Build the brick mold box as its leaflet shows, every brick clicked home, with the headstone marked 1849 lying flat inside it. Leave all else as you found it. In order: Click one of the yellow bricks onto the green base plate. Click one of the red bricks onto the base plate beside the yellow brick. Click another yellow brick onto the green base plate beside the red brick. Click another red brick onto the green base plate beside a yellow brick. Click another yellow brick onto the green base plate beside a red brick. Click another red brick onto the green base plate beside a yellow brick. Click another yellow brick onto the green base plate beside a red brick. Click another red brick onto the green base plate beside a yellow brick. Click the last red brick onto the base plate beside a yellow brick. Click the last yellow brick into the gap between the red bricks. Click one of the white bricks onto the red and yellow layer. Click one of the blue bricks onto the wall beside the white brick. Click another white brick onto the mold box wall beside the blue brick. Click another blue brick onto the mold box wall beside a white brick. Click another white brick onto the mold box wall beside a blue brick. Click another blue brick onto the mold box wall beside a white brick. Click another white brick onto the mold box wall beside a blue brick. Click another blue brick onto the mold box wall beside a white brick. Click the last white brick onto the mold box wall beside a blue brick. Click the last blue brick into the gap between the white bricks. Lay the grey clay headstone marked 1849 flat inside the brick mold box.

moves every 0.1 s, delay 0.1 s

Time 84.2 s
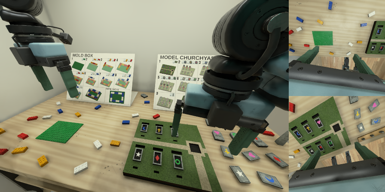C528 R534551288501600499592499462110e596529257 L438533316500600499593500463110e377499273 E522529

hold
R500498500 L500498500
R500494500e500493499 L500494500e501492497
R500488499e499487497 L500488499e501484494
R500483499e499482497 L500483499e501478494
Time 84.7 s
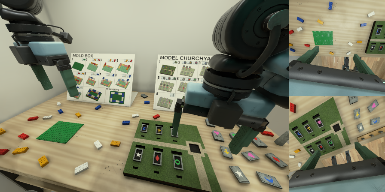C528 R534550288501600499592499462110e596530257 L438532316500600499593499463110e378499273 E522529

R500479499e498480497 L500479499e502475494
R500475500e497477497 L500475500500500500500e503474494
R500476500501500500500e497478497 L500476500e503475495
R499478500e498479497 L500478500e501477495
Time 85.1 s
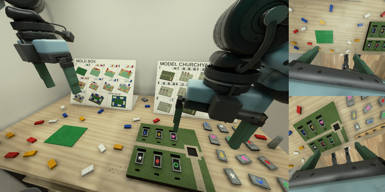C528 R535549290501600500592499462110e596529258 L439531318500600499593499463110e380497272 E522529

R499480500e498479497 L500480500e501478496
R500480500e498479497 L500480500501500500500e501478496
R500479500e498479497 L500479500e501478496
R500480500e498480497 L500480500e501478497
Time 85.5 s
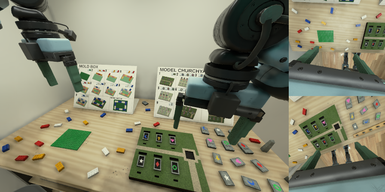C528 R536548292501600500592499462110e596529259 L440531320500600500593500463110e382496273 E522529

R500480500e498479497 L500480500e501478497
R500479500e498479497 L500479500e502477497
R500478500e498479497 L500478500e502477497
R500480500e498479497 L500480500e501477497
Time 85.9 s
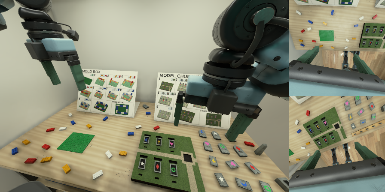C528 R537548294501600500592499462110e596529260 L441530323500600500593500463110e383495274 E522529

R500479500e498478497 L500479500e501476496
R500479500e498479497 L500479500e501476496
R500479500e498479496 L500479500e501476496
R500479500e497479496 L499479500e501476496
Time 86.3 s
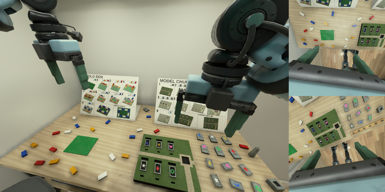C528 R538549297501600500592500462110e596530262 L442531326500600500593500463110e385494275 E522529

R500480500e497479496 L500480500e501476497
R500481500e497480495 L500481500e501475497
R500484501e498481494 L500484501e501475497
R501490501e498485495 L500489501e501479498
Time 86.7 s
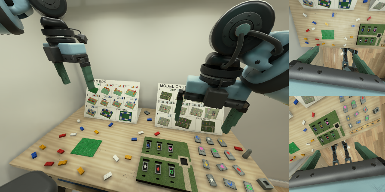C528 R540551302501600500592499462110e597532264 L444533330500600500593500463110e388495278 E522529

R501497501499500500500 L501496501499500500500e502489501
R501501501 L501501501
hold
hold
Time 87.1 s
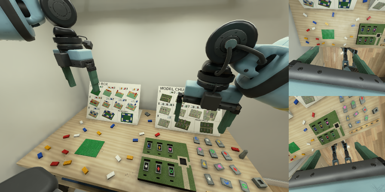C528 R541555305501600499592499462110e598533265 L445537333500600499593499463110e389494281 E522529

hold
hold
E505506
E519525
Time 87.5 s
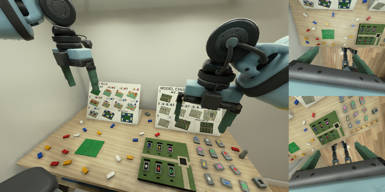C528 R541554305501600499592499462110e598533265 L445537333500600499593499463110e389494281 E522529

E535546
E542554
E532542
hold
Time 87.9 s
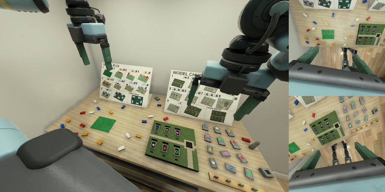C538 R551551300501600499586499450110e602529253 L460533341500600499587499450110e397490297 E530539

hold
hold
hold
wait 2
L493507501501495501460
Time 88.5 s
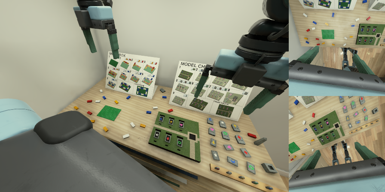C541 R554549298501600499584499446110e603528250 L464532343500600499585499447110e400489302 E532542

L485516503502489501460
L475527504503481501460
L467536505504474501460
R499500500 L461544506506470501460
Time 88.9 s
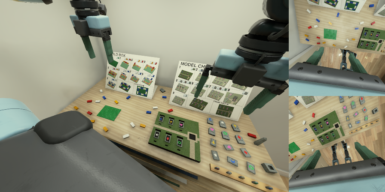C541 R554549298500600499584499446110e603528250 L458538344499600502592502462073e395492300 E532542

L459546507507468500471
L458546507507468500500
L459546506507468499500e472531487
L462546507507469499500e478522484
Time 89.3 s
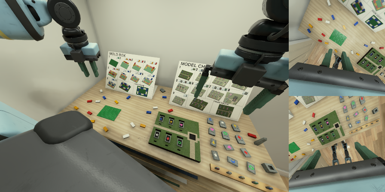C541 R554550298501600499584499446110e603528250 L441558347496599510600504508030e380506297 E532542

L464547509506469498500e485511484
L472551514505471498500e493509495
L483554519504473497500
L498548521500481497500
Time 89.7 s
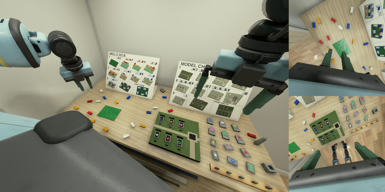C541 R554550299501600500584499446110e603528250 L426580351493598516586498552030e373513292 E532542

L511535522498490498500
L518530521497495498500
L517524517498497498500e503575525
L512516511498498499500e507586516
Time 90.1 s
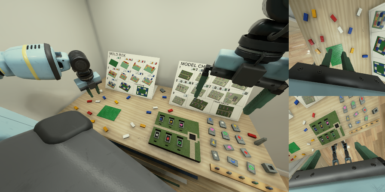C541 R554549298501600499584499446110e603528250 L429597360494599512574496567030e375530304 E532542

L510510508498499499500e513570512
L510508507498500499500
L512510507498501500500
L512507509499501500500
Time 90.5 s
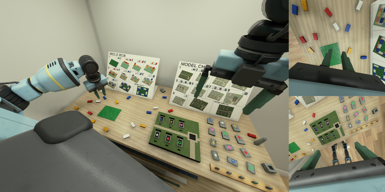C541 R554550299501600499584499446110e603528250 L434603365496600509572497569030e379560310 E532542

L511509508498501499500
L511510508498500499500
L519516514497500498500e523518514
L529523520495501498500e532517521
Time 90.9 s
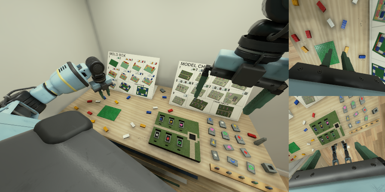C541 R554550299501600499584499446110e603528250 L440607368497600506573498568030e386569314 E532542

L526523517495502498500e527512517
L514520510
L504512504
L501507500
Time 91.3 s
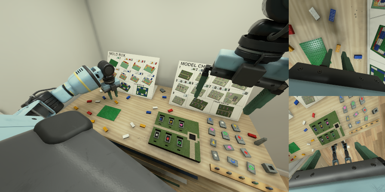C541 R554549298501600499584499446110e602528250 L449617375500600500574501567030e397575320 E532542

hold
hold
hold
hold
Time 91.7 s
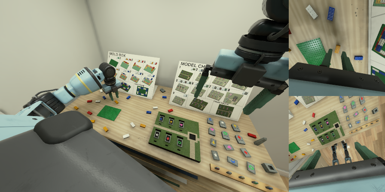C541 R554549298501600499584499446110e603528250 L449618375500600500574500567030e397575320 E532542

L501509500
L502519500
L502521500
L501516500
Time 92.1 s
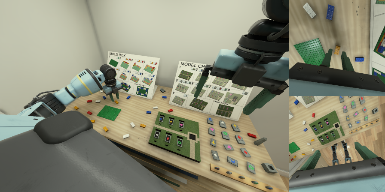C541 R554550298501600499584499446110e603528250 L450622375500600500574500567030e397577319 E532542

L500510500
L500506500
L500503499
hold
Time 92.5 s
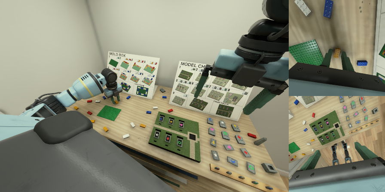C541 R554549298501600499584499446110e603528250 L450627375500600500574500567030e398579319 E532542

hold
L500500500500500500470
hold
hold
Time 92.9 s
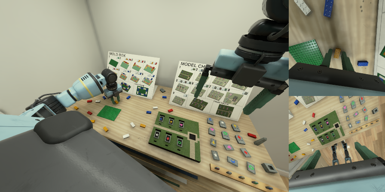C541 R554549298501600499584499446110e603528250 L450627375500600500574500567028e398579319 E532542

hold
hold
hold
L500492500
L502482500500499499500
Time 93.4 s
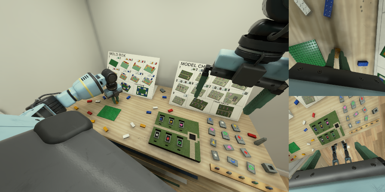C541 R554549298501600499584499446110e603528250 L450627375500600500574500567015e398579319 E532542

L510472496502496494500
L521466492504492489500
L532470487506488483500
L540476484507484477500
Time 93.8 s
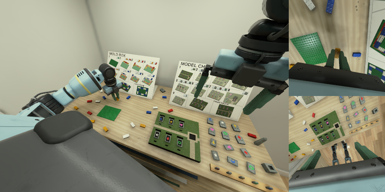C541 R554549298501600499584499446110e603528250 L455616373508600504569492572015e396576319 E532542

L541482482505483474500e483503484
L534486481502482477500
L502495483497483491500
L469504486491486505500
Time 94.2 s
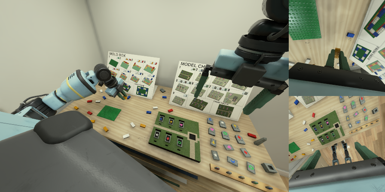C541 R554550299501600499584499446110e603528250 L471607365538591516542467585015e390578313 E532542

L448511492489491516500
L440515497488495523500
L446519499489498523500
L457522500492499519500
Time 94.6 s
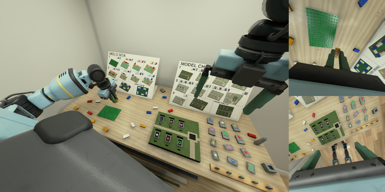C541 R554550299501600500584499446110e603528250 L452611361518598507532487594015e383569310 E532542

L474522500496499511500
L489517500498500504500
L497511500
L500506499500500501500
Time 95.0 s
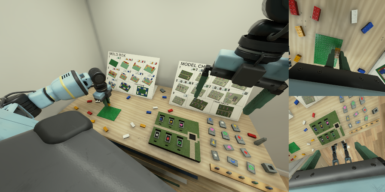C541 R554550299501600499584499446110e603528250 L440620361500600500533500595015e383569310 E532542

hold
hold
hold
L501503500500501500500
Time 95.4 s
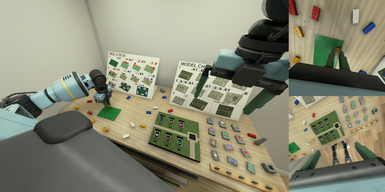C541 R554550299501600499584499446110e603528250 L440621361499600500532501595015e383570310 E532542

L502506500500502499500
L501508500
L500507500
L500506500
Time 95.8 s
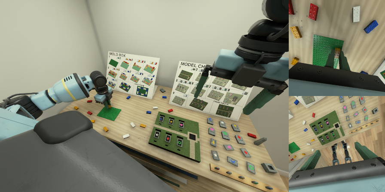C541 R554550299501600499584499446110e603528250 L440624361500600500534500594015e383570310 E532542

L500505500
L500504500
L500503500
L500502500
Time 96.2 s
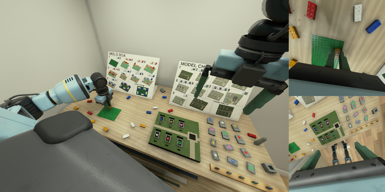C541 R554550299501600499584499446110e603528250 L440626361500600500534500594015e383571309 E532542

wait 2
L500499499
L500498499
L500499500
L500502500
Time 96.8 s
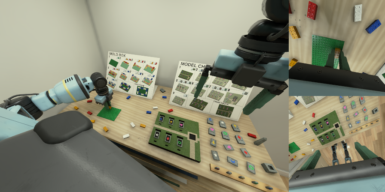C541 R554550299501600499584499446110e603528250 L440625361500600500534500594015e383571309 E532542

hold
hold
L500499500
L500498500
L500499500
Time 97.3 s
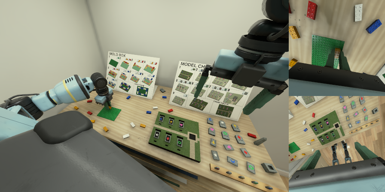C541 R554550299501600499584499446110e603528250 L440626361500600500534500594015e383571309 E532542

L500503500
hold
hold
L500504500
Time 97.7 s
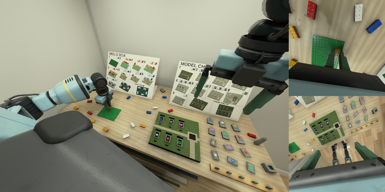C541 R554550299501600499584499446110e603528250 L440626361500600500534500594015e383571309 E532542

L500507500
L500510500
L500512500
hold
hold
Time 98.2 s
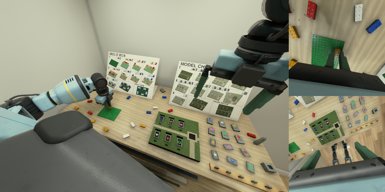C541 R554550299501600500584499446110e603528250 L440626362500600500534500594015e383572310 E532542

L500513500
L500514500498500500500
hold
L500513500
hold
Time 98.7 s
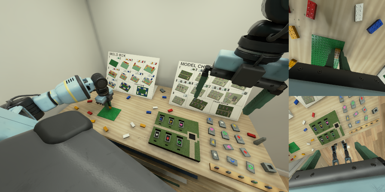C541 R554550299500600500584499446110e603528250 L440627361500600499534501594015e383572310 E532542

hold
L500506500
L500501500499500500515
L500500500499500500507
hold
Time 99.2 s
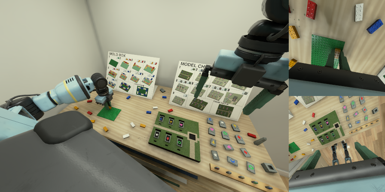C541 R554550298501600499584499446110e603528250 L440626361500600499534501594019e383572309 E532542

hold
hold
hold
L501491500500501500500
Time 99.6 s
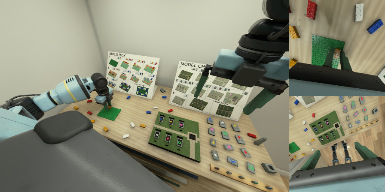C541 R554549298501600500584499446110e603528250 L440626361500600498534502594022e383572310 E532542

L504481500500502500500
L516475499500510500500
L529476498500519500508
L541482498500526500500e527511520
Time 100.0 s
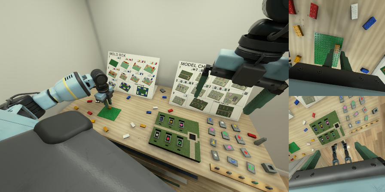C541 R554549299501600500584499446110e603528250 L443620361500600498540501592022e385572312 E532542

L547490498500531500500e531504524
L549495498500532500500e533501524
L550498498500532500500e534500523
L550501497500533499500e536502521
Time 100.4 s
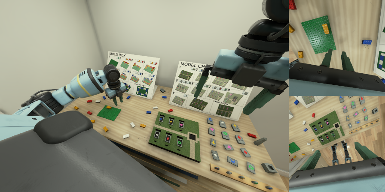C541 R554550299501600499584499446110e603528250 L463614360500600499575501566030e398574321 E532542

L549501497500532499500e537500519
L549500498500532500500e539500517
L549500498500532500500e542500515
L550501497500532499500e541495514
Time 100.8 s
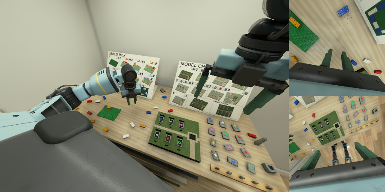C541 R554549298501600499584499446110e603528250 L484614358499600499598501522030e415574330 E532542

L550500498500533499500e541492512
L549500498500532500500
L549500497500532500500
L549500497500533500500
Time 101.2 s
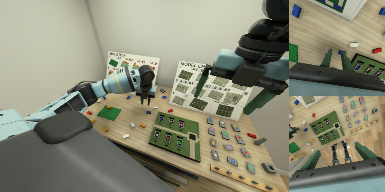C541 R554549298501600499584499446110e603528250 L506614357500600499596500473030e434572335 E532542

L550500498500533499500
L550500497500532499500
L548501497501532500500
L545501498501530500500
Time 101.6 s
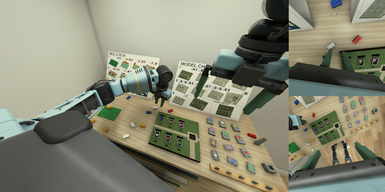C541 R554550298501600499584499446110e603528250 L530614355500600499567500426030e460569334 E532542

L539502498500526500500
L525506499500517500500
L512510500501508499500
L504509500501503499500
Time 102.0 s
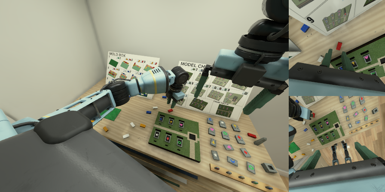C541 R554550299501600499584499446110e602528250 L544615355499600500541500409030e471567331 E532542

L501505500
L500501500500500500500
hold
L500500500
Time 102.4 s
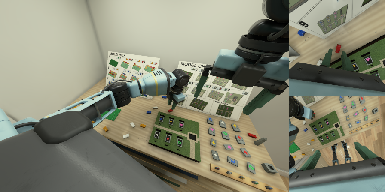C541 R554550298501600499584499446110e603528250 L545618355500600500538500408030e472568330 E532542

hold
L500502500
L501509498
L501517496
L501519496
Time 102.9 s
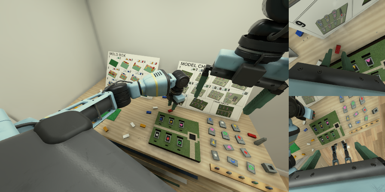C541 R554550299501600499584499446110e603528250 L545620354500600500539500408030e472569330 E532542

L500516499e500504499
L500510500
L500506501
L500503500
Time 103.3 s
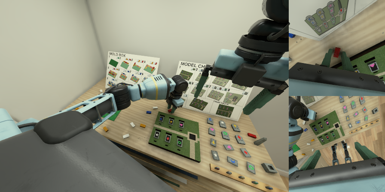C541 R554550298501600499584499446110e603528250 L546627353500600500539500408030e472571329 E532542

hold
L500500500500500500470
hold
hold
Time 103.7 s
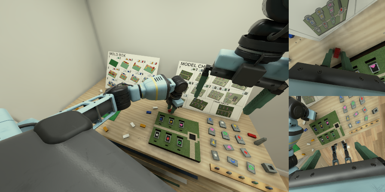C541 R554550298501600499584499446110e603528250 L546627353500600500539500408020e472571329 E532542

hold
hold
hold
L499491500
L496482500500501500500
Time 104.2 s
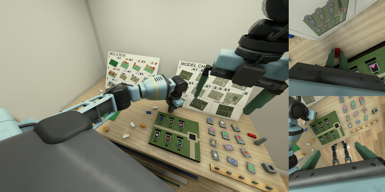C541 R554550298501600499584499446110e603528250 L546627353500600500539500408015e472571329 E532542

L484475501500504500500
L469475501500507500500
L454480502499510500500
L445489502499512500500
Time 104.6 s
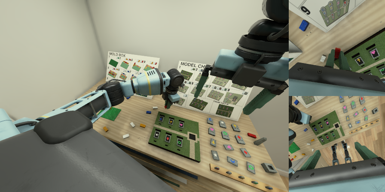C541 R554550299500600499584499446110e603528250 L536616354500600501531501405015e464569333 E532542

L440495502499513501500e441498507
L440498502499513501500e441496503
L439500502499513501500
L439501502499513500500
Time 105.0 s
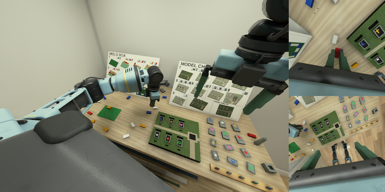C541 R554550299501600499584499446110e603528250 L510614355500600500513500401015e439568336 E532542

L439500503499513500500
L439501502499513501500
L439501502500513501500
L440501502500512500500
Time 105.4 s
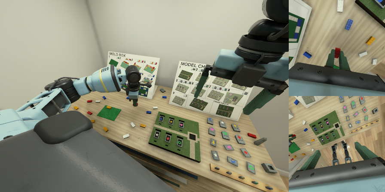C541 R554550298501600499584499446110e603528250 L481614356500600500490500400015e408564330 E532542

L440501503500512500500
L441503502499513500500
L447507502499512501500
L455511502500509501500
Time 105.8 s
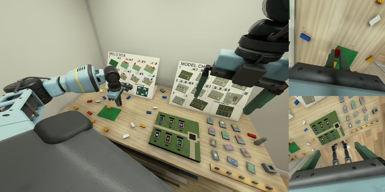C541 R554550299501600499584499446110e603528250 L458615358500600500474500403015e392559322 E532542

L473514501500505500500
L489515500500502500500
L497512500
L500506501
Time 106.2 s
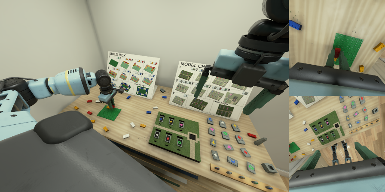C541 R554550298501600499584499446110e603528250 L448621358500600500467500405015e384556316 E532542

hold
hold
hold
L501503499
L501506499
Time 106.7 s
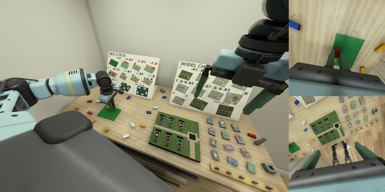C541 R554550298501600499584499446110e603528250 L448622358500600500467500405015e384556316 E532542

L500507499499500500500
L499505500
L499504500
L499503500
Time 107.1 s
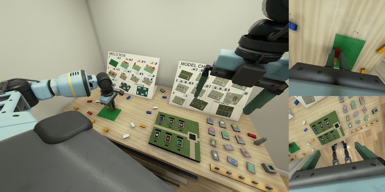C541 R554550298501600499584499446110e603528250 L448625358500600499468499405015e385557316 E532542

L500503500
L500503500
hold
hold
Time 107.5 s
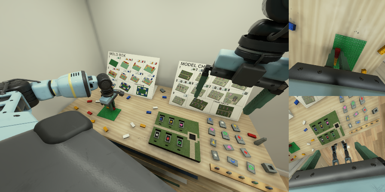C541 R554550299501600499584499446110e603528250 L448626358500600499467499405015e385557316 E532542

L500499501
L500498501
L500500500
L500502500
L500502500
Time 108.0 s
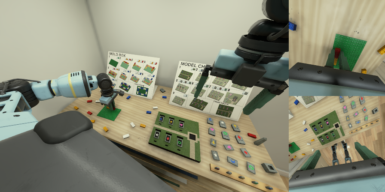C541 R554550298501600499584499446110e603528250 L448626358500600499467499405015e385557316 E532542

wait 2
L500505500
L500508500
L500511500
L499514500
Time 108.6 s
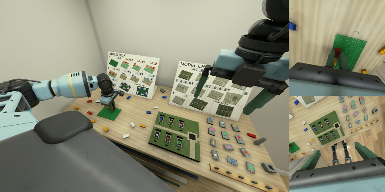C541 R554550299501600500584499446110e603528250 L448626358500600500468500405015e385557317 E532542

L499513500
hold
hold
L499506500
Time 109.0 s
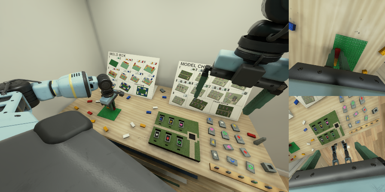C541 R554550299500600500584499446110e603528250 L448627359500600500467500405015e385558317 E532542

L499501500499500500514
L500500500500500500507
L500498500
hold
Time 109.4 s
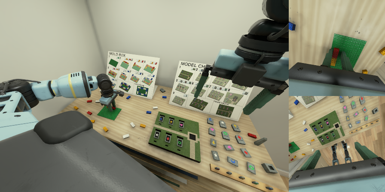C541 R554549298501600499584499446110e603528250 L448626358500600499467499405022e385557316 E532542

hold
hold
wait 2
L501492499
L503482498
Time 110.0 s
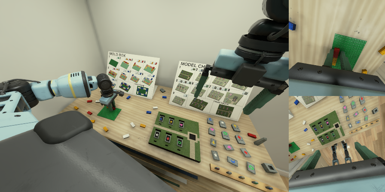C541 R554549298501600499584499446110e603528250 L448626358500600499467500405022e385557316 E532542

L514476491e503494504
L528476483500500500508
L541482475
L549490471
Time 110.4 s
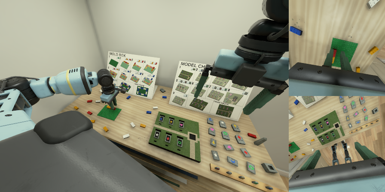C541 R554549298501600499584499446110e603528250 L456616353500600500467500405030e388557319 E532542

L552496469500501500500
L552499468
L552500468e542516521
L551500469e546514519
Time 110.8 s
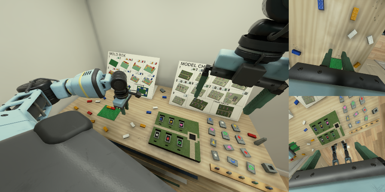C541 R554549298501600499584499446110e603528250 L476614340500600500467500406030e400563326 E532542

L547501471500501500500
L540503475
L526508483
L513510492
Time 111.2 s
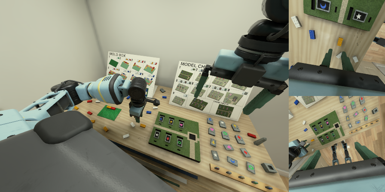C541 R554550299501600499584499446110e603528250 L496615328500600500466500406030e419569333 E532542

L503508497
L500505499
hold
hold
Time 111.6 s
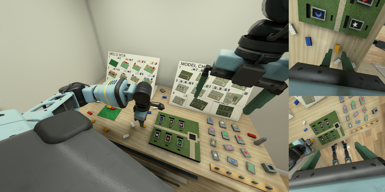C541 R554550299501600499584499446110e603528250 L499618325500600500466500406030e423572333 E532542

hold
L500509501
L500517500
L499519500500501500500
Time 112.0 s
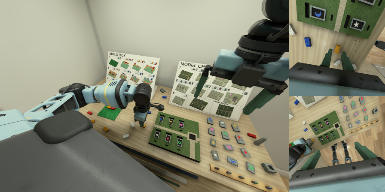C541 R554550299501600499584499446110e603528250 L499622325500600500466500406030e422573332 E532542

L499516500
L500511500
L500506500
hold
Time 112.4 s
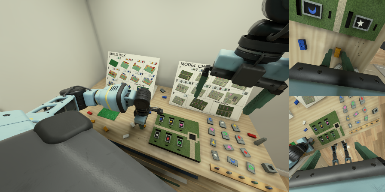C541 R554550299501600499584499446110e603528250 L499626326500600500465500406030e422575331 E532542

hold
L500500500500500500470
hold
hold
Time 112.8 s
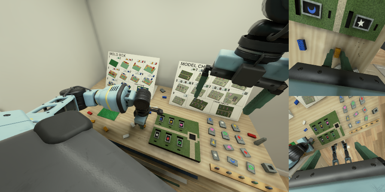C541 R554550299501600499584499446110e603528250 L499627326500600500465500406016e422575331 E532542

hold
hold
hold
L500492500
L498483501
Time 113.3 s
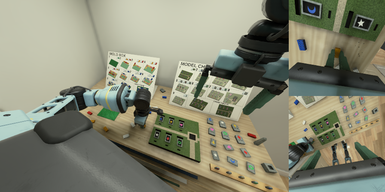C541 R554550299501600499584499446110e603528250 L499627325500600500465500406015e422575331 E532542

L489476508
L478475515
L466480524500499500500
L457488529
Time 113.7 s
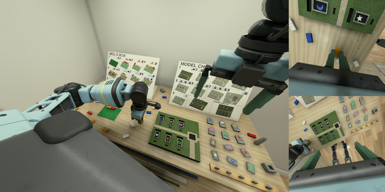C541 R554550299501600499584499446110e603528250 L494618329500600500465500406015e417570332 E532542

L454494532
L453498533
L453501533500499500500
L454503532
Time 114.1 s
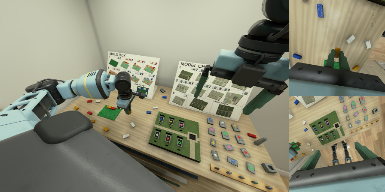C541 R554550299501600499584499446110e603528250 L475614343500600500466500406015e400563326 E532542

L459508528
L467512523
L481515513
L493514505e498498499
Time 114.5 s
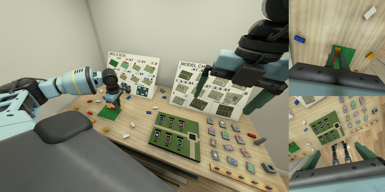C541 R554550299501600500584499446110e603528250 L458618355500600500467500406015e389558319 E532542

L499510501
L500505500
hold
hold
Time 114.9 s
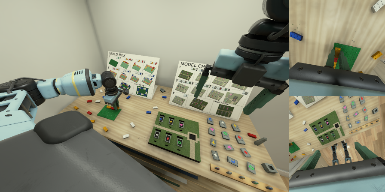C541 R554549298501600499584499446110e603528250 L456622356500600500467500406015e388558319 E532542

hold
L501503499499500501500
L501506498498501501500
L499506499
L498505500
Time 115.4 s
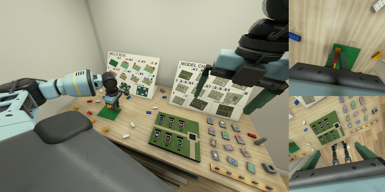C541 R554549298501600499584499446110e603528250 L456623356500600499466499406015e389559319 E532542

L498504500
L500504500
L500503501
L500503500
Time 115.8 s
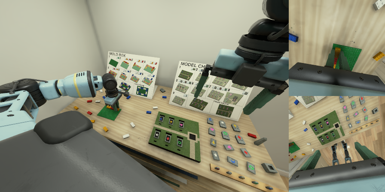C541 R554549298501600499584499446110e603528250 L455625356500600498466498406015e389559319 E532542

L500502500
hold
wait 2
L500505500
L500508500
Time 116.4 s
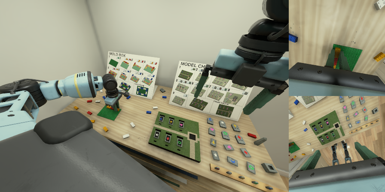C541 R554549298501600499584499446110e603528250 L455626356500600499466498406015e389559319 E532542

L500512500
L500514500
L500515500499500500500
hold
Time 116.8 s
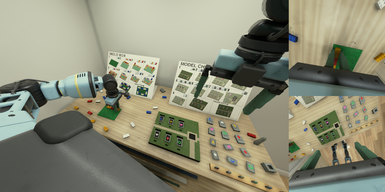C541 R554550299501600500584499446110e603528250 L455626357500600499466499406015e389560320 E532542

hold
L500505500
L500500500499500500514
L500499499499500500507
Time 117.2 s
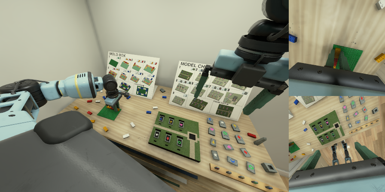C541 R554550298501600499584499446110e603528250 L455626356500600499466499406017e389560319 E532542

hold
hold
hold
hold
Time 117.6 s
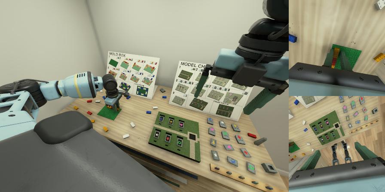C541 R554549298501600499584499446110e603528250 L455626356500600498467498406022e389559319 E532542

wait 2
L500491500
L503482498
L516477490501500500500
L531477480501500500524
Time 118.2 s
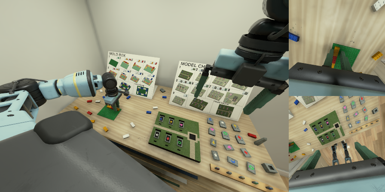C541 R554549298501600499584499446110e603528250 L456622355500600498466498406022e389558319 E532542

L542483472
L547489468501500500500
L546495468e533511518
L541499472
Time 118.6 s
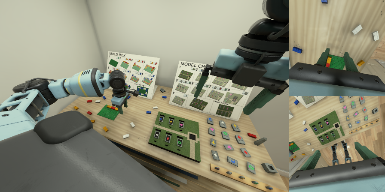C541 R554549298501600499584499446110e603528250 L472615344500600500466500406046e397562325 E532542

L530501479
L519501486
L509500494
hold
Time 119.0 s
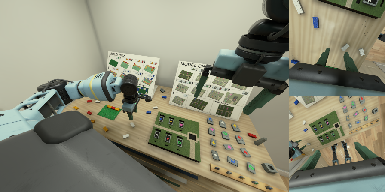C541 R554549298501600499584499446110e602528250 L486614334500600500466500406046e409566330 E532542

hold
L500501500
hold
hold
B503498496
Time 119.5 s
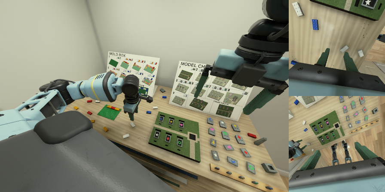C541 R554549298501600499584499446110e603528250 L486614334500600500466500406046e410566330 E532542

B512493485
B525485470
B536477455
B544471445
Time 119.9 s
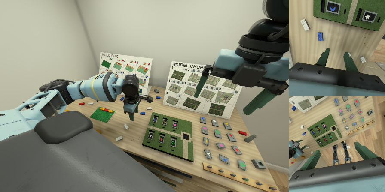C541 R554549298501600500584499446110e601528251 L487614334500600500466500406046e407566328 E532542

B548468440
B548468441
B543471446
B535477455
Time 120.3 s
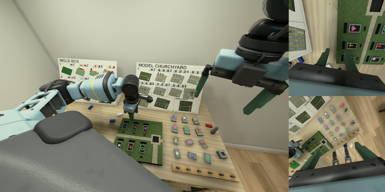C541 R554550298500600499584499446110e599528250 L486615334500600500466500406046e404566327 E532542

B525484468
L497499498 B512493484
hold
hold
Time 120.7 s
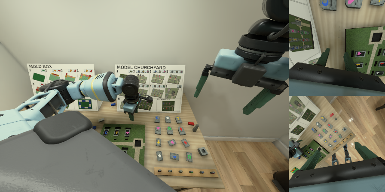C542 R554550298500600499584500446110e601528249 L486615334499600500466499406046e408566330 E532542

hold
hold
hold
hold
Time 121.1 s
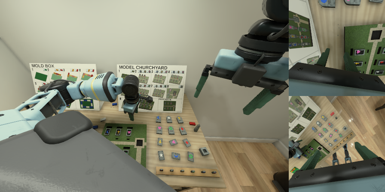C541 R554550298501600499584499446110e602528250 L486614334500600500466500406046e409566330 E532542

hold
hold
hold
L510499501500495500500
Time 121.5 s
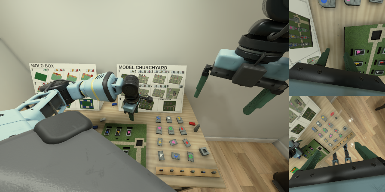C541 R554549298501600499584499446110e603528250 L486614334500600500466500406046e410566330 E532542

L520498503500489500500
L534497505500482500500
L546496507500476500500
L556494508501471500500
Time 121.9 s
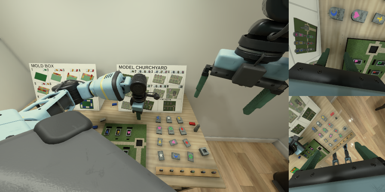C541 R554549298501600499584499446110e603528250 L497614335500600500486499401046e418568333 E532542

L560494508501469501500e562501508
L562494508500468500500e562490506
L561494509501468500500e561488501
L561494509501468500500e562491494
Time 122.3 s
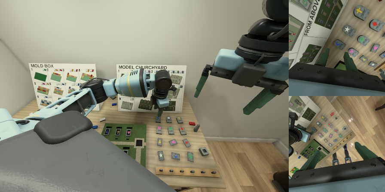C541 R554549298501600499584499446110e602528250 L524611339499600499533500406046e444568336 E532542

L561495507501467500500
L561495505502467499500
L559497501502467499500
L554500494501466499500
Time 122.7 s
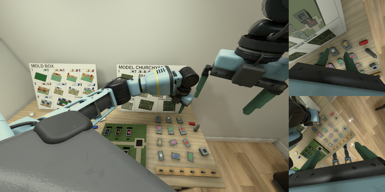C541 R554550299501600499584499446110e603528250 L550609341498600499574501432046e472565331 E532542

L549504486501467499500
L541509478502470498500
L532514475502473498500
L519518483501483498500
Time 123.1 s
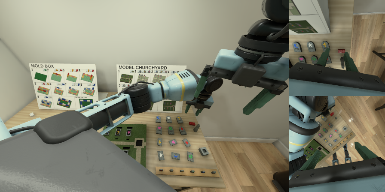C541 R554550299501600499584499446110e602528250 L571613332499600500598501479046e496563317 E532542

L508517493500493499500
L502512499500498499500
L501506500
hold
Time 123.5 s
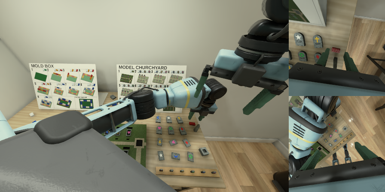C541 R554550299501600499584499446110e603528250 L574618330500600500599500485046e498565314 E532542

hold
hold
hold
L498509497e497503502
L497518495e496508502
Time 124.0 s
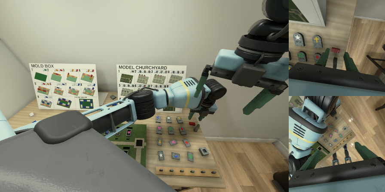C541 R554550299501600499584499446110e603528250 L574618330500600500599499485046e498566314 E532542

L497520496
L499516499
L500510500
L500506500
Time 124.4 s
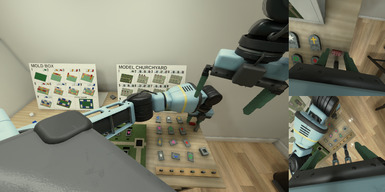C541 R554549298501600499584499446110e603528250 L573626329500600500599500485046e497569314 E532542

hold
hold
L500500500500500500460
L500500500500500500460
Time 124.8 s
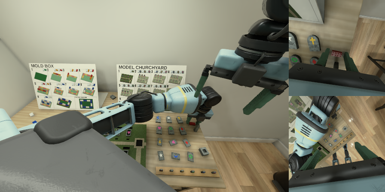C541 R554549298501600499584499446110e603528250 L573627329500600500599500485040e497570314 E532542

L500500500500500500460
hold
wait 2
L500492500
L498482500
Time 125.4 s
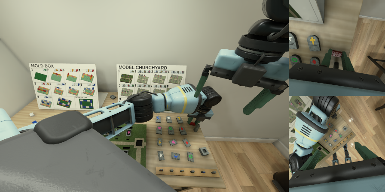C541 R554549298501600499584499446110e603528250 L573627329500600500599500485031e497570314 E532542

L490472502500498500500
L480468504500496500500
L465471507500494499500
L453479508500492499500e452504529
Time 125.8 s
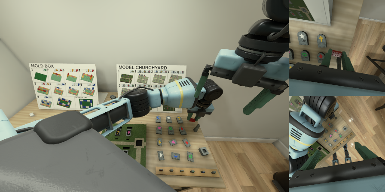C541 R554549298501600500584499446110e602528250 L568616330501600500599499488031e491567319 E532542

L445488510499491499500e447506527
L443493511499490499500e443501525
L443498511499490500500e442500520
L443499510500490499500e442502514
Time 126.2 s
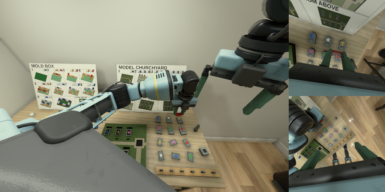C541 R554550299501600499584499446110e603528250 L546609334503600501600497501031e469569331 E532542

L442500510500490499500e442504508
L442499510499491499500e442503504
L443499511499491499500e443500500
L443500511499490499500
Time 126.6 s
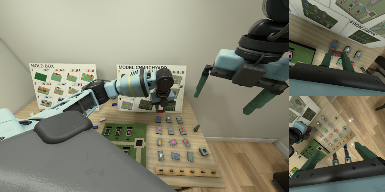C541 R554550299501600500584499446110e603528250 L521608339505600502599495515031e443570336 E532542

L443499511499490499500
L444499510499491499500
L449499509500491499500
L456499508500492499500
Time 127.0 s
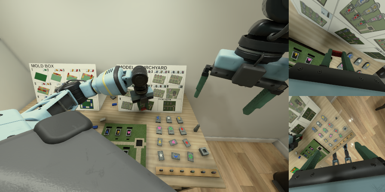C541 R554550299501600499584499446110e603528250 L497608344507600502595493529031e418569333 E532542

L468499506499495500500
L479500505499497500500
L490500502
hold
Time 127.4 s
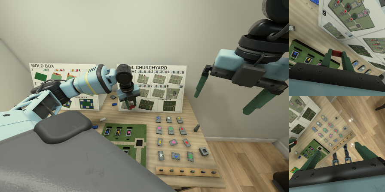C541 R554550299501600499584499446110e603528250 L482608347508600502592492538031e404565328 E532542

hold
hold
B499500503
B498501510
B497503522
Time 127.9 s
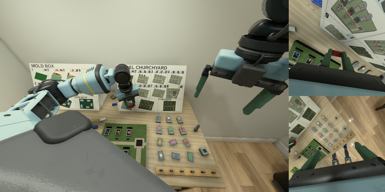C541 R554550299501600499584499446110e603528250 L481608347508600502592492538031e403565327 E532542

B496504533
B494505544
B492506553
B491507562
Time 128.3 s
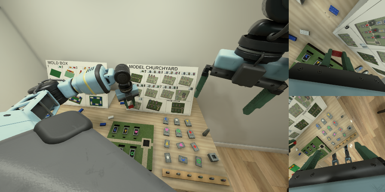C541 R554550299501600499584499446110e602528250 L481608347508600502592492538031e403565327 E532542

B490508568
B489508573
B489508576
B489509578
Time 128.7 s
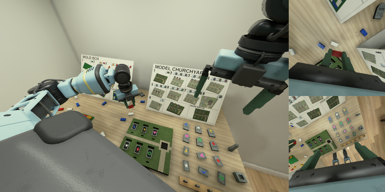C541 R554550299501600499584499446110e601528253 L481608347508600502592492538031e399565324 E532542

B489509577
B489508575
B489508571
B490507566
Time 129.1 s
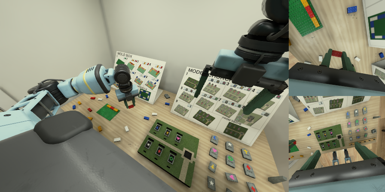C541 R554550298501600499584499446110e601528252 L481608347508600502592492538031e399565325 E532542

B491507560
B493506552
B494505541
B496503530
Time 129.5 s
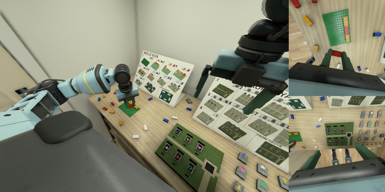C541 R554550299501600499584499446110e603528250 L481608347508600502592492538031e403565327 E532542

B497502520
hold
hold
hold
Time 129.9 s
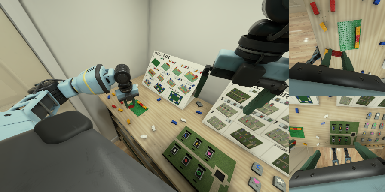C541 R554550299501600499584499446110e603528250 L481608347508600502592492538031e403565327 E532542

hold
hold
hold
L500501507500498500500
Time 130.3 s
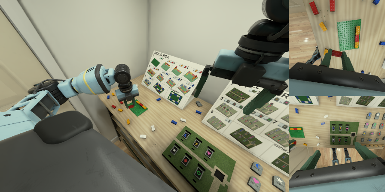C541 R554550299501600499584499446110e603528250 L481608347508600502592492538031e403565327 E532542

L500503515499495501500
L499506524499491502500
L499508533499487503500
L499510541499484503500
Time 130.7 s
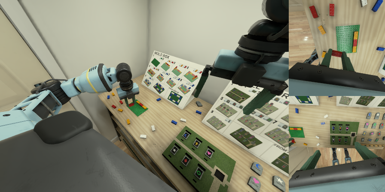C541 R554550299501600499584499446110e603528250 L481609353506600501589494545031e405566328 E532542

L499512545499483503500
L499515540500485503500
L499517532501488502500
L499517518501493501500
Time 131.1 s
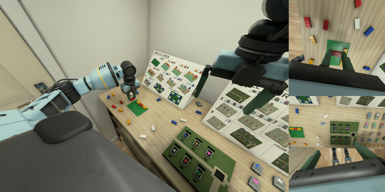C541 R554550299501600499584499446110e603528250 L481614371501600499576500564031e414568331 E532542

L500514506
L500509501
L500505500
hold
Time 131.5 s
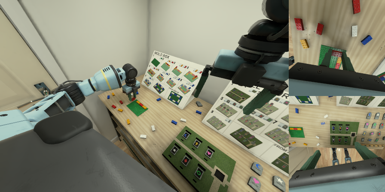C541 R554550299501600499584499446110e603528250 L481620376500600500572500569031e417570332 E532542

hold
hold
hold
L508501501499501500500
L514502502498502500500
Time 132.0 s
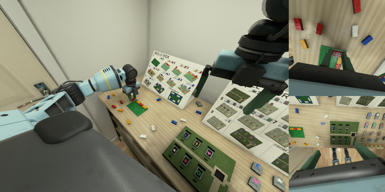C541 R554550299501600499584499446110e603528250 L481621376500600500572500569031e419571332 E532542

L511504501499502500500
L504505500
L500505500
L499504500
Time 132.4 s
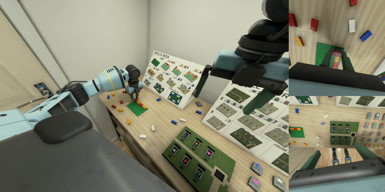C541 R554550299501600499584499446110e602528250 L485622376500600499574501567031e421572333 E532542

L500504499
L501504499
L501504499
L501504500
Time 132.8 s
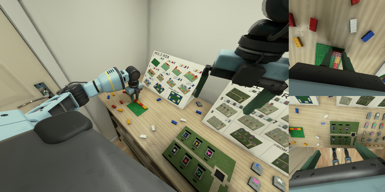C541 R554550299501600499584499446110e603528250 L485624376500600499574501567031e421572332 E532542

L500504500
L500503500
hold
L500501500
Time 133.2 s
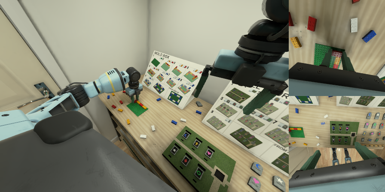C541 R554550299501600499584499446110e603528250 L485626376500600499574500567031e422573332 E532542

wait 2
L500505500
L500508500
L500511500
L500513500e501501500
L499514500
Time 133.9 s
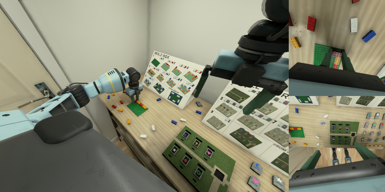C541 R554550299501600500584499446110e603528250 L485626377501600499574500567031e422573333 E532542

hold
hold
L500514500499500502500
L500514500499500503500
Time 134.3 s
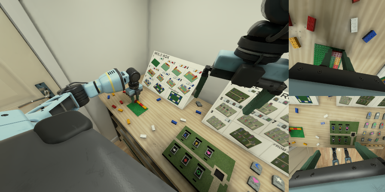C541 R554550299501600500584499446110e603528250 L485626377501600499574500567031e422573333 E532542

L500515500499500502500
hold
hold
hold
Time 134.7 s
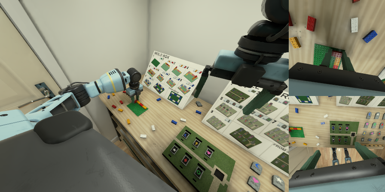C541 R554550299501600500584499446110e603528251 L485627377499600499574502567031e423573333 E532542

L500507500
L500501500499500501514
L500500500499500501507
L500500500
L499500499500500500500
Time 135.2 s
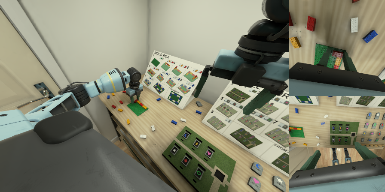C541 R554550298501600499584499446110e603528250 L485626376498600498574503567044e423572332 E532542

hold
L500500500
hold
hold
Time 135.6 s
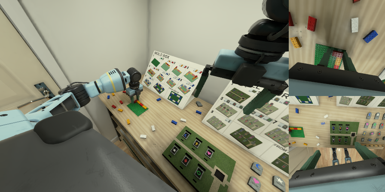C541 R554549299501600500584499446110e603528250 L485627376498600498574503567038e423572333 E532542

hold
L500492500
L500483497500501500500
L498476486500504500500
L495474472500508500492
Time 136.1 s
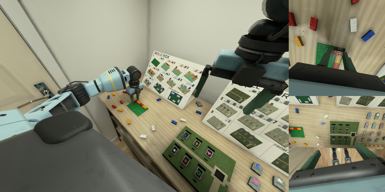C541 R554550299501600499584499446110e603528250 L485623375498600498574502567038e422571333 E532542

L492480459500512499500
L490489448500514499500
L489497442500516500500e469495489
L490500442500516500500e472494489
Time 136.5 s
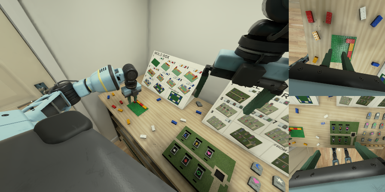C541 R554550299501600499584499446110e603528250 L482614359499600499584501554030e411569330 E532542

L491502448500515499500
L493503456499513499500
L495507471499508500500
L498510486
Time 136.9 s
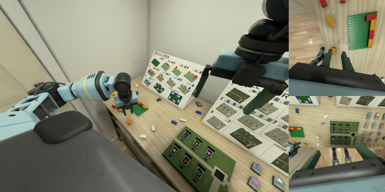C541 R554550299501600499584499446110e603528250 L477614337500600501594500534030e401567326 E532542

L499509495499501500500
L500506499
hold
hold
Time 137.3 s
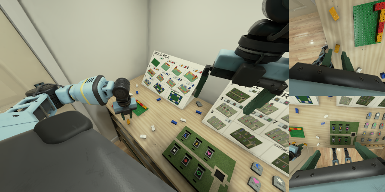C541 R554550299501600499584499446110e603528250 L477617333500600500595500532030e400568325 E532542

hold
L500509499
L500518498
L500519499
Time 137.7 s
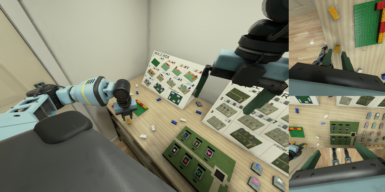C541 R554550299501600499584499446110e603528250 L477620332500600500595500532030e400569325 E532542

L500515500
L500510500
L500507500
hold
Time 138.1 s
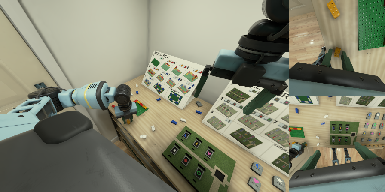C541 R554550299501600499584499446110e603528250 L477626332500600500595500532030e400571324 E532542

hold
L500500500500500500470
hold
hold
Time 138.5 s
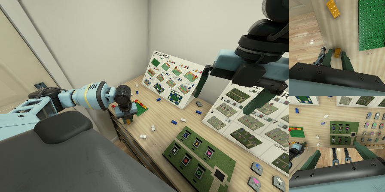C541 R554550299501600499584499446110e603528250 L477627332500600500595500532022e400571324 E532542

hold
hold
hold
L500491500
L500481502500502500500
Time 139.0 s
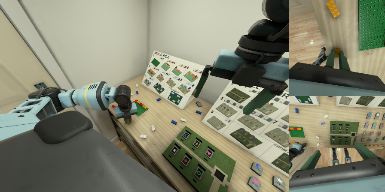C541 R554550299501600499584499446110e603528250 L477626332500600499595500532015e400571324 E532542

L501475512500511500500
L502474522500520500500
L503481531500527500500
L503490536500531501500
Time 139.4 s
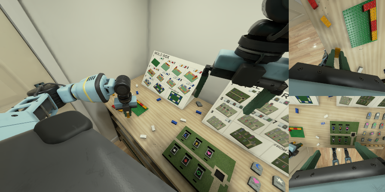C541 R554550299501600499584499446110e603528250 L477616339500600500599500511015e401568325 E532542

L502495537500533501500
L502498537500533500500e511495507
L502501537500533500500e512495508
L502503537500533500500
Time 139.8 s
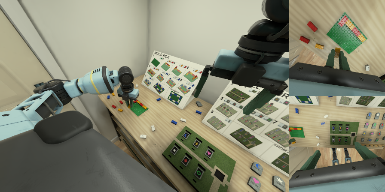C541 R554550299501600500584499446110e603528250 L479614357500600499590500457015e407566329 E532542

L503507534500531500500
L502510529501526500500
L501515518501516500500
L500516508501507500500
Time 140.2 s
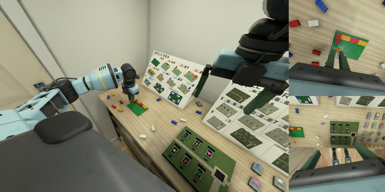C541 R554549298501600499584499446110e602528250 L480617369500600499570500428015e412566331 E532542

L500512502
L500506500500501500500
L500502500
L500501500
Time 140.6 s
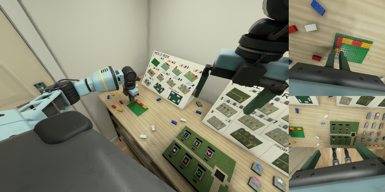C541 R554549298501600499584499446110e603528250 L480622370500600500567500425015e413568331 E532542

hold
hold
L499503500
L499506499500499499500
L500506500
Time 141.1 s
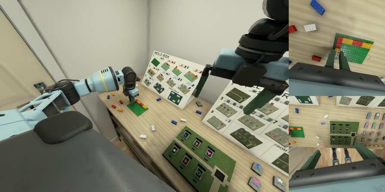C541 R554549298501600499584499446110e603528250 L480623370500600500567500426015e413568331 E532542

L501504501
L501504501
L501504500
L500504500
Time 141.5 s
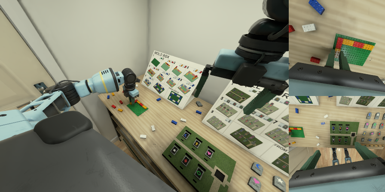C541 R554549298501600499584499446110e603528250 L480625370501600500567499426015e413569331 E532542

L500503500
L500502500
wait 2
L500505500
L500509500
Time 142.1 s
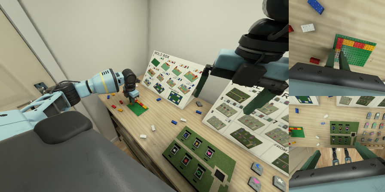C541 R554549298501600499584499446110e603528250 L480625370501600500567499426015e413569331 E532542

L500512500
L500515500
hold
hold
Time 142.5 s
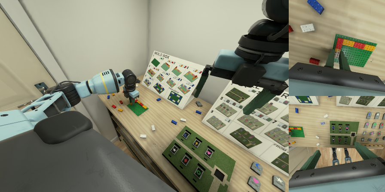C541 R554549299501600500584499446110e603528250 L480626371501600500567499426015e413570331 E532542

hold
L500506500
L500501500499500500515
L500499500499500500507
hold
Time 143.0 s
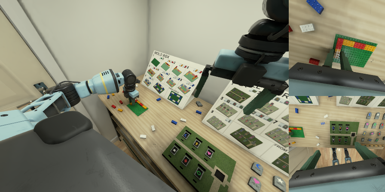C541 R554549298501600499584499446110e603528249 L480626370501600499567499426026e413570330 E532542

hold
hold
hold
L500491500
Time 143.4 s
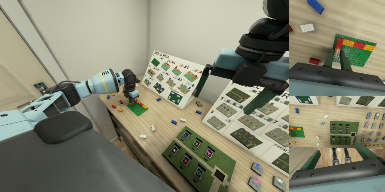C541 R554549298501600500584499446110e603528250 L480626370501600499567499426022e413570331 E532542

L499482500500498500500
L494476501500489500500
L489476501500479500508
L486481503500472500500e489489498
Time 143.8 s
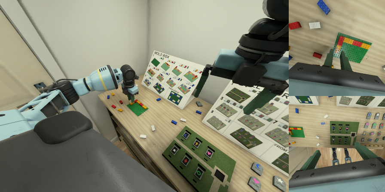C541 R554549298501600499584499446110e602528250 L478618371501600500575499434022e412567331 E532542

L484490503500469500500
L483497503500467500500
L483500502500467500500
L483500503500467500500
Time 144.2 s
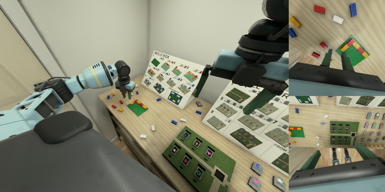C541 R554550298501600499584499446110e603528250 L471614372501600500597499476030e407564330 E532542

L483500503500467500500
L483501503500467500500
L484501503500467500500
L485501503500470500500
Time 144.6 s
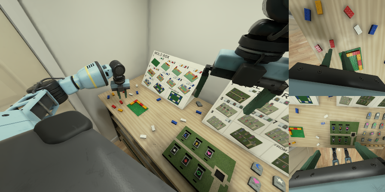C541 R554549298501600499584499446110e603528250 L464614373500600500597499526030e402564327 E532542

L487503502500474500500
L491506501500483500500
L495509500500492500500
L498508500500497501500
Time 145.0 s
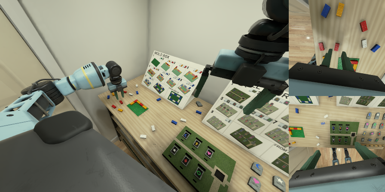C541 R554549298501600499584499446110e603528250 L459616374500600500583500556030e399564325 E532542

L500505501
L501502500500500500500
L500501500
hold
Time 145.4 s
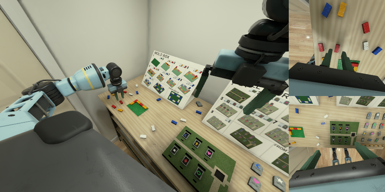C541 R554549298501600499584499446110e603528250 L459618374500600500582500557030e399565325 E532542

hold
L501509500e500499500
L501517499
L500519499
L500516500
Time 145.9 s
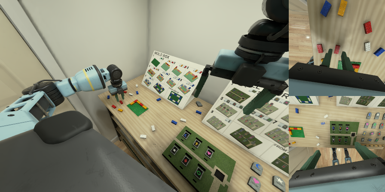C541 R554550299501600499584499446110e603528250 L459621374500600500582500557030e399565325 E532542

L500511500
L500506500
hold
hold
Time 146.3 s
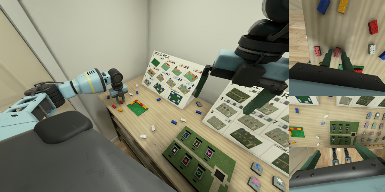C541 R554550299501600499584499446110e603528250 L459627374500600500582500557030e400567325 E532542

L500500500500500500470
hold
hold
hold
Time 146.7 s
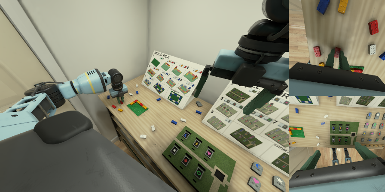C541 R554550299501600499584499446110e603528250 L459627374500600500582500557015e400567325 E532542

hold
hold
L500491500
L502481499500502500500
L511474495500511500500
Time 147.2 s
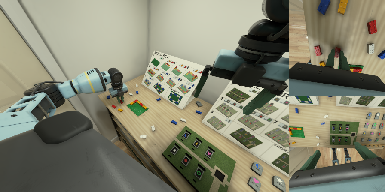C541 R554550299501600499584499446110e603528250 L459624374500600500582500557015e400567325 E532542

L521474491500521500500
L528481488500528500500
L531490486499532500500
L532496485499533500500
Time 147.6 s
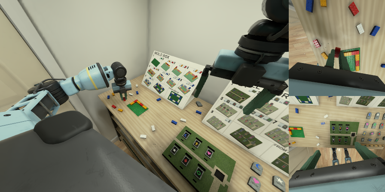C541 R554550299501600499584499446110e603528250 L470614369500600500598500520015e405566328 E532542

L533499485500533500500
L533500485500534500500e521502509
L532500485500534501500e522501509
L532501485500533500500e523502508
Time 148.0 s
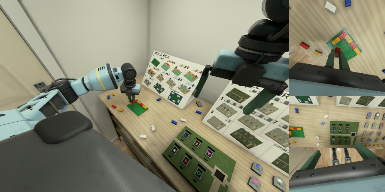C541 R554550298501600499584499446110e603528250 L483614363500600500597500475015e411567331 E532542

L532503485500532500500
L530507486500530500500
L525511488500527500500
L516515493500517500500
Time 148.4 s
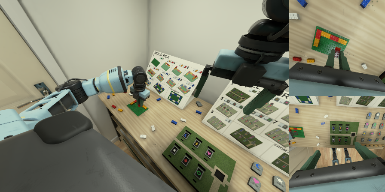C541 R554550298501600499584499446110e603528250 L497617356500600500572500430015e423569334 E532542

L507517497500507500500
L502512499500502500500
L500505500
hold
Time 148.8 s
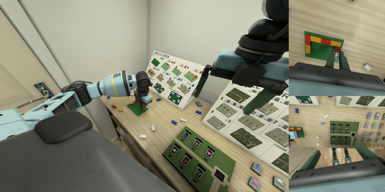C541 R554550298501600499584499446110e603528250 L499622355500600500567500426015e425571334 E532542

hold
L500500500
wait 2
L499503499500500499500
L498505498500500498500
L499505500
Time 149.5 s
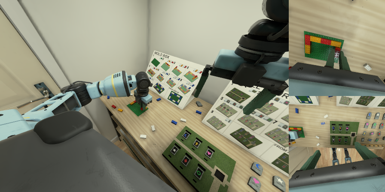C541 R554550298501600499584499446110e603528250 L499622355501600500567500426015e424572333 E532542

L501504501
L501504501
L500504500
L500503500
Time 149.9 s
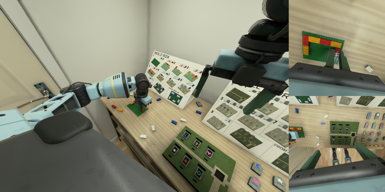C541 R554550298501600499584499446110e603528250 L499624355502600500567499426015e424573333 E532542

L500503500
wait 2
L500501500
hold
L500503500
L500507500
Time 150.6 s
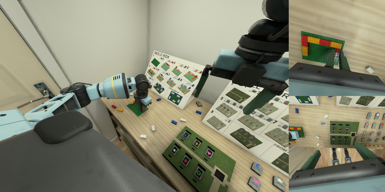C541 R554550299501600499584499446110e603528250 L499625355502600500567499426015e424573333 E532542

L500510500
L500513500
L500515500
hold
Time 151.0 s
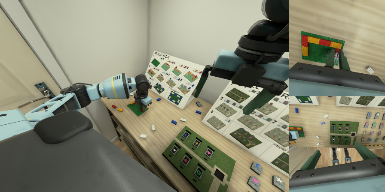C541 R554550299501600500584499446110e603528250 L499626356502600501567499426015e424573333 E532542

hold
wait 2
L500505500
L500500500499500500514
L500499500499500500507
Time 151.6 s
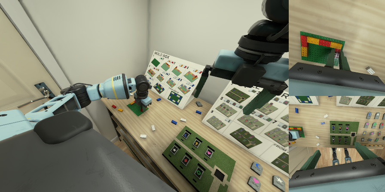C541 R554550299501600499584499446110e603528250 L499626355502600501567499426015e424573333 E532542

L500498500
hold
hold
L500500500
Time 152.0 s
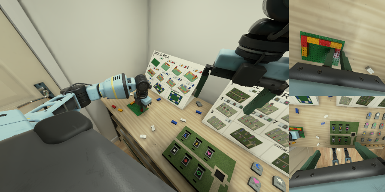C541 R554549298501600500584499446110e603528250 L499626355502600500567499426022e424573333 E532542

hold
hold
L499492500
L497483502500498500500
L487477510500491500500
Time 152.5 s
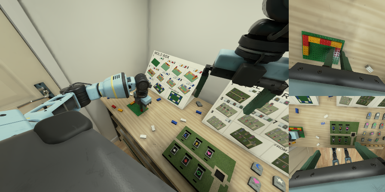C541 R554549298501600499584499446110e603528250 L499623355502600500567499426022e424573333 E532542

L473476518500483501508e482484500
L461482526499475500500
L454490532499470500500
L451496533499468501500
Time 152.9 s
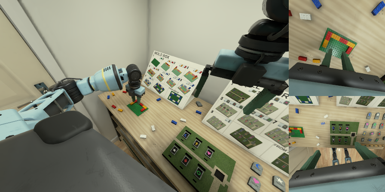C541 R554550299501600500584499446110e603528250 L486615364502600500586498449030e416567333 E532542

L451498533500468501500
L451500533500468500500
L450501534500468500500
L451500534500468501500e488493495
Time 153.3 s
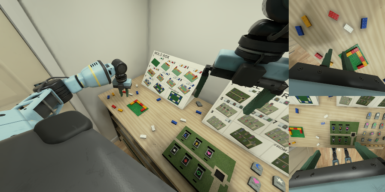C541 R554550299501600500584499446110e603528250 L464614379501600499600499496030e406564329 E532542

L452501533500468501500e492492497
L456501530501471501500
L462502526501475501500
L476506517500484500500
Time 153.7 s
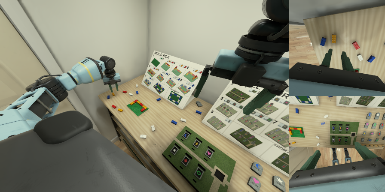C541 R554550299501600500584499446110e603528250 L443615395500600500590500544030e403562328 E532542

L489510508500493500500
L496509503
L499505500
hold
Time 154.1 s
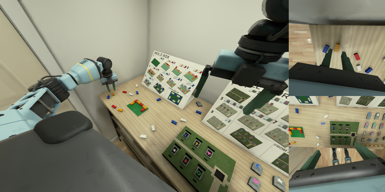C541 R554550299501600499584499446110e603528250 L439618397500600499586500550030e404563329 E532542

L500500500
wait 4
L501500500
hold
hold
L500500500500499500500
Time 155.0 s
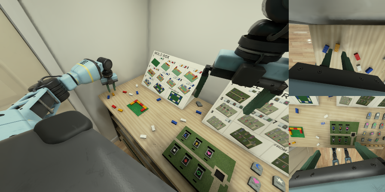C541 R554550299501600499584499446110e603528250 L440618397500600500587500550030e404563329 E532542

hold
hold
L500509501
L500518501
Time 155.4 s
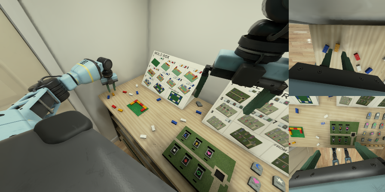C541 R554550299501600499584499446110e603528250 L440618397500600500586500551030e404563329 E532542

L500520500
L500516500
L500510500
L500506500
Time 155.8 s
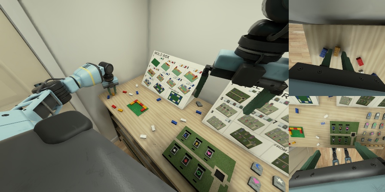C541 R554550299501600499584499446110e603528250 L440626397500600499586500551030e405565328 E532542

hold
hold
L500500500500500500470
hold
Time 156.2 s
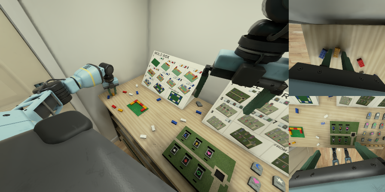C541 R554550299501600499584499446110e603528250 L440627397500600500586500551029e405566328 E532542

hold
hold
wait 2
L501491500
L503482498500502500500
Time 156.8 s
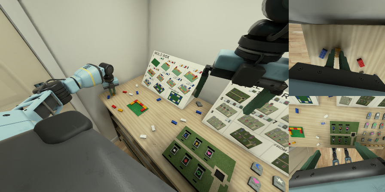C541 R554550299501600499584499446110e603528250 L440627397500600500586500551015e405566328 E532542

L512475489500509500500
L524474479500518500500
L536480470500526500500e493493498
L542489464500530500500
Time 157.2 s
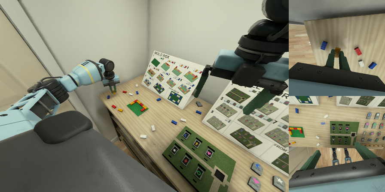C541 R554550299501600499584499446110e603528250 L445617392500600500593500538015e403563328 E532542

L545496461499532500500
L545499461499533500500
L546501461499533500500
L545501461499533500500
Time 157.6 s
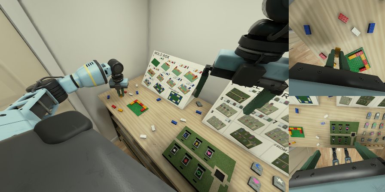C541 R554550298501600499584499446110e603528250 L464614376500600500600500491015e403563328 E532542

L545502461499533500500e519505508
L545503462500532500500
L541507465500529500500
L534512470499525500500
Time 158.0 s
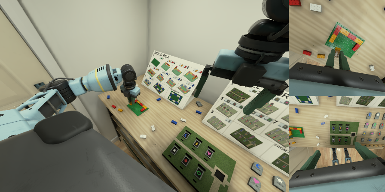C541 R554549298501600499584499446110e603528250 L483615358500600500583500445015e411566331 E532542

L521516482499515500500
L509516493500506500500
L502511499
L500505500
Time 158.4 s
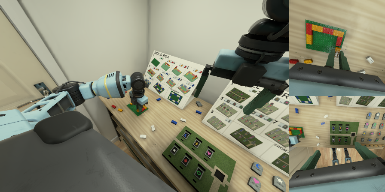C541 R554549298501600499584499446110e602528250 L493621349500600500567500426015e418571332 E532542

hold
hold
hold
L498503499
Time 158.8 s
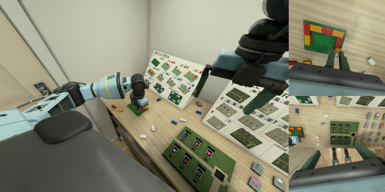C541 R554549298501600499584499446110e603528250 L493622349500600500567500426015e418571332 E532542

L498505499
L499505500
L500504502
L501504501
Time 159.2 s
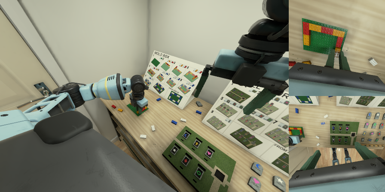C541 R554549298501600499584499446110e603528250 L493624349500600500567500426015e418572331 E532542

L501504500
L500504500
L500503500
L500502500
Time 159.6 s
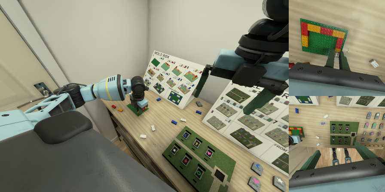C541 R554549298501600499584499446110e603528250 L493625350500600500567500426015e418572331 E532542

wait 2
L500505500
L500509500
L500512500
L500514500
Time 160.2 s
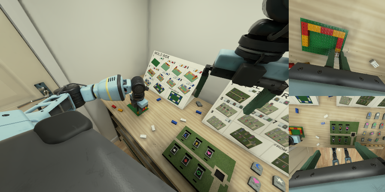C541 R554549299501600500584499446110e603528250 L493625350500600500567500426015e418573332 E532542

L500515500
hold
hold
hold
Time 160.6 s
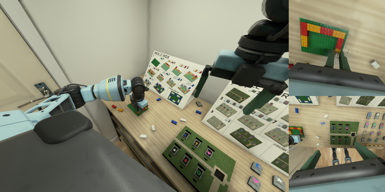C541 R554550299501600500584499446110e603528250 L493626350500600501567500426015e418573332 E532542

L500506500
L500500500499499500514
L500499500500499500507
L500499500500500500500
hold
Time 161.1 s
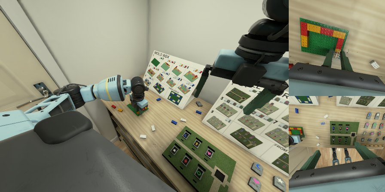C541 R554549298501600499584499446110e602528249 L493626349500600500567500426022e418573331 E532542

hold
L500500500
hold
hold
L499491500
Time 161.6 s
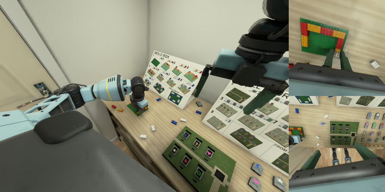C541 R554549298501600499584499446110e603528250 L493626350500600500567500426022e418573331 E532542

L498482503500502500500
L491476516500509500500
L482476530500517500508
L474482542500523501500e490481502
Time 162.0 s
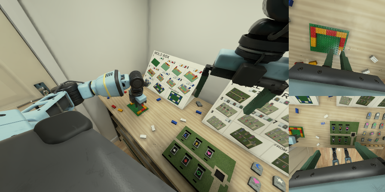C541 R554549298501600500584499446110e602528250 L490618354500600500560500420022e417570332 E532542

L470491549499527501500
L468496552499529500500
L468499553500530500500
L467500554501531500500
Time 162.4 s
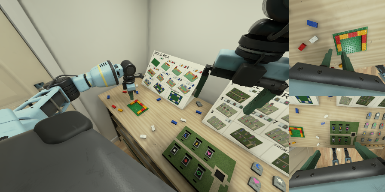C541 R554549298501600499584499446110e603528250 L477614376500600499523499403030e414564333 E532542

L468500552501530500500
L471501548500527500500
L476503542500524501500
L484507527501516501500
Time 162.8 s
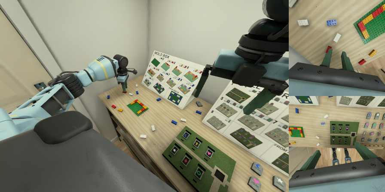C541 R554549298501600500584499446110e603528250 L465614398501600499481499402030e419561335 E532542

L492510513501508501500
L497509505501503500500
L500505502501501500500
hold
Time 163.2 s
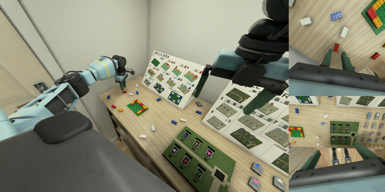C541 R554549298501600499584499446110e603528250 L461617404500600500470500405030e424561336 E532542

L501501500
hold
hold
L500509501
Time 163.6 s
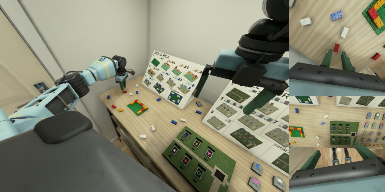C541 R554549298501600499584499446110e603528250 L461618404500600500470500405030e424561336 E532542

L500518501
L500520501
L500515501
L500510500
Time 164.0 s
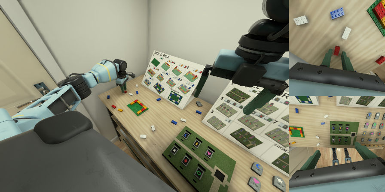C541 R554549298501600499584499446110e603528250 L461624404500600500470500405030e425563336 E532542

L500506499
L500503500
hold
hold
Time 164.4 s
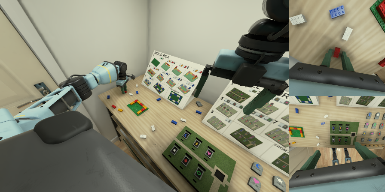C541 R554549298501600499584499446110e603528250 L461627404500600500470500405030e426565336 E532542

L500500500500500500470
hold
hold
hold
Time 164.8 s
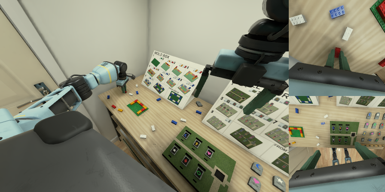C541 R554549298501600499584499446110e603528250 L461627404500600500470500405015e426565336 E532542

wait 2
L500491499
L501482497500501500500e492490500
L507475486500505500500
L515475473500508500500
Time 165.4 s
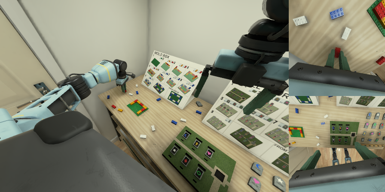C541 R554549298501600499584499446110e603528250 L462623403500600500469500405015e424563336 E532542

L521481460500512500500
L525489452499515500500
L528495448499516500500
L529499446499516500500
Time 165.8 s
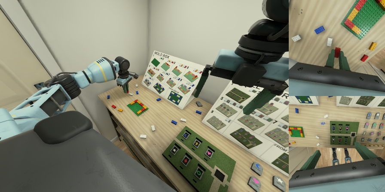C541 R554550298501600499584499446110e603528250 L470614388500600501453501412015e414561333 E532542

L529502446499516500500e494501497
L528504447499516500500
L525508453499514500500
L521513460499512500500
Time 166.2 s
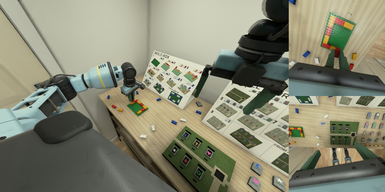C541 R554550299501600499584499446110e603528250 L482615364500600501434501425015e411563332 E532542

L513515476499507500500
L506516490499503500500
L502512498
L500506500
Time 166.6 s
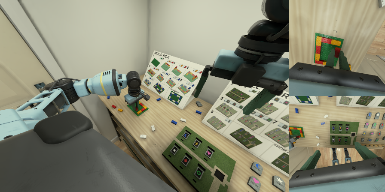C541 R554550299501600499584499446110e603528250 L488621353500600500425500433015e413566332 E532542

hold
hold
L499502501500500499500
L499505502
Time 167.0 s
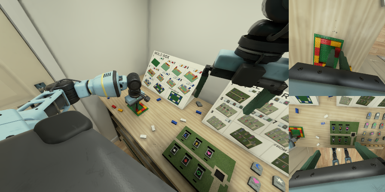C541 R554550299501600499584499446110e603528250 L488622353500600500425500434015e413567332 E532542

L499505501500500499500
L501504499
L501504499
L501504500
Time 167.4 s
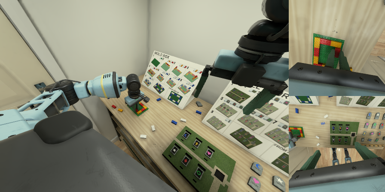C541 R554550299501600499584499446110e603528250 L488624353501600500425501434015e413568331 E532542

L500504500
L500504500
hold
hold
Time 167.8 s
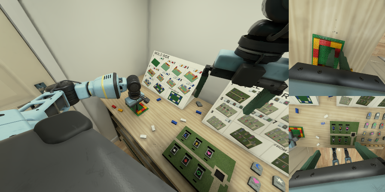C541 R554550299501600499584499446110e603528250 L488626353501600500425501434015e413568331 E532542

hold
L500505500
L500509500
L500512500
L500514500500500500500
L499515500
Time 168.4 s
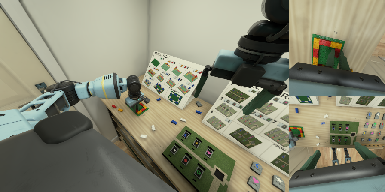C541 R554550299501600500584499446110e603528250 L488626354501600500425501433015e413569332 E532542

L499513500
hold
hold
L499506500
L500500500499500501514
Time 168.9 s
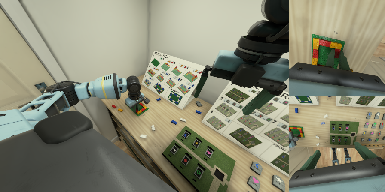C541 R554550299501600500584499446110e603528250 L488627353502600501425502433015e413569331 E532542

L500499500499500501507
L500499500500500500500
hold
hold
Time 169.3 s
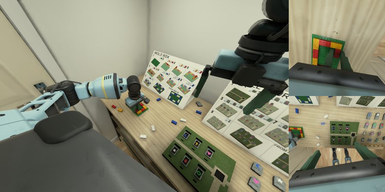C541 R554550299501600499584499446110e603528250 L488626353501600500425500433022e413569331 E532542

hold
hold
L499490500
L498480500500497500500
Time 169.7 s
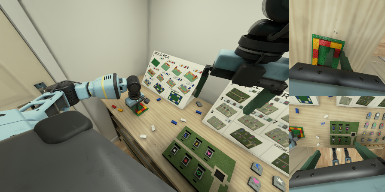C541 R554550299501600499584499446110e603528250 L488626353501600500425500433022e413569331 E532542

L491475502500488500500
L482477504500478500524
L476483506500471500500e481487495
L474491506499467500500
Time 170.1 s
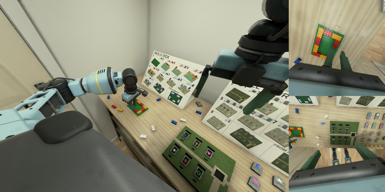C541 R554550299501600499584499446110e603528250 L482616354501600501443501418028e409565330 E532542

L474497506499466500500
L473499506500466500500
L473500506500466500500
L473500506500466500500
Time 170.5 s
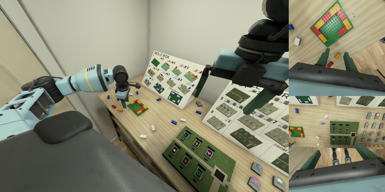C541 R554550299501600499584499446110e603528250 L471614357501600500491500400046e400561327 E532542

L473501506500466500500
L473500506500466500500
L473501506500466500500
L473501507500467500500
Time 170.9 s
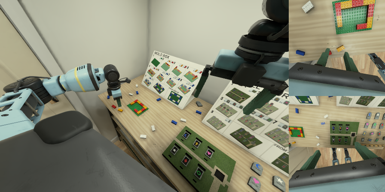C541 R554550299501600499584499446110e603528250 L459614360500600500542500409046e392559322 E532542

L475501506500469500500
L479502505500473500500
L486506503500482500500
L493510501500490500500
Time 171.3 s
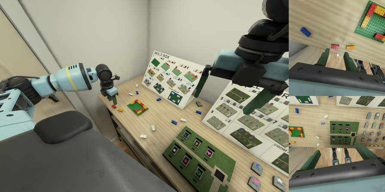C541 R554550299501600499584499446110e603528250 L449615362500600500576500435046e386556318 E532542

L497508500
L499505500
hold
hold
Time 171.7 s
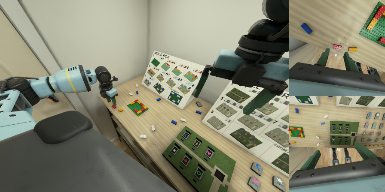C541 R554550299501600499584499446110e603528250 L448618362500600500580500440046e385556317 E532542

hold
L501509501
L501517501500499500500
L500519500
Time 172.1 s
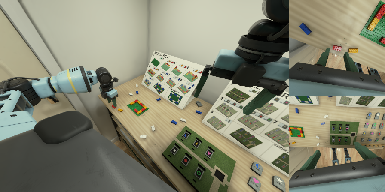C541 R554550299501600499584499446110e603528250 L448621363500600500580500440046e386557317 E532542

L500515500
L500510500
L500506500
hold
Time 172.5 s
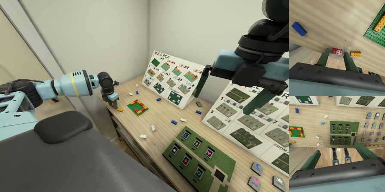C541 R554550299501600499584499446110e603528250 L448626363500600500580500440046e387559317 E532542

hold
L500500500500500500460
L500500500500500500460
L500500500500500500464
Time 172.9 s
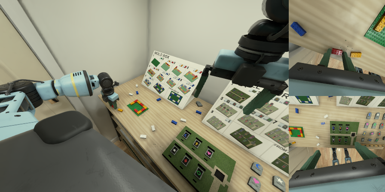C541 R554550299501600499584499446110e603528250 L448627363500600500580500440031e387559317 E532542

hold
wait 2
L500492500
L502483500500501500500e499491501
L512474501500503500500e505493506
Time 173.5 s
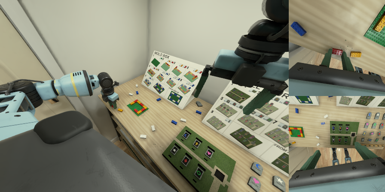C541 R554550299501600499584499446110e603528250 L448625363500600500580500440031e386558317 E532542

L526471502500505500500e516503513
L543479503500508500500e529511521
L553492503500510500500e539514525
L551505503500510501500
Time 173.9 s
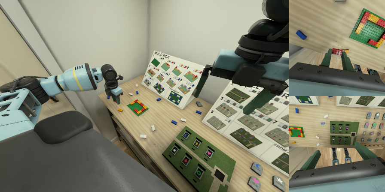C541 R554550299501600499584499446110e603528250 L462614364501600500574500433031e397560325 E532542

L542512503500509500500
L524517502
L508516501
L501511500
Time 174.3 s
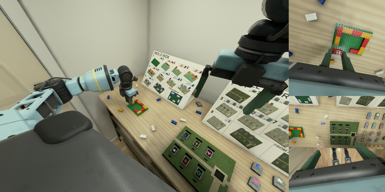C541 R554550299501600499584499446110e602528250 L476619364500600500567500426031e407565329 E532542

L500505500500501500500
L500502500
hold
hold
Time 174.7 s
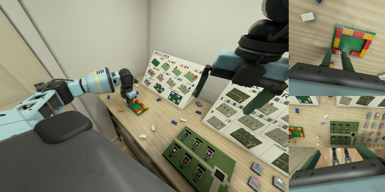C541 R554550299501600499584499446110e603528250 L476622364500600500566500425031e408566329 E532542

hold
L499502499
L499504499
L500505500
L501505501
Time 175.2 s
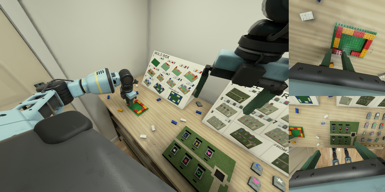C541 R554550299501600499584499446110e603528250 L476623364500600500566500425031e407566329 E532542

L501504501
L501503500
L500503500
L500504500
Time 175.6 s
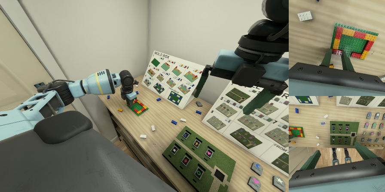C541 R554550299501600499584499446110e603528250 L477625364500600500566500425031e408567329 E532542

hold
hold
L500505500
L500508500
L500511500
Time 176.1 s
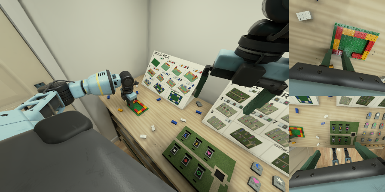C541 R554550299501600500584499446110e603528250 L477626365500600500566500425031e408567329 E532542

L500514500
hold
hold
hold
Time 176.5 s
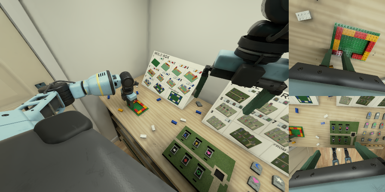C541 R554550299501600500584499446110e603528250 L477627365500600501566500425031e408568330 E532542

L500505500
L500500500499500500514
L500499500499500500507
hold
hold
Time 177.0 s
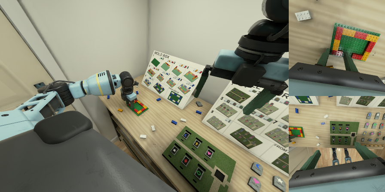C541 R554550298501600499584499446110e603528249 L477626364500600500567500425044e408568329 E532542

hold
hold
L500491500500501500500
L499482499500503500500
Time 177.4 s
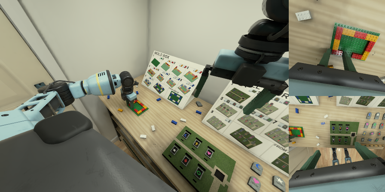C541 R554550299501600499584499446110e603528250 L477626364500600500566499425038e408568329 E532542

L495476497500511500500
L490476494500520501492
L487482492500527500500
L485490491500531500500
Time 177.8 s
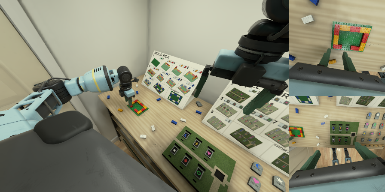C541 R554550299501600499584499446110e603528250 L474617363500600500553500415031e405564329 E532542

L485497491500532500500
L485499492500533500500e485491493
L485500491500533501500e486491493
L485500491500532501500e486493492
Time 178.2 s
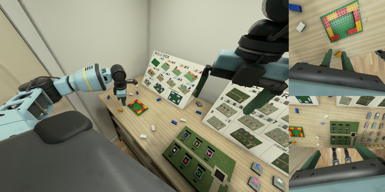C541 R554550299501600499584499446110e603528250 L468614359500600500508500400030e398560326 E532542

L486502492499529500500e487494492
L488503493499525500500
L493506496500517500500
L496510498500509500500
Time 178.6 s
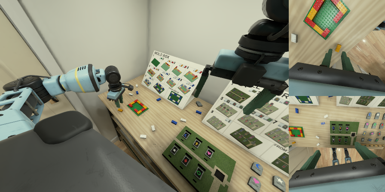C541 R554549298501600499584499446110e603528250 L462614356500600500465500407030e392557322 E532542

L498509499
L500505500
hold
hold
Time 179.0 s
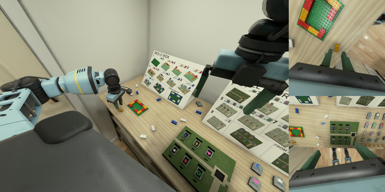C541 R554549298501600499584499446110e603528250 L461618355501600500457500410030e391558321 E532542

hold
L499509500
L499518499
L500519499
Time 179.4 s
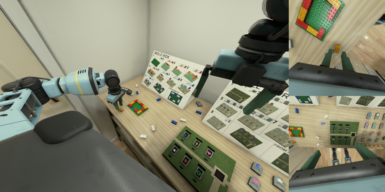C541 R554549298501600499584499446110e603528250 L461620355500600500457500410030e391558321 E532542

L500515500
L500510500
L500506500
L500503500
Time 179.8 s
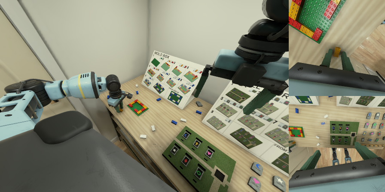C541 R554549298501600499584499446110e603528250 L461626355501600500457500410030e392560321 E532542

hold
hold
L500500500500500501470
hold
L500500500500500500500
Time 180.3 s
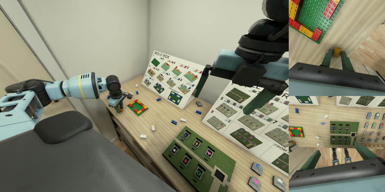C541 R554549298501600499584499446110e603528250 L461627355500600500457500410028e392561321 E532542

hold
L500500500
hold
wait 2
L500493500
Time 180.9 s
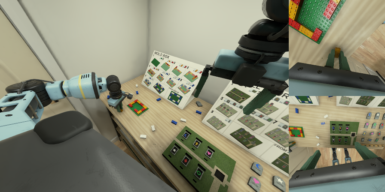C541 R554550298501600499584499446110e603528250 L461627355500600500457500410015e392561321 E532542

L501484500
L507475501500504500500
L517471503500509500500
L532479506500516500500
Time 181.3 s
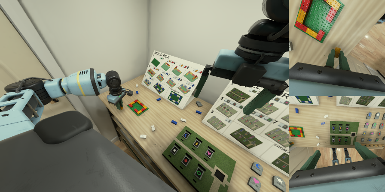C541 R554549298501600499584499446110e603528250 L463619355500600500453500411015e392559322 E532542

L543491508500523501500
L542503508500522501500
L533512506500517500500
L518516503500510499500e516505506
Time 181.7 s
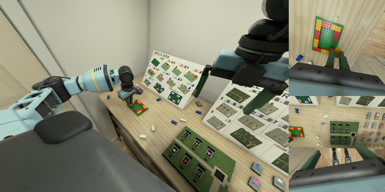C541 R554550298501600499584499446110e602528250 L479616358499600500429500429015e406563329 E532542

L505515501
L500509500
L500505500
L500502500
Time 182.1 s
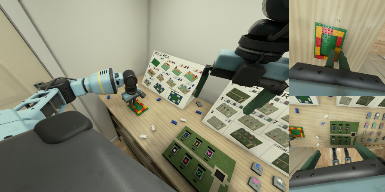C541 R554550298501600499584499446110e603528250 L483621359500600500425500433015e410565331 E532542

hold
hold
L499502500505500504500
L499504501508500507500
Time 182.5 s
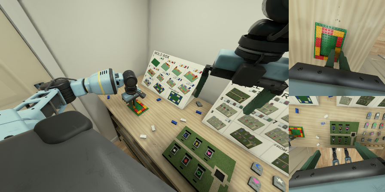C541 R554550298501600499584499446110e603528250 L482622359500600501426500433015e410565331 E532542

L500504501507500506500
L500504500504500504500
L500503499
L501502499499500500500
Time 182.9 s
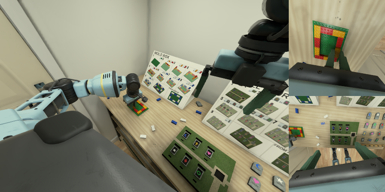C541 R554550298501600499584499446110e603528250 L482624359492599510425500434015e413566331 E532542

L501502499497500497500
L500502500495500495500
L499502500494500494500
L500502501495500495500
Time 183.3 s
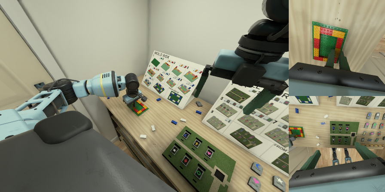C541 R554550298501600499584499446110e603528250 L482624359497600504425500433015e412566331 E532542

L500503501497500497500
L500504500
hold
hold
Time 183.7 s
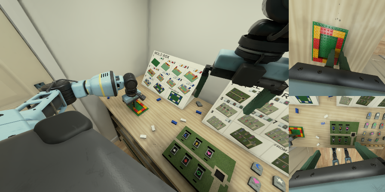C541 R554550299501600499584499446110e603528250 L482626359501600501425501433015e410567330 E532542

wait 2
L500505500
L500508500
L499512500
L499514500
L499515500
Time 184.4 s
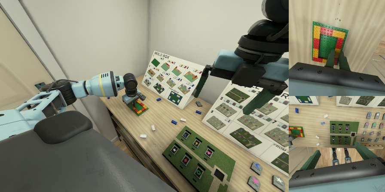C541 R554550299501600500584499446110e603528250 L483626360501600501425502433015e410567331 E532542

hold
hold
hold
L499506500
L500500500499500501514
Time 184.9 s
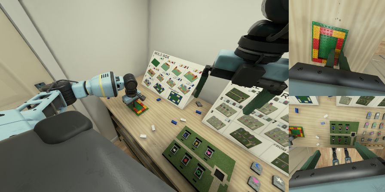C541 R554550299501600500584499446110e603528250 L483626359501600501425501433015e410567331 E532542

L500499500499500501507
L500499500
hold
hold
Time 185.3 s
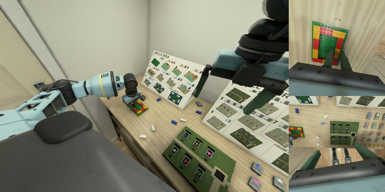C541 R554549298501600499584499446110e603528250 L482626359500600500425500433022e411567330 E532542

hold
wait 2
L500493500
L500485501500499500500
L498477510500497500500
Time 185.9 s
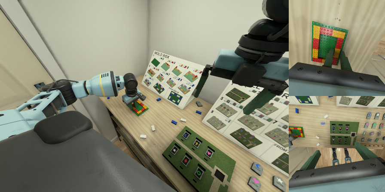C541 R554549298501600499584499446110e603528250 L482625359500600500425500434022e411567330 E532542

L496474521500494500508
L493479535500489500500
L490488546500486500500
L488495551500485500500
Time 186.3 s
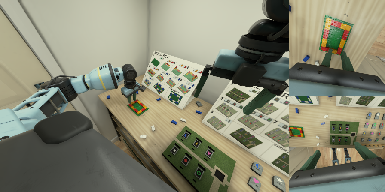C541 R554549299501600500584499446110e603528250 L481615368500600500432500426030e412563332 E532542

L489499551500485500500
L490501545500486500500e523494508
L492502537501488500500
L495506523501493500500
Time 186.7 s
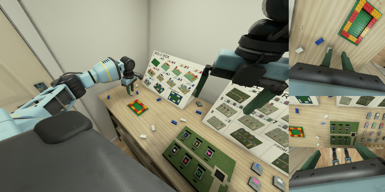C541 R554550298501600499584499446110e603528250 L476614391500600499452499412030e424561336 E532542

L498510511
L499509504
L500505501
hold
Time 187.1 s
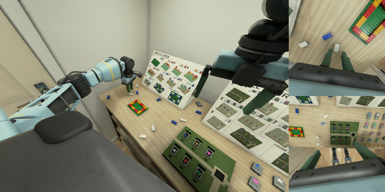C541 R554550299501600499584499446110e603528250 L475617396500600499456500410030e426562336 E532542

hold
hold
L500510500
L500519500500499501500
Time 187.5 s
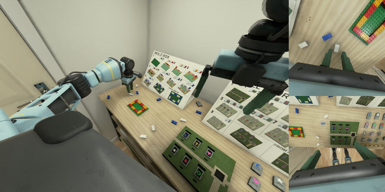C541 R554550299501600499584499446110e603528250 L475618396500600500456500410030e426562336 E532542

L500520500
L501515501
L500510500
L499506500
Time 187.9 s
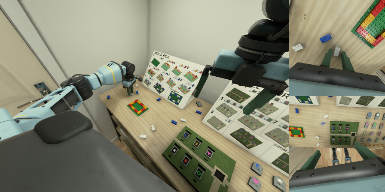C541 R554550298501600499584499446110e603528250 L475625396499600500456499410030e427565336 E532542

L500503500
L500501500
hold
L500500500500500500470
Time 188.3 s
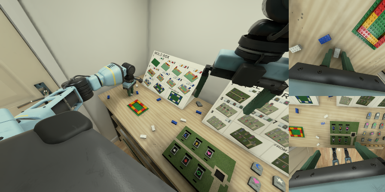C541 R554550299501600499584499446110e603528250 L475627396499600500456500410030e428566336 E532542

hold
hold
hold
hold
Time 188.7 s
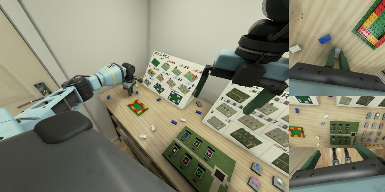C541 R554550299501600499584499446110e603528250 L475627396499600500456500410015e428566336 E532542

hold
L500492500
L501484499500501499500
L505475493500504499500
L511472484500508500500
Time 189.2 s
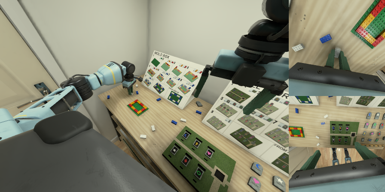C541 R554550298501600499584499446110e603528250 L475623396500600500456500410015e427565336 E532542

L520478472500515500500
L527489463499521501500e494497499
L526500463499521501500e497500499
L523506469499517500500
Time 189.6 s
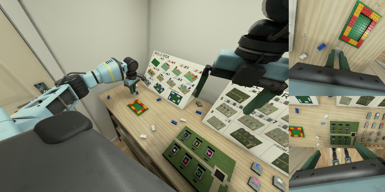C541 R554550299501600499584499446110e603528250 L483614385500600500438500422015e423562336 E532542

L513512481499511500500
L505514492
L501510499
L500505500
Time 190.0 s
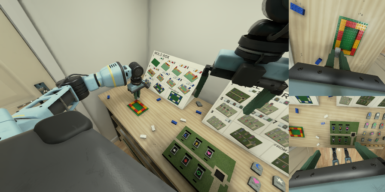C541 R554550299501600499584499446110e603528250 L489618375499600500425499434015e423564335 E532542

L500502500
hold
hold
hold
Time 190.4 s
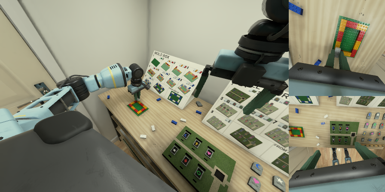C541 R554550299501600499584499446110e603528250 L489620375499600500425499433015e424565335 E532542

L500503501501500500500
L500506501
L500507501
L500506501
L500505500
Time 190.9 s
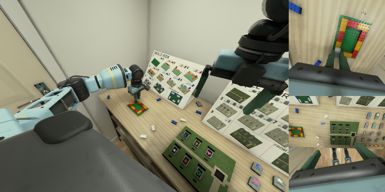C541 R554550299501600499584499446110e603528250 L489622376499600501425500433015e424566335 E532542

L500504499
L500502499500499500500
hold
hold
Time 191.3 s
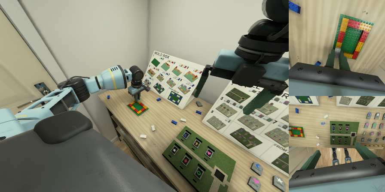C541 R554550299501600499584499446110e603528250 L489623376499600501426500433015e424566335 E532542

L500499500
L500498500
L500499500
L500502500
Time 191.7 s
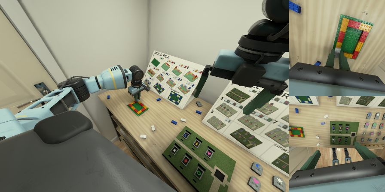C541 R554550299501600499584499446110e603528250 L489623376499600501426500433015e424566335 E532542

L500503500
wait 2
L500505500
L500508500
L500512500
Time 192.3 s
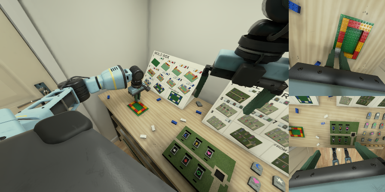C541 R554550299501600500584499446110e603528250 L489623376499600501426500433015e424566335 E532542

L500514500
L500515500500500500500
hold
hold
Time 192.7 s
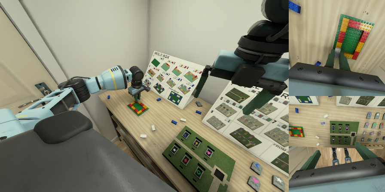C541 R554550299501600500584499446110e603528250 L489624377500600501426501433015e424567336 E532542

hold
L500507500
L500501500
L500499499
L500498499
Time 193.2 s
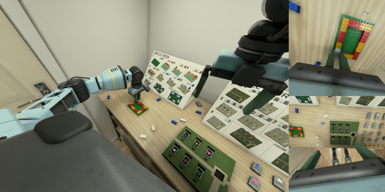C541 R554550298501600499584499446110e603528250 L489624376499600501426500433015e423567335 E532542

L500499500501500500500
L500502500
hold
hold
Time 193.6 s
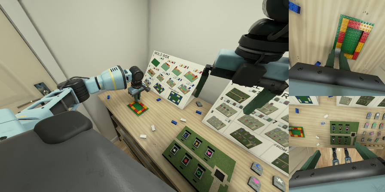C541 R554549298501600500584499446110e603528250 L489624376499600502426501433015e423567335 E532542

L500499500
L500498501
L500499501
L500503500
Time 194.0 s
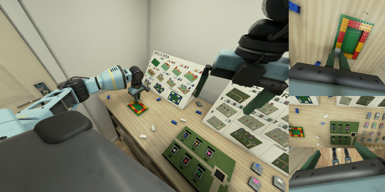C541 R554550298501600499584499446110e603528250 L489623376499600502426501433015e423567335 E532542

hold
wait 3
L500504500
L500508500
L500511500
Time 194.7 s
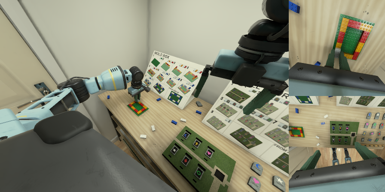C541 R554550299501600500584499446110e603528250 L489624376500600502426501433015e423567335 E532542

L500514500
L500515500
hold
hold
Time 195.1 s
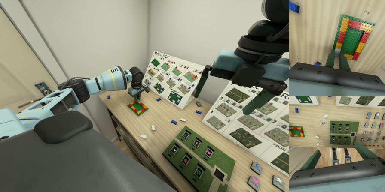C541 R554550299501600500584499446110e603528250 L489624376500600502426501433015e424567335 E532542

L500507500
L500501500499500500514
L500500500500500500507
hold
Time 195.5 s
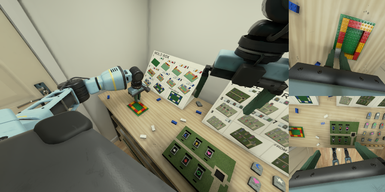C541 R554550298501600499584499446110e603528250 L489624375499600502426501433024e423567334 E532542

hold
hold
hold
L500493500
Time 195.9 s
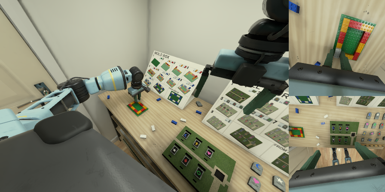C541 R554549298501600500584499446110e603528250 L489624376500600502426501433022e423567335 E532542

L500485502499501500500
L499478511499507500500
L499478522499513500508
L497484536499520500500
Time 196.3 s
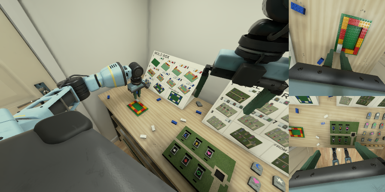C541 R554549299501600500584499446110e603528250 L489617379500600502421501438022e424565335 E532542

L496493545499526500500
L496499543499525500500
L497503536500521500500
L498507522500513500500
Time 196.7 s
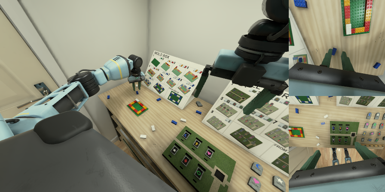C541 R554550298501600499584499446110e603528250 L488614397501600499405500469030e436560338 E532542

L499510510501506500500
L500509503
L500505501
hold
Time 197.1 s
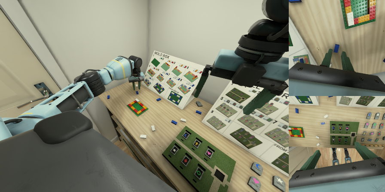C541 R554550299501600499584499446110e603528250 L487617401501600500403501477030e442560338 E532542

hold
hold
L500510501
L500519502500500501500
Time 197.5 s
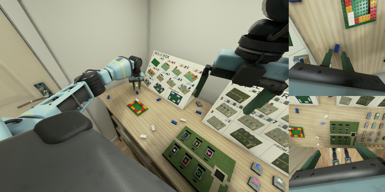C541 R554550299501600499584499446110e603528250 L488618401501600500403501477030e442560338 E532542

L501520501
L501516501
L500511500
L500506500
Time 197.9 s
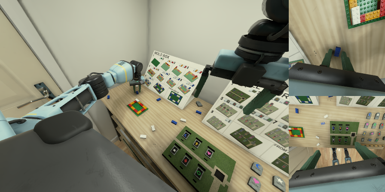C541 R554550299501600499584499446110e603528250 L488626402500600500403500477030e446564337 E532542

hold
L500501500
L500500500500500500470
hold
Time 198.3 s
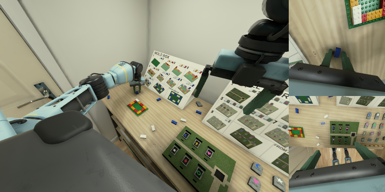C541 R554550299501600499584499446110e603528250 L488627402500600500403500477028e446564337 E532542

hold
hold
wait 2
L500491500
L500482497500499500500e491490502
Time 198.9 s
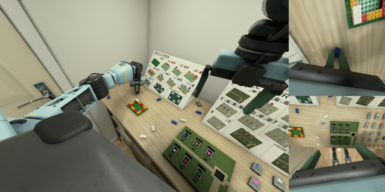C541 R554550299501600499584499446110e603528250 L488627402500600500403500477015e446564337 E532542

L503474486500494500500e478489502
L506472472499488500500
L508481460499483500500
L510491452500479499500
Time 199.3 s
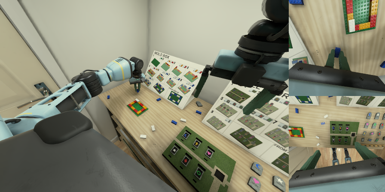C541 R554550299501600499584499446110e603528250 L489617396500600500405500468015e437560338 E532542

L511499449500478499500
L510503451499479500500
L508509464499484500500
L505514480499491500500
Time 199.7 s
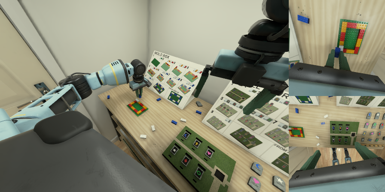C541 R554550299501600499584499446110e603528250 L493615375500600501419501441015e426563336 E532542

L502513493
L501508498
hold
hold
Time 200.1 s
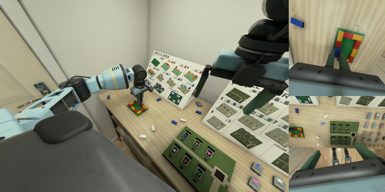C541 R554550298501600499584499446110e603528250 L494619369500600500424500435015e425566335 E532542

L500501500
L500503500
L500505499
L500505500
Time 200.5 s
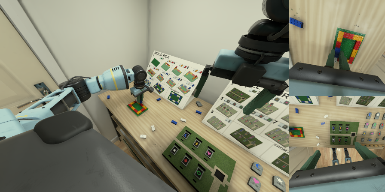C541 R554550298501600499584499446110e603528250 L494620369500600500424500435015e425566335 E532542

L499505501500499500500
L499504501
L500504500500500500500
L500503500
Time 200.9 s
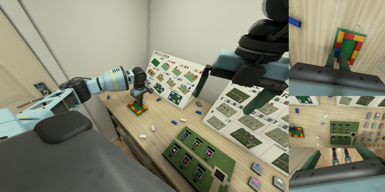C541 R554550298501600499584499446110e603528250 L494622369500600500425500434015e425567335 E532542

L500503500
hold
L500501500
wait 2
L500505500
L500509500
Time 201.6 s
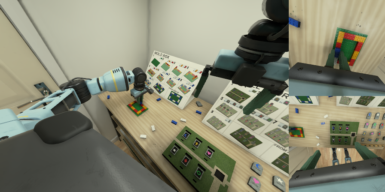C541 R554550299501600499584499446110e603528250 L494623369500600500425500434015e425568335 E532542

L500512500
L500515500
hold
hold
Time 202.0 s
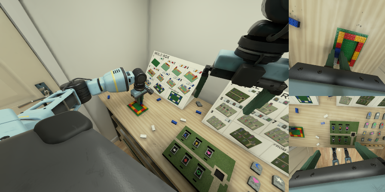C541 R554550299501600500584499446110e603528250 L494624370501600500425501434015e425568335 E532542

hold
L500506500
L500501500499500500514e499496501
L500500500499500500507
hold
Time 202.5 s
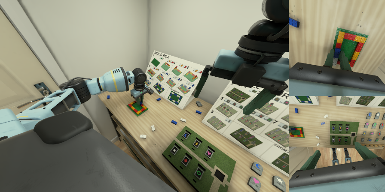C541 R554550298501600499584499446110e603528249 L494624369500600500425500434025e425567335 E532542

hold
hold
hold
hold
L500491499
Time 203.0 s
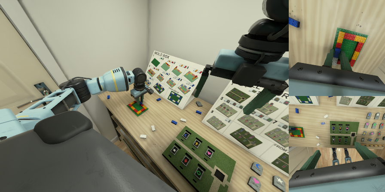C541 R554549298501600500584499446110e603528250 L494624369500600499425500434022e425567335 E532542

L502481495500502500500
L509478480500507500500
L516483463500512501508
L521489451500515500500
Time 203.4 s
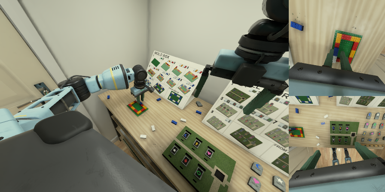C541 R554549298501600499584499446110e603528250 L496617365500600499422500438022e425565335 E532542

L523494445500517500500
L524499442500519500500
L525501442500519500500
L523502446499517501500e524505502
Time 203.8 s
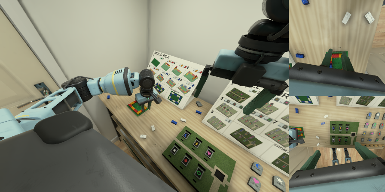C541 R554550299501600499584499446110e603528250 L505614342500600501409501460030e428567336 E532542

L520503453499515501500
L513506469499510500500
L506510485500505500500
L502509495
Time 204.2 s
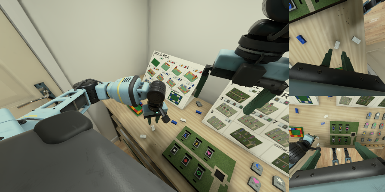C541 R554550299501600499584499446110e602528250 L513615322500600500402500480030e437569336 E532542

L501505499
hold
L500501500
hold
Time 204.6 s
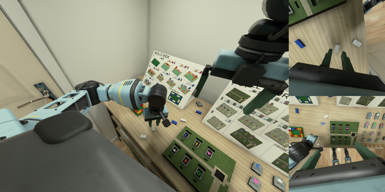C541 R554549298501600499584499446110e603528250 L514618321500600500402500482030e438571336 E532542

hold
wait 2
L500508500
L500517500
L499519500
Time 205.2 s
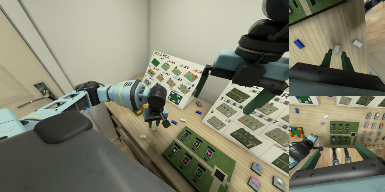C541 R554550299501600499584499446110e603528250 L513620321500600500402500481030e438571335 E532542

L500516500
L500510500
L500506500
L500503500
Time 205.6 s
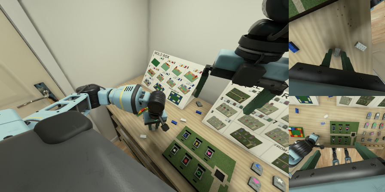C541 R554550298501600499584499446110e603528250 L513626321500600500402500482030e438574334 E532542

hold
hold
L500500500499500500470
hold
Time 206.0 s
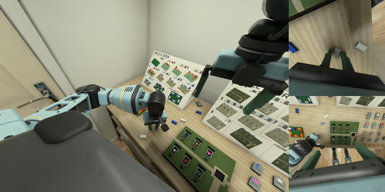C541 R554550298501600499584499446110e603528250 L513626321500600500402500482029e437575334 E532542

hold
hold
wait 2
L500491500
L499482503500499500500
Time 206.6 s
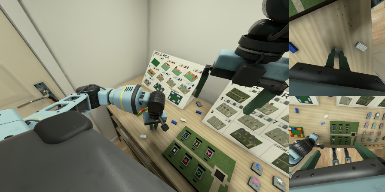C541 R554550298501600499584499446110e603528250 L513626321500600499402500482015e437575334 E532542

L495475514500495500500
L490474527500490500500
L485480541500485500500
L482489551500481500500
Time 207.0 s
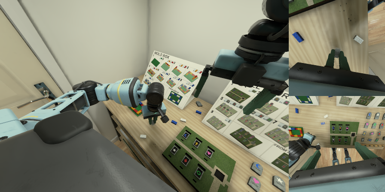C541 R554550299501600499584499446110e603528250 L511617327500600500403500474015e435570336 E532542

L480496556500480500500
L481500555501480500500
L482503550501482500500e492493500
L485506542501485500500
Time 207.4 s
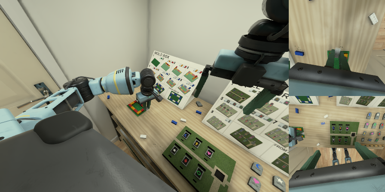C541 R554550298501600499584499446110e603528250 L503615353500600499417499444015e428566336 E532542

L491510527501490500500
L496513511
L499510503501499500500
L500505500
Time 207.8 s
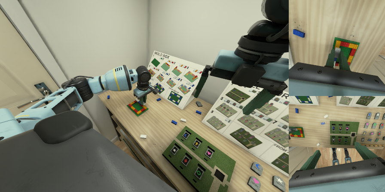C541 R554550299501600499584499446110e603528250 L499619363500600500424500435015e427566336 E532542

hold
hold
L501503499499500500500
L501506499
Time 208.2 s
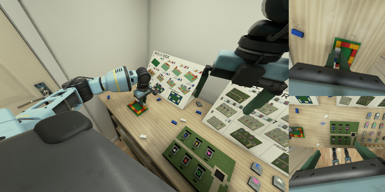C541 R554550299501600499584499446110e603528250 L499620363500600500425500434015e427567335 E532542

L500506500
L499504501
L499504501
L500504500
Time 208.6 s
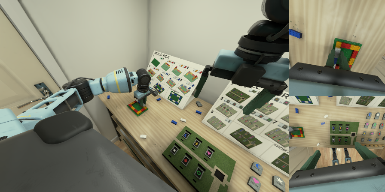C541 R554550299501600499584499446110e603528250 L499622363500600499425499434015e428568335 E532542

L500504500
L500503500
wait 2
L500505500
L500509499
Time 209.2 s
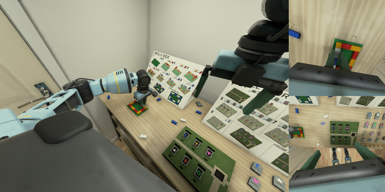C541 R554550299501600499584499446110e603528250 L499623363500600499425500434015e428568335 E532542

L500512499
L500515499499501500500
hold
hold
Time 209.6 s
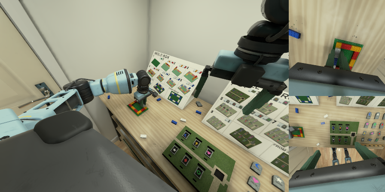C541 R554550299501600500584499446110e603528250 L500624364500600500424500434015e428569336 E532542

hold
L500507499
L500501499499500500514
L500500499499500500507
hold
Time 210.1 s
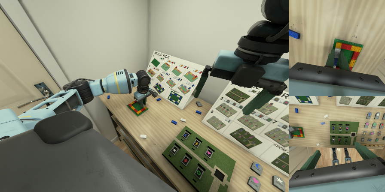C541 R554550299501600499584499446110e603528250 L499624363500600499424500434025e427569335 E532542

hold
hold
hold
L500492501
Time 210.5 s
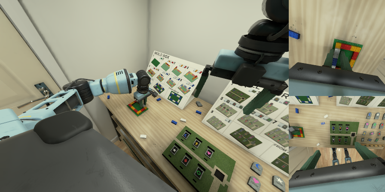C541 R554550299501600500584499446110e603528250 L499624363500600499424500435022e427569335 E532542

L502483501500498500500
L508479505500489500500
L516481509500480500508
L520487512500473501500
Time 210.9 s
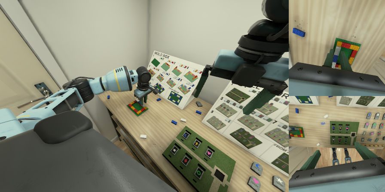C541 R554550299501600500584499446110e603528250 L502617365501600499432500426022e432566336 E532542

L523493513500470501500e527495504
L524497514501469500500
L524499514501469500500
L523500514500468500500
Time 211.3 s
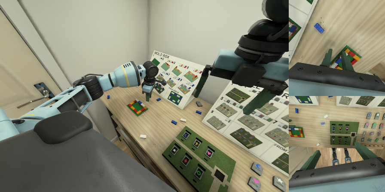C541 R554550298501600499584499446110e603528250 L510614370500600499465499406030e441565337 E532542

L523500514501468500500
L524500514501469500500
L524501514501469500500
L521502512501472500500
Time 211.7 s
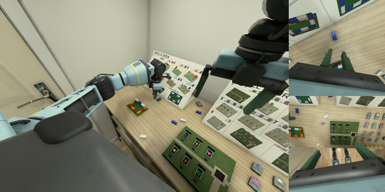C541 R554549298501600499584499446110e603528250 L521614376500600499513499401030e455564336 E532542

L518502510501476500500
L511506507501485500500
L505509503500493499500
L501508501500497500500
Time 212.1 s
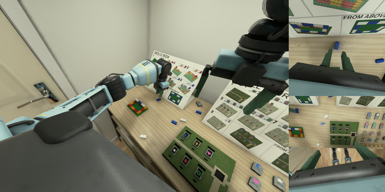C541 R554549298501600499584499446110e602528250 L529615380500600499546500411030e467563334 E532542

L501505501
hold
L500501500
hold
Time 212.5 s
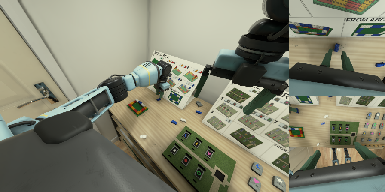C541 R554549298501600499584499446110e603528250 L529618380500600499549500413030e469563333 E532542

hold
hold
hold
L500509500
L501518500
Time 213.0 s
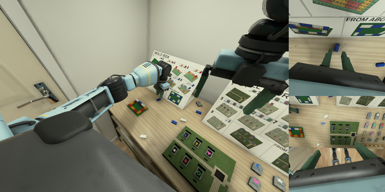C541 R554549298501600499584499446110e603528250 L529618380500600499549500413030e468563333 E532542

L501519500
L501515501
L500510500
L500506499
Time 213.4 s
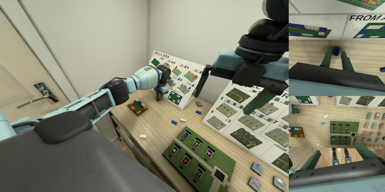C541 R554549298501600499584499446110e603528250 L529625381500600499549500413030e470566332 E532542

L500503500
hold
hold
L500499500500500499470
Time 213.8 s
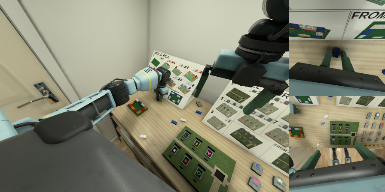C541 R554549298501600499584499446110e603528250 L529627380500600499549500413030e470567331 E532542

hold
L500500500500500500500
hold
hold
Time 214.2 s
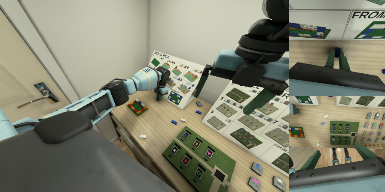C541 R554549298501600499584499446110e603528250 L529627380500600499549499413015e470567332 E532542

hold
L499491500
L497482500e491491505
L484475498500498500500e474492510
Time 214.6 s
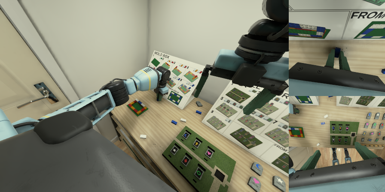C541 R554550298501600499584499446110e603528250 L529625380500600499549499413015e469567332 E532542

L468474494500496500500e456497512
L453480492500494500500
L443490491499492500500
L439498489499492500500
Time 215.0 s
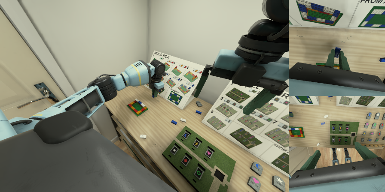C541 R554550299501600500584499446110e603528250 L517615379500600501553500415015e452565336 E532542

L440500489499492500500
L444504490499493500500
L452507492499494500500
L469511495499496501500
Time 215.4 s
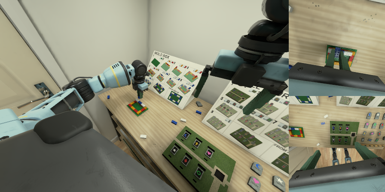C541 R554550299501600500584499446110e603528250 L489615374501600500563500423015e421568334 E532542

L486513498
L496511499500499500500
L499506500
hold
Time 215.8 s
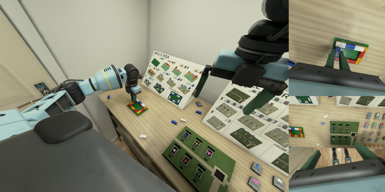C541 R554550299501600499584499446110e603528250 L483620373500600499566499425015e417569332 E532542

hold
hold
L499503499
L499505499501500501500
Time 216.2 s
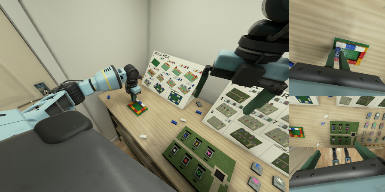C541 R554550299501600499584499446110e603528250 L483620373501600500566499425015e417570332 E532542

L500505500
L501504501
L501504501
L500504500
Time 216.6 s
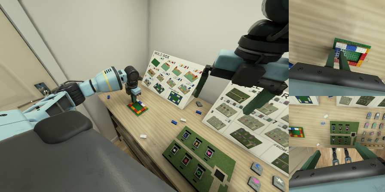C541 R554550299501600499584499446110e603528250 L483622373500600501566501425015e417570332 E532542

L500504500
L500503500
L500502500
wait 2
L500506500e499498500
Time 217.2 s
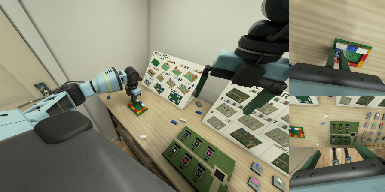C541 R554550299501600499584499446110e603528250 L483623373500600501566501425015e418571332 E532542

L500509500
L500513500
L500515500
L500515500
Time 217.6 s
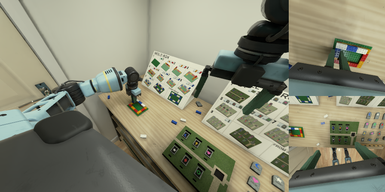C541 R554550299501600500584499446110e603528251 L483624374500600501566501425015e418570333 E532542

L500514500
hold
hold
L500507500
L500501500499500500514
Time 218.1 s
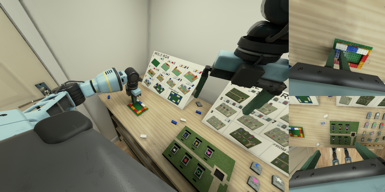C541 R554550299501600500584499446110e603528250 L483624374500600501566501425015e418570333 E532542

L500500500499500500507
hold
hold
hold
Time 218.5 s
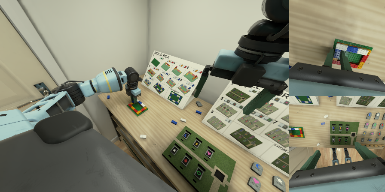C541 R554550299501600499584499446110e603528250 L483624373500600500566500425022e418570332 E532542

hold
hold
hold
L500491499
L501482495500502500500
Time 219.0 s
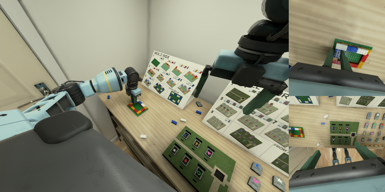C541 R554550299501600499584499446110e603528250 L483624373500600500566500425022e417570332 E532542

L506479479500508500500
L511482461500514500508
L514488448500519500500
L516494442500522500500
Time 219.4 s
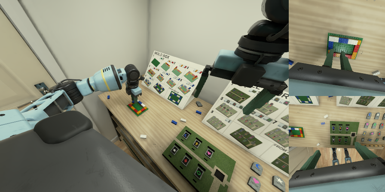C541 R554550299501600499584499446110e603528250 L486616364500600501557500418024e415568332 E532542

L517499439499523501500
L517501439499523501500e508505502
L517501439499523500500e512505503
L517501439499523500500
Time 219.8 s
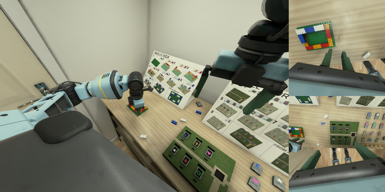C541 R554550299501600499584499446110e603528250 L492614338500600501526501404030e416570332 E532542

L516501442499521500500
L514503450499518500500e523505504
L509507467499513500500e517498504
L505510484499507500500e508499502
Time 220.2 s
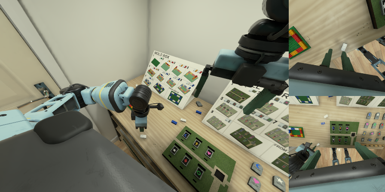C541 R554549298501600499584499446110e603528250 L498614314500600501495501400030e424573333 E532542

L502509495
L500505499
L500502500
hold
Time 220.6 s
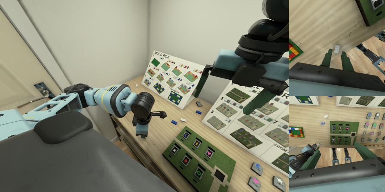C541 R554549298501600499584499446110e603528250 L499618309501600500489500401030e426573333 E532542

hold
hold
L499509500
L499517499500500501500
L499518499
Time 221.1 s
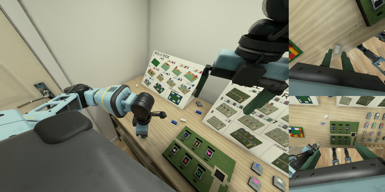C541 R554549298501600499584499446110e603528250 L499619309501600500489500401030e426574333 E532542

L500515500
L500511501
L500506500
L500503500
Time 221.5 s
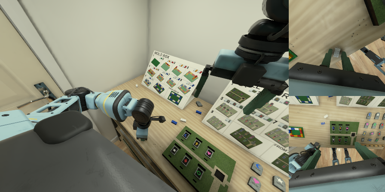C541 R554549298501600499584499446110e603528250 L499626309500600500489500401030e426577332 E532542

hold
hold
L500500500500500500470
hold
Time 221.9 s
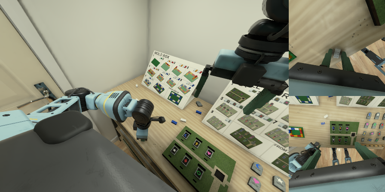C541 R554549298501600499584499446110e603528250 L499627309500600500489500401030e425577332 E532542

hold
hold
hold
hold
L500490500
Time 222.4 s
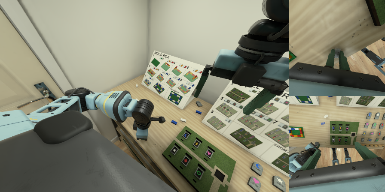C541 R554550298501600499584499446110e603528250 L499627309500600500489500401015e425577332 E532542

L498481503500498500500
L493475517500493500500
L487475533500487500500
L482481546500481500500
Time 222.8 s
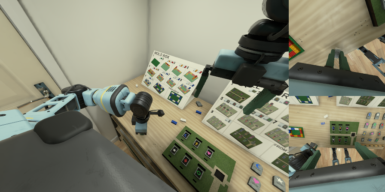C541 R554549298501600499584499446110e602528250 L497618314500600500497500400015e424574333 E532542

L479489554500478500500
L477495558500477500500
L477498558500477500500e480488496
L477501558501477500500e485490497
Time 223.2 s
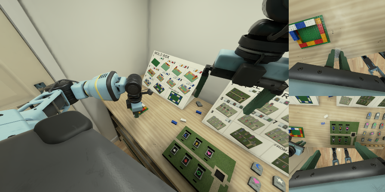C541 R554550298501600499584499446110e603528250 L488614338500600499529499404015e413567331 E532542

L478501557501477500500e491493498
L479503553501479500500
L482505546501482500500
L488511529501488500500
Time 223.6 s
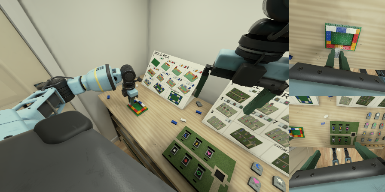C541 R554549298501600500584499446110e603528250 L479615362500600499559499419015e409564331 E532542

L495514513501494500500
L499511504
L500505501
hold
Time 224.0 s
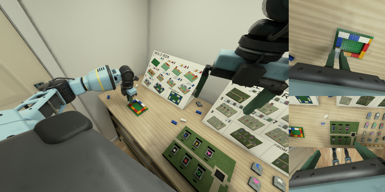C541 R554549298501600499584499446110e603528250 L477619368500600500565500424015e409565330 E532542

hold
hold
L500503499
L499506499
L500507500
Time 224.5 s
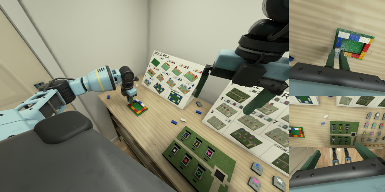C541 R554549298501600499584499446110e603528250 L477620368500600500565500424015e409566330 E532542

L501505501
L501504500
L501504500
L501504500
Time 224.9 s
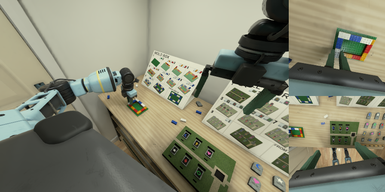C541 R554549298501600499584499446110e603528250 L477623368500600500565500424015e409566330 E532542

L500503500
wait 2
L500500500
L500499500
L500500500
L500502500
hold
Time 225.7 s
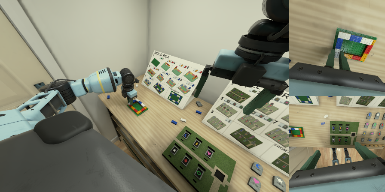C541 R554549298501600499584499446110e603528250 L477623368500600500565500424015e410567330 E532542

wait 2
L500505500
L500509500
L500512500
L500514500
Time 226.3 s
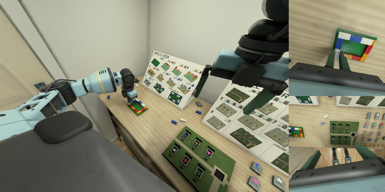C541 R554550299501600500584499446110e603528250 L477624368500600500565500424015e410567331 E532542

L500515500
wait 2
L499514500
L499515500
L500516500499500500500
hold
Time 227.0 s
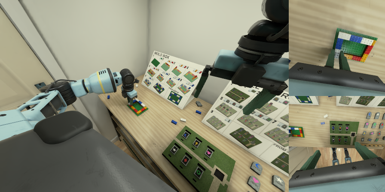C541 R554550299501600500584499446110e603528251 L477624369501600501565500424015e410567331 E532542

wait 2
L499508500
L500502500
L500499500
L500498500
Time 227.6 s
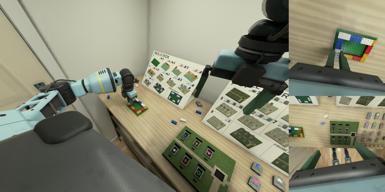C541 R554550298501600499584499446110e603528250 L477624368500600500565500424015e409567330 E532542

L500500500
L500503500
hold
hold
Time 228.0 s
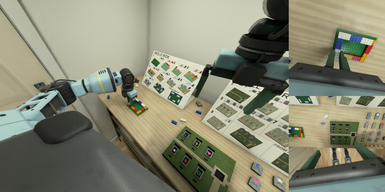C541 R554549298501600500584499446110e603528250 L477624368500600500565500424015e410567330 E532542

L500502500500500500514
L500502500500500500506
hold
hold
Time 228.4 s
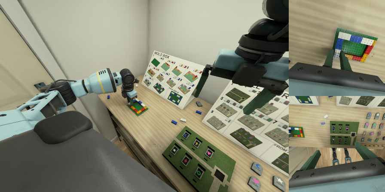C541 R554549298501600500584499446110e603528250 L477624368500600500565500424021e410567330 E532542

L500499500
L500496500
L500494500
L500493500
L500494500
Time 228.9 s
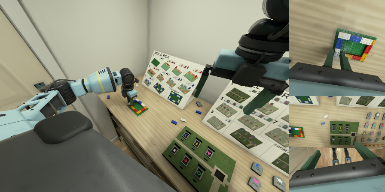C541 R554549298501600500584499446110e603528250 L477623368501600500565500424021e410567330 E532542

L500496500
hold
hold
L500501500500500500487
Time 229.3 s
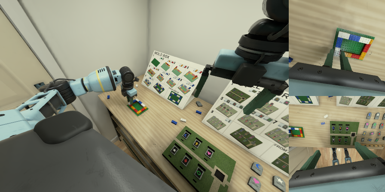C541 R554549298501600499584499446110e603528250 L477621368501600500565500424021e410566330 E532542

hold
hold
L500500500
hold
L500502500
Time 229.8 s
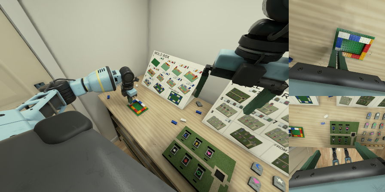C541 R554549298501600499584499446110e603528250 L477621368501600500565500424006e410566330 E532542

L500504500
L500508500
L500512500
L500517500
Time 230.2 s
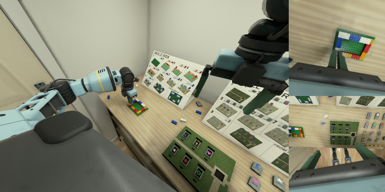C541 R554549299501600500584499446110e603528250 L477622368501600500565500424006e410567331 E532542

L500521500
L500522500
hold
hold
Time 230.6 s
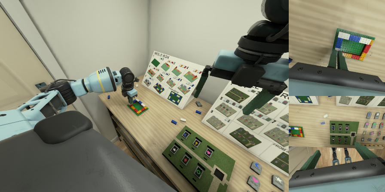C541 R554550299501600500584499446110e603528251 L478622369501600501566500424006e410567331 E532542

hold
L499510500e500499500
L499500500499501501516
L499498499
L500498499500500500500
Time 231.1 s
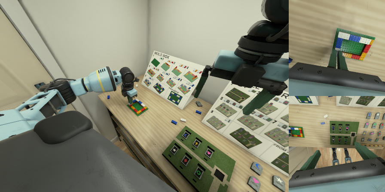C541 R554550298501600499584499446110e603528249 L477621368500600500565500424016e409566330 E532542

L500498499
L500500500
L500504501
L500508501
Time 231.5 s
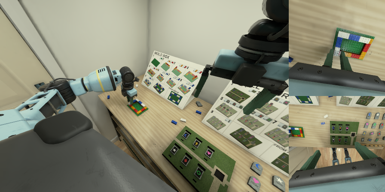C541 R554549299501600500584499446110e603528250 L477621368500600500565500424022e410566331 E532542

L500508500
L500506499
hold
hold
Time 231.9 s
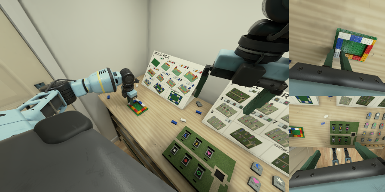C541 R554550299501600500584499446110e603528250 L477624368500600500565500424022e410567330 E532542

L500500500500500500478
hold
hold
hold
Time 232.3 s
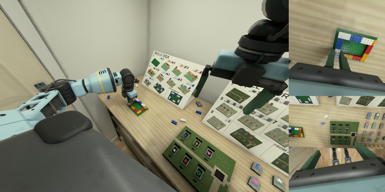C541 R554550299501600499584499446110e603528250 L477624368500600500565500424015e410567330 E532542

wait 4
L500499500
hold
L500501500
L500503500
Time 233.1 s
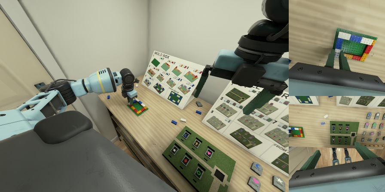C541 R554550299501600499584499446110e603528250 L477624368500600500565500424015e410567330 E532542

L500503500
hold
hold
L500502500500500500515
L500502500500500500506
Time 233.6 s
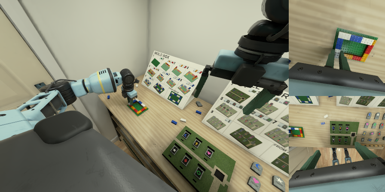C541 R554550299501600499584499446110e603528250 L477624368500600500565500424016e410567330 E532542

hold
hold
L500499500
L500495500
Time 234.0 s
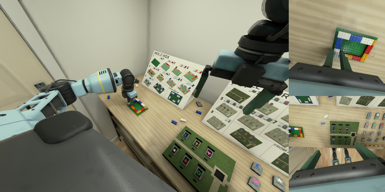C541 R554550299501600499584499446110e603528250 L477624368500600500565500424021e410567330 E532542

L500492500
L499492499
L498495499
L499498499
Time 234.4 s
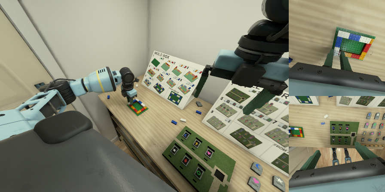C541 R554550299501600499584499446110e603528250 L477622368500600500565500424021e409566330 E532542

hold
L500500500
L500500500500500500487
hold
hold
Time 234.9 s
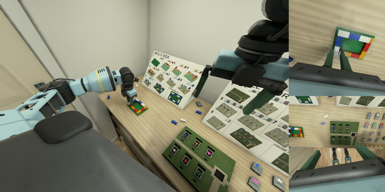C541 R554550299501600499584499446110e603528250 L477621368500600500565500424010e409566330 E532542

hold
L500501500
L500503500
L500507500
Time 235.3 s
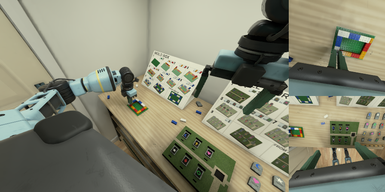C541 R554550299501600499584499446110e603528250 L477621368500600500565500424006e409566330 E532542

L500511500
L500516500
L500521501
L500523500
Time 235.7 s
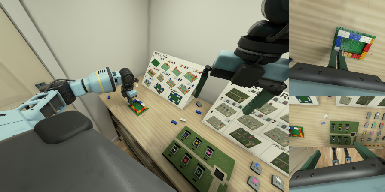C541 R554550299501600500584499446110e603528251 L477623369501600501565500424006e410567331 E532542

hold
hold
hold
hold
L499504501
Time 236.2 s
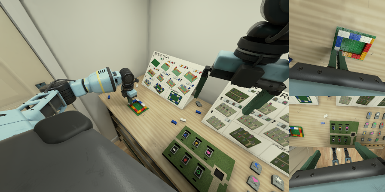C541 R554550299501600500584499446110e603528251 L477622369500600501565501424006e410567331 E532542

L495486502499502500500
L480478509500506499500
L464478516500510499540
L452489520499514500500
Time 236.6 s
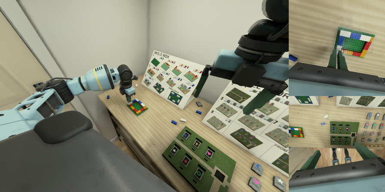C541 R554550298501600499584499446110e602528249 L471616370501600500560500420007e404563328 E532542

L447496524500516500500e475485489
L444500526500517501500
L445500526500517501500
L450500522500515500500
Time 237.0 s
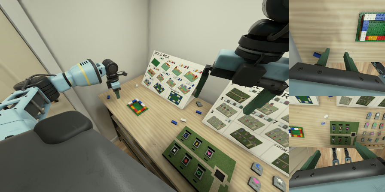C541 R554550298501600499584499446110e603528250 L451614380500600500542500409046e396558325 E532542

L456502519500513500500
L471507513500509500500
L487511506500504501500
L496509502500502501500
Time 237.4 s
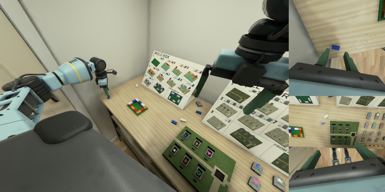C541 R554549298501600500584499446110e603528250 L433615388501600500524500403046e393557322 E532542

L499505501
L500502500
hold
hold
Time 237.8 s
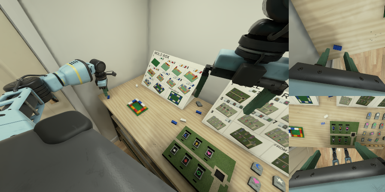C541 R554549298501600500584499446110e603528250 L432618389500600500523500403046e393558323 E532542

hold
L500509499500499500500
L500518499
L500520499
L500516500
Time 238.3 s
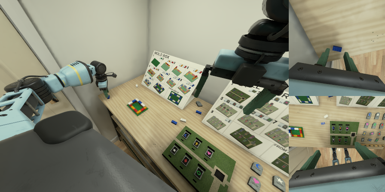C541 R554549299501600499584499446110e603528250 L432622389500600500524500403046e393559322 E532542

L500510500
L500506500
L500503500
hold
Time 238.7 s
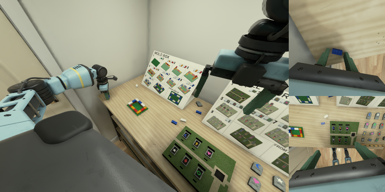C541 R554549298501600499584499446110e603528250 L432627389500600500524500403046e393561322 E532542

hold
L500500500500500500460
L500500500500500500460
L500500500500500500460
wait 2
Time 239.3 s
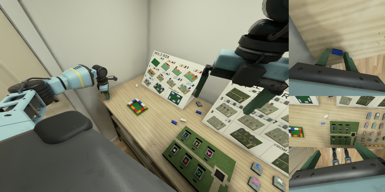C541 R554550298501600499584499446110e603528250 L432627389500600500524500403032e393561322 E532542

L500500500500500500468
hold
hold
L500490500500499500500
L503480498500497500500
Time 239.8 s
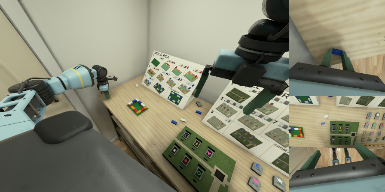C541 R554550298501600499584499446110e603528250 L432627388500600500524500403031e393561322 E532542

L514474493500488500500
L526475488500478500500
L536481485500471500500e506496505
L540491483500468500500
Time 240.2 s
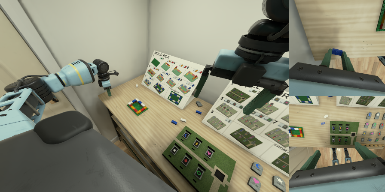C541 R554550299501600499584499446110e603528250 L440616385500600500546500411031e393558323 E532542

L542496483500466500500
L542499483500466499500
L542500482500465499500
L542501482500465500500
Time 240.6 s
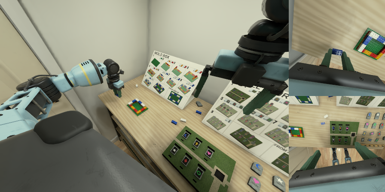C541 R554550299501600499584499446110e603528250 L458614377500600500583500445031e398560326 E532542

L542500482500466500500
L543500482500466499500e523507510
L542501482500465499500e525506510
L542500482500465499500
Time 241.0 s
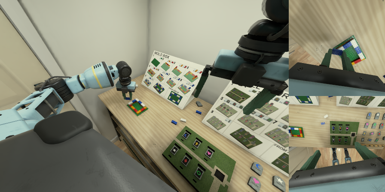C541 R554550298501600499584499446110e603528250 L476614369500600500600500493031e408564330 E532542

L542501482500465500500
L541502482500466500500
L539503484500468500500
L534505486500472499500
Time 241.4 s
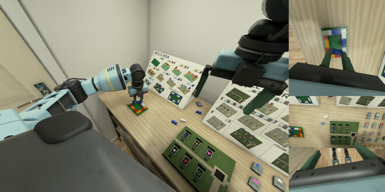C541 R554550299501600499584499446110e603528250 L494615361500600500590500544031e421568334 E532542

L522510490501481499500
L510513495501491500500
L504510499500497500500
L501506500
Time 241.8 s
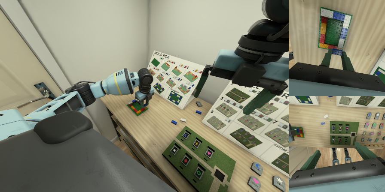C541 R554550299501600499584499446110e603528250 L502619357500600500577500564031e429572334 E532542

hold
hold
hold
L500502500500499500500
L500504500
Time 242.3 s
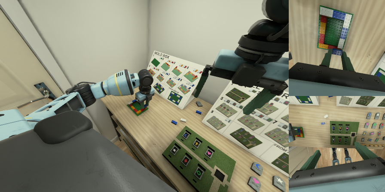C541 R554550299501600499584499446110e603528250 L502620357500600500577500564031e429573334 E532542

L499505500
L499504501
L499504501
L500504500
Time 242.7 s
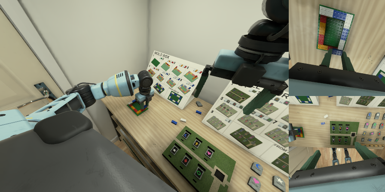C541 R554550299501600499584499446110e603528250 L502622357500600500576500564031e429574334 E532542

L500504500
L500503500
L500502500
hold
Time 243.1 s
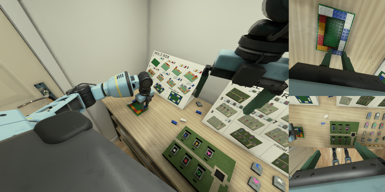C541 R554550299501600499584499446110e603528250 L502623357500600500576500564031e429574333 E532542

hold
L500499500
L500497500
L500499500
L500502500
L500503500
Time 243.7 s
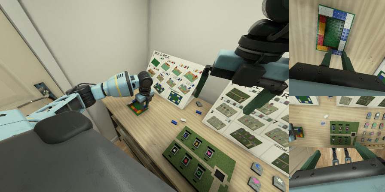C541 R554550299501600499584499446110e603528250 L502623357500600500576500564031e429574333 E532542

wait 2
L500504500
L500508500
L500511500e499501500
L500513500
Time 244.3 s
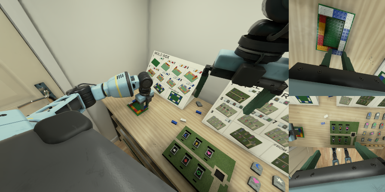C541 R554550299501600500584499446110e603528250 L502623358500600500576500564031e429575334 E532542

hold
L500513500
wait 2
L500513500499500500500
L500514500498500500500
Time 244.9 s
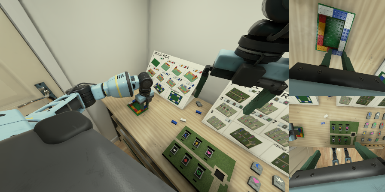C541 R554550299501600500584499446110e603528250 L502624358500600501576499565031e429574334 E532542

L500515500
hold
hold
L500507500
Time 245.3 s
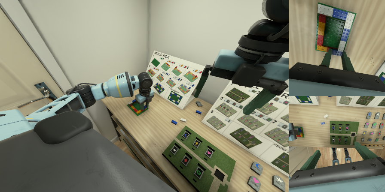C541 R554549299501600500584499446110e603528250 L502624358501600499576500565031e429574334 E532542

L500501500499500500514
L500500500499500500507
hold
hold
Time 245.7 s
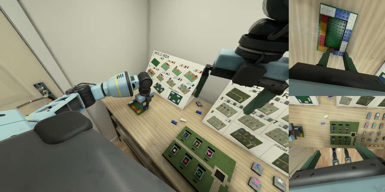C541 R554549298501600499584499446110e602528250 L502624357501600499576500565038e428574333 E532542

hold
L500500500
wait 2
L500491500
L504482498500499500500
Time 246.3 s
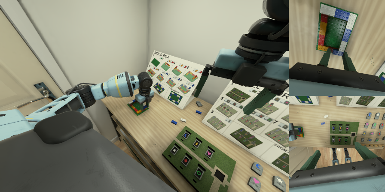C541 R554549298501600500584499446110e603528250 L502624357500600498576501565038e429573334 E532542

L519479493501495500500
L536482486500491500492
L549487481500488500500
L555494479500487500500e551499500
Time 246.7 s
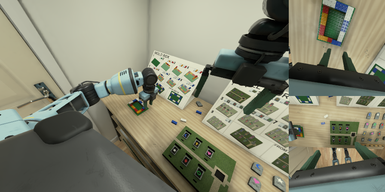C541 R554549298501600499584499446110e603528250 L510616354501600499571500570034e436572335 E532542

L558498478501486501500
L558499478501486500500
L558501477500486500500
L556501478500486500500
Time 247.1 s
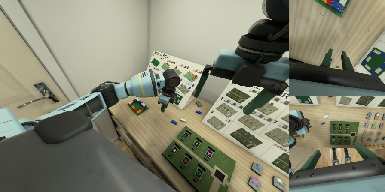C541 R554550299501600499584499446110e603528250 L535614345500600499555500583030e460573333 E532542

L552501479501487500500e549493482
L545502482501489500500
L529507489501493499500
L514510495501496499500
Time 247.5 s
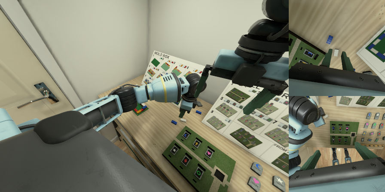C541 R554550299501600499584499446110e602528250 L557614335499600499538501592030e482570325 E532542

L504509499
L501505500
hold
hold
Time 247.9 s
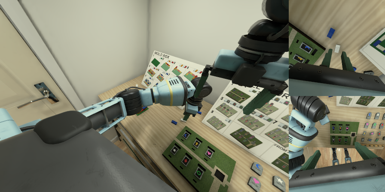C541 R554550299501600499584499446110e603528250 L561618334500600500534500594030e485571322 E532542

hold
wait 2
L500509501
L501518501
L501519500
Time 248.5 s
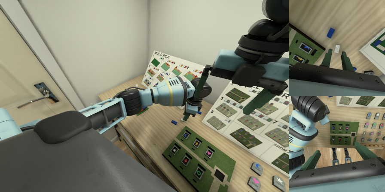C541 R554550299501600500584499446110e603528250 L561619334500600500535500594030e485572322 E532542

L500515500
L500510500
L500506500
L500503500
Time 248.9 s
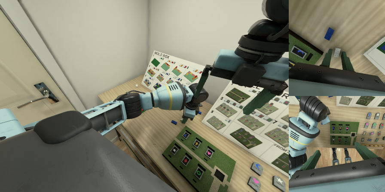C541 R554550299501600499584499446110e603528250 L561626334500600500535500594030e485575321 E532542

hold
hold
L500499501500500500470
hold
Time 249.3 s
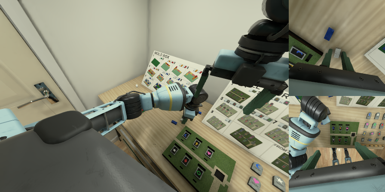C541 R554550299501600499584499446110e603528250 L561627334500600500535500594030e485575321 E532542

L500500500
hold
hold
hold
L500491500
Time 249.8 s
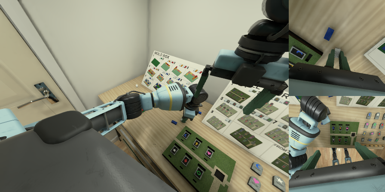C541 R554550299501600499584499446110e603528250 L561627334500600500535500594015e485575321 E532542

L498482500500502500500
L489475503500510500500
L479475506499519500500e480489517
L472481509499526500500e472490519
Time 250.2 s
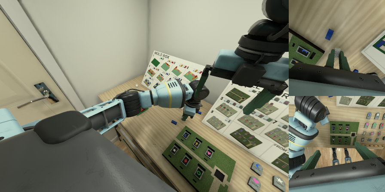C541 R554550299501600499584499446110e602528250 L559620335500600500541500591015e483573323 E532542

L467489509499530501500
L465495509500532501500
L466498510500532501500
L466500510499532501500
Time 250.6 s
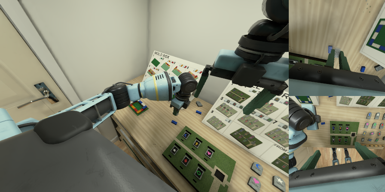C541 R554550299501600499584499446110e603528250 L546614339500600500576499565015e469571331 E532542

L465500510499532501500
L465501510499532500500
L466500510500532500500
L466500510500532501500e466493506
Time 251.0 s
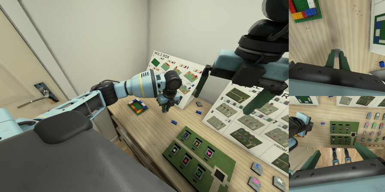C541 R554550299501600499584499446110e603528250 L530614343500600500597500522015e454570335 E532542

L465500510500532501500e466492504
L465500510499532501500e466493502
L466500510499532500500
L465501509499532501500
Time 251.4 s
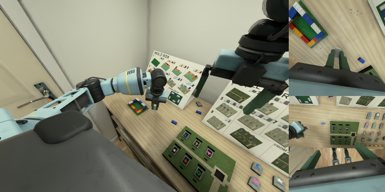C541 R554549299501600500584499446110e603528250 L515614348500600500597500474015e439567337 E532542

L466501509500531501500
L469504509500529500500
L473506508500525500500
L483510505500516501500
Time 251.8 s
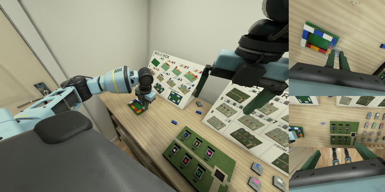C541 R554550298501600499584499446110e603528250 L501615352500600500574500433015e425566335 E532542

L492513502500508501500
L497510501
L499505501
hold
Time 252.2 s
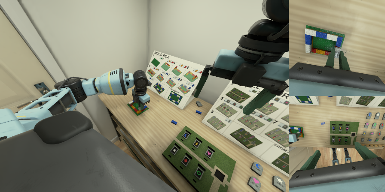C541 R554550298501600499584499446110e603528250 L496619353499600500563500422015e421566334 E532542

hold
hold
L500502499500500498500
L500504499500501497500
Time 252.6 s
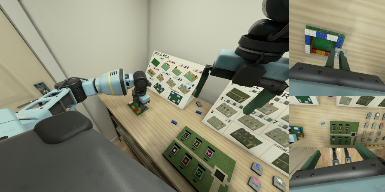C541 R554550298501600499584499446110e603528250 L496620353500600500563500422015e421567334 E532542

L500505500
L501505501
L501505500
L500504500
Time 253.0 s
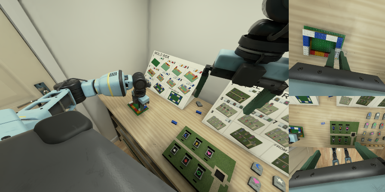C541 R554550298501600499584499446110e603528250 L496622353502600500562499422015e420567334 E532542

L500503500
L500503500
hold
hold
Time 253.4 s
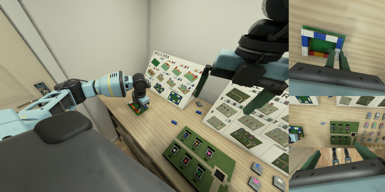C541 R554550299501600499584499446110e603528250 L496623353502600500562499422015e420568333 E532542

L500505500
L500508500
L500511500
L500514500
hold
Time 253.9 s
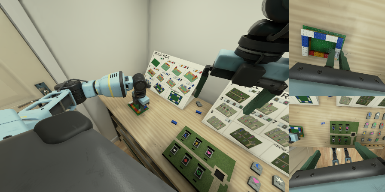C541 R554550299501600500584499446110e603528250 L496623354502600501562499422015e420568334 E532542

hold
hold
hold
L500514500
L500515500500500501500
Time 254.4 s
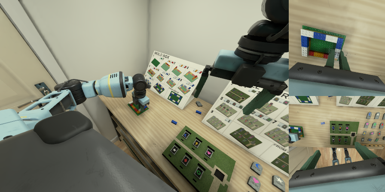C541 R554550299501600500584499446110e603528250 L496624354503600501562499422015e420569334 E532542

hold
L500514500
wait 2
L500507499
L500501499499500500514
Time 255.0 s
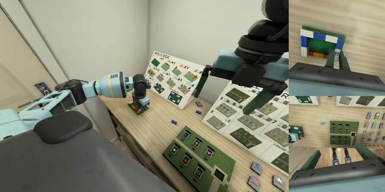C541 R554550299501600500584499446110e603528250 L496624354502600501562500422015e420569334 E532542

L500500499499500500507
hold
hold
hold
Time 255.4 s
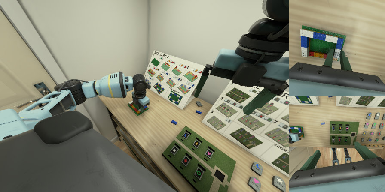C541 R554549298501600500584499446110e603528250 L496624353502600501562499422022e420569333 E532542

hold
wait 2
L500492500e499493502
L503484499
L514480494500498500500
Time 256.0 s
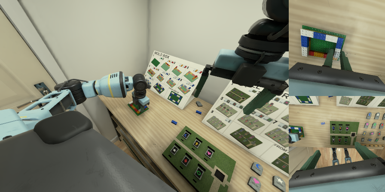C541 R554549298501600499584499446110e603528250 L496623353502600500562499422022e420567334 E532542

L528482487500496500524
L540486481500494500500
L548492478500493501500
L551496477500492501500
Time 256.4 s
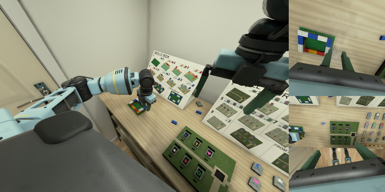C541 R554549298501600499584499446110e603528250 L507615348502600501567499425037e430566336 E532542

L552499477499492500500e551502500
L551500477499493500500e550500496
L550501477500493500500e550501493
L545502479500493500500
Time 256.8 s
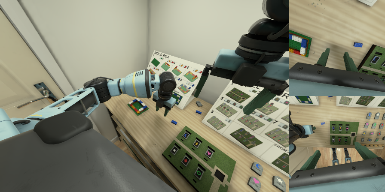C541 R554549299501600499584499446110e603528250 L529614338501600500575499434046e452567336 E532542

L537503483500494500500
L524505490
L511510495500499500500
L502509498
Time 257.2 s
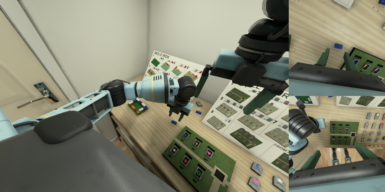C541 R554549298501600499584499446110e602528250 L545615330500600500580500440046e468568332 E532542

L500504500
L500502500
L500501500
hold
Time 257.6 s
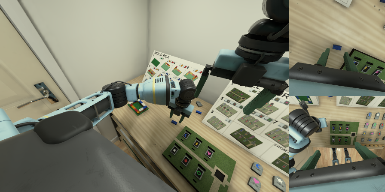C541 R554549298501600499584499446110e603528250 L546617330500600500580500440046e469569331 E532542

hold
L500509500
L500517500
L500519500
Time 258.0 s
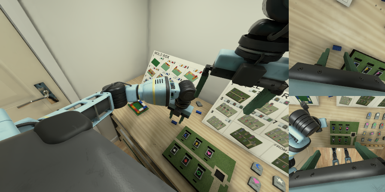C541 R554549298501600499584499446110e603528250 L546620330500600500580500440046e469570331 E532542

L500515501
L500511500
L500507500
L500503500
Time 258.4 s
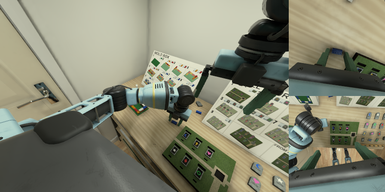C541 R554549298501600499584499446110e603528250 L546626330500600499580500440046e468573330 E532542

hold
L500500500500500500460
L500500500500500500460
L500500500500500500460
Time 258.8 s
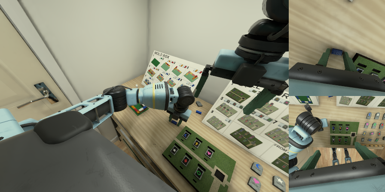C541 R554549298501600499584499446110e603528250 L546626330500600500580500440031e468574330 E532542

L500500500500500500469
hold
hold
L500491500
L497482501
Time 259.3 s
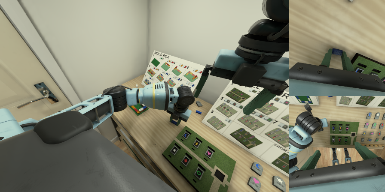C541 R554549298501600499584499446110e603528250 L546626330500600499580500440031e468574330 E532542

L484475505500502500500e484487509
L470475510500504500500e470486513
L456481516500505500500
L447490519500506500500
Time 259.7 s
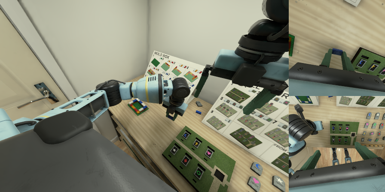C541 R554550299501600500584499446110e603528250 L537616333501600500578500437031e462569334 E532542

L443495520499507500500
L443498520499508501500
L443500520500508501500
L444501519500507501500e447491495
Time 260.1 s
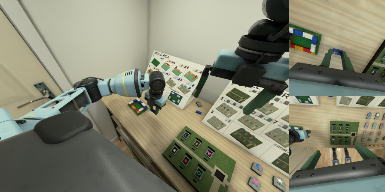C541 R554550299501600500584499446110e603528250 L509614343501600500569500428031e432567336 E532542

L448502518500507500500e452490493
L456504516500506500500
L472509510
L487510505500501501500
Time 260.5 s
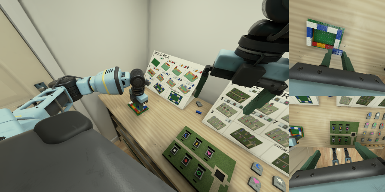C541 R554549298501600499584499446110e603528250 L491616350501600500563500423031e415564333 E532542

L496509502500501501500
L499505501
hold
hold
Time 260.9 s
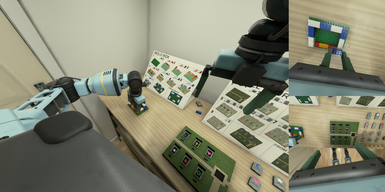C541 R554550298501600499584499446110e603528250 L490618350500600500563500422031e414565332 E532542

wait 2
L500503499
L499506499499500499500
L499506499
L500504500
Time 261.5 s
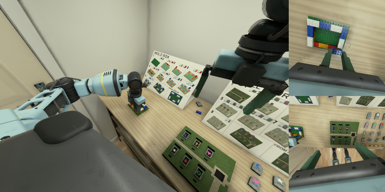C541 R554550298501600499584499446110e603528250 L489620350500600500563499422031e414565332 E532542

L501503501
L501504501
L501504501
L500504501
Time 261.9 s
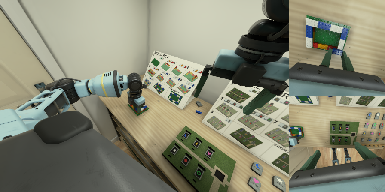C541 R554550298501600499584499446110e603528250 L490621350501600499563499422031e414566332 E532542

L500504500
L500503500
L500502500
hold
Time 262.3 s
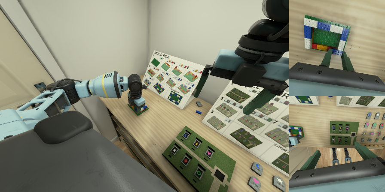C541 R554549298501600499584499446110e603528250 L490623350501600499563499422031e414567332 E532542

hold
L500505500
L500508500
L500512500
L500514500
L500514500
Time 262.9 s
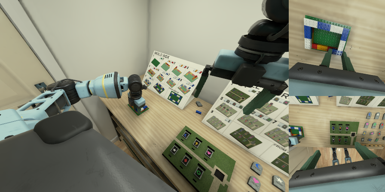C541 R554550299501600500584499446110e603528250 L490623351501600500563499422031e414567332 E532542

hold
hold
hold
L500504499
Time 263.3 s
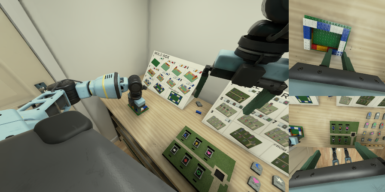C541 R554550299501600500584499446110e603528250 L490624351501600500563499422031e414567332 E532542

L500499499500500501514
L500498499500500501507
L500498500
hold
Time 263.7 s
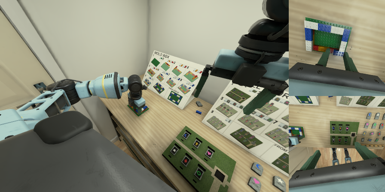C541 R554549298501600499584499446110e603528250 L490624350500600500563500422038e414567332 E532542

hold
L500500500
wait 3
L500493500
L499486500
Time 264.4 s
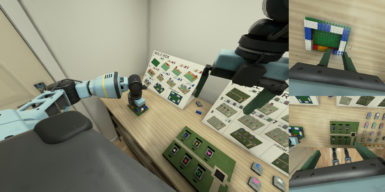C541 R554549298501600499584499446110e603528250 L490623350500600500563500422038e414567332 E532542

L493478499500500499500
L485474498500500499492
L476478496500499498500
L471486495499499498500
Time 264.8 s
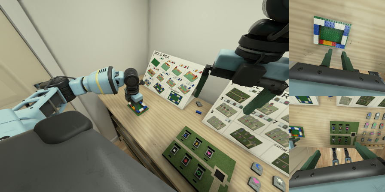C541 R554549298501600499584499446110e603528250 L485613350502600500563499422030e411564331 E532542

L475493496499500498500
L484496498
L493499499
L499500500500500500500
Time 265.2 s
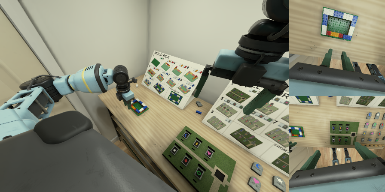C541 R554549298501600499584499446110e603528250 L476610348504600500563497423030e400560327 E532542

L500500500
hold
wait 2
B501498497
B505493491
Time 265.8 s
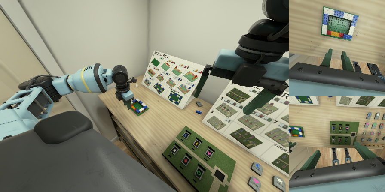C541 R554549298501600499584499446110e603528250 L476610348504600500563497423030e399560327 E532542

B510486481
B514478472
B518472465
B520468460
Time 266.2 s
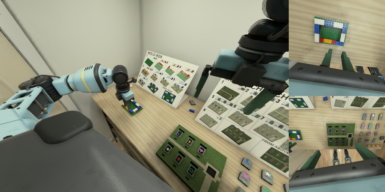C541 R554549298501600499584499446110e606528248 L476610348505600499563497423030e404560328 E532542

B521467458
B520468458
B519470462
B517474467
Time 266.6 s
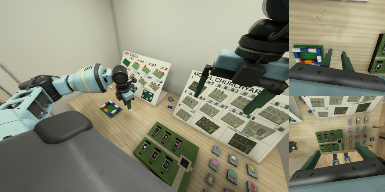C541 R554550298500600499584499446110e605528248 L476610348504600499563497423030e403560328 E532542

B513481475
B508488483
hold
hold
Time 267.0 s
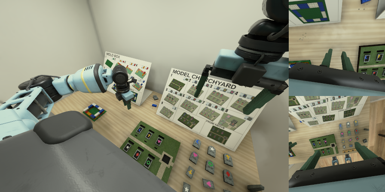C541 R554550299500600499584500446110e602528250 L476610348504600499563497423030e399560326 E532542

hold
hold
hold
hold
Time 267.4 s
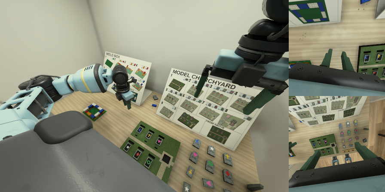C541 R554549298501600499584499446110e603528250 L476610348504600500563497423030e400560327 E532542

hold
hold
hold
hold
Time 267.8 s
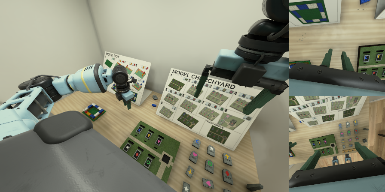C541 R554549298501600499584499446110e603528250 L476610348504600500563497423030e400560327 E532542

L492500506500496500500
L483501513501492501500
L471501523502487501500
L461502531502482501500
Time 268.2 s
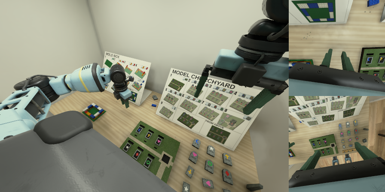C541 R554549298501600499584499446110e603528250 L471610352503600501569498428030e397559326 E532542

L454502536503479501500
L451502538503477502500
L450502540504476501500
L450502540504477501500
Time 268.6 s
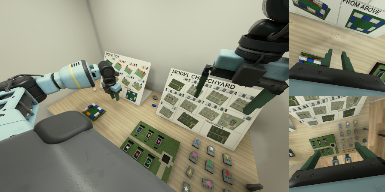C541 R554549298501600500584499446110e603528250 L451611369500600505589502454030e389556320 E532542

L449502540504477501500
L450502540504476500500
L450502540505476500500
L450502540505477500500e503498503
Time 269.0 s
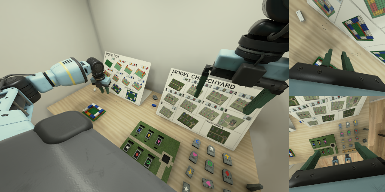C541 R554550298501600500584499446110e603528250 L429612387497599510599504489030e386554318 E532542

L451502540505477499500
L452502539506477499500
L455503537506479499500
L461504533505482499500
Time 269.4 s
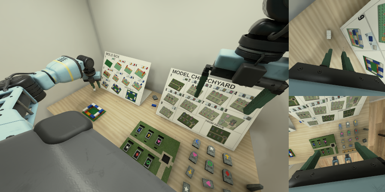C541 R554549298501600500584499446110e603528250 L405613406494598517596501528030e391556322 E532542

L475507522503488500500
L488509511502494501500
L497507505
L499504501501499500500
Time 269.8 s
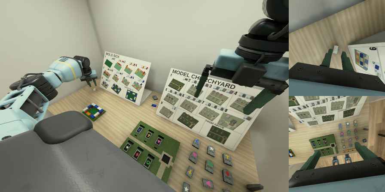C541 R554549298501600499584499446110e603528250 L398616412492598519592500539030e396557325 E532542

L501502500
hold
hold
hold
L499509500
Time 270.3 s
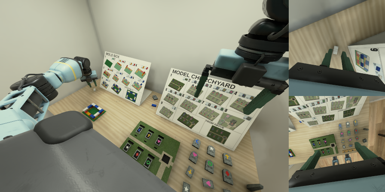C541 R554549298501600499584499446110e603528250 L398617412492598519592500539030e396558325 E532542

L497518500
L498520500
L500515501
L500510500
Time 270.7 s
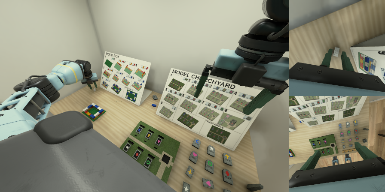C541 R554549298501600499584499446110e603528250 L397623412492598519592500539030e397560325 E532542

L500506500
hold
hold
L500500500500500500470
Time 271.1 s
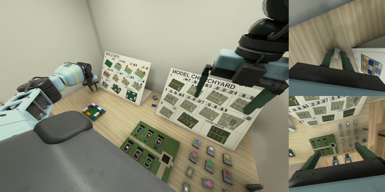C541 R554549298501600499584499446110e603528250 L397626412492598519592500539030e398561326 E532542

hold
hold
hold
hold
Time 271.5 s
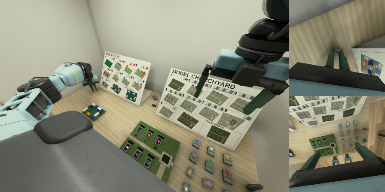C541 R554549298501600499584499446110e603528250 L397626412492598519592500539015e398561325 E532542

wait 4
L499500500
hold
L500500500
hold
L500499500
L500491499
L501482498499502500500
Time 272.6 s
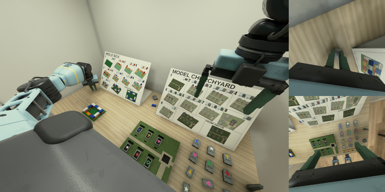C541 R554549298501600499584499446110e603528250 L397626412492598519592500539015e398561325 E532542

L502476491498510501500
L505475483496519502500
L506481476495526502500
L507490472494530501500
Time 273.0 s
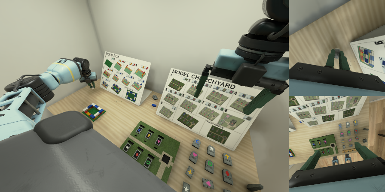C541 R554549298501600499584499446110e602528250 L398617408493598518597503525015e392557322 E532542

L508496471494531501500
L509499471494532501500
L508500471495532500500
L508501471495532500500
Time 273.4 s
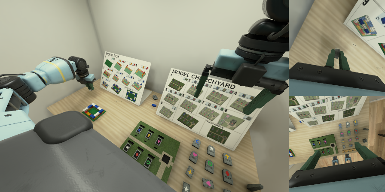C541 R554549298501600499584499446110e603528250 L401614396497599512598505479015e383553315 E532542

L508500471495532499500
L508500471496532499500
L508500471497532499500
L508501471497532498500
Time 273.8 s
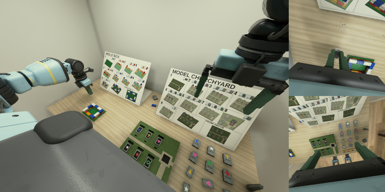C541 R554549298501600499584499446110e603528250 L405614383502600506576502436015e376548308 E532542

L508501471497532497500
L508500472498532497500
L508500472498532497500e490492485
L508500471498531497500
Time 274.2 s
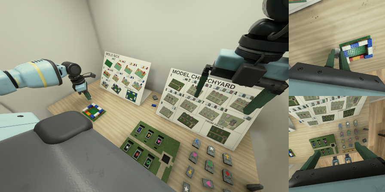C541 R554549298501600499584499446110e603528250 L408614370507600501537498407015e372542302 E532542

L508499471499532496500
L508501471499532495500
L508500472500531495500
L508501472500531495500
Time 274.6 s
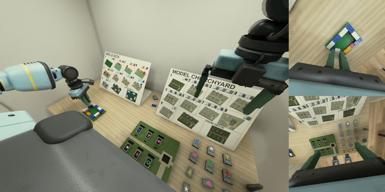C541 R554550299501600499584499446110e603528250 L412614358512599495490496401015e369538296 E532542

L508501474500529495500
L506503477500525495500
L504507485500516496500
L502510493500508498500
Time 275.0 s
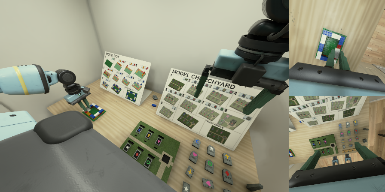C541 R554550298501600499584499446110e603528250 L415615346516598489449499414015e366535291 E532542

L501508497
L500504500
hold
L500501500
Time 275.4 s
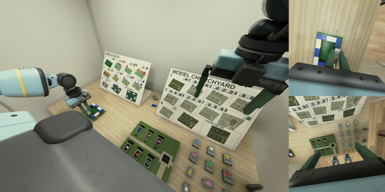C541 R554550298501600499584499446110e603528250 L415618344517598488443500418015e367535291 E532542

hold
hold
L499503501500500499500
L499505502499500499500
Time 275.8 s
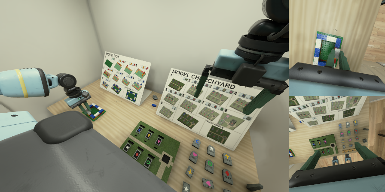C541 R554550298501600499584499446110e603528250 L415618344517598488443500418015e367535291 E532542

L500506501499500499500
L500505500
L501504499
L501504499
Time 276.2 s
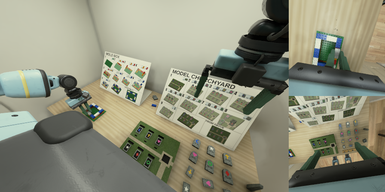C541 R554550298501600499584499446110e603528250 L415620345518597487443500418015e367536292 E532542

L501504500
L500503500
L500503500
L500503500
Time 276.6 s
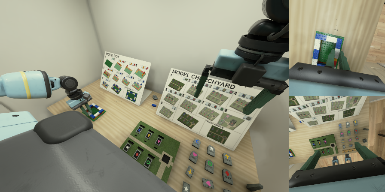C541 R554550298501600499584499446110e603528250 L415622344518597487443500418015e367536293 E532542

L500502500
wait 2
L500505500
L500508500
L500511500
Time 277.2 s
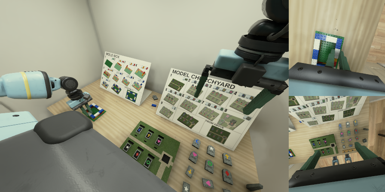C541 R554550299501600500584499446110e602528250 L415622345519597487443500418015e367536293 E532542

L500513500
L500514500
hold
hold
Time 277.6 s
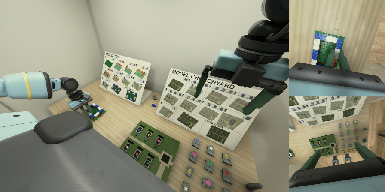C541 R554550299500600500584499446110e602528250 L415624345519597487443500418015e367537294 E532542

L500503500
L500499500500500501515
L500497500500500500507
L500497499500500500500
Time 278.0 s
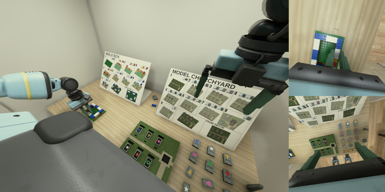C541 R554550298501600499584499446110e603528249 L415623344518597487443500418024e367536293 E532542

hold
L500500500
hold
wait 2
L502491500
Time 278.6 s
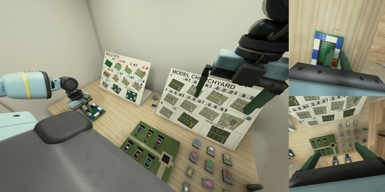C541 R554549298501600499584499446110e603528250 L415623344518597487443500418022e367536293 E532542

L506482501
L522480502501498501500
L541483504501497502508
L554489506501497502500
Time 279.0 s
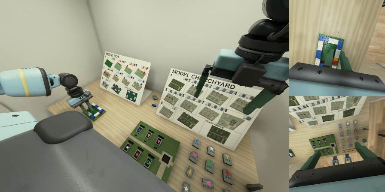C541 R554549299501600499584499446110e603528250 L420617345518598488444500417022e367536293 E532542

L561494507502496502500
L563498506502495502500
L563499506502495502500
L563499507502496502500e536529539
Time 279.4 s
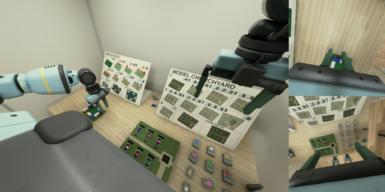C541 R554550298501600499584499446110e603528250 L448613347515599492450500413030e379550311 E532542

L562499507502496502500
L563499507502495502500
L563500507502495501500
L562499510502496500500
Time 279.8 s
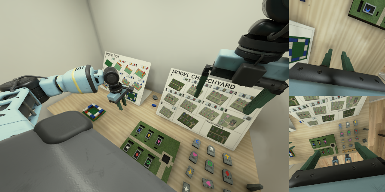C541 R554549298501600499584499446110e603528250 L472613350512599495455501411030e394559323 E532542

L561500512501496500500
L560501517500496499500e557508520
L558502522499496497500
L552502526497497495500
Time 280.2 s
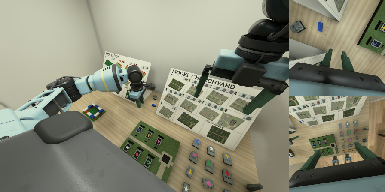C541 R554549298501600499584499446110e603528250 L499613355513599496461502408030e419565334 E532542

L544504525497498495500
L528507518498499496500
L514510510
L504509505
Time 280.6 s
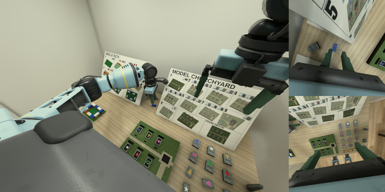C541 R554549298501600499584499446110e602528250 L518615364518598492464499407030e438567337 E532542

hold
L499502500
hold
hold
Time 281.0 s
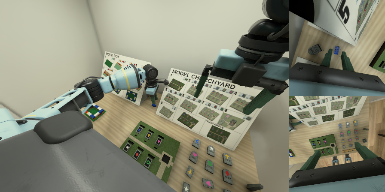C541 R554549298501600499584499446110e603528250 L519617366519598493464500407030e439568336 E532542

hold
L500509500500499500500
L500518499
L500519499
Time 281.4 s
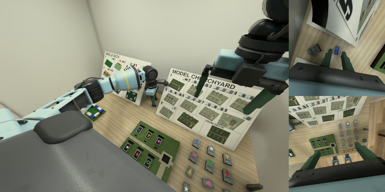C541 R554549298501600499584499446110e603528250 L519620365519598493465500406030e439568336 E532542

L500515500
L500510500
L500506500
L500503500
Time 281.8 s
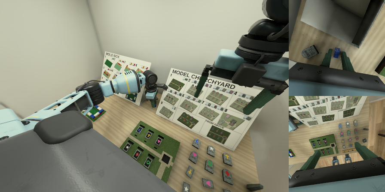C541 R554549298501600499584499446110e603528250 L519625365519598493465500406030e439571335 E532542

hold
hold
L500500500500500499470
hold
L500500500500500500500
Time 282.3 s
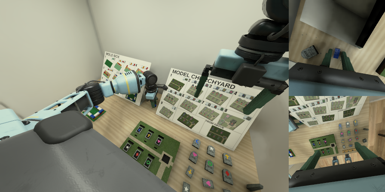C541 R554549298501600499584499446110e603528250 L519626365520598493465500406026e439572335 E532542

hold
hold
hold
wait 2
L500491500
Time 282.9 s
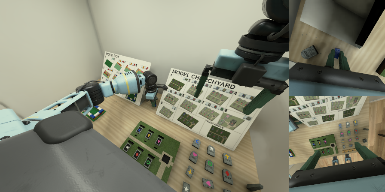C541 R554549298501600499584499446110e603528250 L519626365520598493465500406015e439572335 E532542

L497480499
L486470495501501501500e484484504
L474466490501501502500
L460469486502502503500
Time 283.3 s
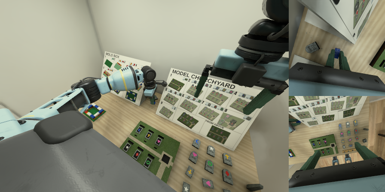C541 R554549298501600499584499446110e602528250 L515616364519598494464501407015e436568336 E532542

L449476482502503504500
L443484482502503504500
L441489483501503503500
L439493485500504502500
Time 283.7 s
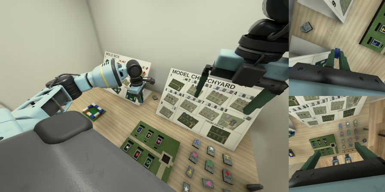C541 R554549298501600499584499446110e603528250 L493607357514599498461503408015e416563334 E532542

L438498488500504501500
L438502491499504500500
L439504493498504500500
L438506494498505499500
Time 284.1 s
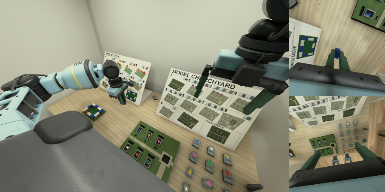C541 R554549298501600499584499446110e603528250 L467606352513599496456503410015e392557323 E532542

L438508495498505499500
L439508496498504499500
L439509497498504499500
L439509496498504498500
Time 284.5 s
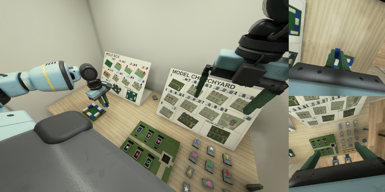C541 R554549298501600499584499446110e603528250 L440609351514599493450501414015e375546307 E532542

L440509496498504498500e483480469
L444510496498504499500e487487474
L453512497498504499500
L470514498499503499500
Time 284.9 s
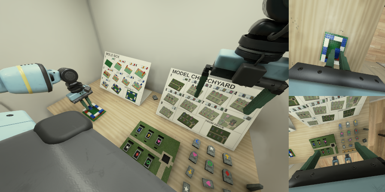C541 R554549298501600500584499446110e603528250 L415614349517598489445500417015e367537293 E532542

L485515499
L496510500
L499505500
hold
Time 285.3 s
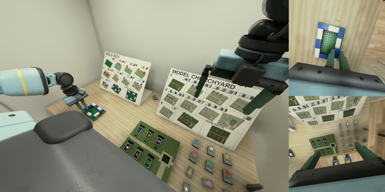C541 R554550298501600499584499446110e603528250 L409619349517598488443500418015e367536291 E532542

hold
hold
L500502501503500504500
L500503502506500508500
L501503501506500507500
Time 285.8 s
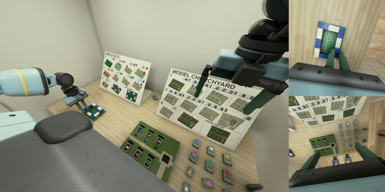C541 R554550298501600499584499446110e603528250 L409619349515598490443500418015e367536292 E532542

L501504500503500504500
L500503499
L501502499
L501502499498500497500
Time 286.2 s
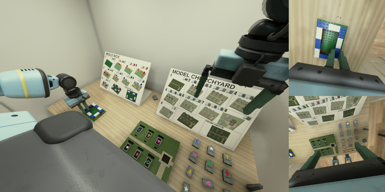C541 R554550298501600499584499446110e603528250 L409621349508600495443501418015e367535292 E532542

L500502499496500494500
L499502500495500493500
L499502501496500494500
L500503501498500496500
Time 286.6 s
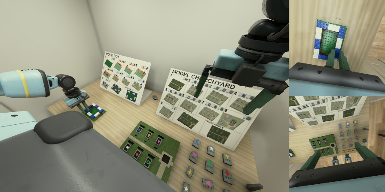C541 R554550298501600499584499446110e603528250 L409622349515598490443501418015e367536292 E532542

L500504500
hold
hold
hold
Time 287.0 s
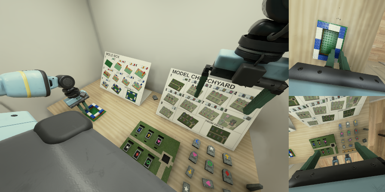C541 R554550299501600499584499446110e603528250 L409623350518598489443501418015e367537293 E532542

L500500499
L500498499
L500499500
L500502500
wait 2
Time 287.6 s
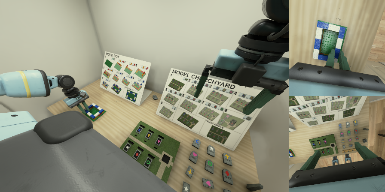C541 R554550299501600499584499446110e603528250 L409623349518598489443501418015e367537293 E532542

L500505500
L500508500
L499511500
L499513500
hold
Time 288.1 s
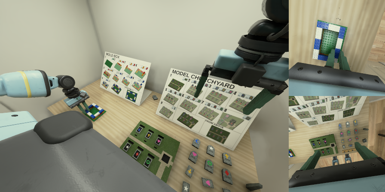C541 R554550299500600500584499446110e602528250 L409623350519598489443502418015e367537294 E532542

L499513500
hold
L500508500
L500507500
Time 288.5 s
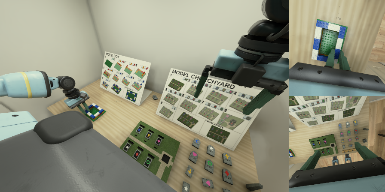C541 R554550299500600500584499446110e602528250 L409624350519598489443501418015e367537294 E532542

L500503500
L500498500500500501514
L500497500500500501507
L500497500
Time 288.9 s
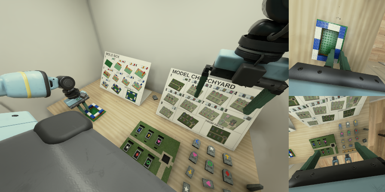C541 R554549298501600499584499446110e603528250 L409623349518598489443501418024e367537293 E532542

hold
hold
hold
L502491500
L507481500500499500500
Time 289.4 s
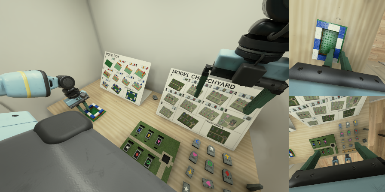C541 R554549298501600499584499446110e603528250 L409623349518598489443501418022e367537293 E532542

L523479500500495501500
L541484499500492503540
L554491499500490504500
L560495500500488505500
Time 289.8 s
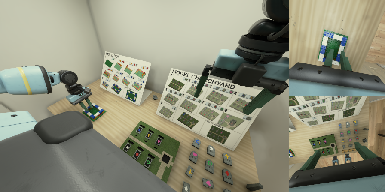C541 R554549299501600500584499446110e603528250 L419615349516598490449500414022e368537294 E532542

L563498500500487505500
L563500499501487504500
L563500499501487504500
L562500499501487504500e538528538
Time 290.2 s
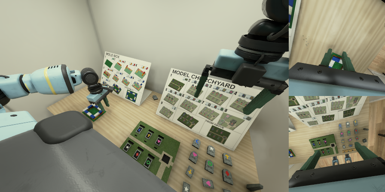C541 R554549298501600499584499446110e603528250 L445614348511599493466497406040e377548308 E532542

L563500499501487504500
L563500499502488504500
L563501499502488503500
L562501500503488503500
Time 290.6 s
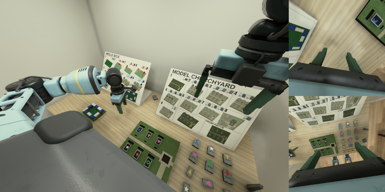C541 R554549298501600499584499446110e603528250 L472614347505600496484497401062e396560325 E532542

L559503502504491503500
L555506505506495502500e554509516
L544512511508503501500
L530515518510513501500
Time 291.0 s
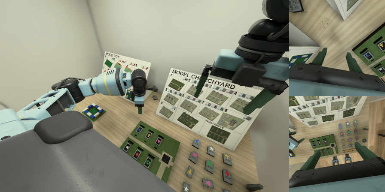C541 R554549298501600499584499446110e602528250 L498615348501600503497503400062e422567334 E532542

L516513520505518503500
L505507519499518505500
L502504521495514506500
L503501523493507506500
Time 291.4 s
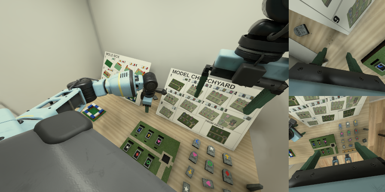C541 R554549298501600499584499446110e603528250 L507620356498600509475509404062e432568336 E532542

L506499523493499505500
L507498522495492504500
L507497521496488503500
L507497519497486502500
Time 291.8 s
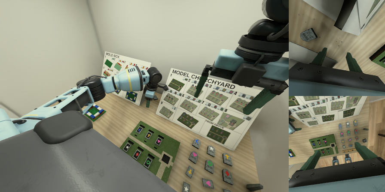C541 R554550298501600499584499446110e603528250 L510620367490599499476496403062e446566337 E532542

L508497518498486502500
L508498517499486503500
L508499516499486503500
L508500516500485502500
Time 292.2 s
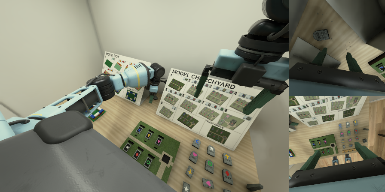C541 R554550298501600499584499446110e603528250 L513619374487599493495492400062e455564336 E532542

L508501516502486501500
L509502515504486501500
L510504514505486500500
L510506513507487499500
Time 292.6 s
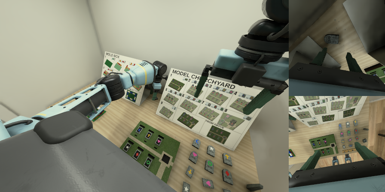C541 R554550298501600499584499446110e603528250 L517619381487599492517494402062e467561334 E532542

L510507511507488498500
L509507509507490497500
L506505507505493498500
L503503505504495499500
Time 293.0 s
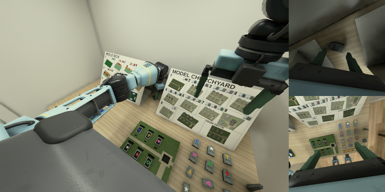C541 R554550298501600499584499446110e603528250 L521622386490600499535502406062e472561332 E532542

L503501503502497499500
L501501501
hold
hold
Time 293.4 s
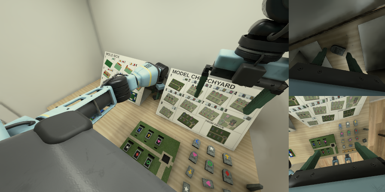C541 R554550298501600499584499446110e603528250 L522623387491600502540505408062e473562332 E532542

L499504500500501500500
L499508499
L500509499
L500508500
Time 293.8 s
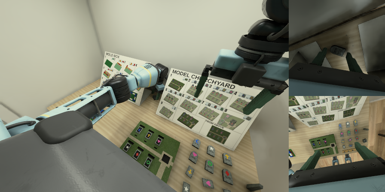C541 R554550298501600499584499446110e603528250 L522625387492600502539505408062e472563332 E532542

L500506500
L500504500
hold
hold
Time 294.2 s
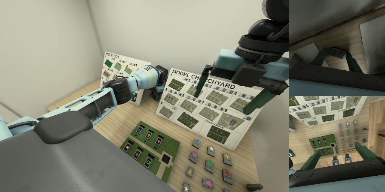C541 R554550298501600499584499446110e603528250 L522627387492600502539505408062e473564331 E532542

L500501500500500500460
L500501500500500500460
L500501501500500500460
L500500501500500500460
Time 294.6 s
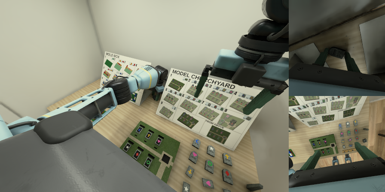C541 R554550299501600499584499446110e603528250 L522628387492600501539504408048e473564331 E532542

L500500501500500500490
L500500500500500500490
L500500500501500500490
hold
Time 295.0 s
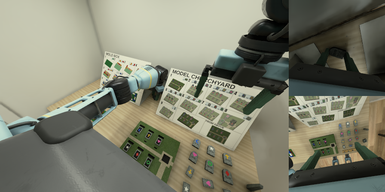C541 R554550298501600499584499446110e603528250 L522627387492600502539505408047e474564331 E532542

hold
hold
hold
L500496500
L500492499499501500500
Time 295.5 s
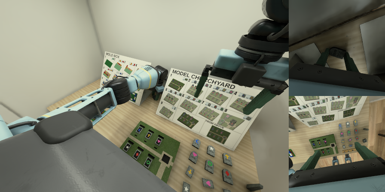C541 R554550298501600499584499446110e603528250 L522627387492600502539505408047e473564331 E532542

L497487497497504501500
L494486494496507502500
L492487491494509503500
L490490489493511503500e493493504
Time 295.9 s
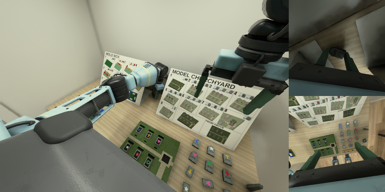C541 R554550298501600499584499446110e603528250 L520622385490599499531502405047e471562332 E532542

L490493488493512502500e487496505
L490495488494513501500
L491498486496513500500
L491497485498513499500
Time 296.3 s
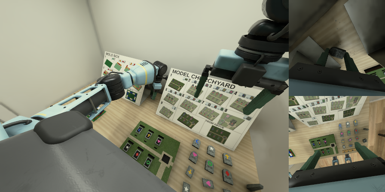C541 R554549298501600499584499446110e603528250 L516619380486599492513494401047e466561334 E532542

L491500484499514498500
L492501484500514498500
L493502484501513498500
L493503484501513498500
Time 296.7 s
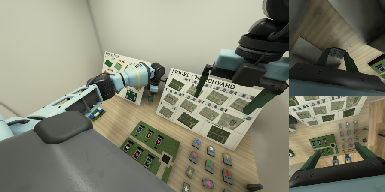C541 R554549298501600499584499446110e603528250 L512619373487599495492494401047e454563337 E532542

L493503483502513497500
L493502482503513497500
L492503480504511497500
L493502478505508496500
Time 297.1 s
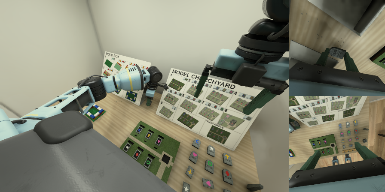C541 R554549298501600499584499446110e603528250 L509620365491600501472499404047e443566337 E532542

L495501478506501495500
L497499479506493494500
L497497480505487493500e481500497
L495494482502482494500
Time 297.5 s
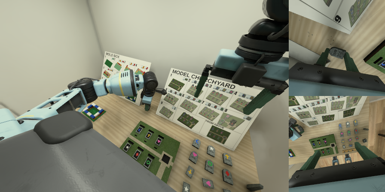C541 R554549298501600499584499446110e603528250 L507620355499599510476510403047e432568336 E532542

L484489482496479497500
L472486483491478499500
L458488489491479501500
L447493495494479502500
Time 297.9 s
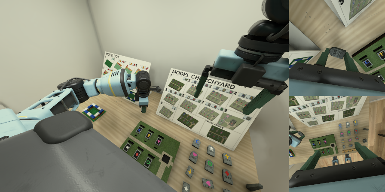C541 R554550299500600499584499446110e603528250 L498615348501600504507504400047e423567334 E532542

L441497500496478502500
L438498502498478502500
L437500503499478502500
L436500503500478502500
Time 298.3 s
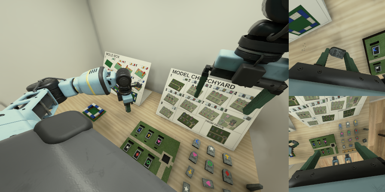C541 R554550299501600499584499446110e603528250 L472614348497600499539500408047e403563328 E532542

L437500504500478502500
L437500504500478502500
L436500504500479503500
L437501503501479503500
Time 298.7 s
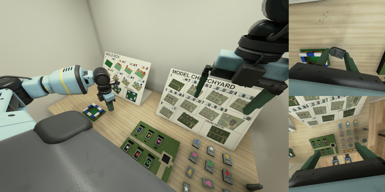C541 R554550299501600499584499446110e603528250 L444614350495600498567502426047e383553315 E532542

L441502503501480502500
L449503503501482502500
L465507502500488502500
L481511501500494501500
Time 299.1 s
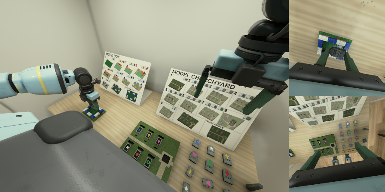C541 R554550299501600500584499446110e603528250 L421615352492600497585505448047e372542302 E532542

L493509501
L498505500
hold
hold
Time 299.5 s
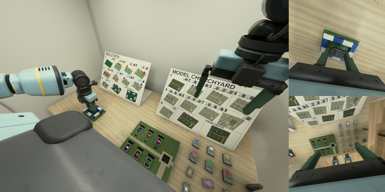C541 R554550299501600499584499446110e603528250 L417619352492600496587505451047e371541300 E532542

hold
L501503500499500499500
L501506500
L500509500
L500509501
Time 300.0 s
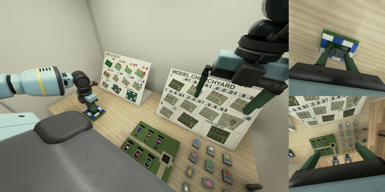C541 R554550299501600499584499446110e603528250 L418620352493600496587504451047e371541301 E532542

L500509500
L500508500
L500507500
L500506500
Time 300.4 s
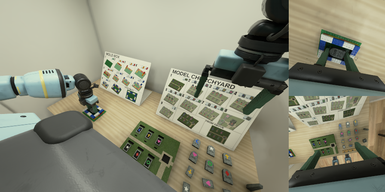C541 R554550299501600499584499446110e603528250 L418624352493600496587504451047e372542302 E532542

L500505500
L500504500
hold
L500501500
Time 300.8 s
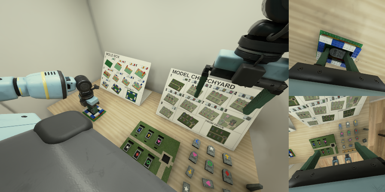C541 R554550299501600499584499446110e603528250 L418626352493600496587504451047e372543302 E532542

hold
hold
L500500500500500500515
L500500500500500500505
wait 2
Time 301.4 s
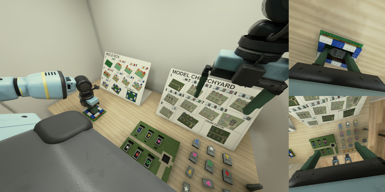C541 R554550299501600499584499446110e603528250 L418626352493600496587504451052e372543302 E532542

hold
hold
L500493500
L500483499
L500471495e494493490
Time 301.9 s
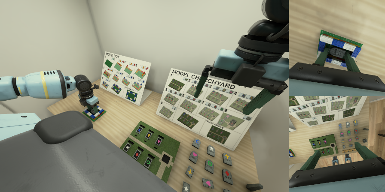C541 R554550299501600499584499446110e603528250 L418623352493600496587504451052e372542301 E532542

L501463489e492491486
L502457480
L502455473
L502462470
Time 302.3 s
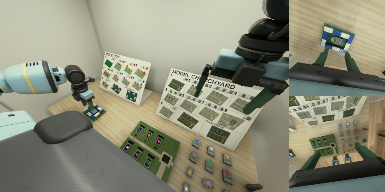C541 R554550299501600500584499446110e603528250 L418607346492600496587505451052e369538296 E532542

L502468473499500499500
L501478480
L501486488
L500493494
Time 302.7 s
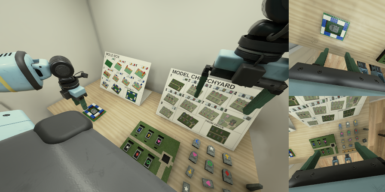C541 R554550299501600499584499446110e603528250 L418595336493600496587504450052e365532287 E532542

L500498498
hold
hold
hold
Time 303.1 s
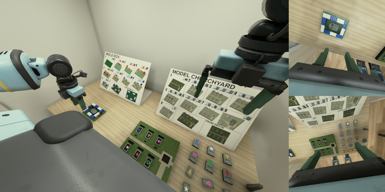C541 R554550299501600499584499446110e603528250 L418594334493600495587504450052e365531286 E532542

hold
hold
hold
hold
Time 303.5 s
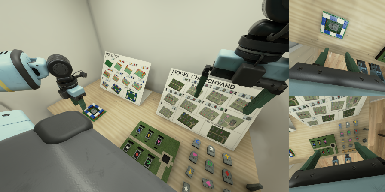C541 R554550299501600499584499446110e603528250 L418594335493600495587504450052e365531286 E532542

done
